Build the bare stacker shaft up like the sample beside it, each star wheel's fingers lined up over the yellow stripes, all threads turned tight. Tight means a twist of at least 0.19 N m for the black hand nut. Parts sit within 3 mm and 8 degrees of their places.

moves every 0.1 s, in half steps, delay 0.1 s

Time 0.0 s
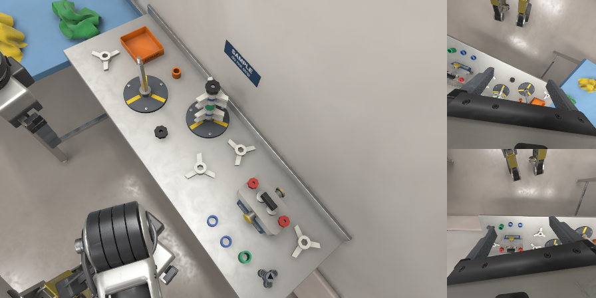C567 R483641256500600500421500562110e500608190 L432626308500600500421500562110e373605284

hold
B505500502
B517500507
B528500513
B531500514
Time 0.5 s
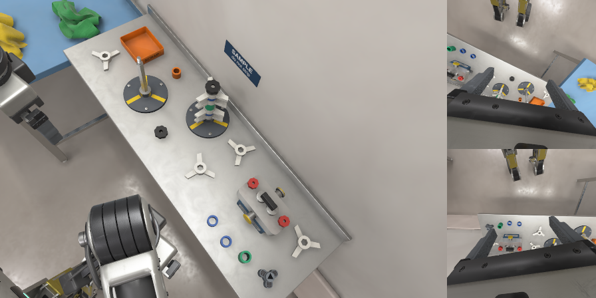C567 R484641260500600501420500561110e502608193 L433625311500600500421500561110e374605286

B520500509
B512500505
B516501507
B531501514
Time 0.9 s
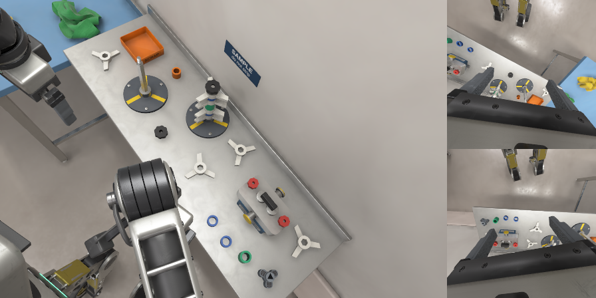C567 R488641269500600500419500558110e508608203 L435625318500600500419500558110e378605292

B545501520
B553501524
B554501524
B548501521
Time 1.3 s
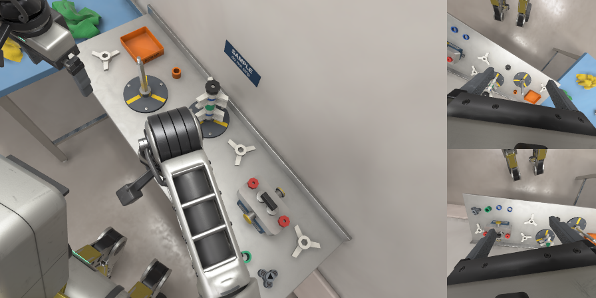C567 R496641290500600500415500553110e518608222 L440626336500600500415500553110e383605304

B536500516
B520500509
hold
hold
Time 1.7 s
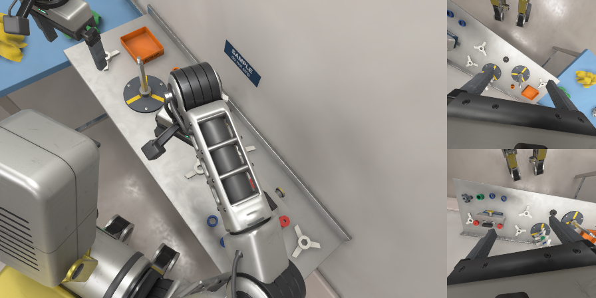C567 R501642304500600500413500550110e528608240 L443626348500600500413500550110e388605315

hold
hold
hold
hold
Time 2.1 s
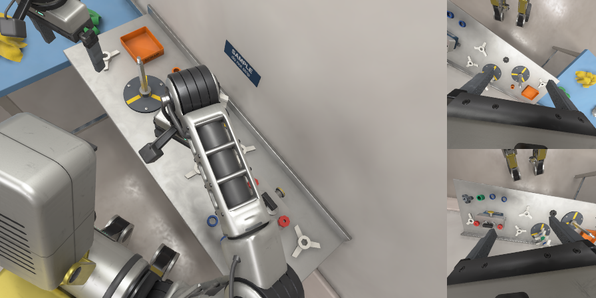C567 R501641303500600500413500550110e527608240 L443626347500600500413500550110e388605315

hold
E492508
E470530
E444555
E429570
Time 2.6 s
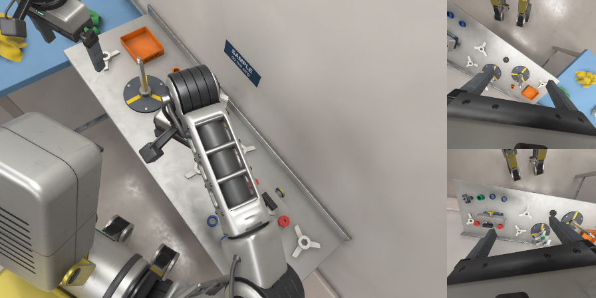C567 R501641303500600500413500550110e527608240 L443626347500600500413500550110e388605315

E438561
hold
hold
hold
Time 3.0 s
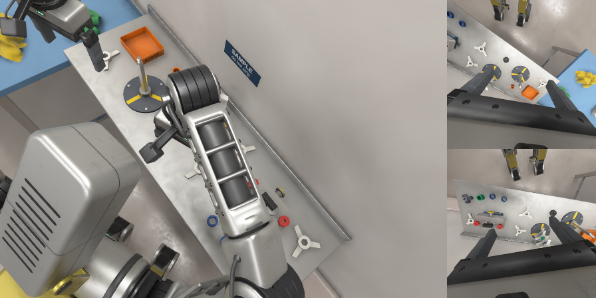C567 R501641303500600500413500550110e527608240 L443626347500600500413500550110e388605315

hold
hold
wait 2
R503494497503508503460 L497510508501492499472e489506508
R507486493506516506460e512504486 L494522520504482496460e476512521
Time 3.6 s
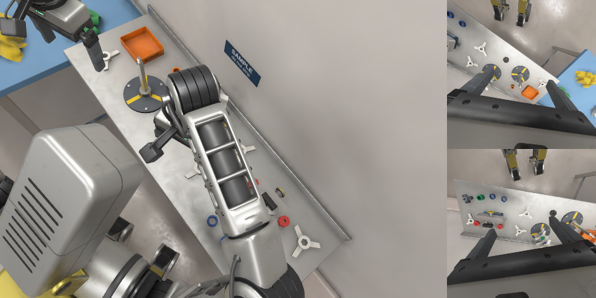C567 R501641303500600500414500550110e527608240 L443626347500600500413500550110e388605315

R512482489507526507460e522510482 L490534530504472493461e464520529
R514484486510532510480e530516479 L488540537504466490500e458526535
R516488485511534512500e527516471 L488542539506464489500e457532536
R516494485510534513500e530518471 L488544539506464489500e458534537
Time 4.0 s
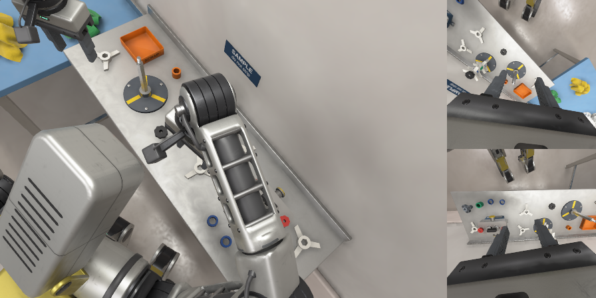C567 R503638301494600507426491566054e531610236 L441633354505600504405504530059e381609321

R513500485507534513500e539524477 L487544538504462490500e460536536
R514506486508534514500e543532478 L488544539503462489500e463540536
R517514486508534514500e541534474 L488544539503464486500e464540532
R516518485507534516500e541538474 L487542538503464486500e466540528
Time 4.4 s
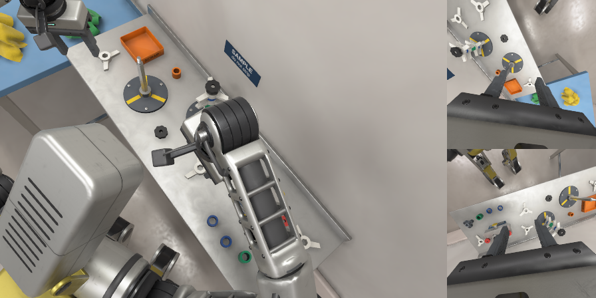C567 R507638297487598516446480582054e539615230 L438643362512599510401511503059e373617329

R514522483507534516500e540540472 L487542538502464487500e467538523
R516528485505534517500e540544472 L488544539502464487500e470536518
R516534485505534517500e539548471 L488544539500464486500e470538518
R514538486504534518500e537554472 L488542539500464486500e471540516
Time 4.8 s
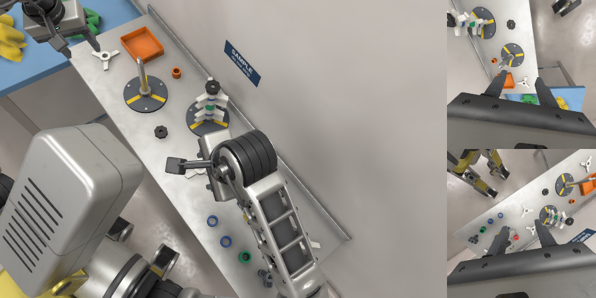C567 R510644294481595525472470591054e548624224 L435652370518597515405521477059e366625334

R514544486504532518500 L488542539500464486500
R516550485502532520500 L487544538499464484500
R514552483504532521500e529562461 L487544538497464483500e472540511
R513556485502530523500e528570462 L487542538497466483500e473542512
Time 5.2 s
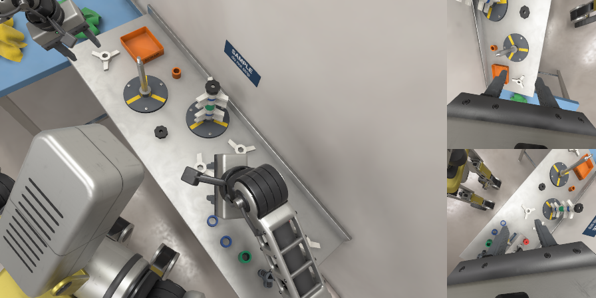C567 R513654291474591533499466594054e555636217 L432662379524595520418531452059e360633336

R514562486501530521500 L488542539497466483500
R517566486501530521500 L488542539497466483500
R516570485501530524500 L487544538497466483500
R514576486501530524500 L487544538496466482500
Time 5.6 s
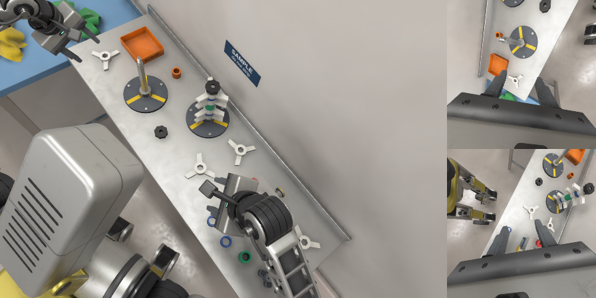C567 R516667288468585541526466590054e560651208 L430671387531592525437539433059e354641338

R514580486498530524500 L488542539496466482500
R514582486498528524500 L488542539495466480500
R514586486500526525500 L488542539495468480500
R513590485500526525500 L487542538495468480500
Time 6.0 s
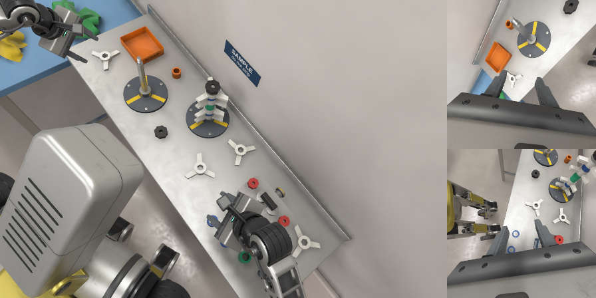C567 R519684285463579548550474582054e559669197 L427680396536588530462544418059e350648338

R513594485498526527500e457582444 L487542538492468480500
R513596487497526528500e451574447 L487542538493468479500
R513596490498524527500e450558451 L489542538493468479500e487528501
R510592490497522525500e453538457 L488544537492470477500
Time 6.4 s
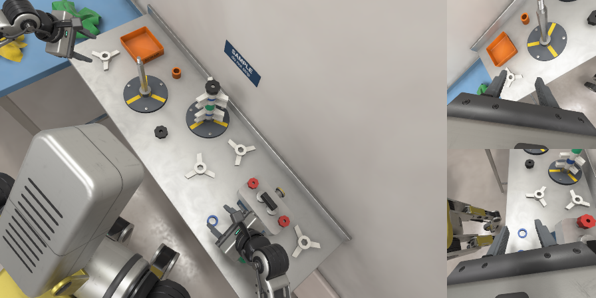C567 R522705282457571555569487571054e550686184 L425689404542584535490543410059e347653338

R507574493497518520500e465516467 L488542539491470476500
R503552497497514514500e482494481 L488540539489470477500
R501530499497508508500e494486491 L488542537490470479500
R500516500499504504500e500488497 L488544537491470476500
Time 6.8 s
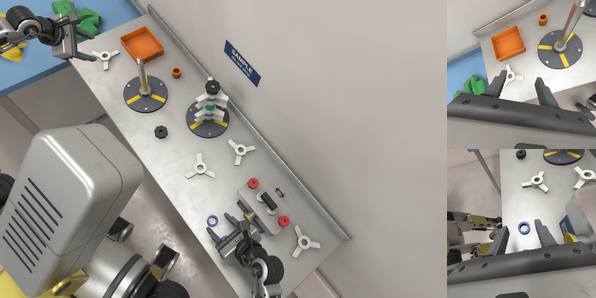C567 R523719281454566559579499562054e542690177 L422698412547579539517535408059e346658339

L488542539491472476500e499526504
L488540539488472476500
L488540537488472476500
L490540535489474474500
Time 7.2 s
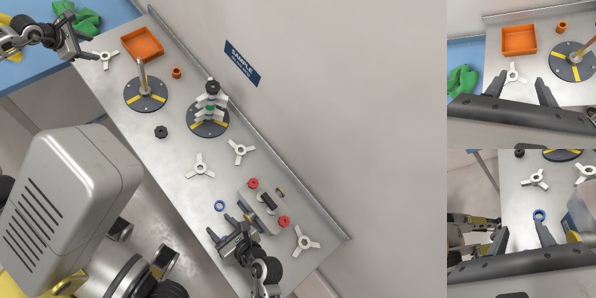C567 R523720281454566560579500561054e542689176 L419707420552573543542522412059e346663340

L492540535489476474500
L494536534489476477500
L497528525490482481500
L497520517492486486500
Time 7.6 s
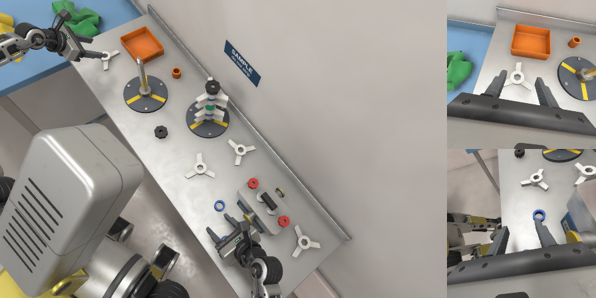C567 R523720281454566560579500561054e542689176 L418715427556568547560506420059e348666342

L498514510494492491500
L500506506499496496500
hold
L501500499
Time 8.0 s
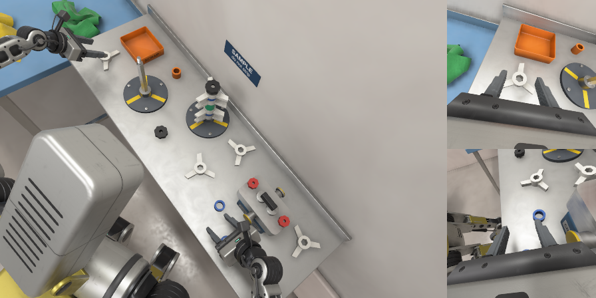C567 R523720281454566560579500561054e542689176 L418718430558566548564500423059e349667343

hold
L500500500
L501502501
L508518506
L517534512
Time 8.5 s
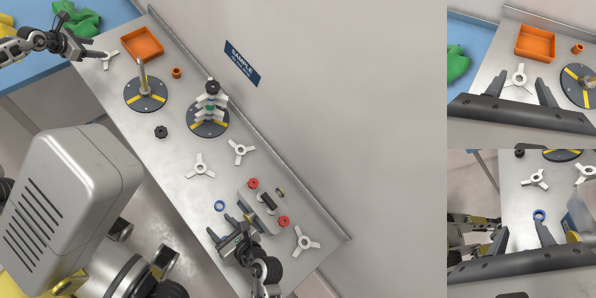C567 R523720281454566560579500561054e542689176 L418718429558566548564500423059e349667343

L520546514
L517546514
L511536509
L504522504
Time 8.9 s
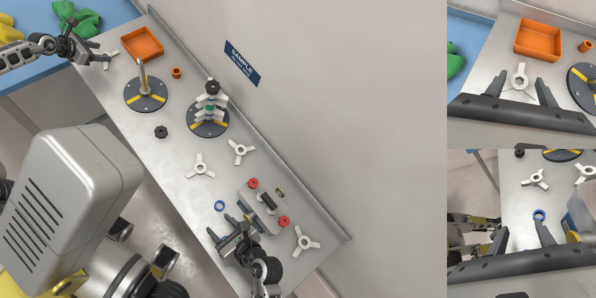C567 R523720281454566560579500561054e542689176 L421727432558566548564500423059e354670346

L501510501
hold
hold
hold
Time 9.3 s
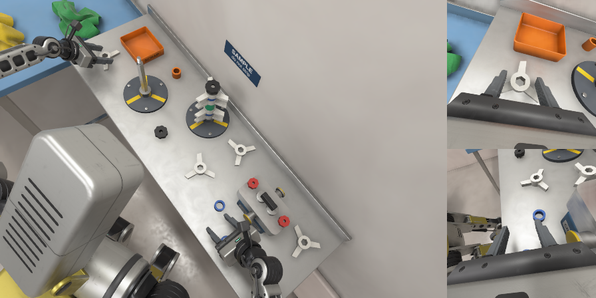C567 R523720281454566560579500561054e542689176 L422730433558566548564500423059e355671347

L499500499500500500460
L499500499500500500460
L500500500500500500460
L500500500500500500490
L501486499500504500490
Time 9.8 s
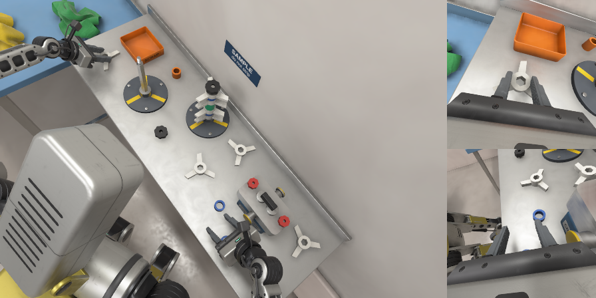C567 R523720281454566560579500561054e542689176 L422730433558566548564500423038e355671347

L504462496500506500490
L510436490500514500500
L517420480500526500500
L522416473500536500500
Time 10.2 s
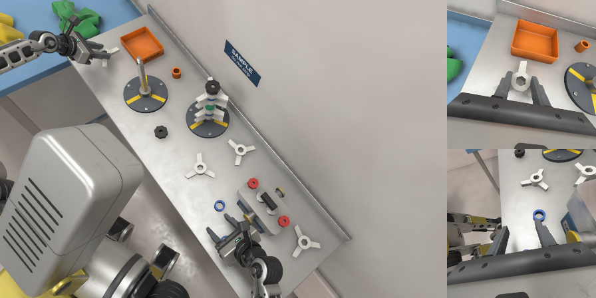C567 R523720281454566560579500561054e542689176 L423722432560566545560500420038e354669347

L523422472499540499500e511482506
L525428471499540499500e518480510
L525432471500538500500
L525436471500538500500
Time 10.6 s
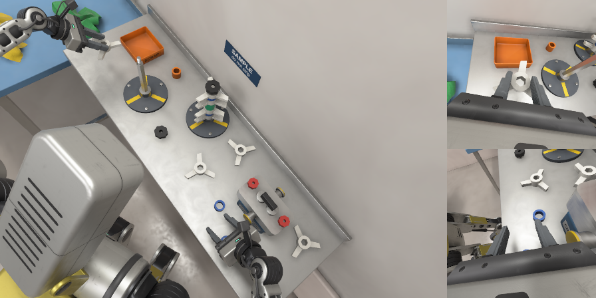C567 R523720281454566560579500561054e542688176 L428706426571566526535500406038e355666347

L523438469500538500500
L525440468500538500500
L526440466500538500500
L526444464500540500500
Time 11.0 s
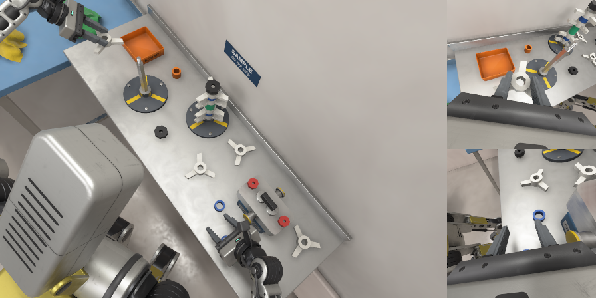C567 R523720281454566560579500561054e542689176 L433690418575566503504500400038e364661351

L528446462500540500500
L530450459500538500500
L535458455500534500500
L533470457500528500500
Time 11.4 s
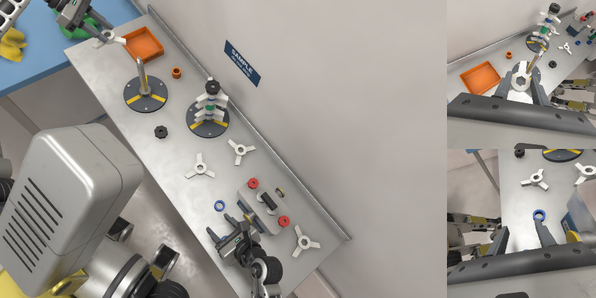C567 R523720281454566560579500561054e542689176 L439680411574566484479500402038e372658354

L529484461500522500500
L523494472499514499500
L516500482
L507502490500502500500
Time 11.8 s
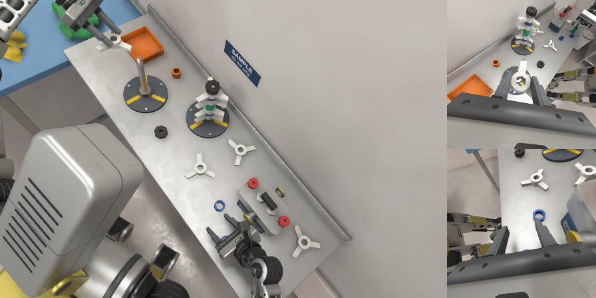C567 R523720281454566560579500561054e542689176 L445676403570566472463500407038e376656355

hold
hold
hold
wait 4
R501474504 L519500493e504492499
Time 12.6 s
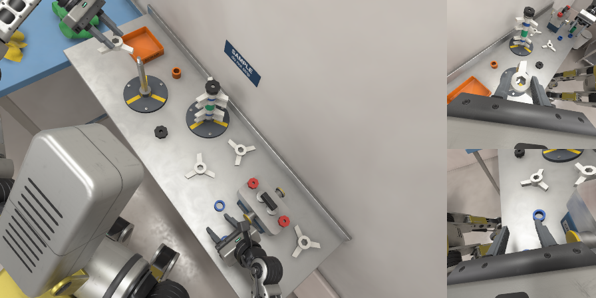C567 R523720281454566560579500561054e542689176 L446676402570566471462500408038e376657355

R505448511 L537500486
R515426530 L548500481
R525418551 L551504481
R534428573500502500500 L551512481
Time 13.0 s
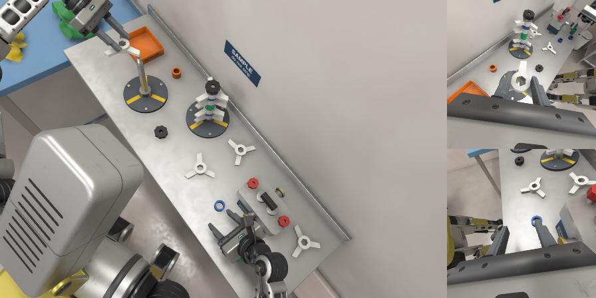C567 R525711284454566560579500561054e546686180 L452676399570566472462500408038e377655355

R541446588 L546518484
R545462596501504501500 L528530489
R546474600 L511540495
R549486603500504500500e531436595 L501538499
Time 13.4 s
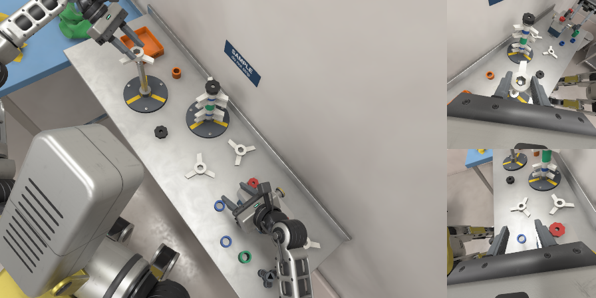C567 R533698302455566560580500560054e559672197 L462680396570566471462500408038e379657356

R549494603e522442598 L499532501
R551500598501504499500e514454595 L499542501
R547506594 L500558500
R540508578 L499576501
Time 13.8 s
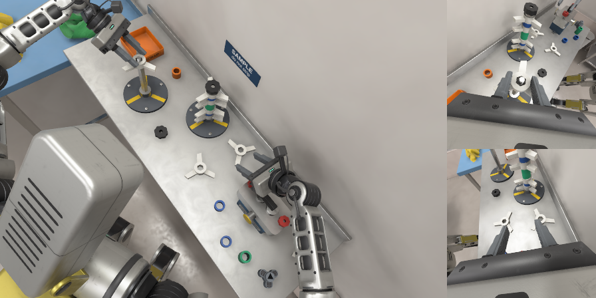C567 R543696323456566561581501559054e564659218 L462689396570565471462500408038e378660356

R529508556 L499584501
R516506529 L499588501e496532501
L499588501e504528504
R503502500500502500500e499496496 L499580501
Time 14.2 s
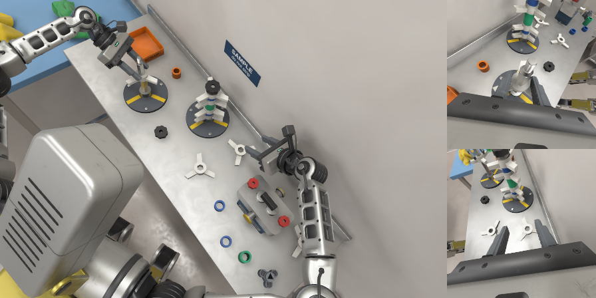C567 R549697336456566561581500558054e565658231 L462706396570566471462500408038e376667357

Re500496497 L499566501
L499546501
L499532501
hold
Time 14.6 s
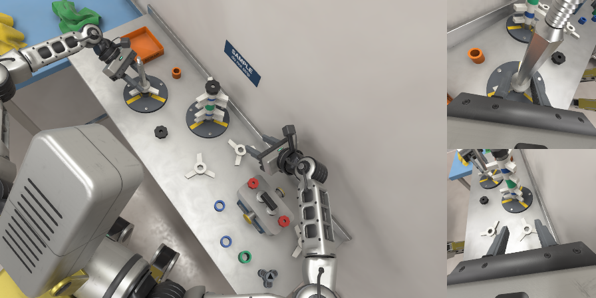C567 R549697336456566562582500558054e565657231 L462720396570565471462500408038e377672357

L499504501
hold
hold
L499500501500500500518
hold
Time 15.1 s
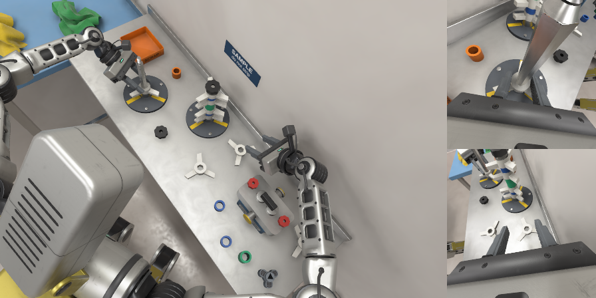C567 R549697336456566562582500558054e565658231 L462722396570565471462500408038e377673357

hold
hold
L490494504
L472484511
L449468505500502500497
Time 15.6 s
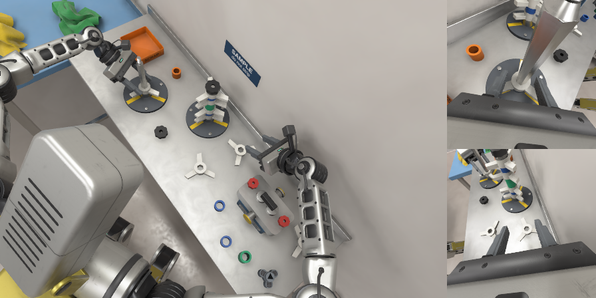C567 R549697336456566562582500558054e565658231 L461722396570566471462500408056e377673357

L432454485500506500500
L439454454500510500500
L465464420499514501500
L492476397499518501500
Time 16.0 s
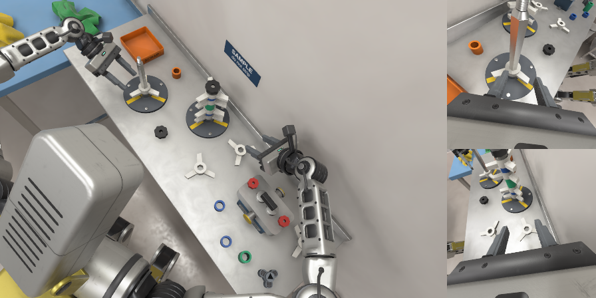C567 R549697336456566562582500558054e565658231 L449714393569566469459501409053e366670353

L510482390500518500500
L522488390500518500500
L529492392500518500500
L536496393497518500500
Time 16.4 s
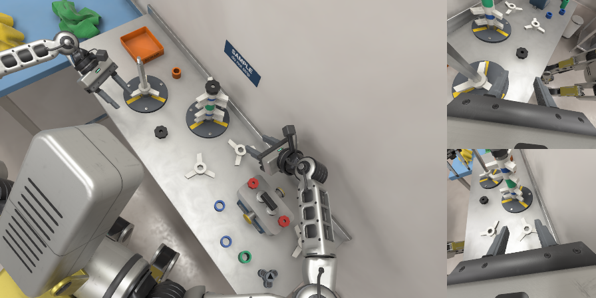C567 R549697336456566562582500558054e565658231 L449709370564566461448501415053e357668348

L543498397497518500500
L548500400500518500500e524488513
L554500403500518500500e538484519
L560502406500520500500
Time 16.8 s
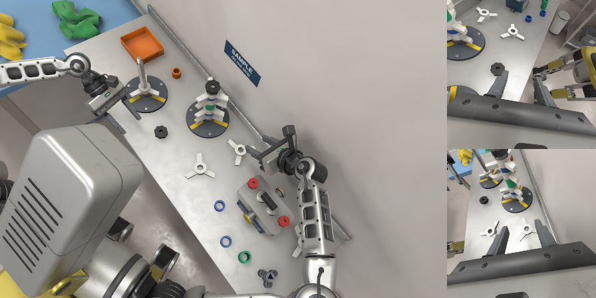C567 R549697336456566562582500558054e565658231 L460709345557566452436500424053e361666351

L565504412499520499500
L572506419499520499500
L578508425500520500500
L585510432500520500500e609490523
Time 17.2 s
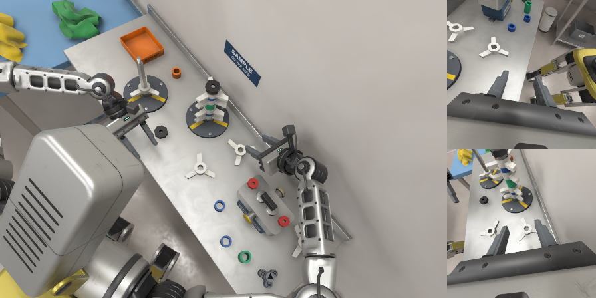C567 R549697336457566562582500558054e565658231 L472710329551566444426500433053e373666355

L587512438500520500500
L590514444500520500500
L594514448499520499500
L596514452499520499500
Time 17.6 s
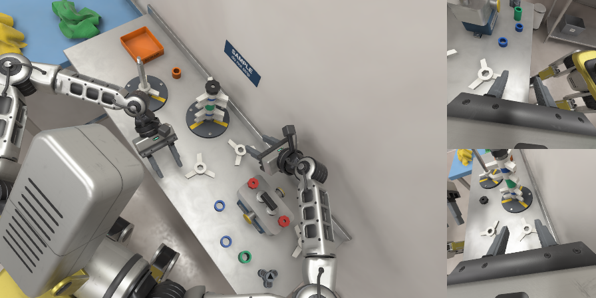C567 R549697336457566562582500558054e565658231 L493713314540566436415499447053e404666359

L595518458501520499500
L594518462501520499500e618522464
L591520465500520500500e615522452
L578520469500516500500
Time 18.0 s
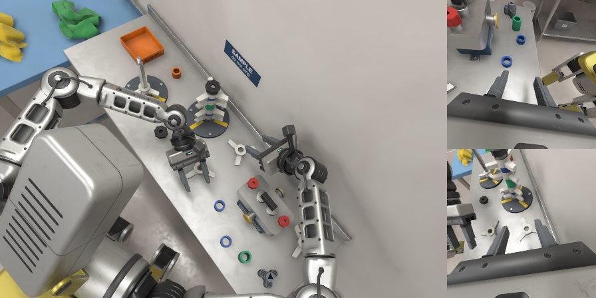C567 R549697336457566562582500558054e565657231 L514716305530566431408500460053e430672351

L558518477501512499500
L538514485500508497500
L520510492499506499500
L509506494
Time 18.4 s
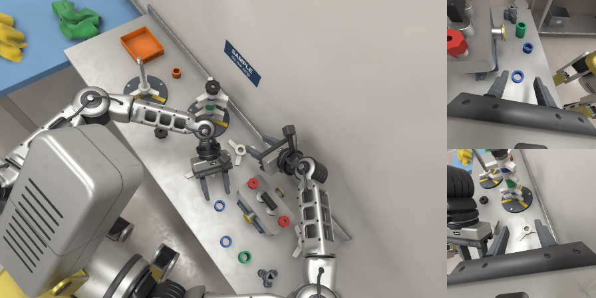C567 R549697336457566562582500558054e565658231 L524720300524566428405500468053e440675345

hold
L500502500
hold
hold
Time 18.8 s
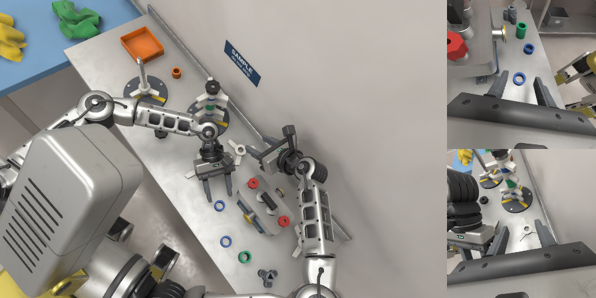C567 R549697336456566562582500558054e565658231 L526721299523565428405500470053e442676343

L503516489
L506534477
L506544475
L506544480
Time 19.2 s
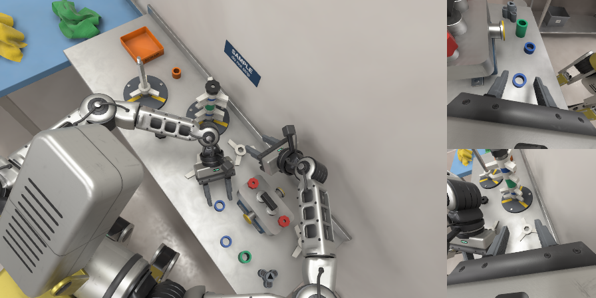C567 R549697336456566562582500558054e565658231 L526725296523565428405500469053e442678343

L503536489
L501524496
hold
hold
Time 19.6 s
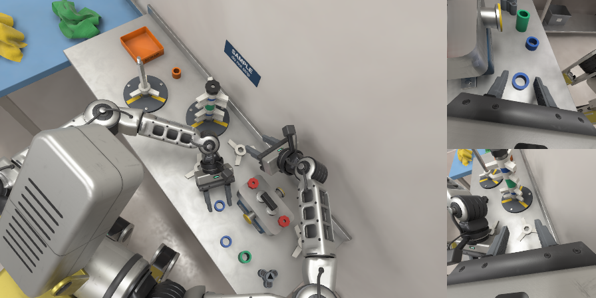C567 R549697336456566562582500558054e565658231 L527732294523565428405500469053e444682341

hold
L500500500
L500500500501500501460
L500500500501500501460
L500500500500500500460
L500500500500500500490
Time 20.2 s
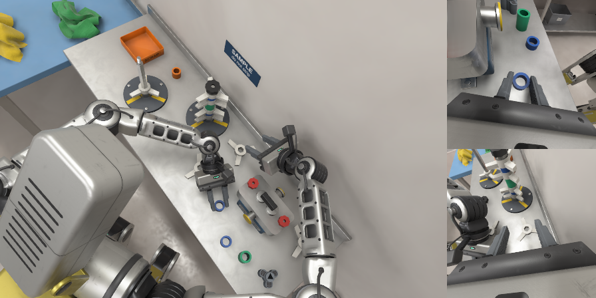C567 R549697336456566562582500558054e565658231 L527732294523566428405500469032e444682341

L500496500500500500490
L496478507500496500490
L490456518500492500500
L478440541500482500500
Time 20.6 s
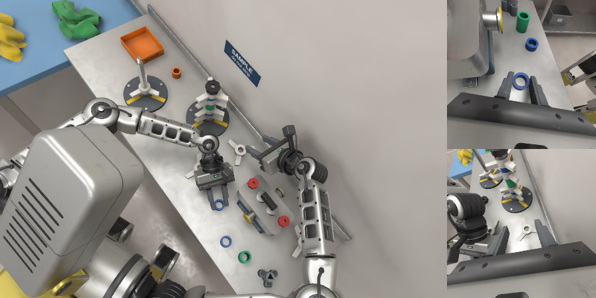C567 R549697336456566562582500558054e565658231 L526729295524566429405500468032e443681342

Re500500500 L465434559500472500500e426444553
L456434573499464499500e410442554
L453438576500464500500
L452442577500464500500
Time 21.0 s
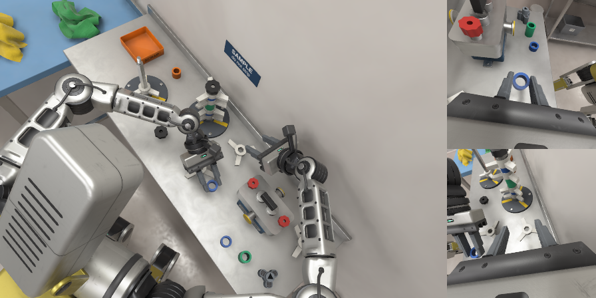C567 R549697336456566562582500558054e565658231 L519715308540566436415500448032e429670351

L452444577500464500500
L453448578499462501500
L452450580499462501500
L451450581500464500500
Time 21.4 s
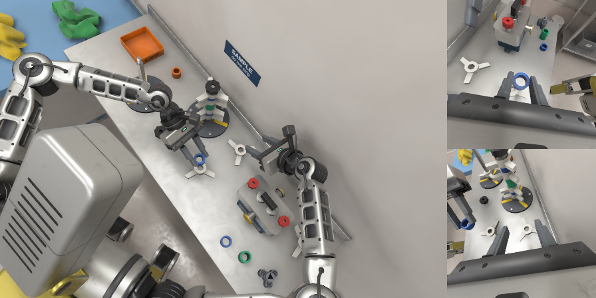C567 R549697336456566562582500558054e565658231 L509703325556566449433500426032e409660357

L449450583500464500500e417460494
L449454583500462500500e422460489
L449454585500462500500e425470486
L446456588501464501500e431476483
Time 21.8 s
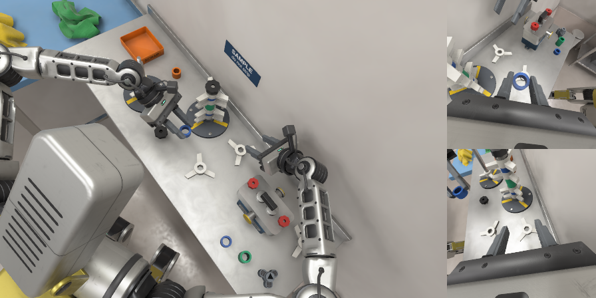C567 R549697336456566562582500558054e565657231 L496692345569565469459500409032e387651356

L443460588501464501500e434480481
L442462590500464500500e440484481
L442464590500466500500e448488481
L442468592500468500500e454492481
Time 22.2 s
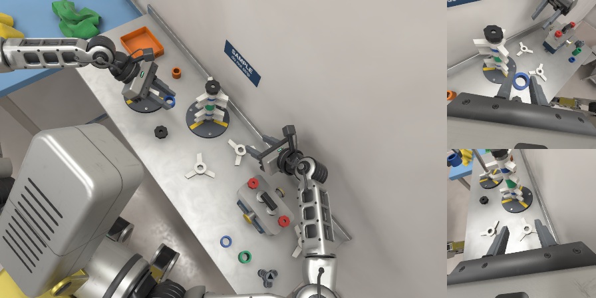C567 R549697336456566562582500558054e565657231 L485684362574565485481500402032e376648352

L440472594500470500500
L439480592500472500500
L438486591501474501500
L442494584501478501500
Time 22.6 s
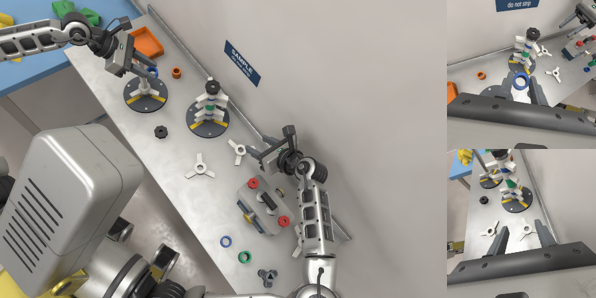C567 R549697336456566562582500558054e565658231 L472679382576565502502500400032e367648349

L451502573500484500500
L465508553500490500500
L477506534
L490504515
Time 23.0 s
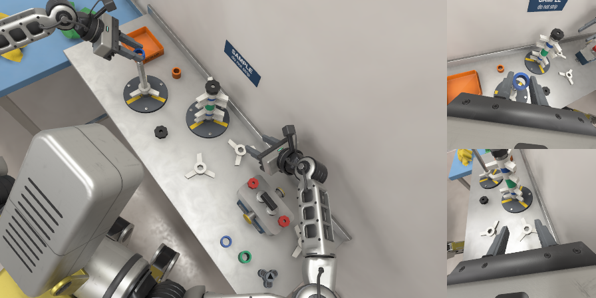C567 R549697336456566562582500558054e565658231 L463679395575566510513500401032e363651348

hold
hold
hold
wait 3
L500498497
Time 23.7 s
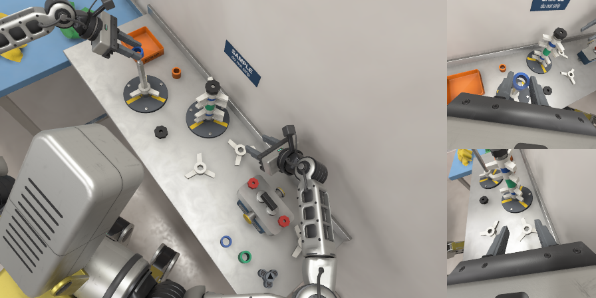C567 R549697336456566562582500558054e565658231 L462680397575566510513500401032e363651348

hold
hold
hold
R482494493500506500506 L499520501
R462490484500510500500 L499538501e499504501
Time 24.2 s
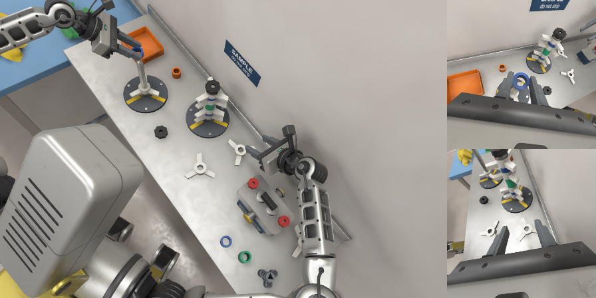C567 R549697336456566562582500558054e565658231 L462679396575566510513500401032e363651348

R438494476500516500500 L500542500e497504500
R424506470500520500500 L500534500e497512503
R417522466500522500500e496494465 L500536500e497514503
R419536468500522500500e500512477 L500540500
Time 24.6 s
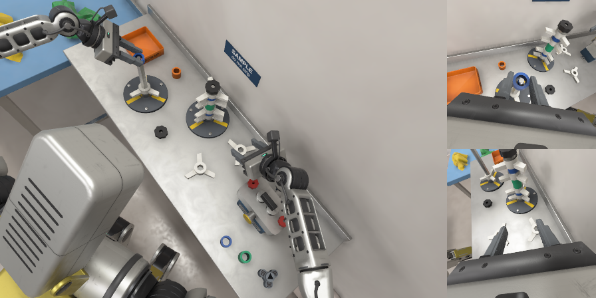C567 R537697331464566566588500548060e564655223 L462687396575566510513500401032e362653349

R424550470500520500500e503520492 L500558500
R430558473499520501500e504516507 L500576500
R438560479499518501500e505522523 L500586500500498500500
R447558485500514500500e509528527 L499586501
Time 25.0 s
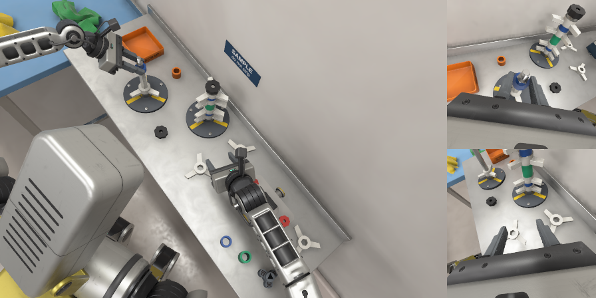C567 R519708324475566571595500533060e565659222 L462701396575566510513500401032e362659350

R463548491500510500500 L500578500
R477534497501508501500 L500566500
R487522501 L500546500
R494512503500502500500 L500526500
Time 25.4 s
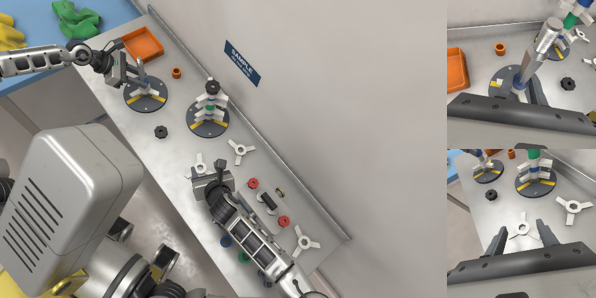C567 R512717323480566573596500526060e565663227 L462716396575566510514500401032e363663351

R500506503 L500510500
L500504500
hold
hold
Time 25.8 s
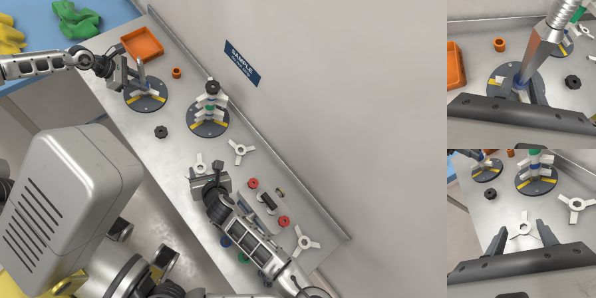C567 R511718323481566573597500526060e566664228 L462719396575566510514500401032e363665352

hold
hold
L499502501
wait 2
L500502500500500500518
hold
L501500501
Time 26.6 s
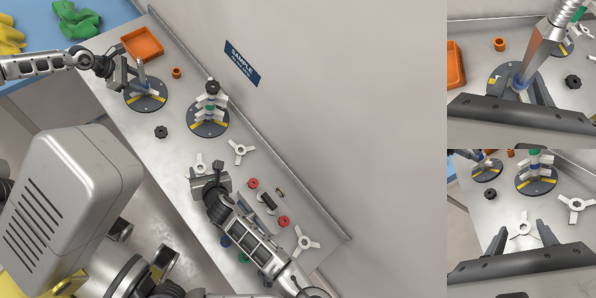C567 R512718323481566573597500526060e566664228 L462720396575566510514500401050e363665352

hold
L490494498
L468484495
L442470492
L422460486
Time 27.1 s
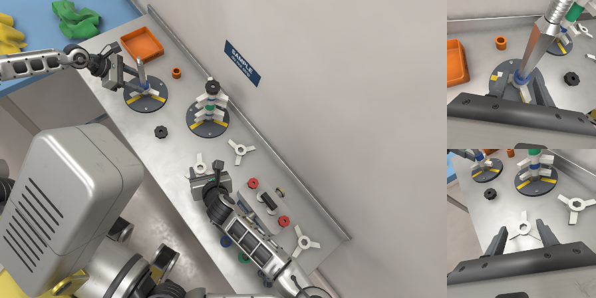C567 R512718323481566573597500526060e566664228 L455716396575566510514500401050e357665348

L411452483
L410448479
L414446475
L420446472
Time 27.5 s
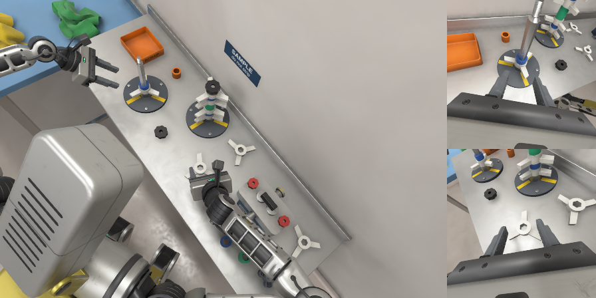C567 R511718323481566573597500526060e566664228 L439707392575565511514500401050e346666340

L431452472
L448462475
L468476484
hold
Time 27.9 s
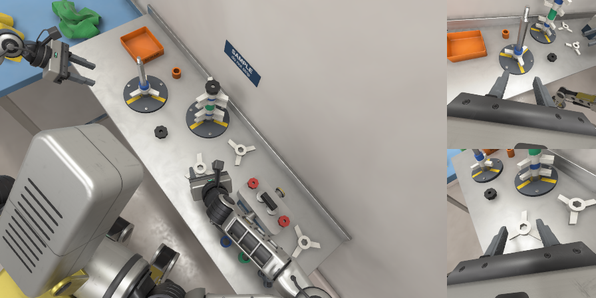C567 R511718323481566573597500526060e566664228 L425697386575565511514500401050e335671328

hold
hold
L500500500
R499502501
R497516511
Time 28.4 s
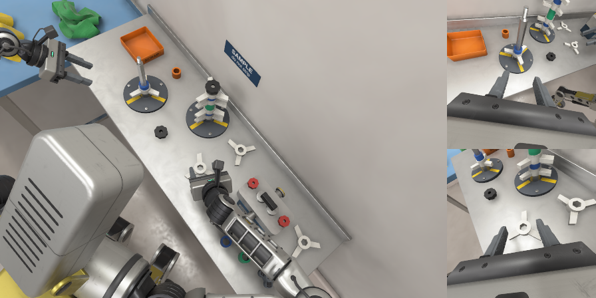C567 R512718323481566573597500525060e566664228 L425697386575566510514500401050e335671328

R495534521
R493544524
R493544521e499520537
R496534513
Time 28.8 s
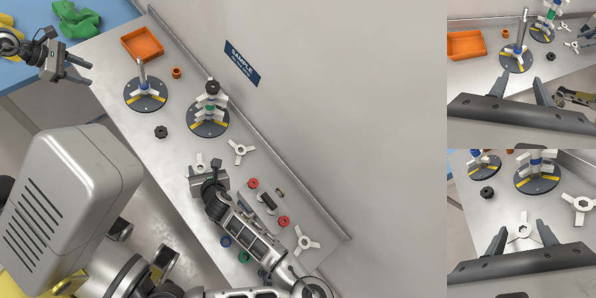C567 R510724327481566573597500526060e566667234 L425697386575566510514500401050e335671328

R500522506
R501510501
hold
hold
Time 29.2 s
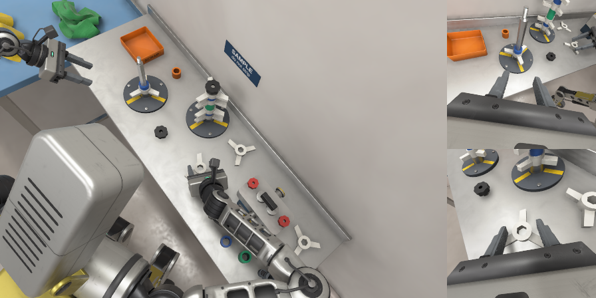C567 R510730328481566573597500525060e566670237 L425697386575566510514500401050e335671328

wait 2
R500500500500500500460
R500500500500500500460
R500500500500500500460
R500500500500500500490
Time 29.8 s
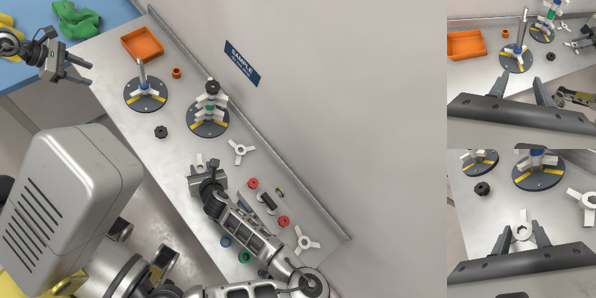C567 R510729328481566573597500526039e566670237 L425697386575566510514500401050e335671328

R499488501500500500490
R494468506500500500490
R486444520
R474428536e488448542
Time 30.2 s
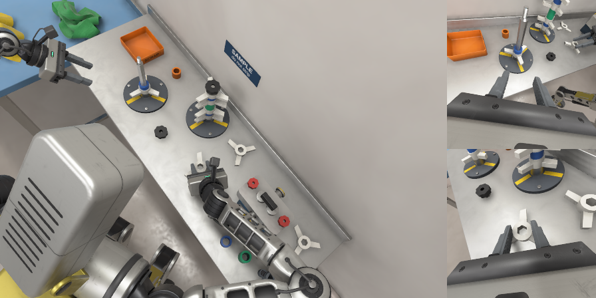C567 R510727329481566573597500525038e566668237 L425697386575566510514500401050e335671328

R465422550500498500500e479442559 L500500500
R459424559e475442563
R457426562e468444565
R455426563501498499500
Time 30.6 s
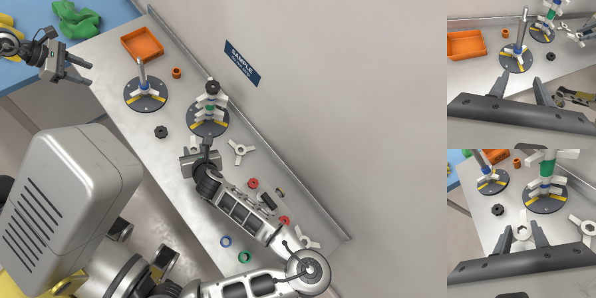C567 R503711339480566572596500526038e562657248 L425697386575566510514500401050e335671328

R454430564
R452434566501498501500
R451436567501498501500
R451440570e447464560
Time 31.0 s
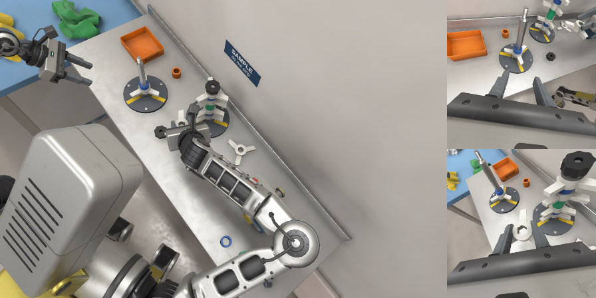C567 R493696352479566572596500528038e553647261 L425697386575566510514500401050e335671328

R449444571500498500500e441468560
R446446574
R446452577501498499500
R445458578
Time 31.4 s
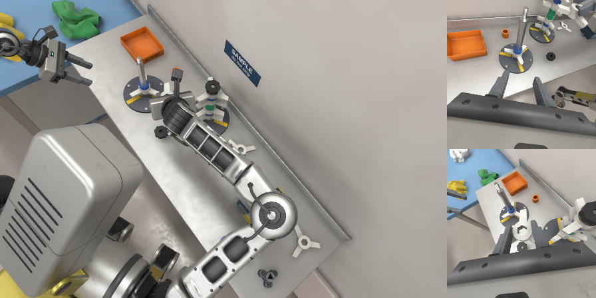C567 R481684368478566572596500529038e541641274 L425697386575566510514500401050e335671328

R444468580
R442478581501498501500
R444486580
R451496573
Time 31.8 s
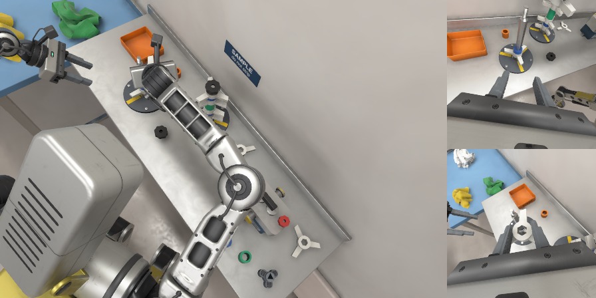C567 R469677385477566572595500530038e525642288 L425697386575566510514500401050e335671328

R462504556
R475508538
R488504522
R496502510
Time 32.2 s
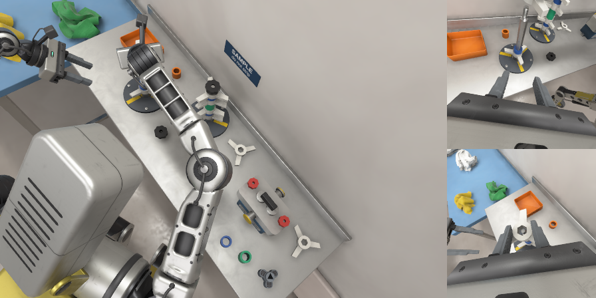C567 R460677397477566572595500531038e510648297 L425697386575566510514500401050e335671328

R500500503
hold
hold
R500512500499498504500
R500526500497498508500
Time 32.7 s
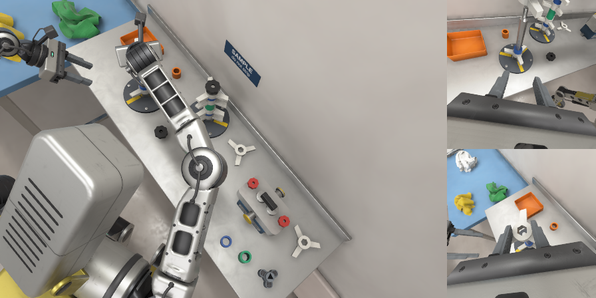C567 R459677398477566572595500530038e509648297 L425697386575566510514500401050e335671328

R500536500
R500540500
R500536500
R500534500
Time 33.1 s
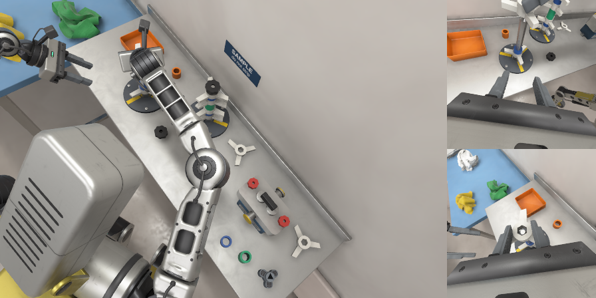C567 R459684398474565571595504531038e511652298 L425697386575566510514500401050e335671328

R501546501
R499566501
R499588501497498500500
R499592501e501534507
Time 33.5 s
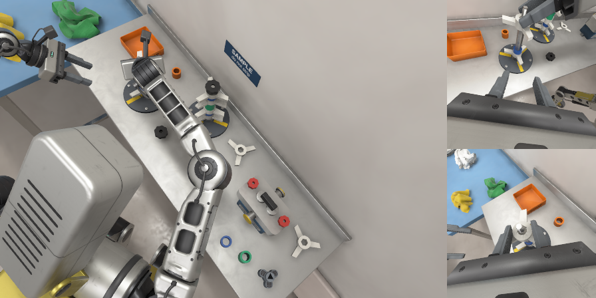C567 R460693398474565572595504531038e513655298 L425697386575565510514500401050e335671328

R499582501
R499572501
R499546501
R499534501
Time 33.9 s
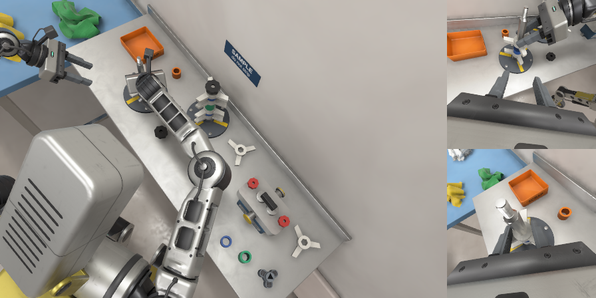C567 R460709398474565571595504532038e513661300 L425697386575566510514500401050e335671328

R500510500
hold
hold
R499504501500500500518
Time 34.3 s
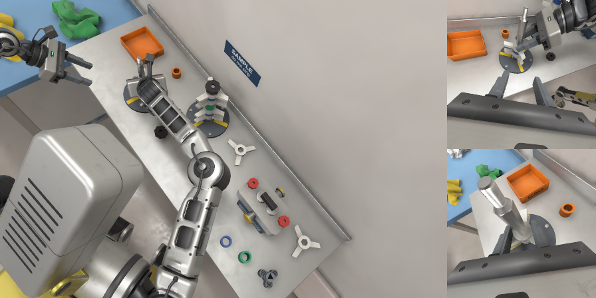C567 R459713398473566571595504532038e513663300 L425697386575566510514500401050e335671328

hold
hold
hold
R503496497
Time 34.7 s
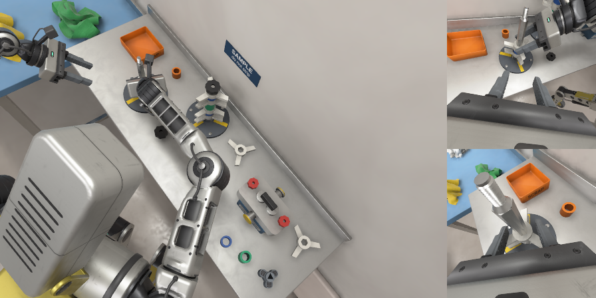C567 R459714398473566571595504532056e513664300 L425697386575566510514500401050e335671328

R509488480
R516478459 L503500497500500500503
R526464438500504500500 L519502479500502500500
R538454424499506501500 L536506460500506500500
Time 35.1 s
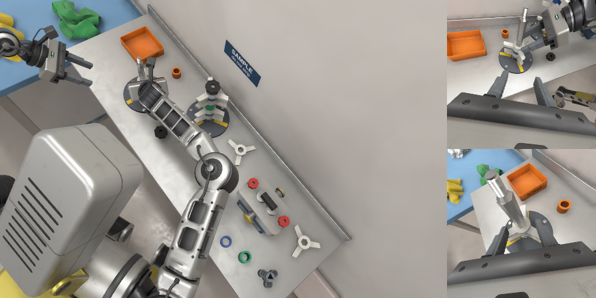C567 R462710392474565571595504531056e517660298 L425697386575565510514500401053e335671328

R549446422500510500500 L555510439501508499500
R558444427500514500500 L571510423500508497500
R565444437499516499500e551444440 L578510416500510497500
R573444443499520499500 L576512415500510497500
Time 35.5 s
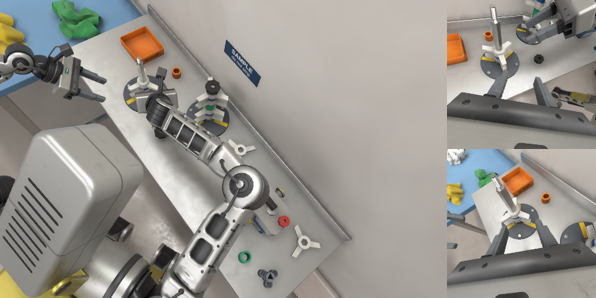C567 R473699376480565573597504523056e531648287 L438699372576565506508500400053e335671329

R581444449499524499500 L576514415500510497500e526478527
R584446452499528499500 L576512415500510497500e533470535
R588450456499530499500 L576512415500510497500e546466542
R591454456500530500500 L576514415499510499500e557462548
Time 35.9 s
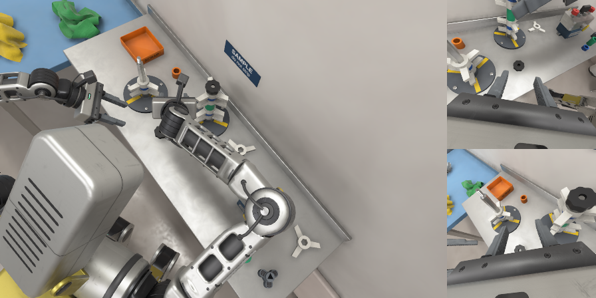C567 R490687366494566575600503505056e540638274 L455702353577563501500501400053e341666335

R597460456499532499500 L578514416499510499500e570458552
R600466456499532499500 L578512416500510497500e583456551
R601472458499534499500 L576512415500510497500
R603480456499534499500 L576512415499508499500
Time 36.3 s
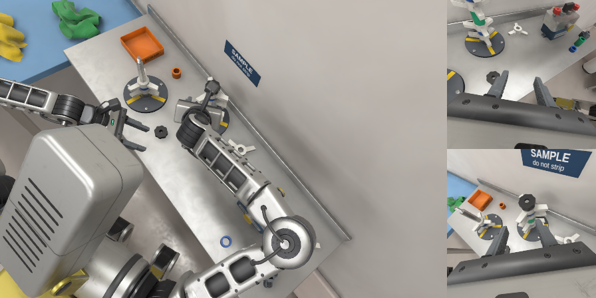C567 R511679356512566575598503482056e547634260 L471705335578562495493501400053e356657346

R601486455500534497500e521496447 L576512415497508497500
R603490454500536497500e518498449 L575512416499510496500
R603494454499536499500e518504452 L576512418499510496500
R604500452499536499500e518510458 L578512416500508497500
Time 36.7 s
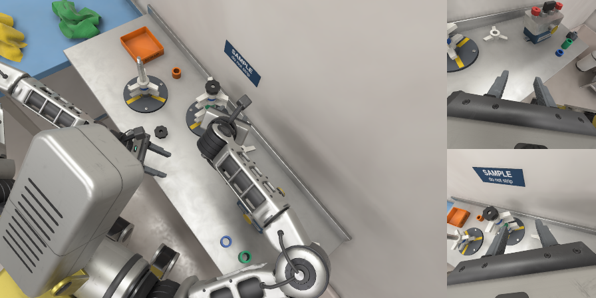C567 R533676346531565569590502457056e552634248 L488708317578561488485500401053e379656356

R598502455499536499500e515510463 L578512416500508497500
R588504459499534499500e510508470 L578512416500510497500
R566504470499526499500 L575514416499510496500
R541502479499520499500 L576514415499510496500e614528474
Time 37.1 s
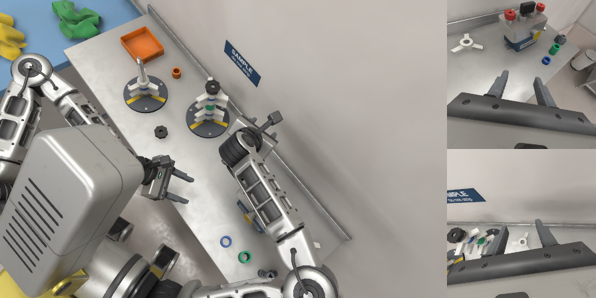C567 R553677337548566558577501436056e555636240 L504710299578560483478500402053e407662358

R519502490 L575514416500510497500
R506500497 L576514418500510497500
L576514418499510499500e597524448
L576516418499510499500e590516441
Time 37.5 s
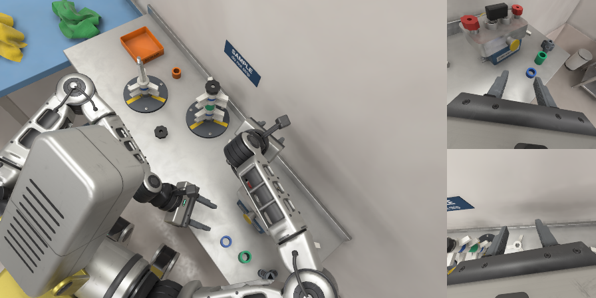C567 R556677335552566555573500431056e555637239 L521713281578558477471500404053e431668350

Re501498501 L572516419500510497500e580516439
L569518425500510497500e570518438
L558514442500508497500e553514449
L540514458499506499500e536514462
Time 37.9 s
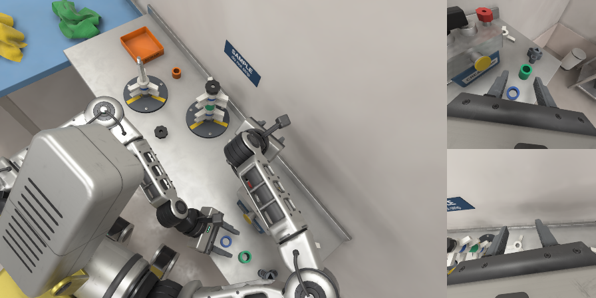C567 R556677336552566555573500431056e556636239 L536717264577557471465500406053e449671337

L524508479500504500500
L514508489
L506504497501502499500
hold
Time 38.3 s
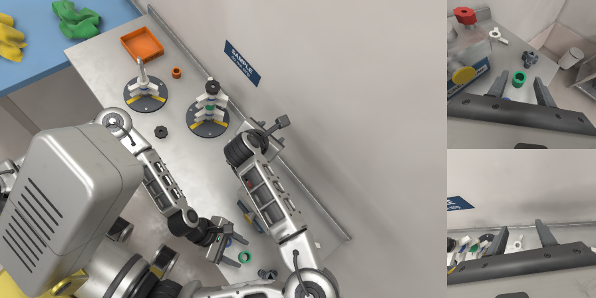C567 R556677336552566555573500431056e556636239 L541718259576556469462500407053e454673331

hold
L500500500
L503502500
L514514495
L524530491
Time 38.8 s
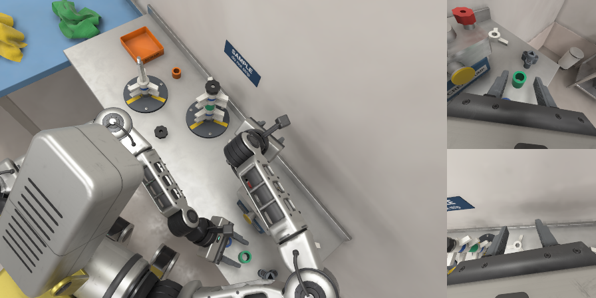C567 R556677336552566555573500431056e556636239 L542719259577556469462500408053e455674330

L523542492
L517546495
L509536497
L504522499
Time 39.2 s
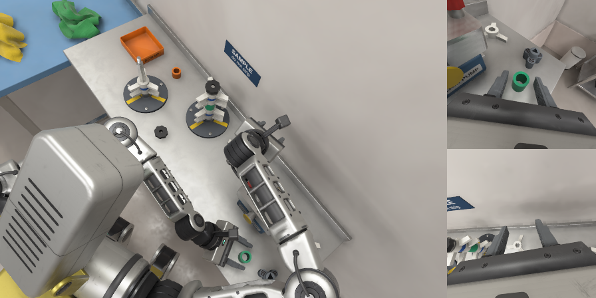C567 R556677336552566555573500431056e556636239 L546726257577556468462500408053e457679327

L500510500
L500504500
hold
hold
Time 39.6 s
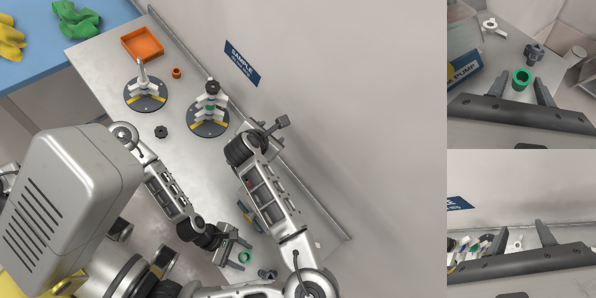C567 R556677336552566555573500431056e556636239 L546730257577556468462500408053e457682326

L500500500500500500460
L500500500500500500460
L500500500500500500464
hold
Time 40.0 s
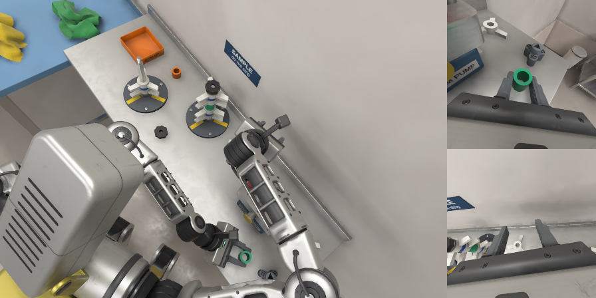C567 R556677336552566555573500431056e556636239 L546730257577556468462500408033e457682326

L499496501
L494478511500498500500
L487458524
L471446548500496500500
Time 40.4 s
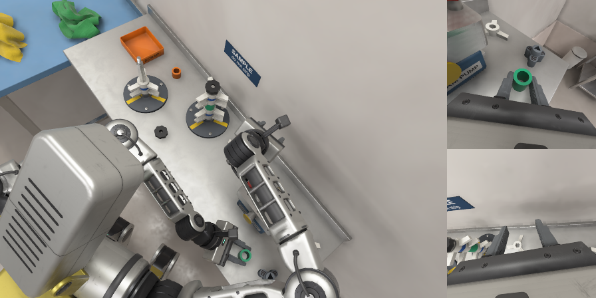C567 R556677336552566555573500431056e556636239 L546727259577556469463500407032e456681327

L458444569500494500500
Re500500500 L452446583500494500500e439456567
L449450585499494501500e431452564
L448454587499492501500e425452558
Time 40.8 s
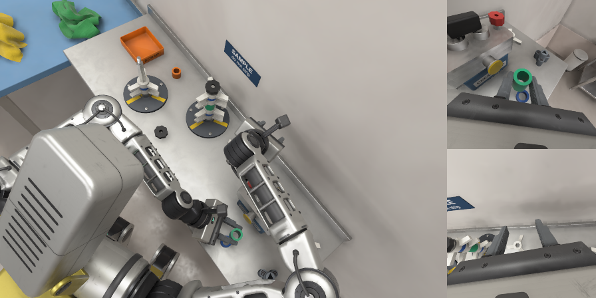C567 R556677336552566555573500431056e556636239 L537715274578556472466500406032e447673339

L448456587500492500500e420454552
L446458588500494500500e416458545
L448458590500494500500e412456538
L448460590500492500500e408454531
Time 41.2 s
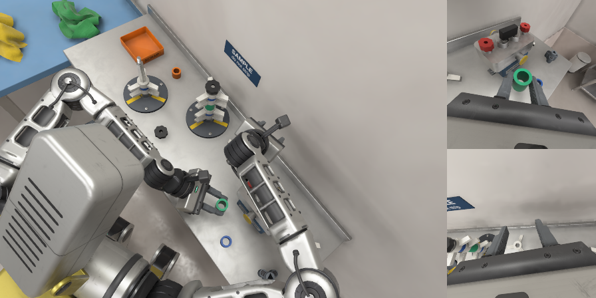C567 R556677336552566555573500431056e556636239 L525705292579556476471500404032e430663350

L448462590500492500500e405452522
L445462590500494500500e404452513
L445462590500494500500e402454505
L446462591500492500500
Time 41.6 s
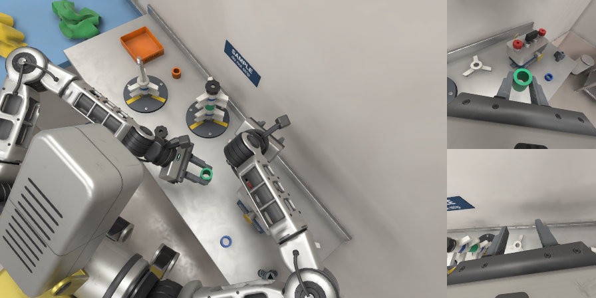C567 R556677336552566555573500431056e556636239 L513697312581556480476500403032e409653355

L448464590501492501500
L446466591501492501500
L446466591500494500500
L443468591499494501500
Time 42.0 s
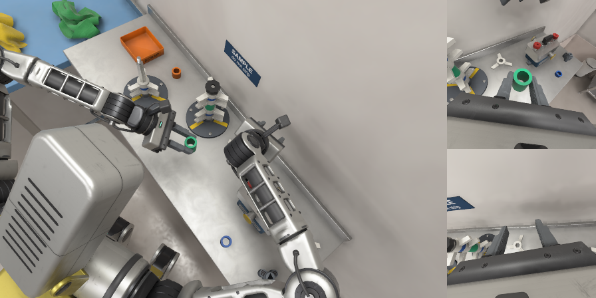C567 R556677336552566555573500431056e556636239 L502689331582556486482500402032e389649355

L445470592499494501500
L446470591500494500500
L446474591500494500500
L445474592501494501500
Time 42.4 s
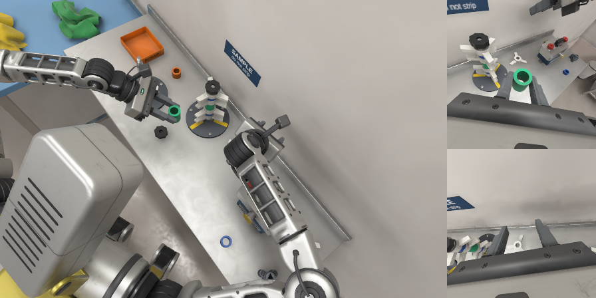C567 R556677336552566555573500431056e556636239 L490683351582556489487499401032e374656354

L443476594501494501500
L443480594500492500500
L443482594e473508490
L443486594500494500500
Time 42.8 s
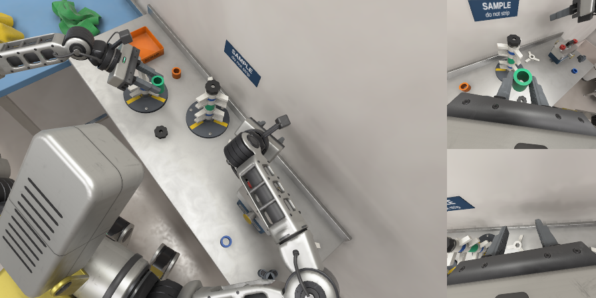C567 R556677336552566555573500431056e556636239 L477678371583556493492499400032e366660352

L445490592501494499500
L449498585
L453502576501496501500
L467506555
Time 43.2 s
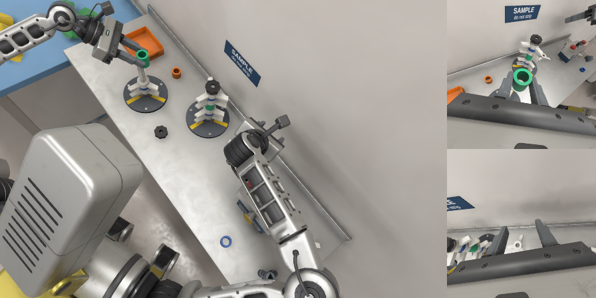C567 R556677336552566555573500431056e556636239 L465676391583556496495500400032e363663351

L481504535
L491504517
hold
hold
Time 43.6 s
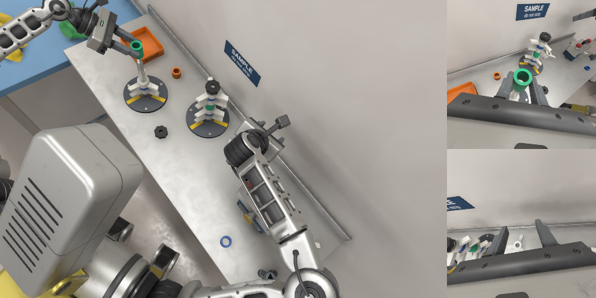C567 R556677336552566555573500431056e556636239 L462677396583556496496500400032e364663352

hold
R491522503500504500504 L500518500
R480546505500506500500 L500538500
R470570509500508500500 L499544501
R463586511500512500500e491510559 L500538500
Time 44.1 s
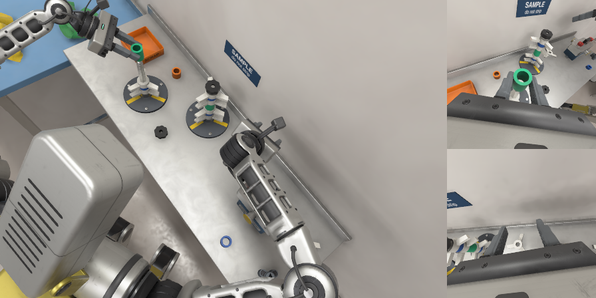C567 R554682336553566554571500430060e556637242 L462681396583556497496500400032e363665352

R460596511500512500500e486514569 L500536500
R462596512500512500500e485522573 L500542500
R467594512500512500500e485530573 L499560501
R470586512500510500500e482532568 L499574501
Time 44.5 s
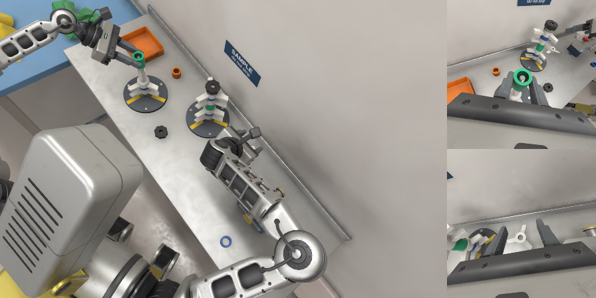C567 R546703339558566548564500423060e552642260 L462691396583556497496500400032e362669351

R477570511500508500500 L499576501
R486550508500506500500 L500566500
R496528507 L500546500
R500516503 L499528501
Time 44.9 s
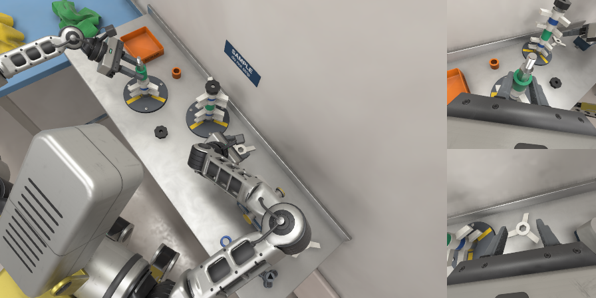C567 R542716341560566545560500420060e550647267 L462705396583556496496500400032e362674351

R501506501 L500512500
hold
hold
hold
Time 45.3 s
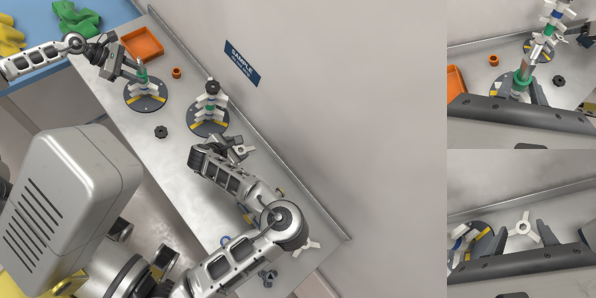C567 R542718341561566545560500420060e550648269 L462708396583556497496500400032e362675351

L499502501500500500517
hold
L500500500
hold
L492494500e492490497
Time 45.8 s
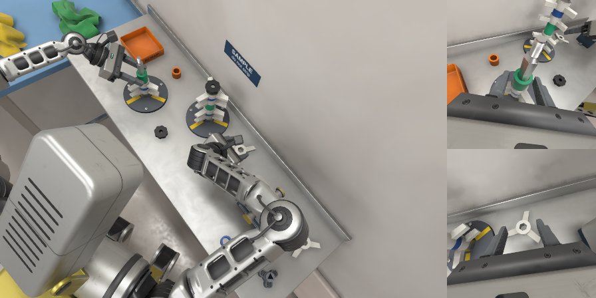C567 R542718341560566545560500420060e550648268 L462709396583556497496500400049e361675351

L473486501
R500500500 L449476499
L427468493
L414466483
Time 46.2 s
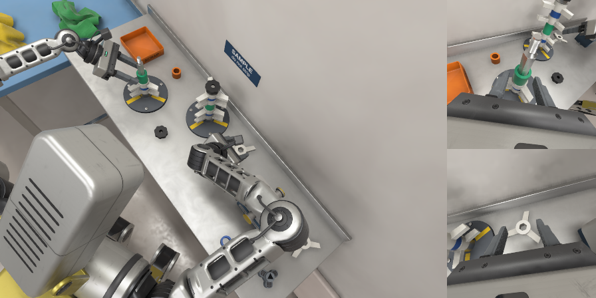C567 R542718341560566545560500420060e550648268 L456706396583556497496500400049e358673349

L410470473
L413474467
L419478465
L431484466
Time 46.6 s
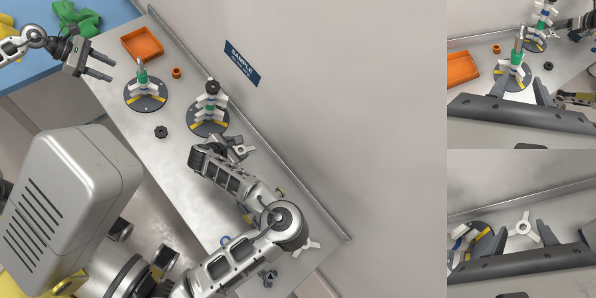C567 R542718341560566545560500420060e550648268 L437699391583556497496500400049e344673339

L448490472
L468492481
hold
hold
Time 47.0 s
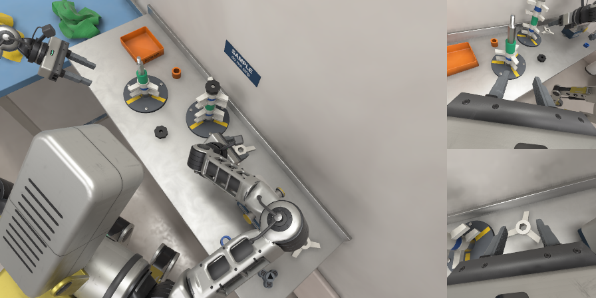C567 R542718341560566545560500420060e550648268 L426696385583556497496500400049e336673330

hold
hold
R510516507
R518534516
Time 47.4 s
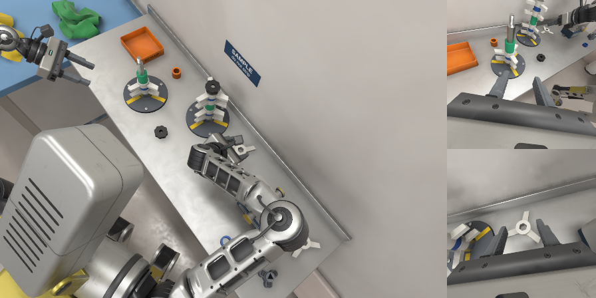C567 R542718341560566545560500420060e550648268 L425696385583556497496500400049e336673330

R520546517
R517544514
R510534507e500514508
R503522503
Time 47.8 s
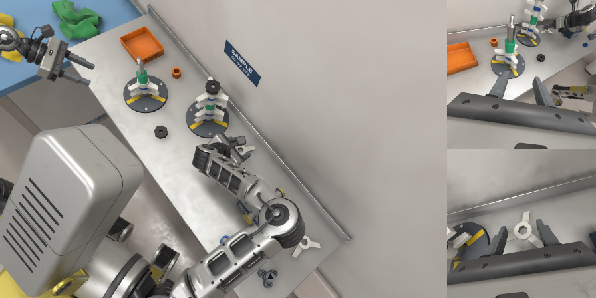C567 R545727345561566545560500420060e550654271 L425696385583556497496500400049e336673330

R501510501
hold
hold
hold
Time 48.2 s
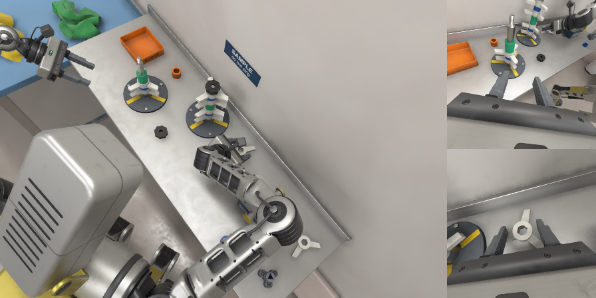C567 R546730345561566545560500420060e550655272 L425696385583556497496500400049e336673330

hold
R500500500500500500460
R500500500500500500460
R500500500500500500460
R500500500500500500490
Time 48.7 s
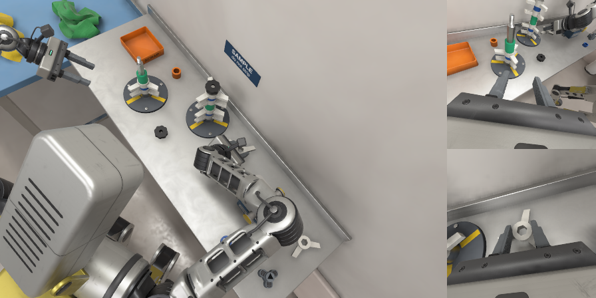C567 R546730345561566545560500420039e550655272 L425696385583556497496500400049e336673330

R499496499500500500490
R494478500500498500490
R484454498500494500500
R462436492500486500500
R437428486500480500500e495450480
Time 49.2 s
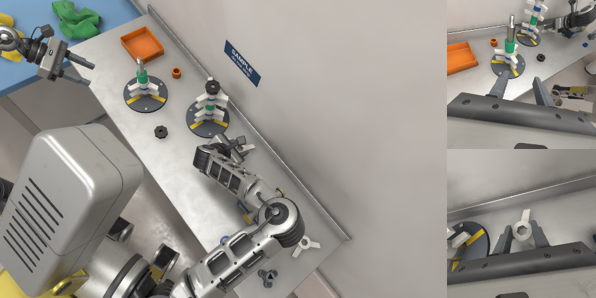C567 R544725345559566546561500421038e550652270 L425696385583556497496500400049e336673330

R420430486500474500500e488450484
R410438487500470500500e486456488
R405444491500468500500e485462493
R405444497500466500500e482464495
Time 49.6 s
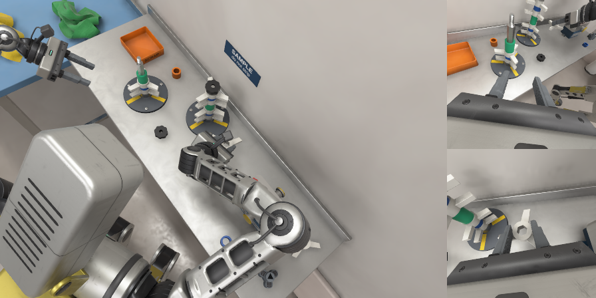C567 R528711342550566556575500434038e548642267 L425696385583556497496500400049e336672330

R405446505500464500500e479466498
R409448513500462500500e479470501
R413452523500462500500e480476505
R419454531500462500500e480484508
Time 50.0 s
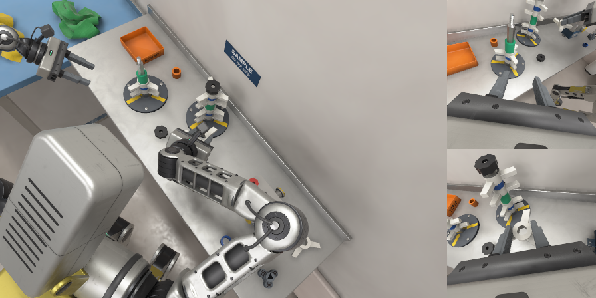C567 R508699343534565568590500455038e544635266 L425696385583556497496500400049e336672330

R424456543500462500500e481490512
R430458551501464501500e483494517
R435460563501464501500e483500522
R439464570500462500500e481506527
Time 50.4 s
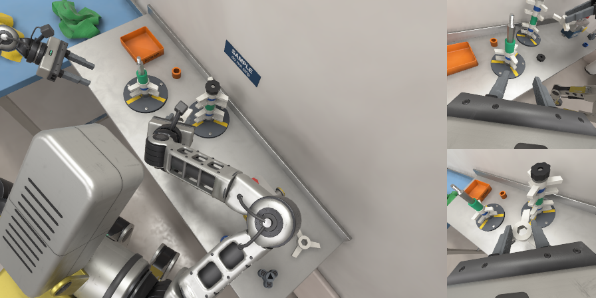C567 R492689351514566574598500481038e539632269 L425696385583556497496500400049e336672330

R444466577500462500500e478512532
R446466583501462501500e477518539
R449470588501464501500
R450472593500464500500
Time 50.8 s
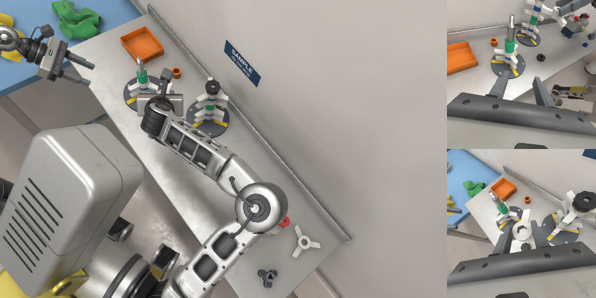C567 R479682367493566575600500509038e534635276 L425696385583556497496500400049e336672330

R449478594500464500500
R450482593501466501500
R452490583501472501500
R452498569501478499500
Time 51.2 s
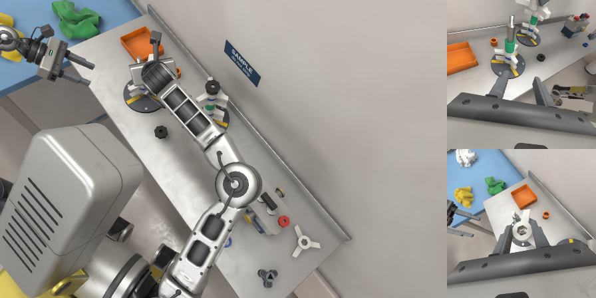C567 R468677387474566570594500535038e525644289 L425696385583556497496500400049e336672330

R461504546501484499500
R473508526500492500500
R487506513
R496502504
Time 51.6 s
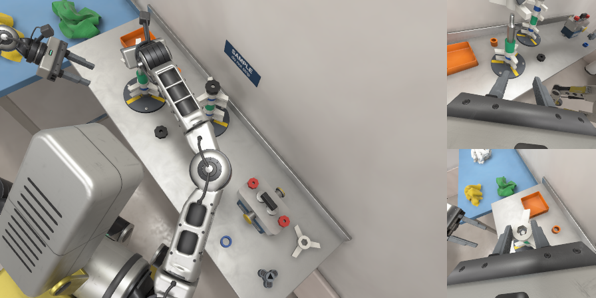C567 R459677398465566567589500546038e511652298 L425696385583556497496500400049e336672330

hold
hold
hold
R500518500500496500500
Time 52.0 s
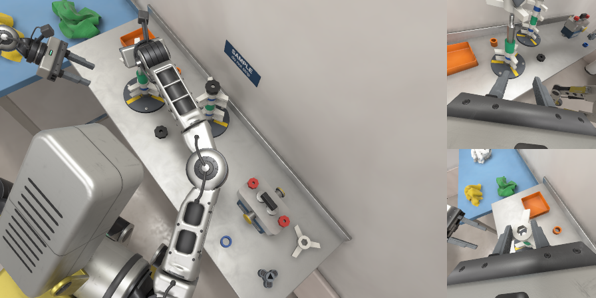C567 R459677398465566567589500546038e511652298 L425696385583556497496500400049e336672330

R500536500500494500500
R500542500
R500536500
R500536500 L499500499
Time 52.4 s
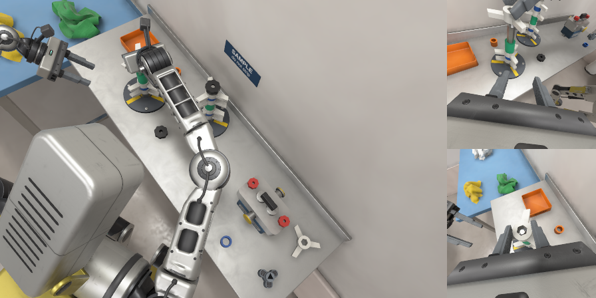C567 R459684398463566566588500548038e513655298 L425696385583556497496500400049e336672330

R500540500
R500548500
R500558500
R501558501
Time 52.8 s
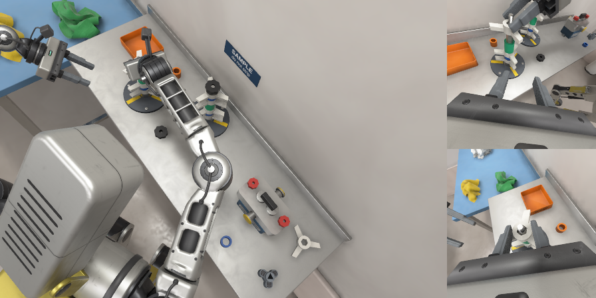C567 R459692398463565567588500548039e515658299 L425696385583556497496500400049e336672330

R500536500499498499500
hold
hold
hold
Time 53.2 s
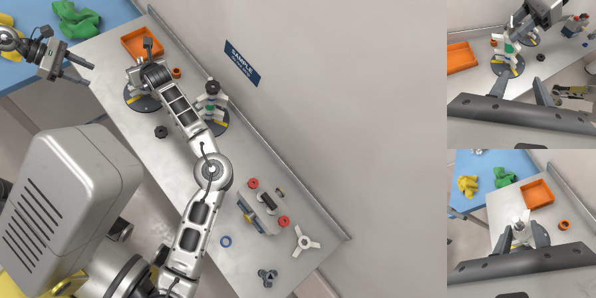C567 R459698398463565566587500549038e516662299 L425696385583556497496500400049e336672330

R501506501499500499518
hold
R499502501
hold
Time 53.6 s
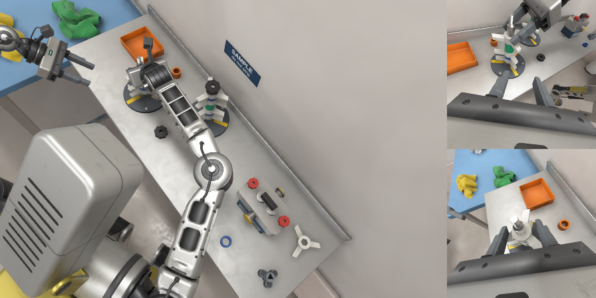C567 R459698398463565566587500549056e515662299 L425696385583556497496500400049e336672330

R501498496500500500504 L504500499500500500504
R512490480 L521504488500502500500
R525478459 L543508472500506500500
R542466437 L567512454500508500500
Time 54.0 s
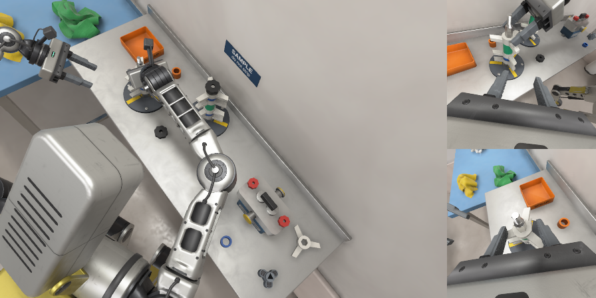C567 R461697395463565566587500549060e517661298 L428697383583556496495500400053e336672330

R554464420500498500500 L583514442500510500500
R562466415500496500500e587462432 L589516434500510500500
R566470416500496500500 L587516432500510500500
R571472418500496500500 L586516431500510500500
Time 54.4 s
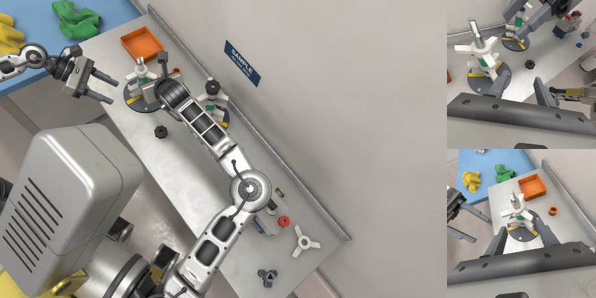C567 R473690379463565566587499550060e534653287 L446700371582556490488500401053e340673335

R575476419500494503500e546496456 L583516428500512500500e539494537
R579480421500494503500e571512415 L582516426500512500500
R582482421501494501500e568518406 L580514425500510500500
R583488422501492501500e560522406 L579516421499510499500
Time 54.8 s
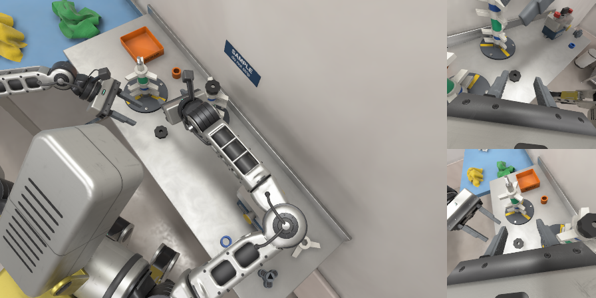C567 R491685359459564565585500553060e554652264 L466704353581556482478500402053e352671345

R580490425501492501500 L575516419500510500500
R582492426501494501500 L575516419500510500500
R583496425501494501500 L574516418500512500500
R586498425501492501500 L572516416500512500500
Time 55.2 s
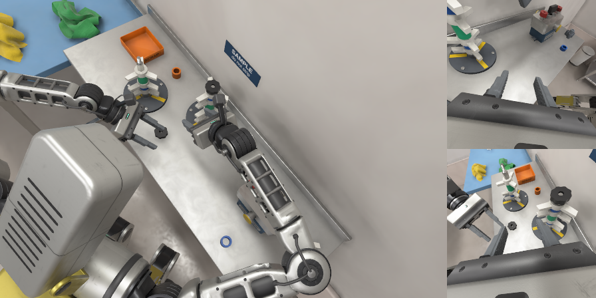C567 R506683345456563564583500556060e562657249 L480707338579556477472500404053e363670352

R585502426500492500500 L571516415500510500500
R585504426500492500500 L569514413500510500500
R585506426501492501500 L568514412499510499500
R585508426501494501500 L565516412499510499500
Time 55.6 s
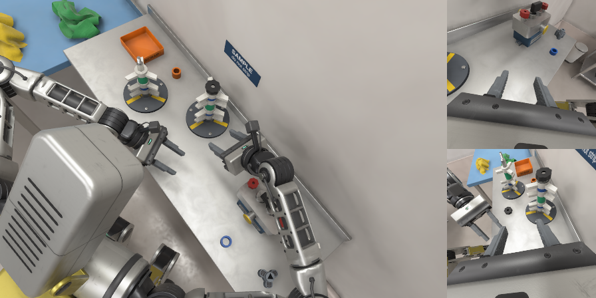C567 R524683329452562562579500561060e566664229 L496710319577556470464500407053e383667358

R583510428501494501500 L564516411500510500500e606516500
R583512428501494501500 L564516411500510500500e603522495
R583516428501492501500 L562516409500510500500e603534486
R583518428501492501500e492506469 L560518409500510500500e601538478
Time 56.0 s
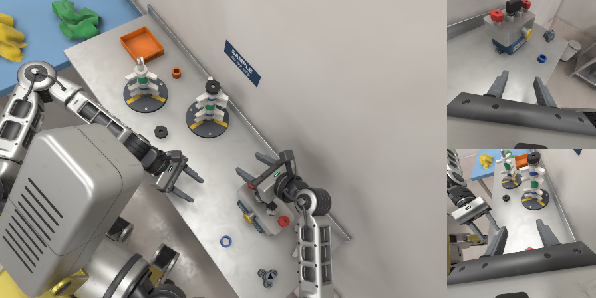C567 R542685314449560561577500564060e564669212 L510714300574556464456500410053e406670359

R583520428501494501500e485508456 L560518409500508500500e598536469
R582522429501494501500 L557518412500508500500e590532463
R580524428501494501500 L552516416500510500500e583524459
R579528429500494500500 L541514433500508500500e563520464
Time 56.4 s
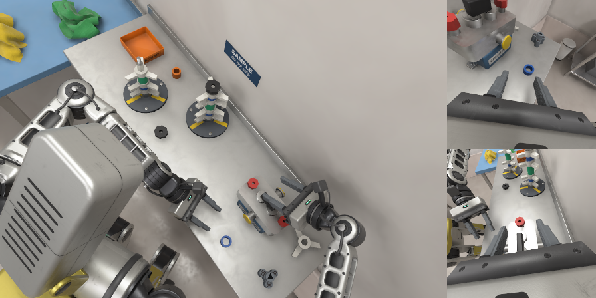C567 R560690298445559559573500568060e561671202 L522718280572556459450500413053e427677352

R582532429500494500500 L529514452499506499500e543516472
R580532431501492501500 L517508472
R579538432501492501500 L509508486500502500500
R576544435501492501500
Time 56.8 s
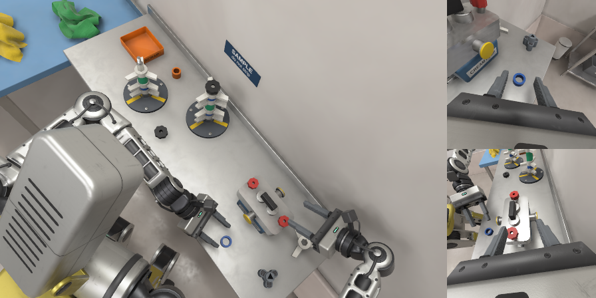C567 R580698281441557557569500572060e560673200 L528720271570556456447500415053e438681345

R572550436501494501500
R565560443500494500500 L500500500
R556566451500494500500
R534562469500494500500
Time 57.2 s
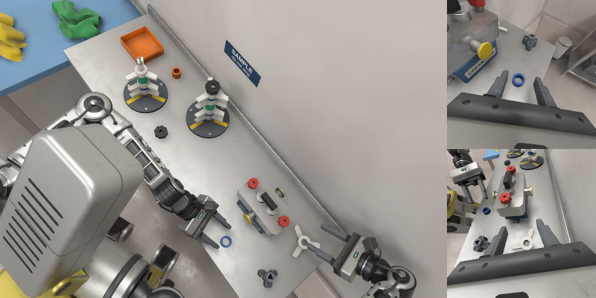C567 R592708270438556555566500575060e562674205 L528721271570556456447500416053e438681345

R514552489500496500500
R503536500
R499522501
hold
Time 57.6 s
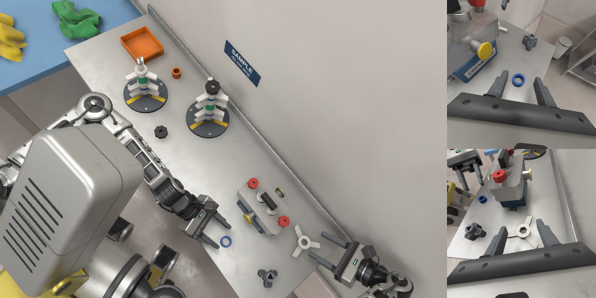C567 R596717267436556553564500577060e564677211 L528721271570556456447500416053e438681345

hold
R501500501
hold
hold
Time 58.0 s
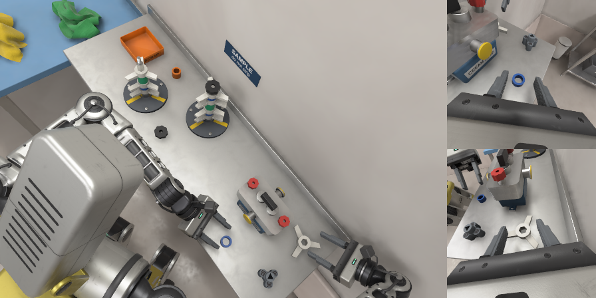C567 R596718267437556553564500576060e564677211 L528721271570556456446500416053e438681345

L511516495
L521534488
L523544486
L517544489
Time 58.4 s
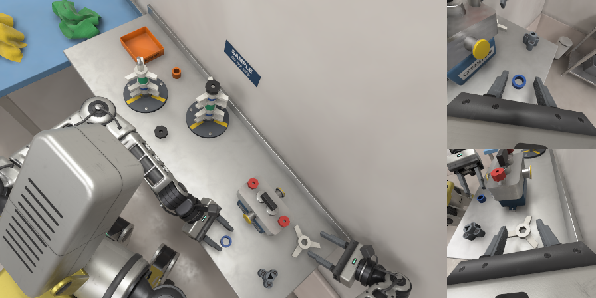C567 R596718267437556553564500577060e564677211 L531725269570556455446500416053e440683343

L510534493
L504522496
L501510499
L501504501
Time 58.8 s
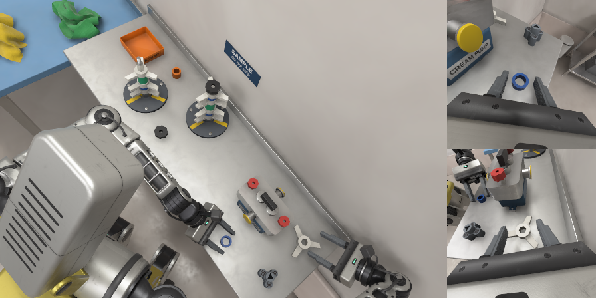C567 R596718267437556553564500577060e564677211 L533732268570556455446500416053e442689341

hold
hold
L499500501500500500460
L499500501500500500460
L500500500500500500460
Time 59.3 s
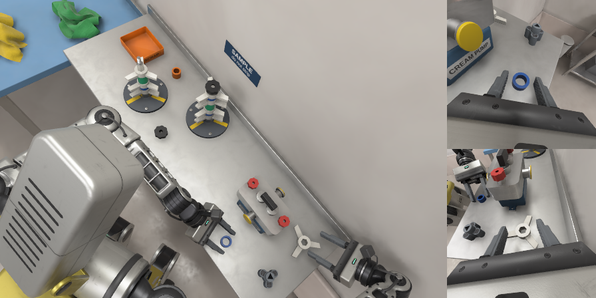C567 R596718267437556553564500577060e564677211 L533732268570556456446500416049e442689341

L500500500500500500490
L500496500500500500490
L494478508500498500490e494484508
L490458521500494500500e487470518
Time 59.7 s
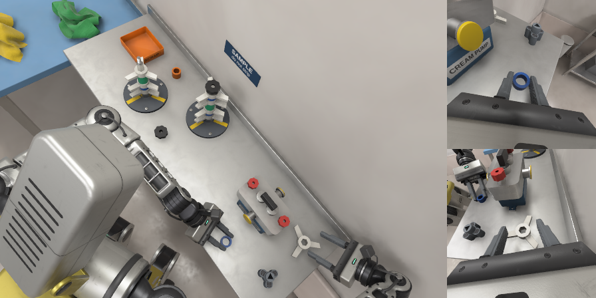C567 R596718267437556553564500577060e564677211 L533732268570556455446500416033e442689341

L477446545500488500500e467470532
L465442567500482500500e448472542
L458442580500478500500
L456446584500476500500
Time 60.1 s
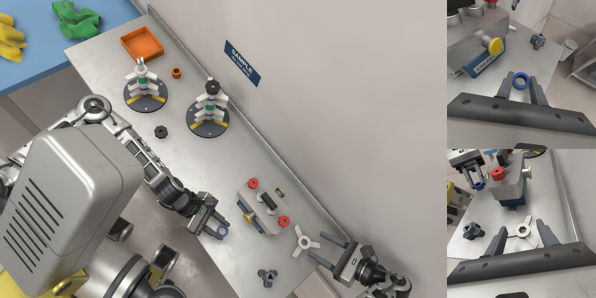C567 R596718267437556553564500577060e564677211 L528721277573556462454500411033e435683347

L456450587500476500500
L455452588500476500500e427466531
Re500492500 L453454587500476500500
L455456588500476500500
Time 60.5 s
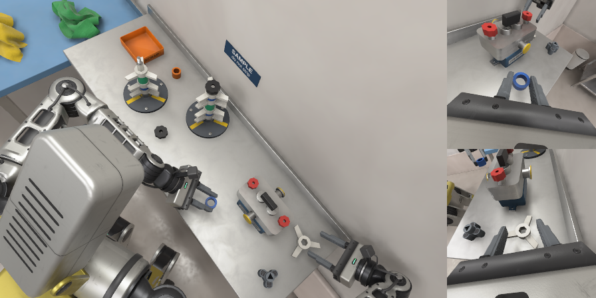C567 R595718267437556553564500577060e564677211 L518710295579556475470500404033e419678355

L453456590500476500500
L452460591500476500500
L453458590500478500500
L450460590501478501500e419468500
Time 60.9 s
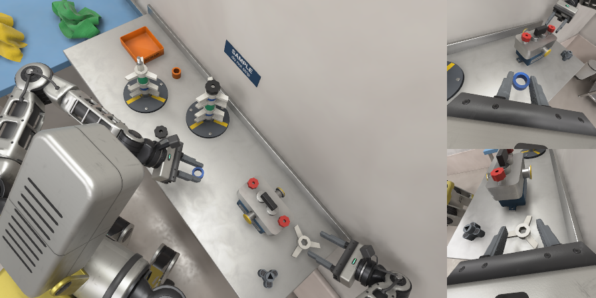C567 R596718267437556553564500577060e564676212 L508701315582556490488500401033e402672359

L452460591501476501500e424470496
L452462591500476500500e425478492
L450462593500476500500
L448466592500478500500
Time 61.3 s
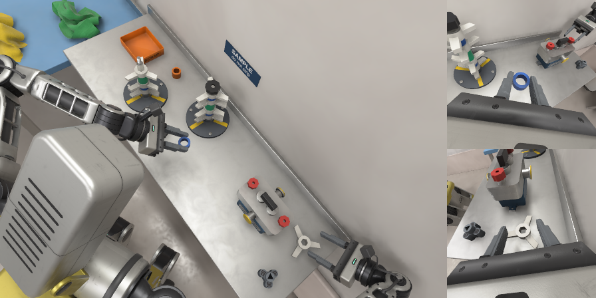C567 R596718267437556553564500577060e564676212 L498692334583556504505500400033e385666358

L448466592500478500500
L449468594500478500500
L449472594500478500500
L449474594500478500500e454492481
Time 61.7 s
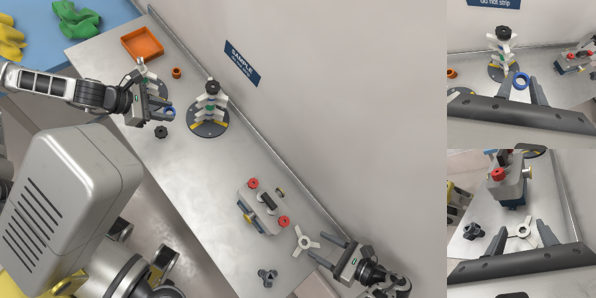C567 R595718267437556553564500577060e564676212 L486685354581556518521500402033e371665355

L447476595500480500500
L447478595500480500500
L445486595501482501500
L446490594501484501500
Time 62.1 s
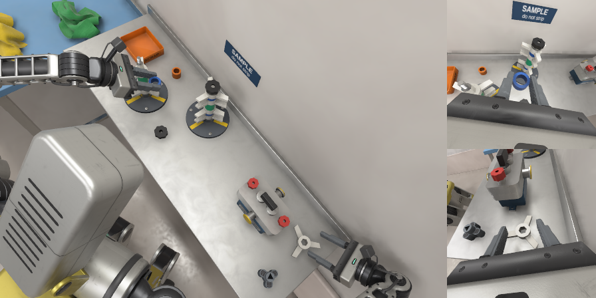C567 R595718267437556553564500577060e564676212 L473679377577556531537500407033e361665350

L452496585500486500500
L459502573500490500500
L468506553500494500500
L480506534500496500500
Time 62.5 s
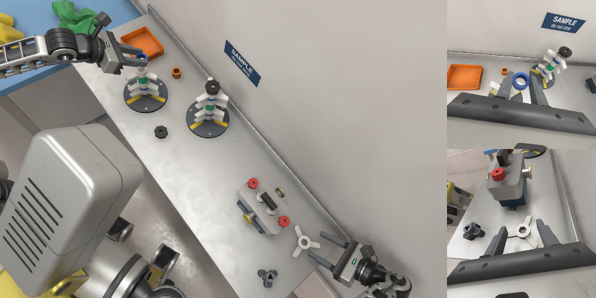C567 R596718267437556553564500577060e564676212 L464679394574556537545500411033e357667349

L491504517
hold
L500500500
hold
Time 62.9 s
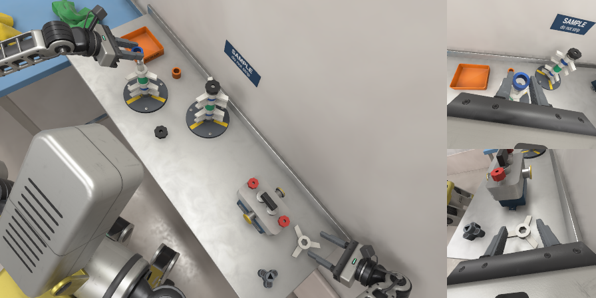C567 R596718267437556553564500577060e564676212 L462679397573556538546500411033e357667349

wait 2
R490518504 L500520500
R481534510500498500500 L500540500
R479544512 L500546500e494508497
R483544511 L500540500e494506497
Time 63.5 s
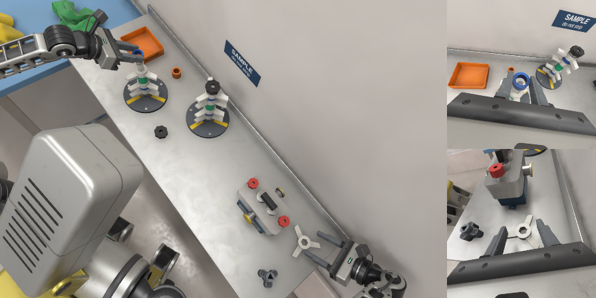C567 R593722268436556553564500577060e564677210 L462683397573556538546500411033e357668348

R489534505 L500538500e494508497
R494522503 L500542500
L499544501
R501504501 L500528500
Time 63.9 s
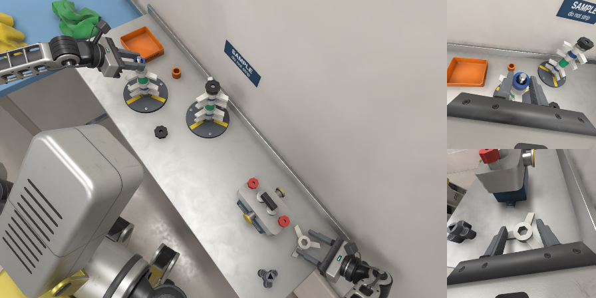C567 R591729270436556553564500577060e564679210 L462692397574556538546500411033e355670348

L499516501
hold
hold
R500500500500500500460 L499502501500500500517
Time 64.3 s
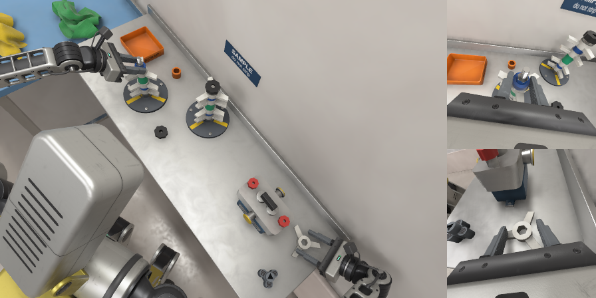C567 R591729270436556553564500577060e564679210 L462696397574556538546500411033e355671348

R500500500500500500460
R500500500500500500460 L500500500
R500500500500500500490
R500496500500500500490 L499496499
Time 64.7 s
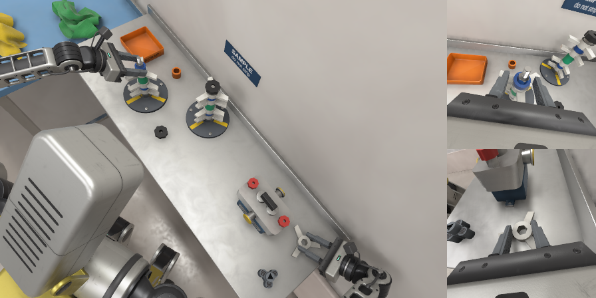C567 R591729270436556553564500577039e564679211 L461696397574556538546500411050e355671347

R499474501500500500490 L483490491
R497448503 L463482485
R496418507 L435478490
R493400513 L415482501
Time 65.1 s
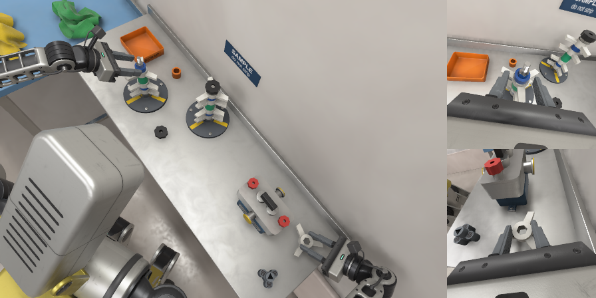C567 R591722270436556553564500577039e563677209 L456693395574556538546500411050e352671345

R488392520 L409492521
R484394527 L410502540
R478398535500502500500 L414510552
R472404546 L418516557
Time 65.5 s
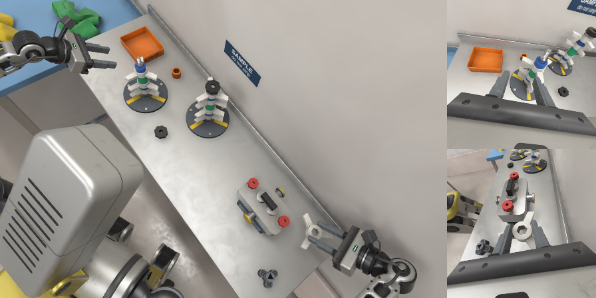C567 R588700275437556553564500577039e563673206 L437692401574556538546500411050e341672336

R465414559501502501500 L424516557
R458426569500504503500 L430516554
R452440577e504480524 L444514546
R448450584501504501500 L460510533
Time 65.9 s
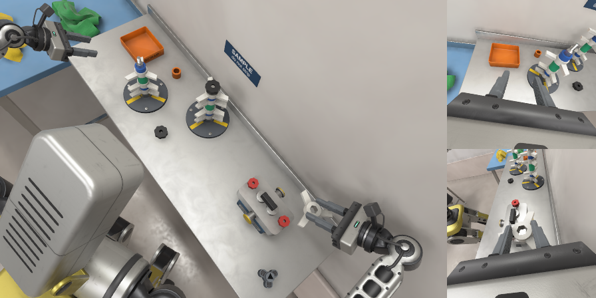C567 R580682288438556554566500575039e563670209 L421695412574556538546499411050e339673333

R443462588 L480506517
R441472588500504500500
R438478588501504499500
R433484587501504499500
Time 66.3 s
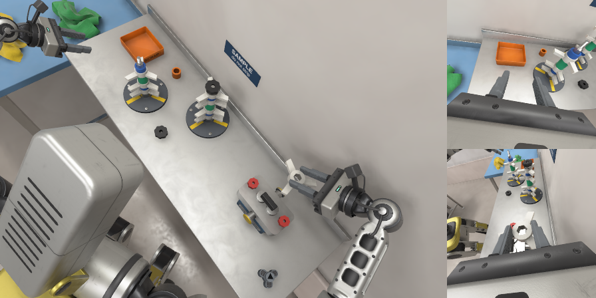C567 R567674307439556556568500574039e565667217 L417696416574556538546500411050e339673334

R431490587500506500500
R429492585e501484544
R428494581501504501500
R425494578501504501500
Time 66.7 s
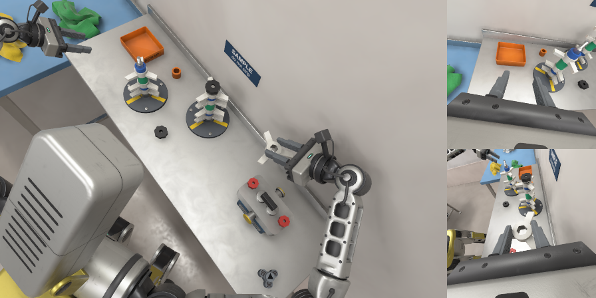C567 R552672325441556557570500572039e566665226 L417696415574556538546500411050e339673334

R422496578500506500500
R421498576
R418498574500504500500
R415498571500504500500e486480558
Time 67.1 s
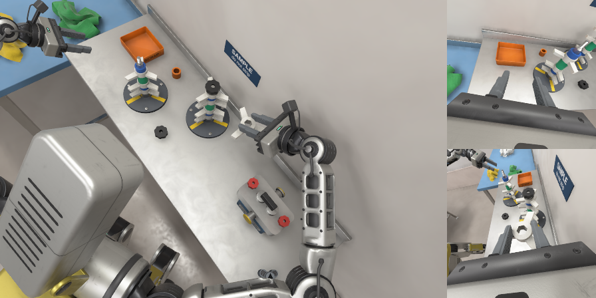C567 R535671342442556559572500570039e565662238 L417696415574556538546500411050e339673334

R413496568501506499500e482474556
R413496565503506500500e479478559
R411500564501504501500e473478565
R411500564500504500500
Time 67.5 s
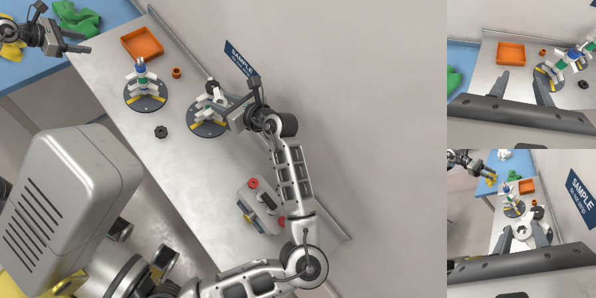C567 R516671356445556562574500567039e561658251 L417696415574556538546500411050e339673334

R410500562500504500500
R410500562500504500500
R410502562500504500500
R410504562501504499500
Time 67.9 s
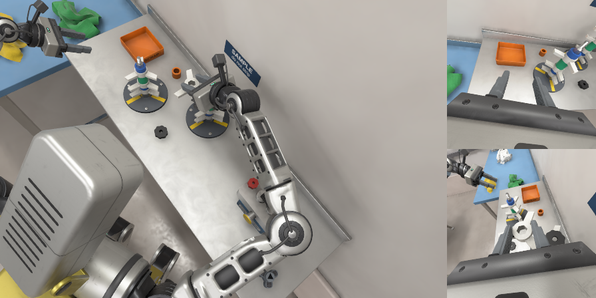C567 R497671370446556563576501565039e553653266 L417696415573556538546500411050e339673334

R410506562501504499500
R411508561501504501500
R411510564501504501500
R415512565500504500500
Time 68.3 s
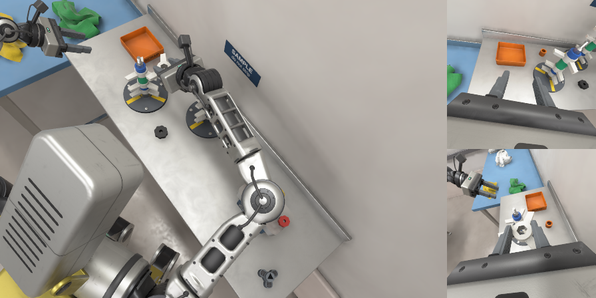C567 R475673385448556564578500563039e535650285 L417696415573556538546500411050e339673334

R423516561
R435516554
R454514542501502501500
R473508526
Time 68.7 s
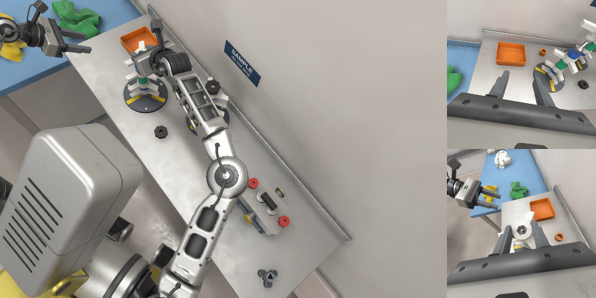C567 R461676395449556565579500562039e522652294 L417696416573556538546500411050e339673334

R487504513
hold
hold
hold
R503516500
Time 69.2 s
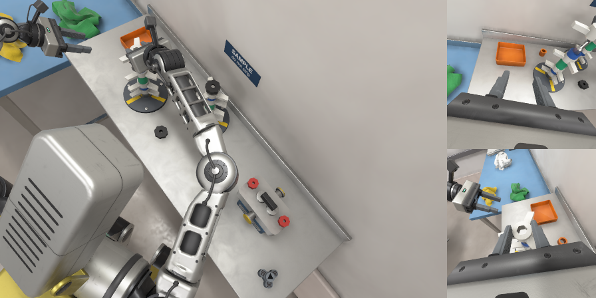C567 R459677398449556566579500561039e517653296 L417696415574556538546500411050e339673334

R503532500
R501540499
R500536500
R500530500e501504501
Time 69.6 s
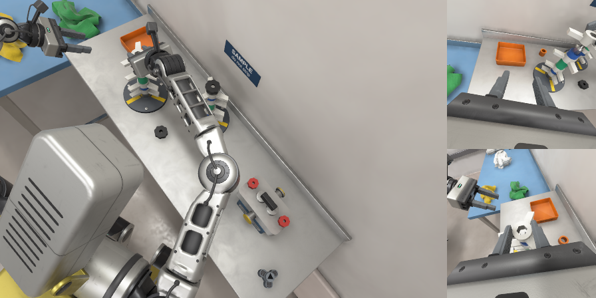C567 R459682398449556565579500561039e518656297 L417696416574556538546500411050e339673334

R500524500e501504501
R500520500
R501522501
R500512500
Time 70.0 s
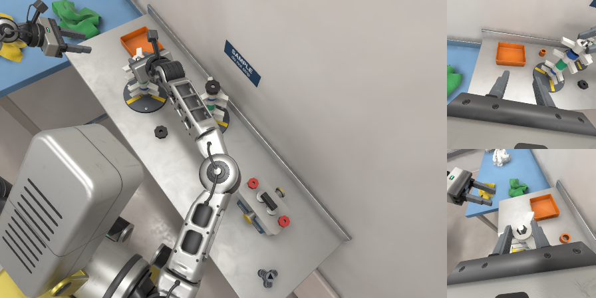C567 R459688398449556565579500561039e519657297 L417696415574556538546500411050e339673334

hold
hold
R500502500499498499517
hold
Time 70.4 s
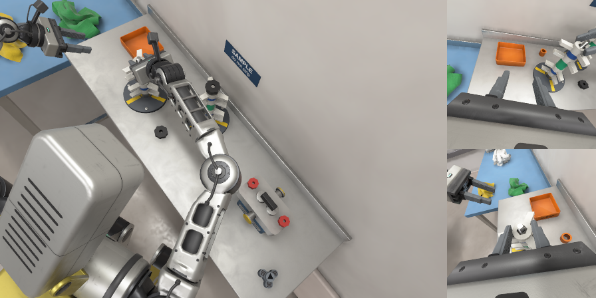C567 R459689398449555566579500561039e519658297 L417696415574556538546500411050e339673334

hold
hold
R507496493 L506502489499498504514
R519486479 L513508468496494510500
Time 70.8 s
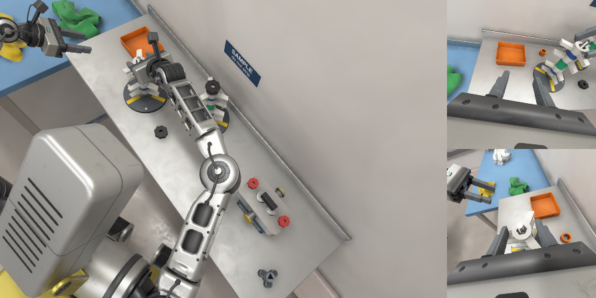C567 R459689398449556565578500562056e519658297 L417696415574556538546500411050e339673334

R535474461 L528516442490488515500
R548464446 L540522420487484521500
R559458437 L551526409484482524500
R565456437500500500500 L557528409481482527500
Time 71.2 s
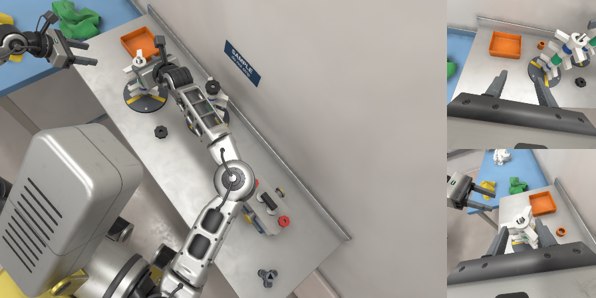C567 R466685390449556565579500562056e528653291 L423700404564566540553500415064e337673332

R567456440 L561528416480480528500e540490542
R572458445 L562528420478478527500e556484555
R574460447 L566528425477480525500e572482563
R576460449 L570528429477480525500e591482568
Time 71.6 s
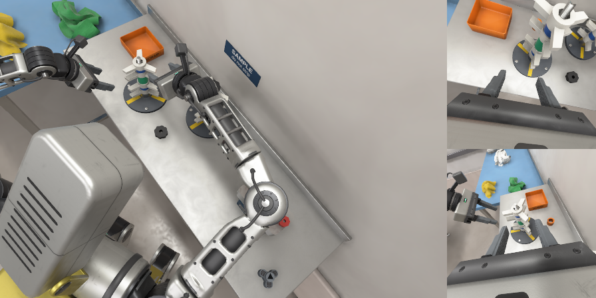C567 R482674376449556565579500562056e545648274 L437706384541584536566500425064e349670343

R576458452 L575526433476480524500
R576460452 L576526438476480524500
R576462455e532498444 L577528442474480522500
R573462457 L580528445474480519500
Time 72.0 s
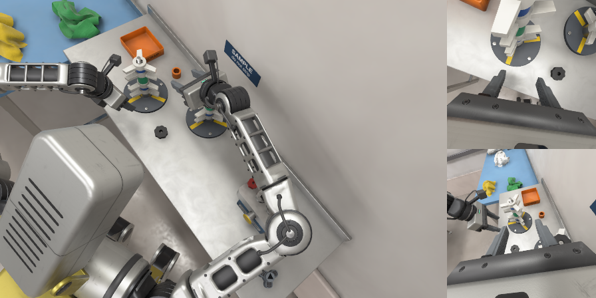C567 R497666366449556565579500562056e552648265 L451711371523593527575500434064e367667353

R564468463 L581528452473480518500
R549476473 L580528459473482518500
R530486485 L568524467477484514500
R513494493 L550520477483488511500
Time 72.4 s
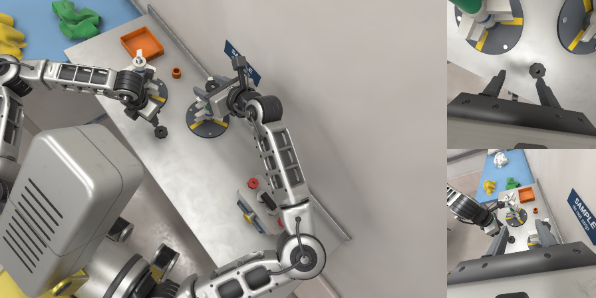C567 R510660358449556565579500562056e557649256 L468717361506599510584500445064e393667359

R501498499 L531514486489492505500
L517510495494496503500
L507506499496498501500
hold
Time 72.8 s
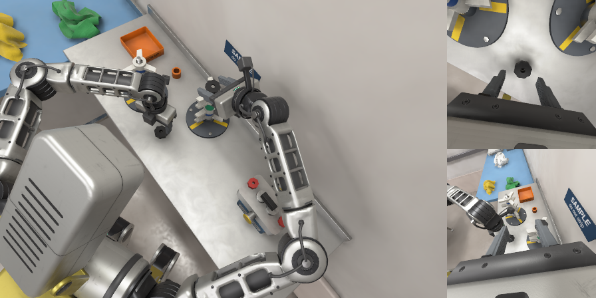C567 R512659358449556565579500562056e557649255 L476720358500600501587500451064e404668359

L500500500500500500500
L500500500
hold
L501510499
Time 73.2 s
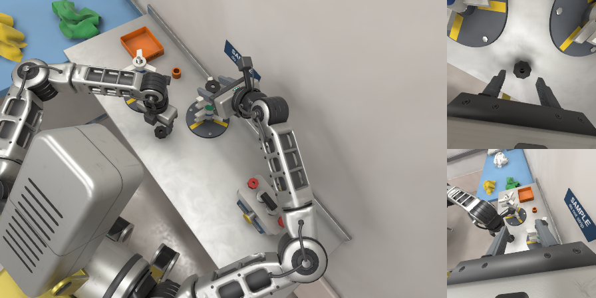C567 R512659358449556565579500562056e557649255 L476721358500600500588500452064e404669359

L501528499
L501542499
L503544500
L501538499
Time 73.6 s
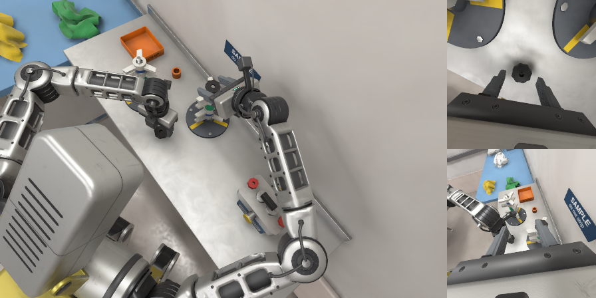C567 R512659358449556565579500562056e557649255 L477727357500600500587500452064e405671359

L500526500
L500516500
hold
L500500500
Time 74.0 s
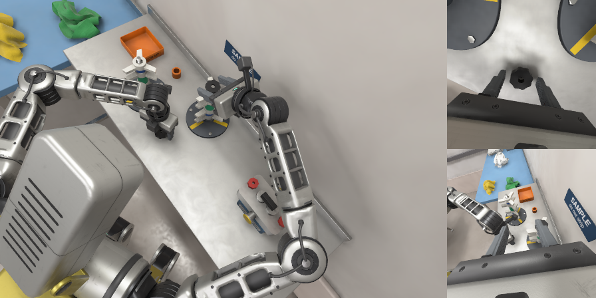C567 R512659358449556565579500562056e557649255 L477732357500600500587500452064e405674359

hold
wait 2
L500500500500500500460
L500500500500500500460
L500500500500500500460
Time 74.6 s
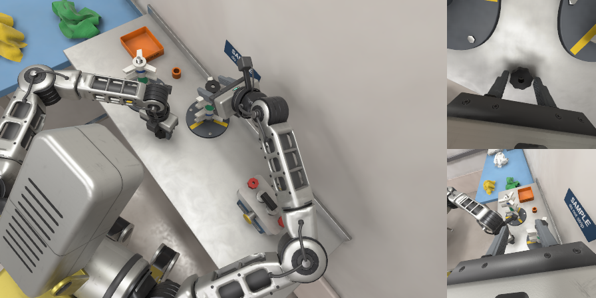C567 R512659358449556565579500562056e557649255 L477732357500600500587500452040e405674359

L500500500500500500490
L499496501500500500490
L499478504500498500490
L497454506500494500500
L493428515500484500500
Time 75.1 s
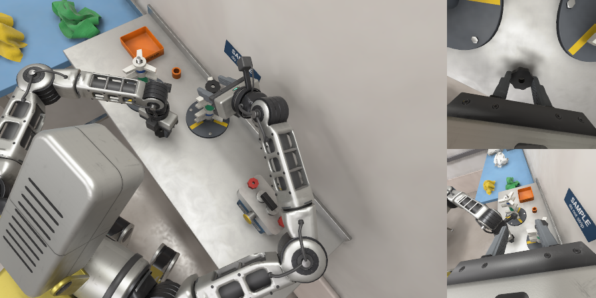C567 R512659358449556565579500562056e557649255 L477729358500600500588500452041e405673359

L490412527500474500500e490452498
L485408534500468500500
L484412535500466500500
L484416538500464500500
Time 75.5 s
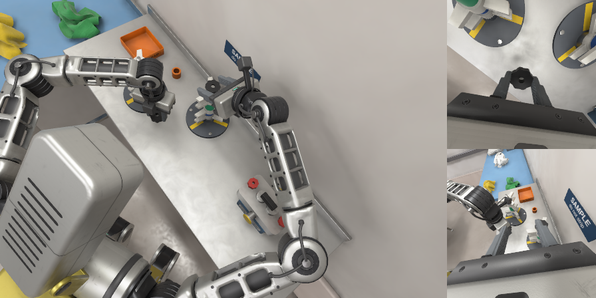C567 R512659358449556565579500562056e557649255 L474711363500600500596500470041e403664359

L482420539500464500500
L481424541500464500500
L481428544500464500500
L481432546501464501500e504456487
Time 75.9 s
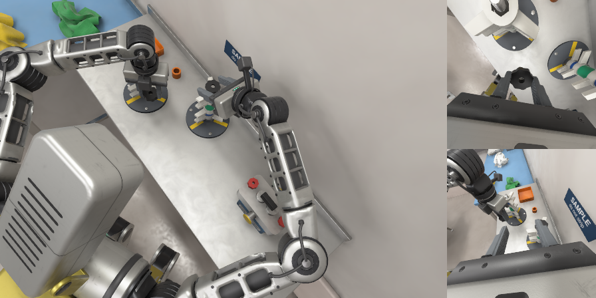C567 R512659358449556565579500562056e557649255 L470694372500600500600500497041e401657357

L479434551501464501500e503450483
L476442556500468500500
L475456558500472500500
L478476549500480500500
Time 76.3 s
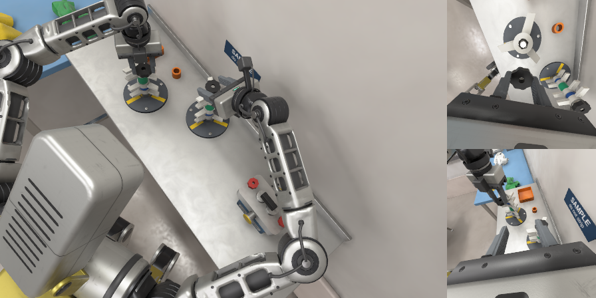C567 R512659357449556565579500562056e557649255 L465681383500600499598500522041e402648355

L484490538501488501500
L490498524501494501500
L494502514
hold
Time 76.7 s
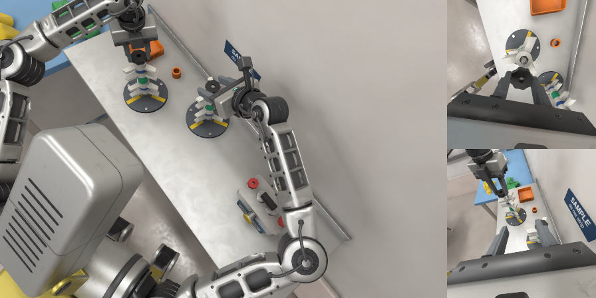C567 R512659358449556565579500562056e557649255 L462679390500600500595500530041e404647354

hold
hold
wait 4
L494502517
L490504532
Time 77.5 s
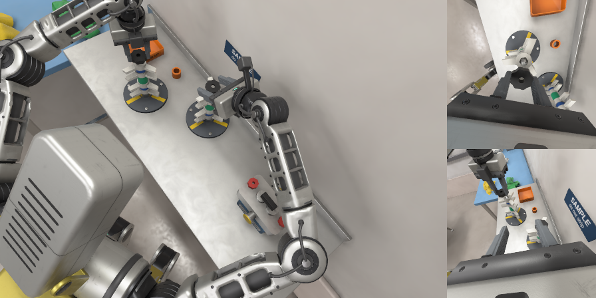C567 R512659358449556565579500562056e557649255 L462679391500600500595500530041e404647354

L491510528
L497514514
L499514504
L500512500
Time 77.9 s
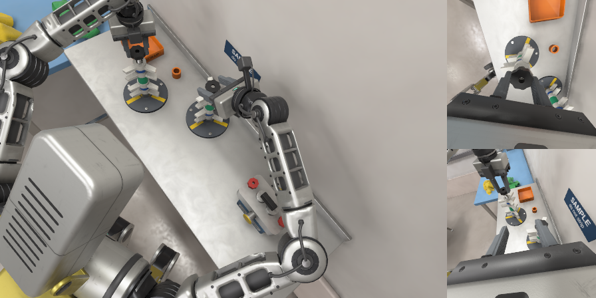C567 R512659358449556565579500562056e557649255 L460681396500600500595501530041e406648354

L500512500
L500510500
L500506500
hold
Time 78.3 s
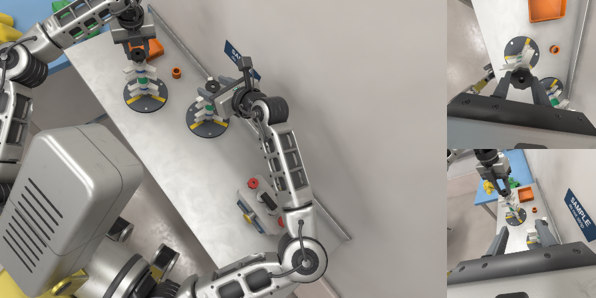C567 R512659358449556565579500562056e557649255 L460683396500600500595500530041e405649355

hold
L500506500
L500514500500504500500
L500512500500526500500
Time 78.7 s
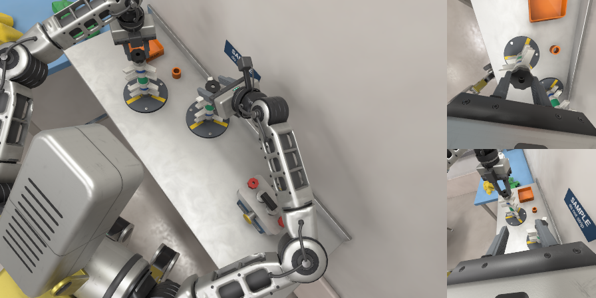C567 R512659358449556565579500562056e557649255 L460685396500600500595500530041e405650355

L500504500500554500500
L500504500499584499500
L500504500499604499500
L500504500499612499500
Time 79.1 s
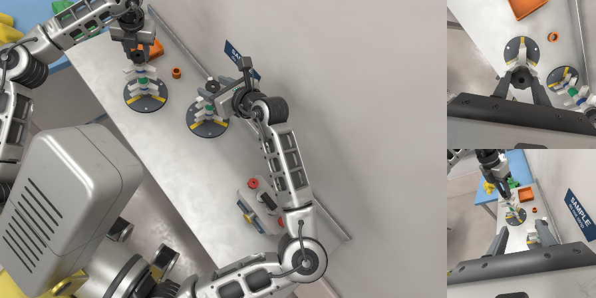C567 R512659358449556565579500562056e557649255 L460685396499600500599501485041e405650355

L500504500499614499500
L500504500499616499500
L500504500499616499500
L500504500499616499500
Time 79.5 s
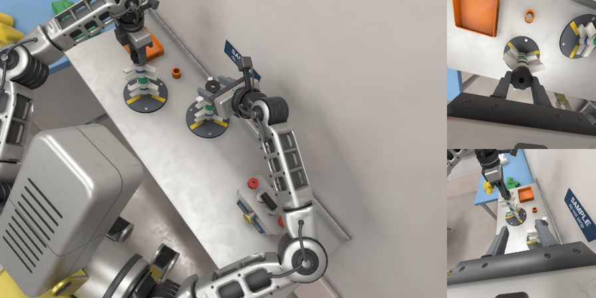C567 R512659358449556565579500562056e557649255 L460685396500600500555500417041e404651356

L500504500500614500500
L500504500500614500500
L500504500499616501500
L500504500499616501500
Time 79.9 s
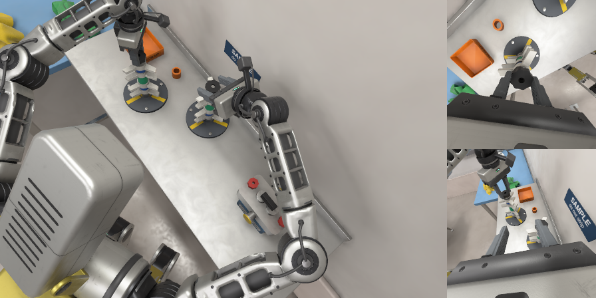C567 R512659358449556565579500562056e557649255 L460685396500600501476501403041e404652356

L500504500500614500500
L500504500499614501500
L500504500499616501500
L500504500500616500500
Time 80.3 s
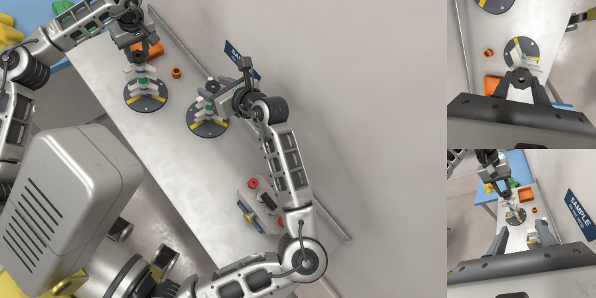C567 R512659358449556565579500562056e557649255 L460685396500600500412501453041e404653356

L501504499500616500500
L501504499499614501500
L501504499500612500500
L500504500500594500500
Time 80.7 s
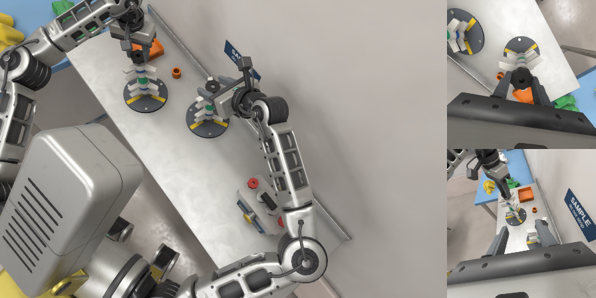C567 R512659358449556565579500562056e557649255 L460685396500600500406500533041e405653356

L500504500501568501500
L500504500501538501500
hold
hold
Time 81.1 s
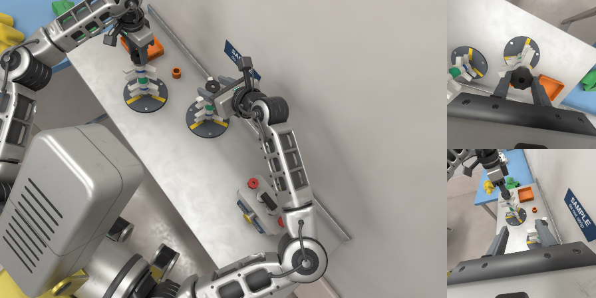C567 R512659358449556565579500562056e557649255 L460685396500600500427500569041e405654356

hold
L500504500500492500515
L500504500500476500500
L500504500501442501500
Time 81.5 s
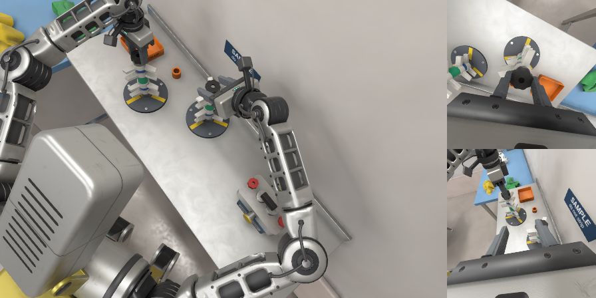C567 R512659358449556565579500562056e557649255 L460686396501600500422501563056e405654356

L500500500501410501500e499490499
L500498500500394500500
L500498500500392500500
L500500500500390500500
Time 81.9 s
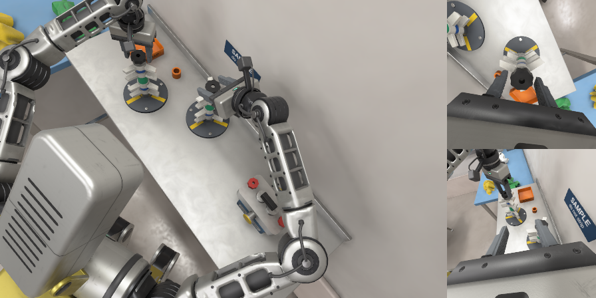C567 R512659358449556565579500562056e557649255 L460686396500600500400500506056e404653356

L500500500500390500500
L500500500500392500500
L500500500500392500500
L500500500500390500500
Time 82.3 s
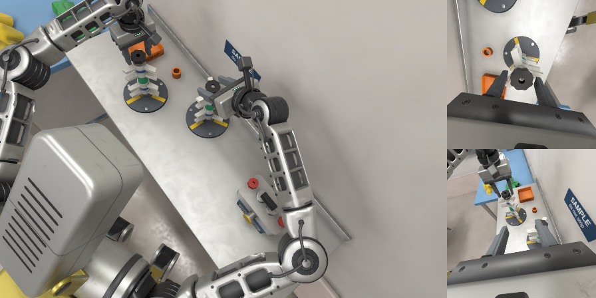C567 R512659358449556565579500562056e557649255 L460686396500600500433500426056e405652356

L500500500500390500500
L500500500500392500500
L500500500500392500500
L500500500500390500500
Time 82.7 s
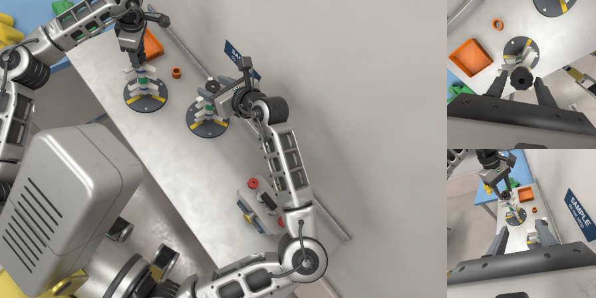C567 R512659358449556565579500562056e557649255 L460686396500600500497500400056e405652356

L500498500500390500500
L500498500500390500500
L500500500500392500500
L500500500500392500500
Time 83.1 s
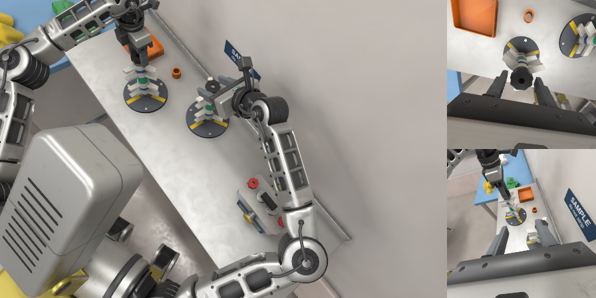C567 R512659358449556565579500562056e557649255 L460686396500600500570500429056e405652356

L500500500500390500500e497490497
L500500500500390500500
L499500499500392500500
L500500500500392500500
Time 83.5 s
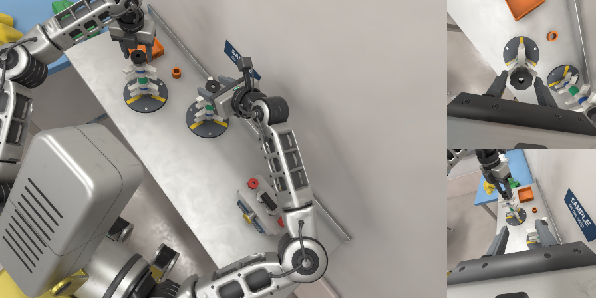C567 R512659358449556565579500562056e557649255 L460686396500600500599500511056e404650355

L500500500500390500500
L500498500499390501500
L500498500499392501500
L500500500500392500500
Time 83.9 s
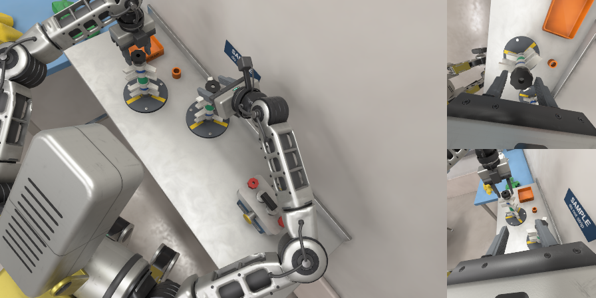C567 R512659358449556565579500562056e557649255 L460685396500600500568500573056e404650355

L500502500500394500500
L499500499500412500500
L500500500500436500500
L500500500500464500500
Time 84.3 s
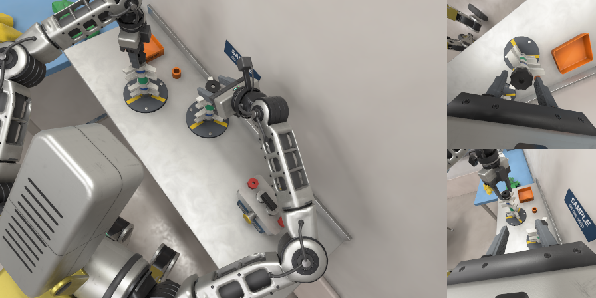C567 R512659358449556565579500562056e557649255 L460685396500600500506500600056e404649355

hold
hold
hold
L500500500500510500460
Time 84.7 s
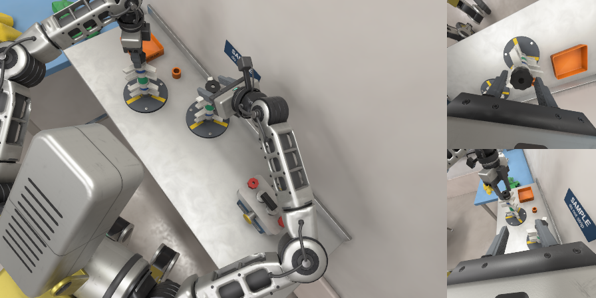C567 R512659358449556565579500562056e557649255 L460685396500600500495500600056e404649355

L500500500500526500460
L500500500500560500460
L500500500500592500490
L500500500500606500490
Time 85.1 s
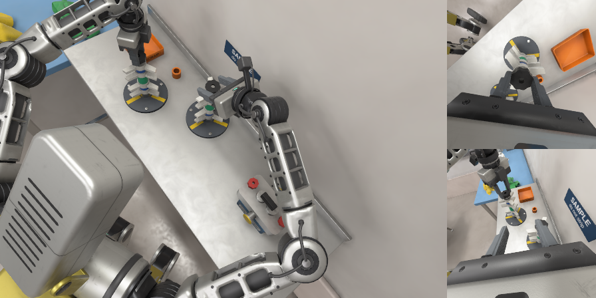C567 R512659358449556565579500562056e557649255 L460685396500600500526500596041e404649355

L500500500500610500490
L500500500500610500500
L500500500500610500500
L500500500500610500500
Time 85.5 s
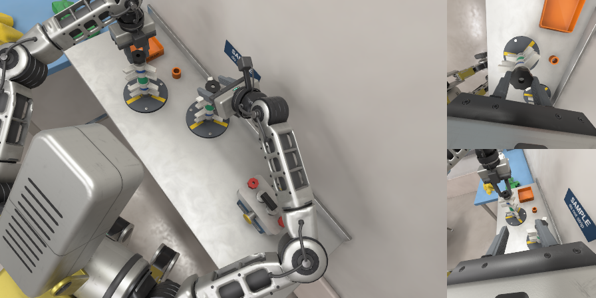C567 R512659358449556565579500562056e557649255 L460686396500600500588500548041e404650355

L500500500500612500500
L500500500500612500500
L500500500500610500500
L500500500500610500500
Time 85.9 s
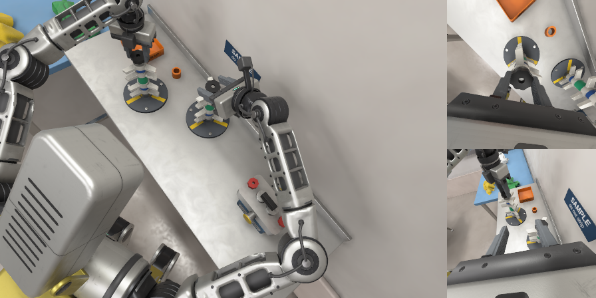C567 R512659358449556565579500562056e557649255 L460686396500600500595500469041e404651356

L500500500500610500500
L500500500501610499500
L500500500501612499500
L500500500500612500500
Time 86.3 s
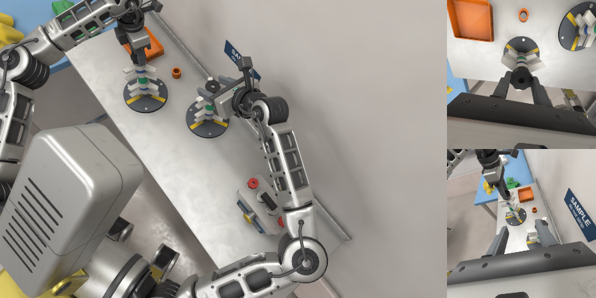C567 R512659358449556565579500562056e557649255 L460686396500600500543500410041e404652356

L500500500500610500500
L500500500500610500500
L500500500500610500500
L500500500500610500500
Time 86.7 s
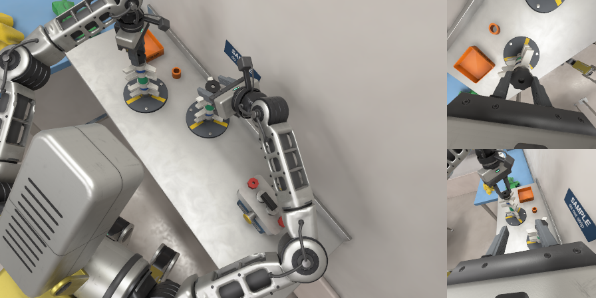C567 R512659358449556565579500562056e557649255 L460686396500600500464500407041e405653356

L500500500500612500500
L500500500500612500500
L500500500500610500500
L500500500500610500500
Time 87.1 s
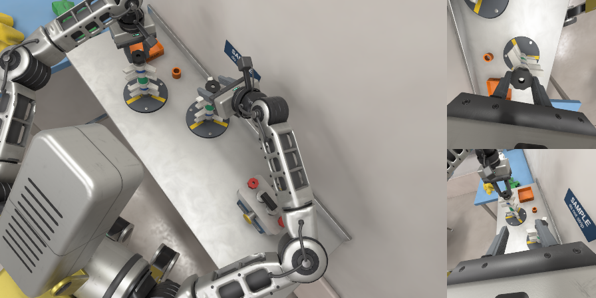C567 R512659358449556565579500562056e557649255 L460686396500600500407500462041e405653356

L500500500500610500500
L500500500500610500500
L500500500500608500500e499494499
L500500500500590500500
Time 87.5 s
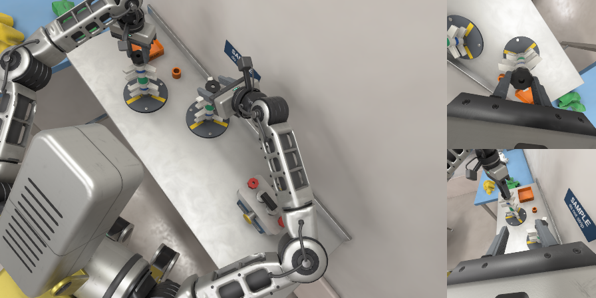C567 R512659358449556565579500562056e557649255 L460686396500600500409500541041e405654356

L500500500500566500500
L500500500500536500500
hold
hold
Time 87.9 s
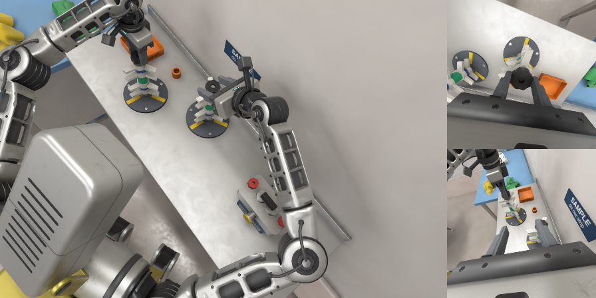C567 R512659358449556565579500562056e557649255 L460686396500600500432500574041e404653356

L500500500500490500515
L500500500500474500500
L500500500500442500500
L500500500500410500500
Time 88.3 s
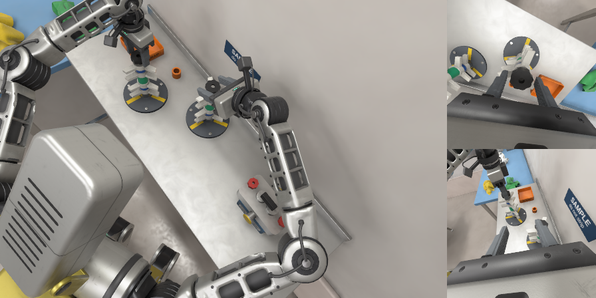C567 R512659358449556565579500562056e557649255 L460686396500600500423500564056e404653356

L500500500500394500500
L500500500500390500500
L500500500500390500500
L500500500500390500500
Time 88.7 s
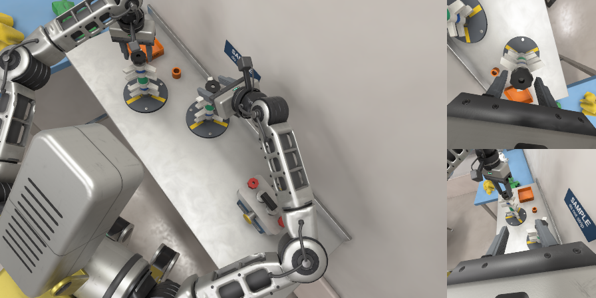C567 R512659358449556565579500562056e557649255 L460686396500600500400500492056e405653356

L500500500500390500500
L500500500500390500500
L500500500500390500500
L500500500500392500500
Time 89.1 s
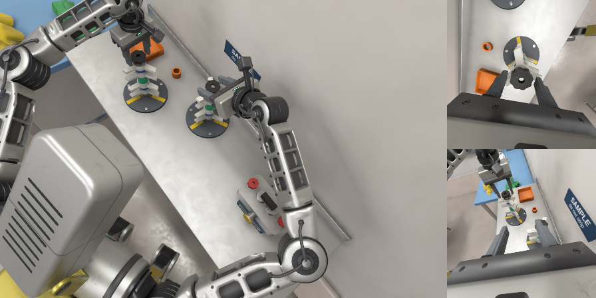C567 R512659358449556565579500562056e557649255 L460686396500600500445500416056e405653356

L500500500500392500500
L500500500500390500500
L500500500500390500500
L500500500500390500500
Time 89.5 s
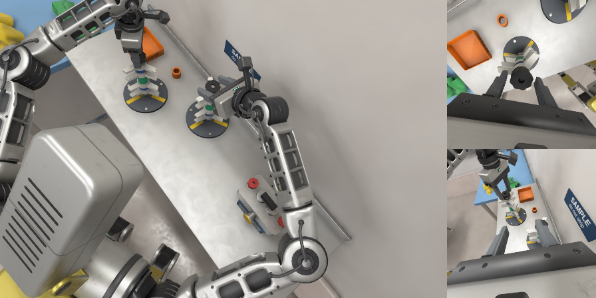C567 R512659358449556565579500562056e557649255 L460686396500600500513500401056e405653356

L500500500500390500500e497490497
L500500500500390500500
L500500500501390501500
L500500500500392500500
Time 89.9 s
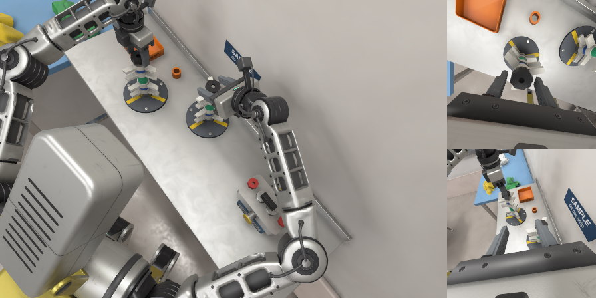C567 R512659358449556565579500562056e557649255 L460686396500600500580500441056e404651356

L500500500500392500500
L500500500500390500500
L500500500500390500500
L500500500500390500500
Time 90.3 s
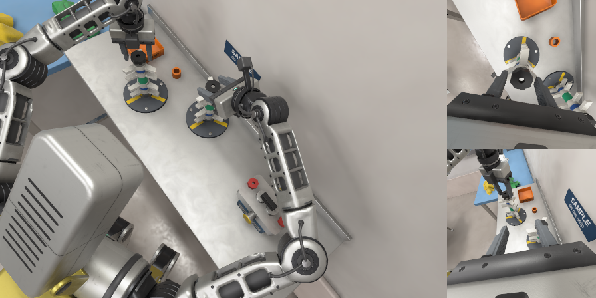C567 R512659358449556565579500562056e557649255 L460686396500600500599500517056e404651355

L500500500500390500500
L500500500500390500500
L500500500500390500500
L500500500500394500500
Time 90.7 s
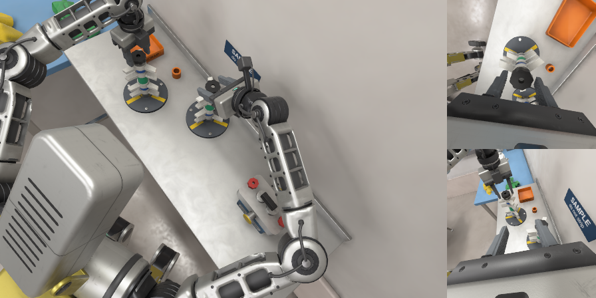C567 R512659358449556565579500562056e557649255 L460686396500600500547500588056e404650355

L500500500500412500500
L500500500500436500500
L500500500500466500500
L500500500500488500500
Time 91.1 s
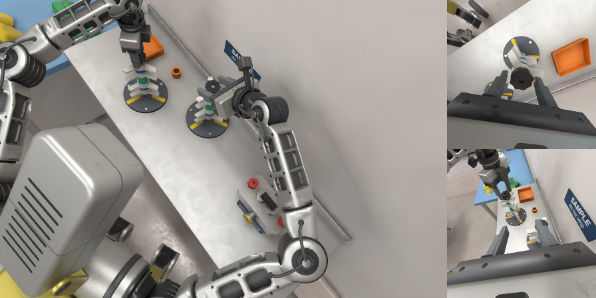C567 R512659358449556565579500562056e557649255 L460686396500600500502500600056e404650355

hold
hold
L500500500500510500460
L500500500500526500460
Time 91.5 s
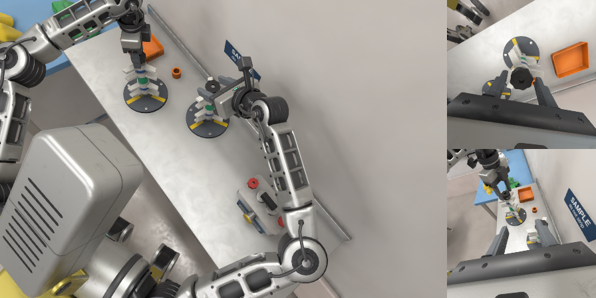C567 R512659358449556565579500562056e557649255 L460686396500600501500499600056e404649355

L500500500500558500460
L500500500499590501490
L500500500499606501490
L500500500500610500490
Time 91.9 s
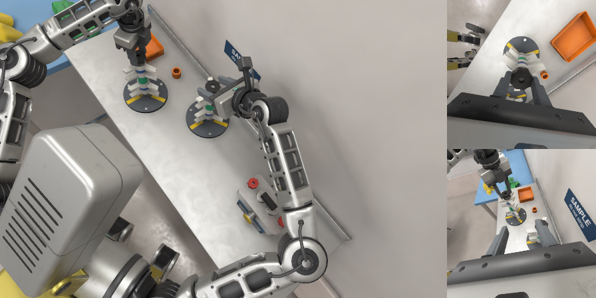C567 R512659358449556565579500562056e557649255 L460686396500600500548500588041e404650355

L500500500500610500500
L500500500500610500500
L500500500500610500500
L500500500500610500500
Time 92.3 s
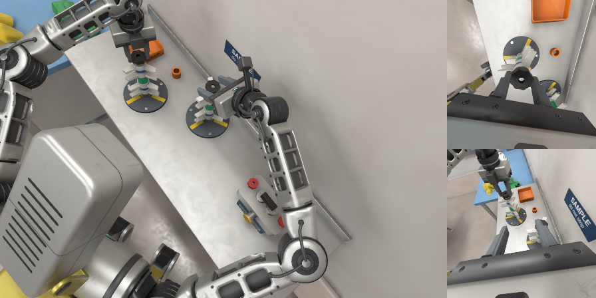C567 R512659358449556565579500562056e557649255 L460686396500600500596500526041e404651356

L500500500500610500500
L500500500500610500500
L500500500500610500500
L500500500500610500500
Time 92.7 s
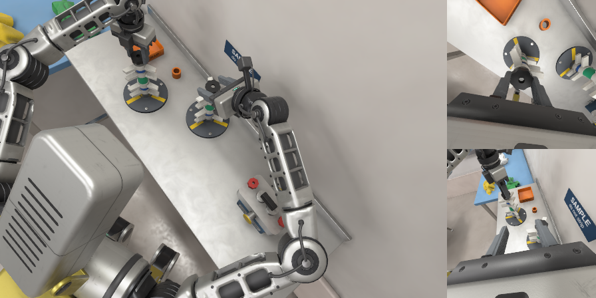C567 R512659358449556565579500562056e557649255 L460686396500600500586500448041e404652356

L500500500500610500500
L500500500500610500500
L500500500500610500500
L500500500500610500500e499496499
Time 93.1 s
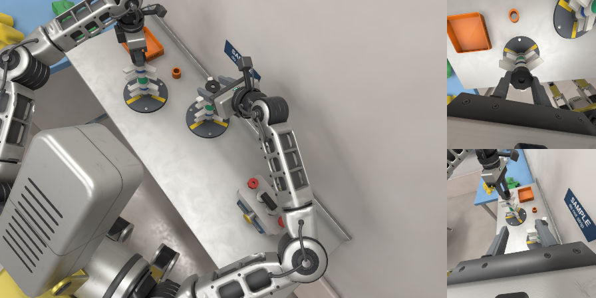C567 R512659358449556565579500562056e557649255 L460686396500600500512500401041e404653356

L500500500500610500500
L500500500500610500500
L500500500500610500500
L500500500500610500500
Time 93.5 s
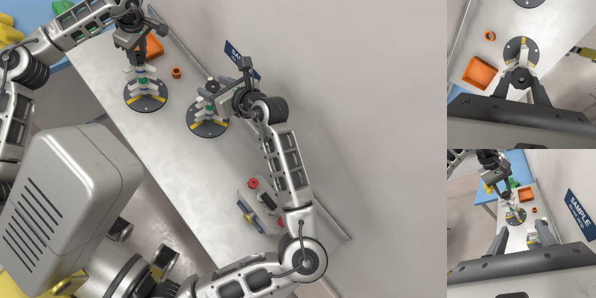C567 R512659358449556565579500562056e557649255 L460686396500600500445500417041e404652356

L500500500500610500500
L500500500500610500500
L500500500500610500500
L500500500500610500500
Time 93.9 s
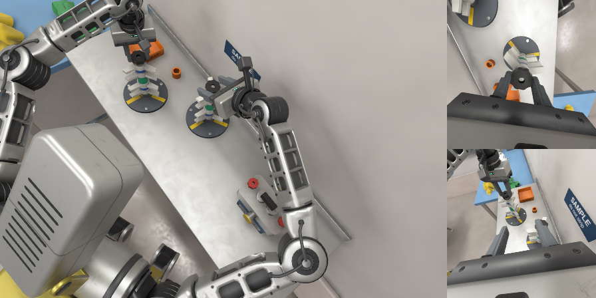C567 R512659358449556565579500562056e557649255 L460686396500600500402500482041e404653356

L500500500500610500500
L500500500500606500500
L500500500500588500500
L500500500500566500500
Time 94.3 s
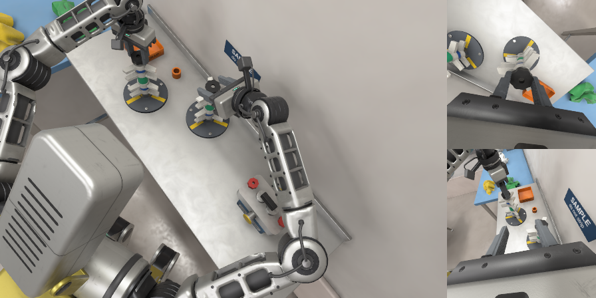C567 R512659358449556565579500562056e557649255 L460686396500600500418500557041e404654356

L500500500500536500500
hold
hold
L500500500500490500515
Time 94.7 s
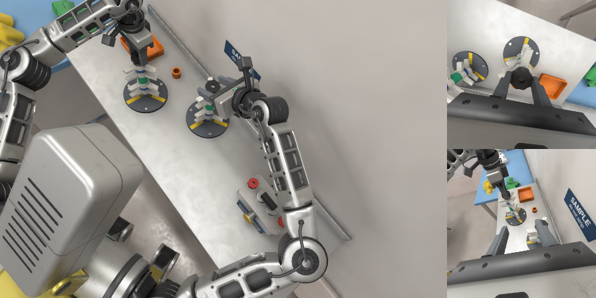C567 R512659358449556565579500562056e557649255 L460686396500600500432500574041e404654356

L500500500500476500500
L500500500500442500500
L500500500500408500500
L500500500500394500500
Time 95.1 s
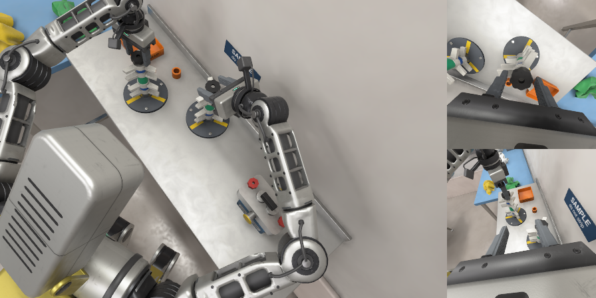C567 R512659358449556565579500562056e557649255 L460686396500600500409500541056e405654356

L500500500500392500500
L500500500500390500500
L500500500500390500500
L500500500500390500500
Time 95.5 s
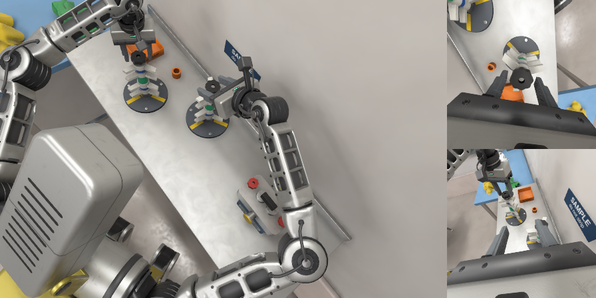C567 R512659358449556565579500562056e557649255 L460686396500600500404500472056e405654356

L500500500500390500500e497494497
L500500500501390499500
L500500500501390499500
L500500500500390500500
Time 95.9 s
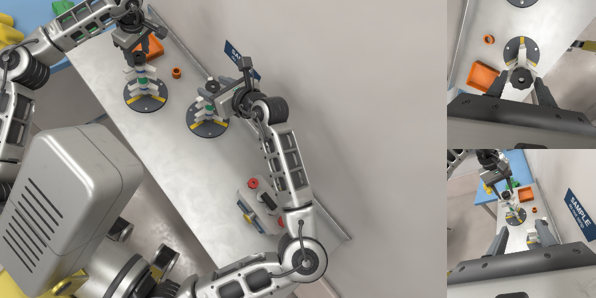C567 R512659358449556565579500562056e557649255 L460686396500600500454500411056e404653356

L500500500500390500500
L500500500500390500500
L500500500500390500500
L500500500500390500500
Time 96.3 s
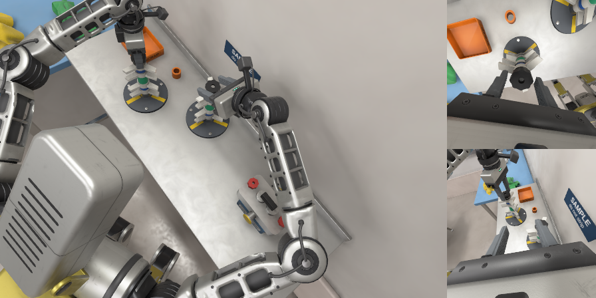C567 R512659358449556565579500562056e557649255 L460686396500600500533500405056e404652356

L501500499500392500500
L500500500500392500500
L500500500500390500500e497490497
L500500500500390500500
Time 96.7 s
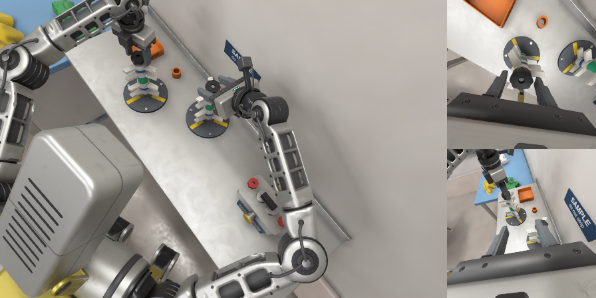C567 R512659358449556565579500562056e557649255 L460686396500600500591500458056e404652356

L500498500500390500500
L500500500500390500500
L500500500500390500500
L500500500500390500500
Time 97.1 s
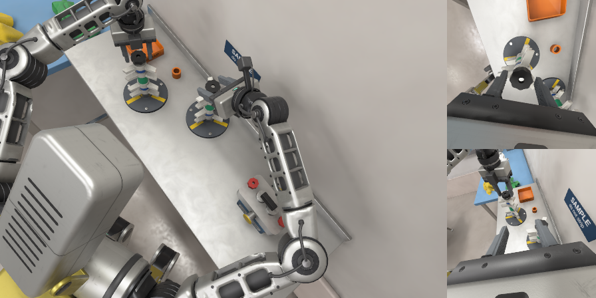C567 R512659358449556565579500562056e557649255 L460686396500600500593500537056e404651355

L500500500500390500500
L500500500500390500500
L500500500500394500500
L500500500500412500500
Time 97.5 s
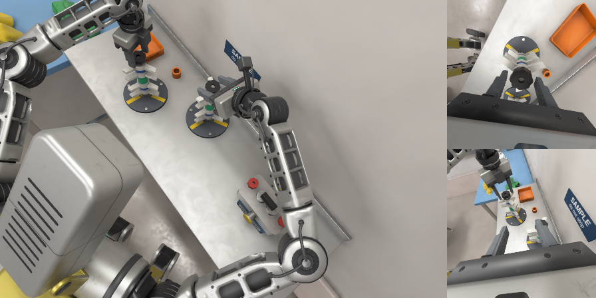C567 R512659358449556565579500562056e557649255 L460686396500600500538500593056e404650355

L500500500500436500500
L500500500500466500500
L500500500500488500500
hold
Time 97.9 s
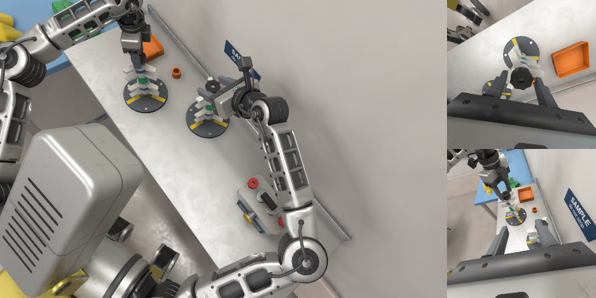C567 R512659358449556565579500562056e557649255 L460686396500600500499500600056e404650355

hold
L500500500500510500460
L500500500500526500460
L500500500500560500460
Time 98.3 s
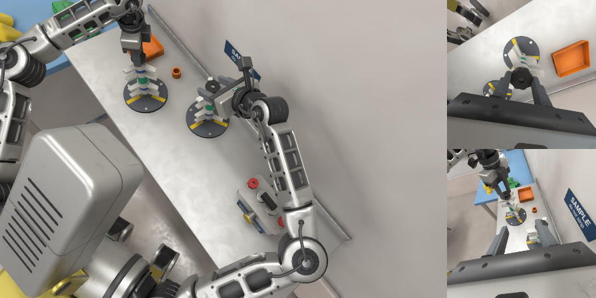C567 R512659358449556565579500562056e557649255 L460686396500600500504500600041e404650355

L500500500500590500490
L500500500500606500490
L500500500500610500490
L500502500500610500500
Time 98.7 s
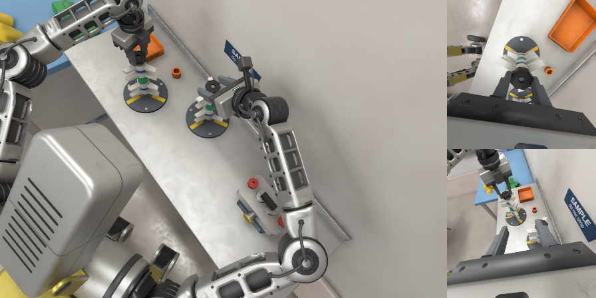C567 R512659358449556565579500562056e557649255 L460686396500600500564500577041e404650355

L500502500500610500500
L500502500500610500500
L500502500500610500500
L500502500500610500500
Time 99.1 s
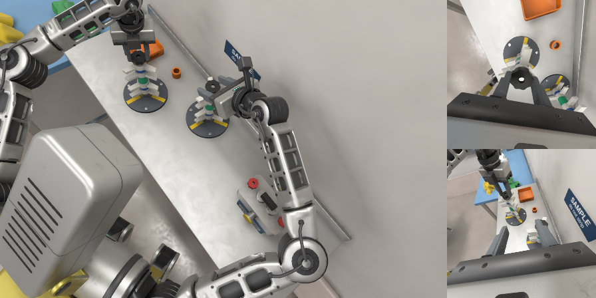C567 R512659358449556565579500562056e557649255 L460686396500600500600500496041e404652356

L500502500500610500500
L500502500500610500500
L500502500500610500500
L500502500500610500500
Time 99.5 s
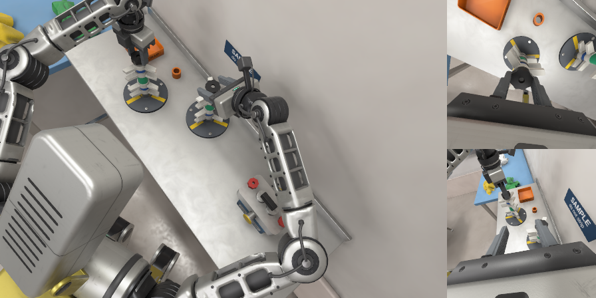C567 R512659358449556565579500562056e557649255 L460686396500600500566500425041e404652356

L500502500500610500500
L500502500500610500500
L500500500500610500500
L500500500500610500500
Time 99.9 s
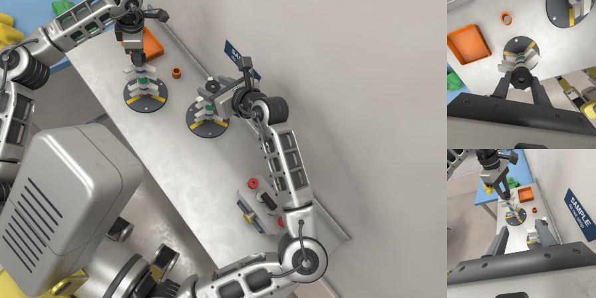C567 R512659358449556565579500562056e557649255 L460686396500600500502500400041e404653356

L500500500500610500500
L500500500500610500500
L501500499500610500500
L501502499500610500500
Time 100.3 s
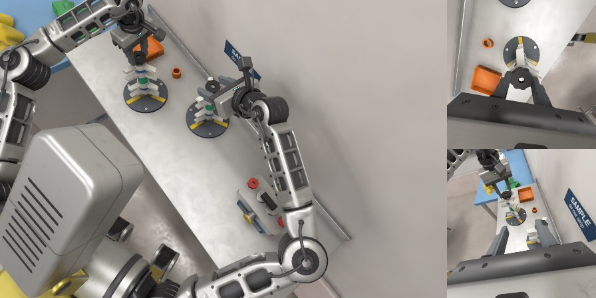C567 R512659358449556565579500562056e557649255 L460686396500600500429500429041e404653356

L501502499500610500500
L500502500500610500500
L500502500500610500500
L500502500500610500500
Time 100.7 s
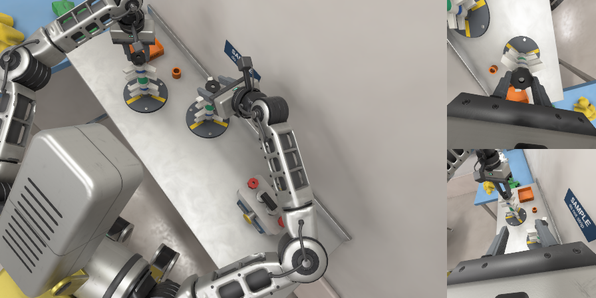C567 R512659358449556565579500562056e557649255 L460686396500600500400500502041e404654356

L500502500500606500500
L499500499500588500500
L499500499500566500500
L499500499500536500500
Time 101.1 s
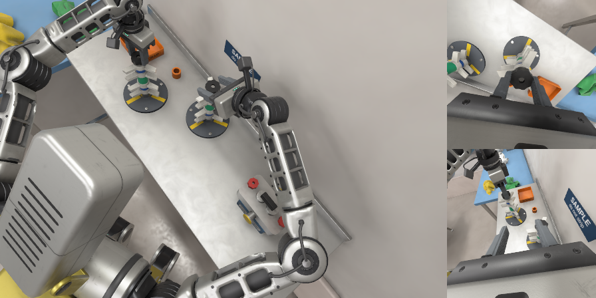C567 R512659358449556565579500562056e557649255 L460687396500600500425500566041e404654357

hold
L500500500500502500500
hold
hold
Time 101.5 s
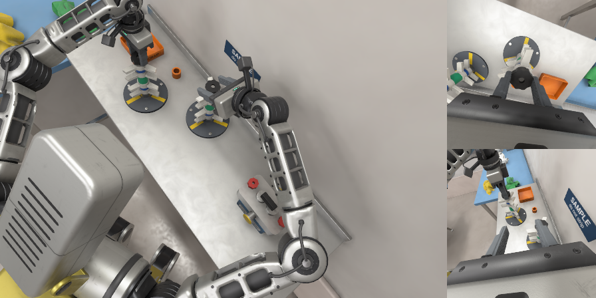C567 R512659358449556565579500562056e557649255 L460687396500600500433500574041e404655357

L499500499500490500515
L499500499500474500500e499492499
L500500500500440500500
L500500500500408500500
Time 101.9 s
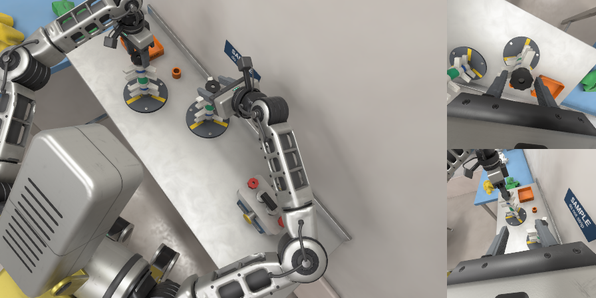C567 R512659358449556565579500562056e557649255 L460687396500600500423500564056e404654356

L500500500500394500500
L500500500500390500500
L500500500500390500500
L500500500500390500500
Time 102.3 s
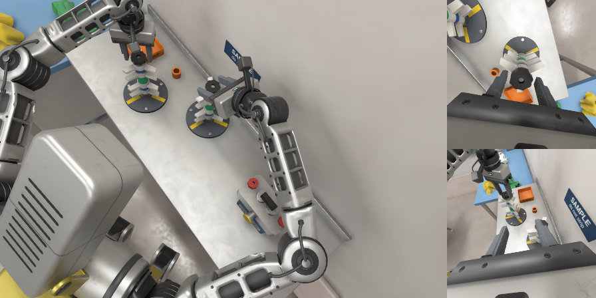C567 R512659358449556565579500562056e557649255 L460687396500600500400500492056e404653356

L500500500500390500500
L500500500500390500500
L501500501500390500500
L501500501501390499500
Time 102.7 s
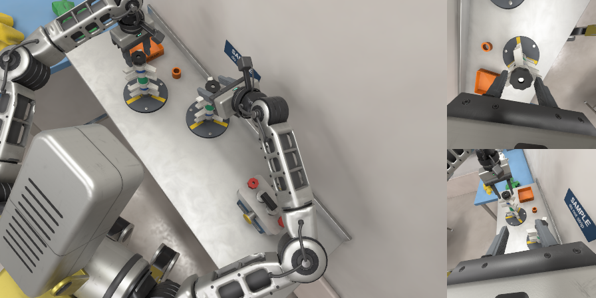C567 R512659358449556565579500562056e557649255 L460687396500600500437500422056e404653356

L500500500501390499500
L499500499500390500500
L500500500500390500500
L500500500500390500500
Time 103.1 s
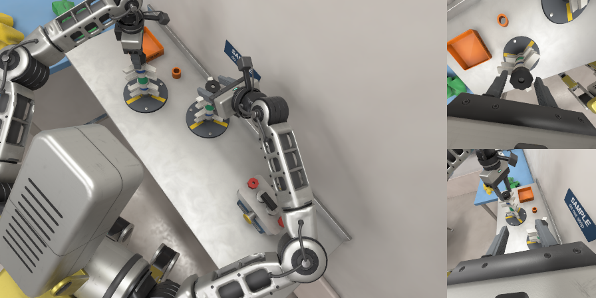C567 R512659358449556565579500562056e557649255 L460687396500600500513500401056e404653356

L500500500500390500500
L500500500500390500500e499490499
L500500500500390500500
L500498500500390500500
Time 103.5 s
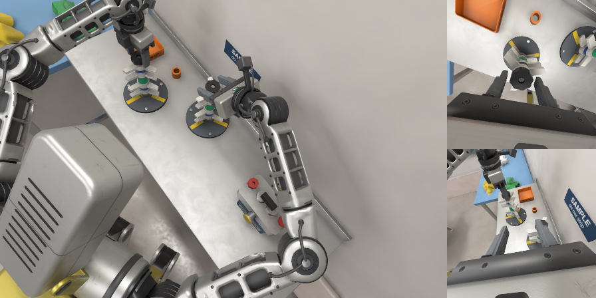C567 R512659358449556565579500562056e557649255 L460687396500600500581500441056e404652356

L500500500500390500500
L500500500500390500500
L500500500500390500500
L500500500500394500500
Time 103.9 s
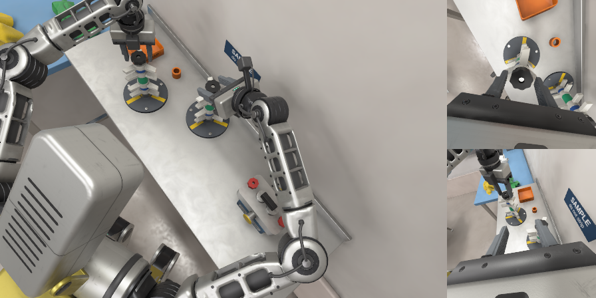C567 R512659358449556565579500562056e557649255 L460687396500600500598500518056e404651356

L500500500500412500500
L500500500500436500500
L500500500500464500500
hold
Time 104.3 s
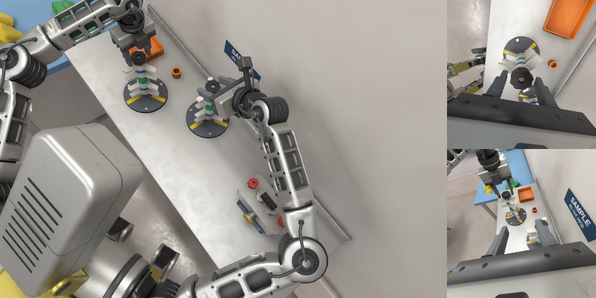C567 R512659358449556565579500562056e557649255 L460687396500600500572500569056e404651356

hold
hold
L500500500500510500460
L500500500500526500460
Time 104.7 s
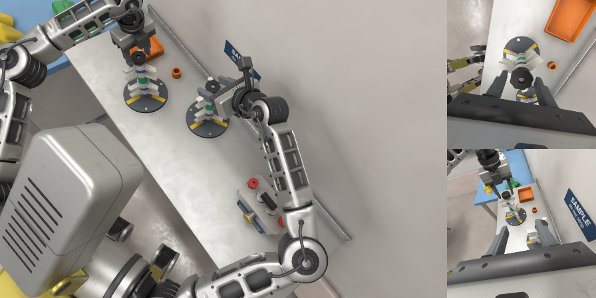C567 R512659358449556565579500562056e557649255 L460687396500600500573500569054e404651356

L500500500500558500460
L500500500500588500490
L500500500500602500490
L500500500500604500490
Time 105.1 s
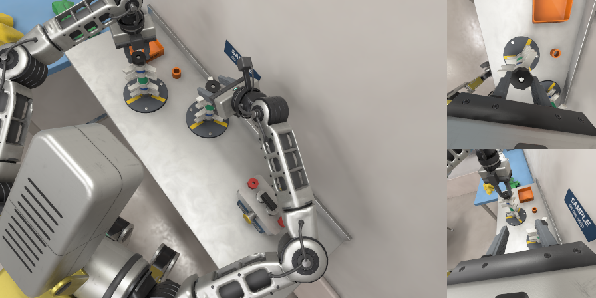C567 R512659358449556565579500562056e557649255 L460687396500600500596500529041e404651356

L500500500500606500500
L500500500500606500500
L500500500500606500500
L500500500500606500500
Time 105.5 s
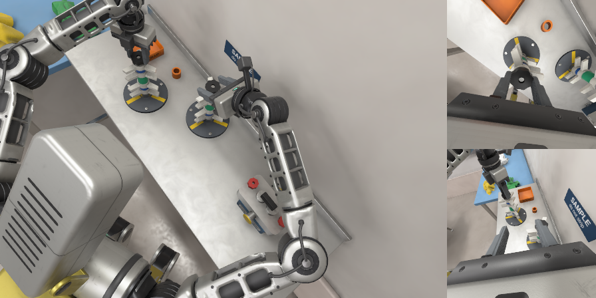C567 R512659358449556565579500562056e557649255 L460687396500600500589500453041e404652356

L500500500500606500500
L500500500500606500500
L500500500500606500500
L500500500500606500500
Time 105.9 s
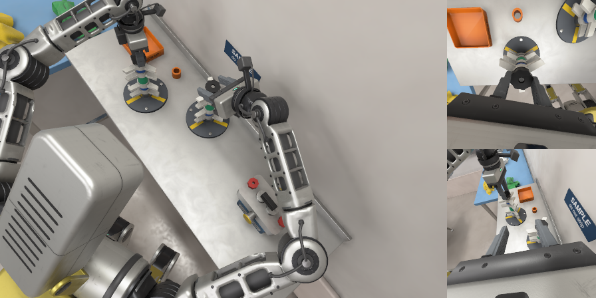C567 R512659358449556565579500562056e557649255 L460687396500600500530500405041e404653356

L500500500500606500500
L500500500500606500500
L500500500500604500500
L500500500500604500500
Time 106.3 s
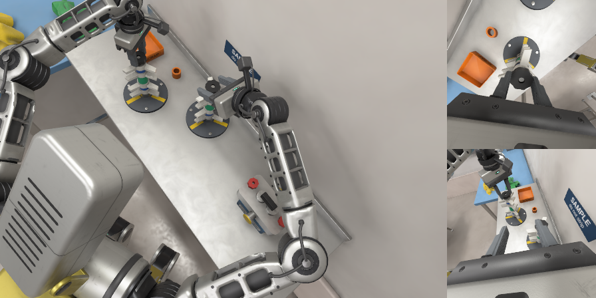C567 R512659358449556565579500562056e557649255 L460687396500600500447500415041e404654356

L500500500500606500500
L500500500500606500500
L500500500500606500500
L500500500500606500500
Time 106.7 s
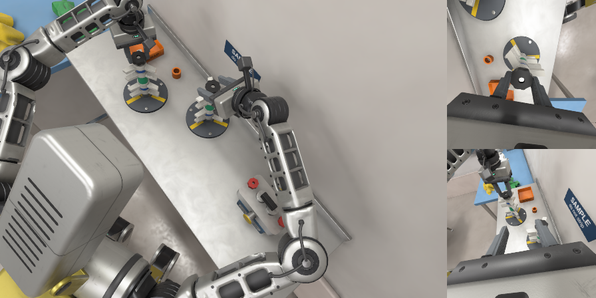C567 R512659358449556565579500562056e557649255 L460687396500600500405500468041e404654356

L500500500500606500500
L500500500500600500500
L500500500500572500500
L500500500500540500500
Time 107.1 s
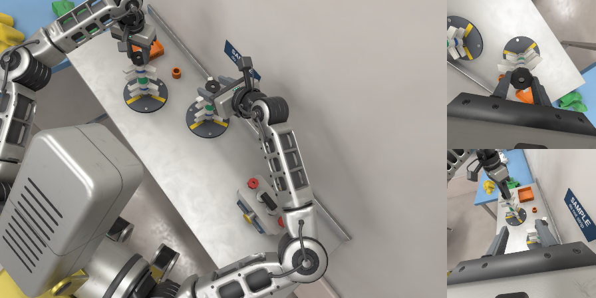C567 R512659358449556565579500562056e557649255 L460687396500600500408500539041e404654357

L500500500500518500500
hold
hold
L500500500500502500525
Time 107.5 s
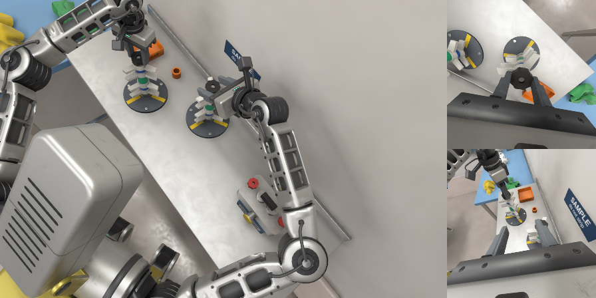C567 R512659358449556565579500562056e557649255 L460687396500600500413500549041e404655357

hold
hold
hold
L499496499
L497478500
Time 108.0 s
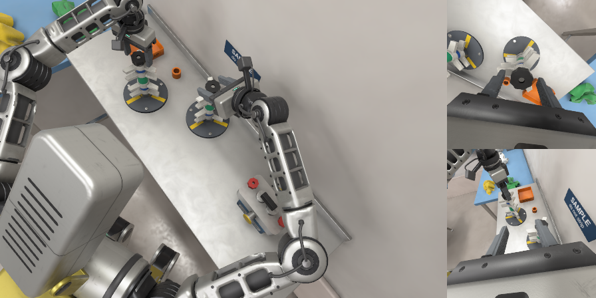C567 R512659358449556565579500562056e557649255 L460687396500600500413500549066e404655357

L490458501500496500500e502470490
L466448505500484500500e483458488
L438450510500472500500e462462492
L421464516500466500500e444474493
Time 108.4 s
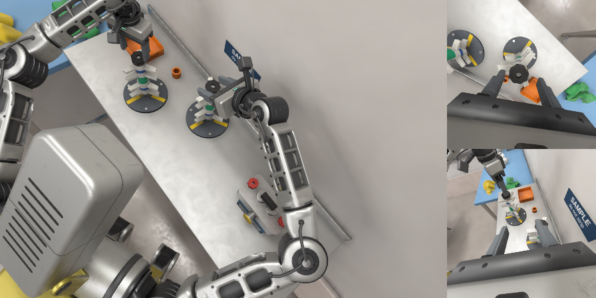C567 R512659358449556565579500562056e557649255 L457680397500600500411500545066e403649355

L418482516500466500500e436482495
L422492514500466500500e438486493
L429498513500468500500e445490492
L446500510500476500500
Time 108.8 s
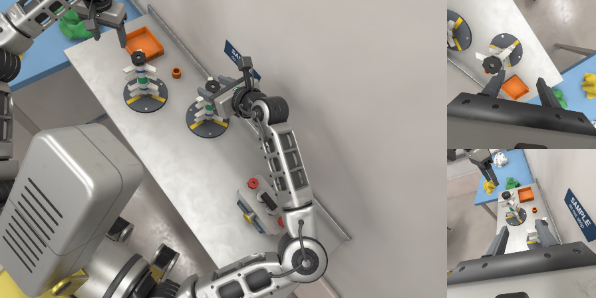C567 R512659358449556565579500562056e557649255 L440674400500600500402500521066e391645354

L462500506500484500500
L482500504
hold
hold
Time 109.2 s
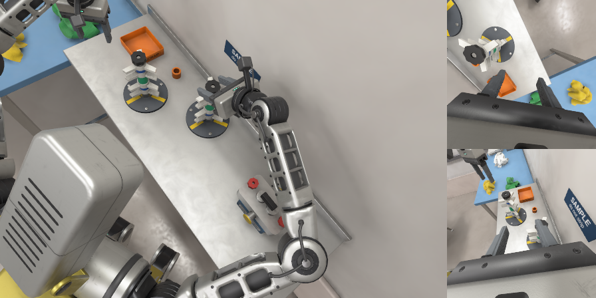C567 R512659358449556565579500562056e557649255 L431674401500600500400500508066e384644353

L501500499
hold
hold
L500500500500498500500
hold
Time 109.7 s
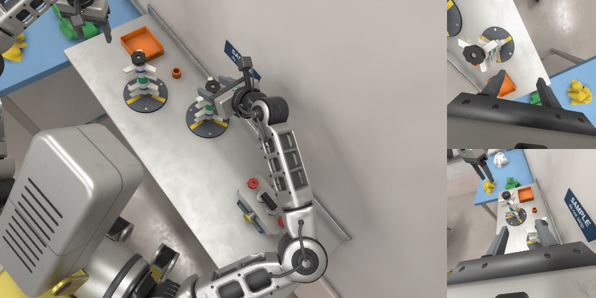C567 R512659358449556565579500562056e557649255 L431674401500600500400500509066e384644353

hold
hold
hold
hold
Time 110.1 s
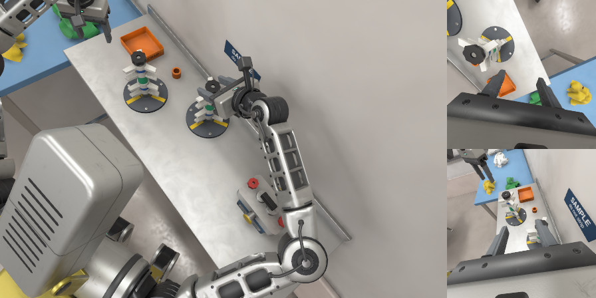C567 R512659358449556565579500562056e557649255 L431674401500600500400500508066e384644353

hold
hold
hold
hold
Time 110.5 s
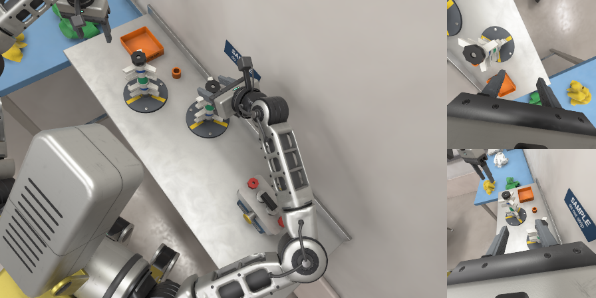C567 R512659358449556565579500562056e557649255 L431674401500600500400500508066e384644353

done
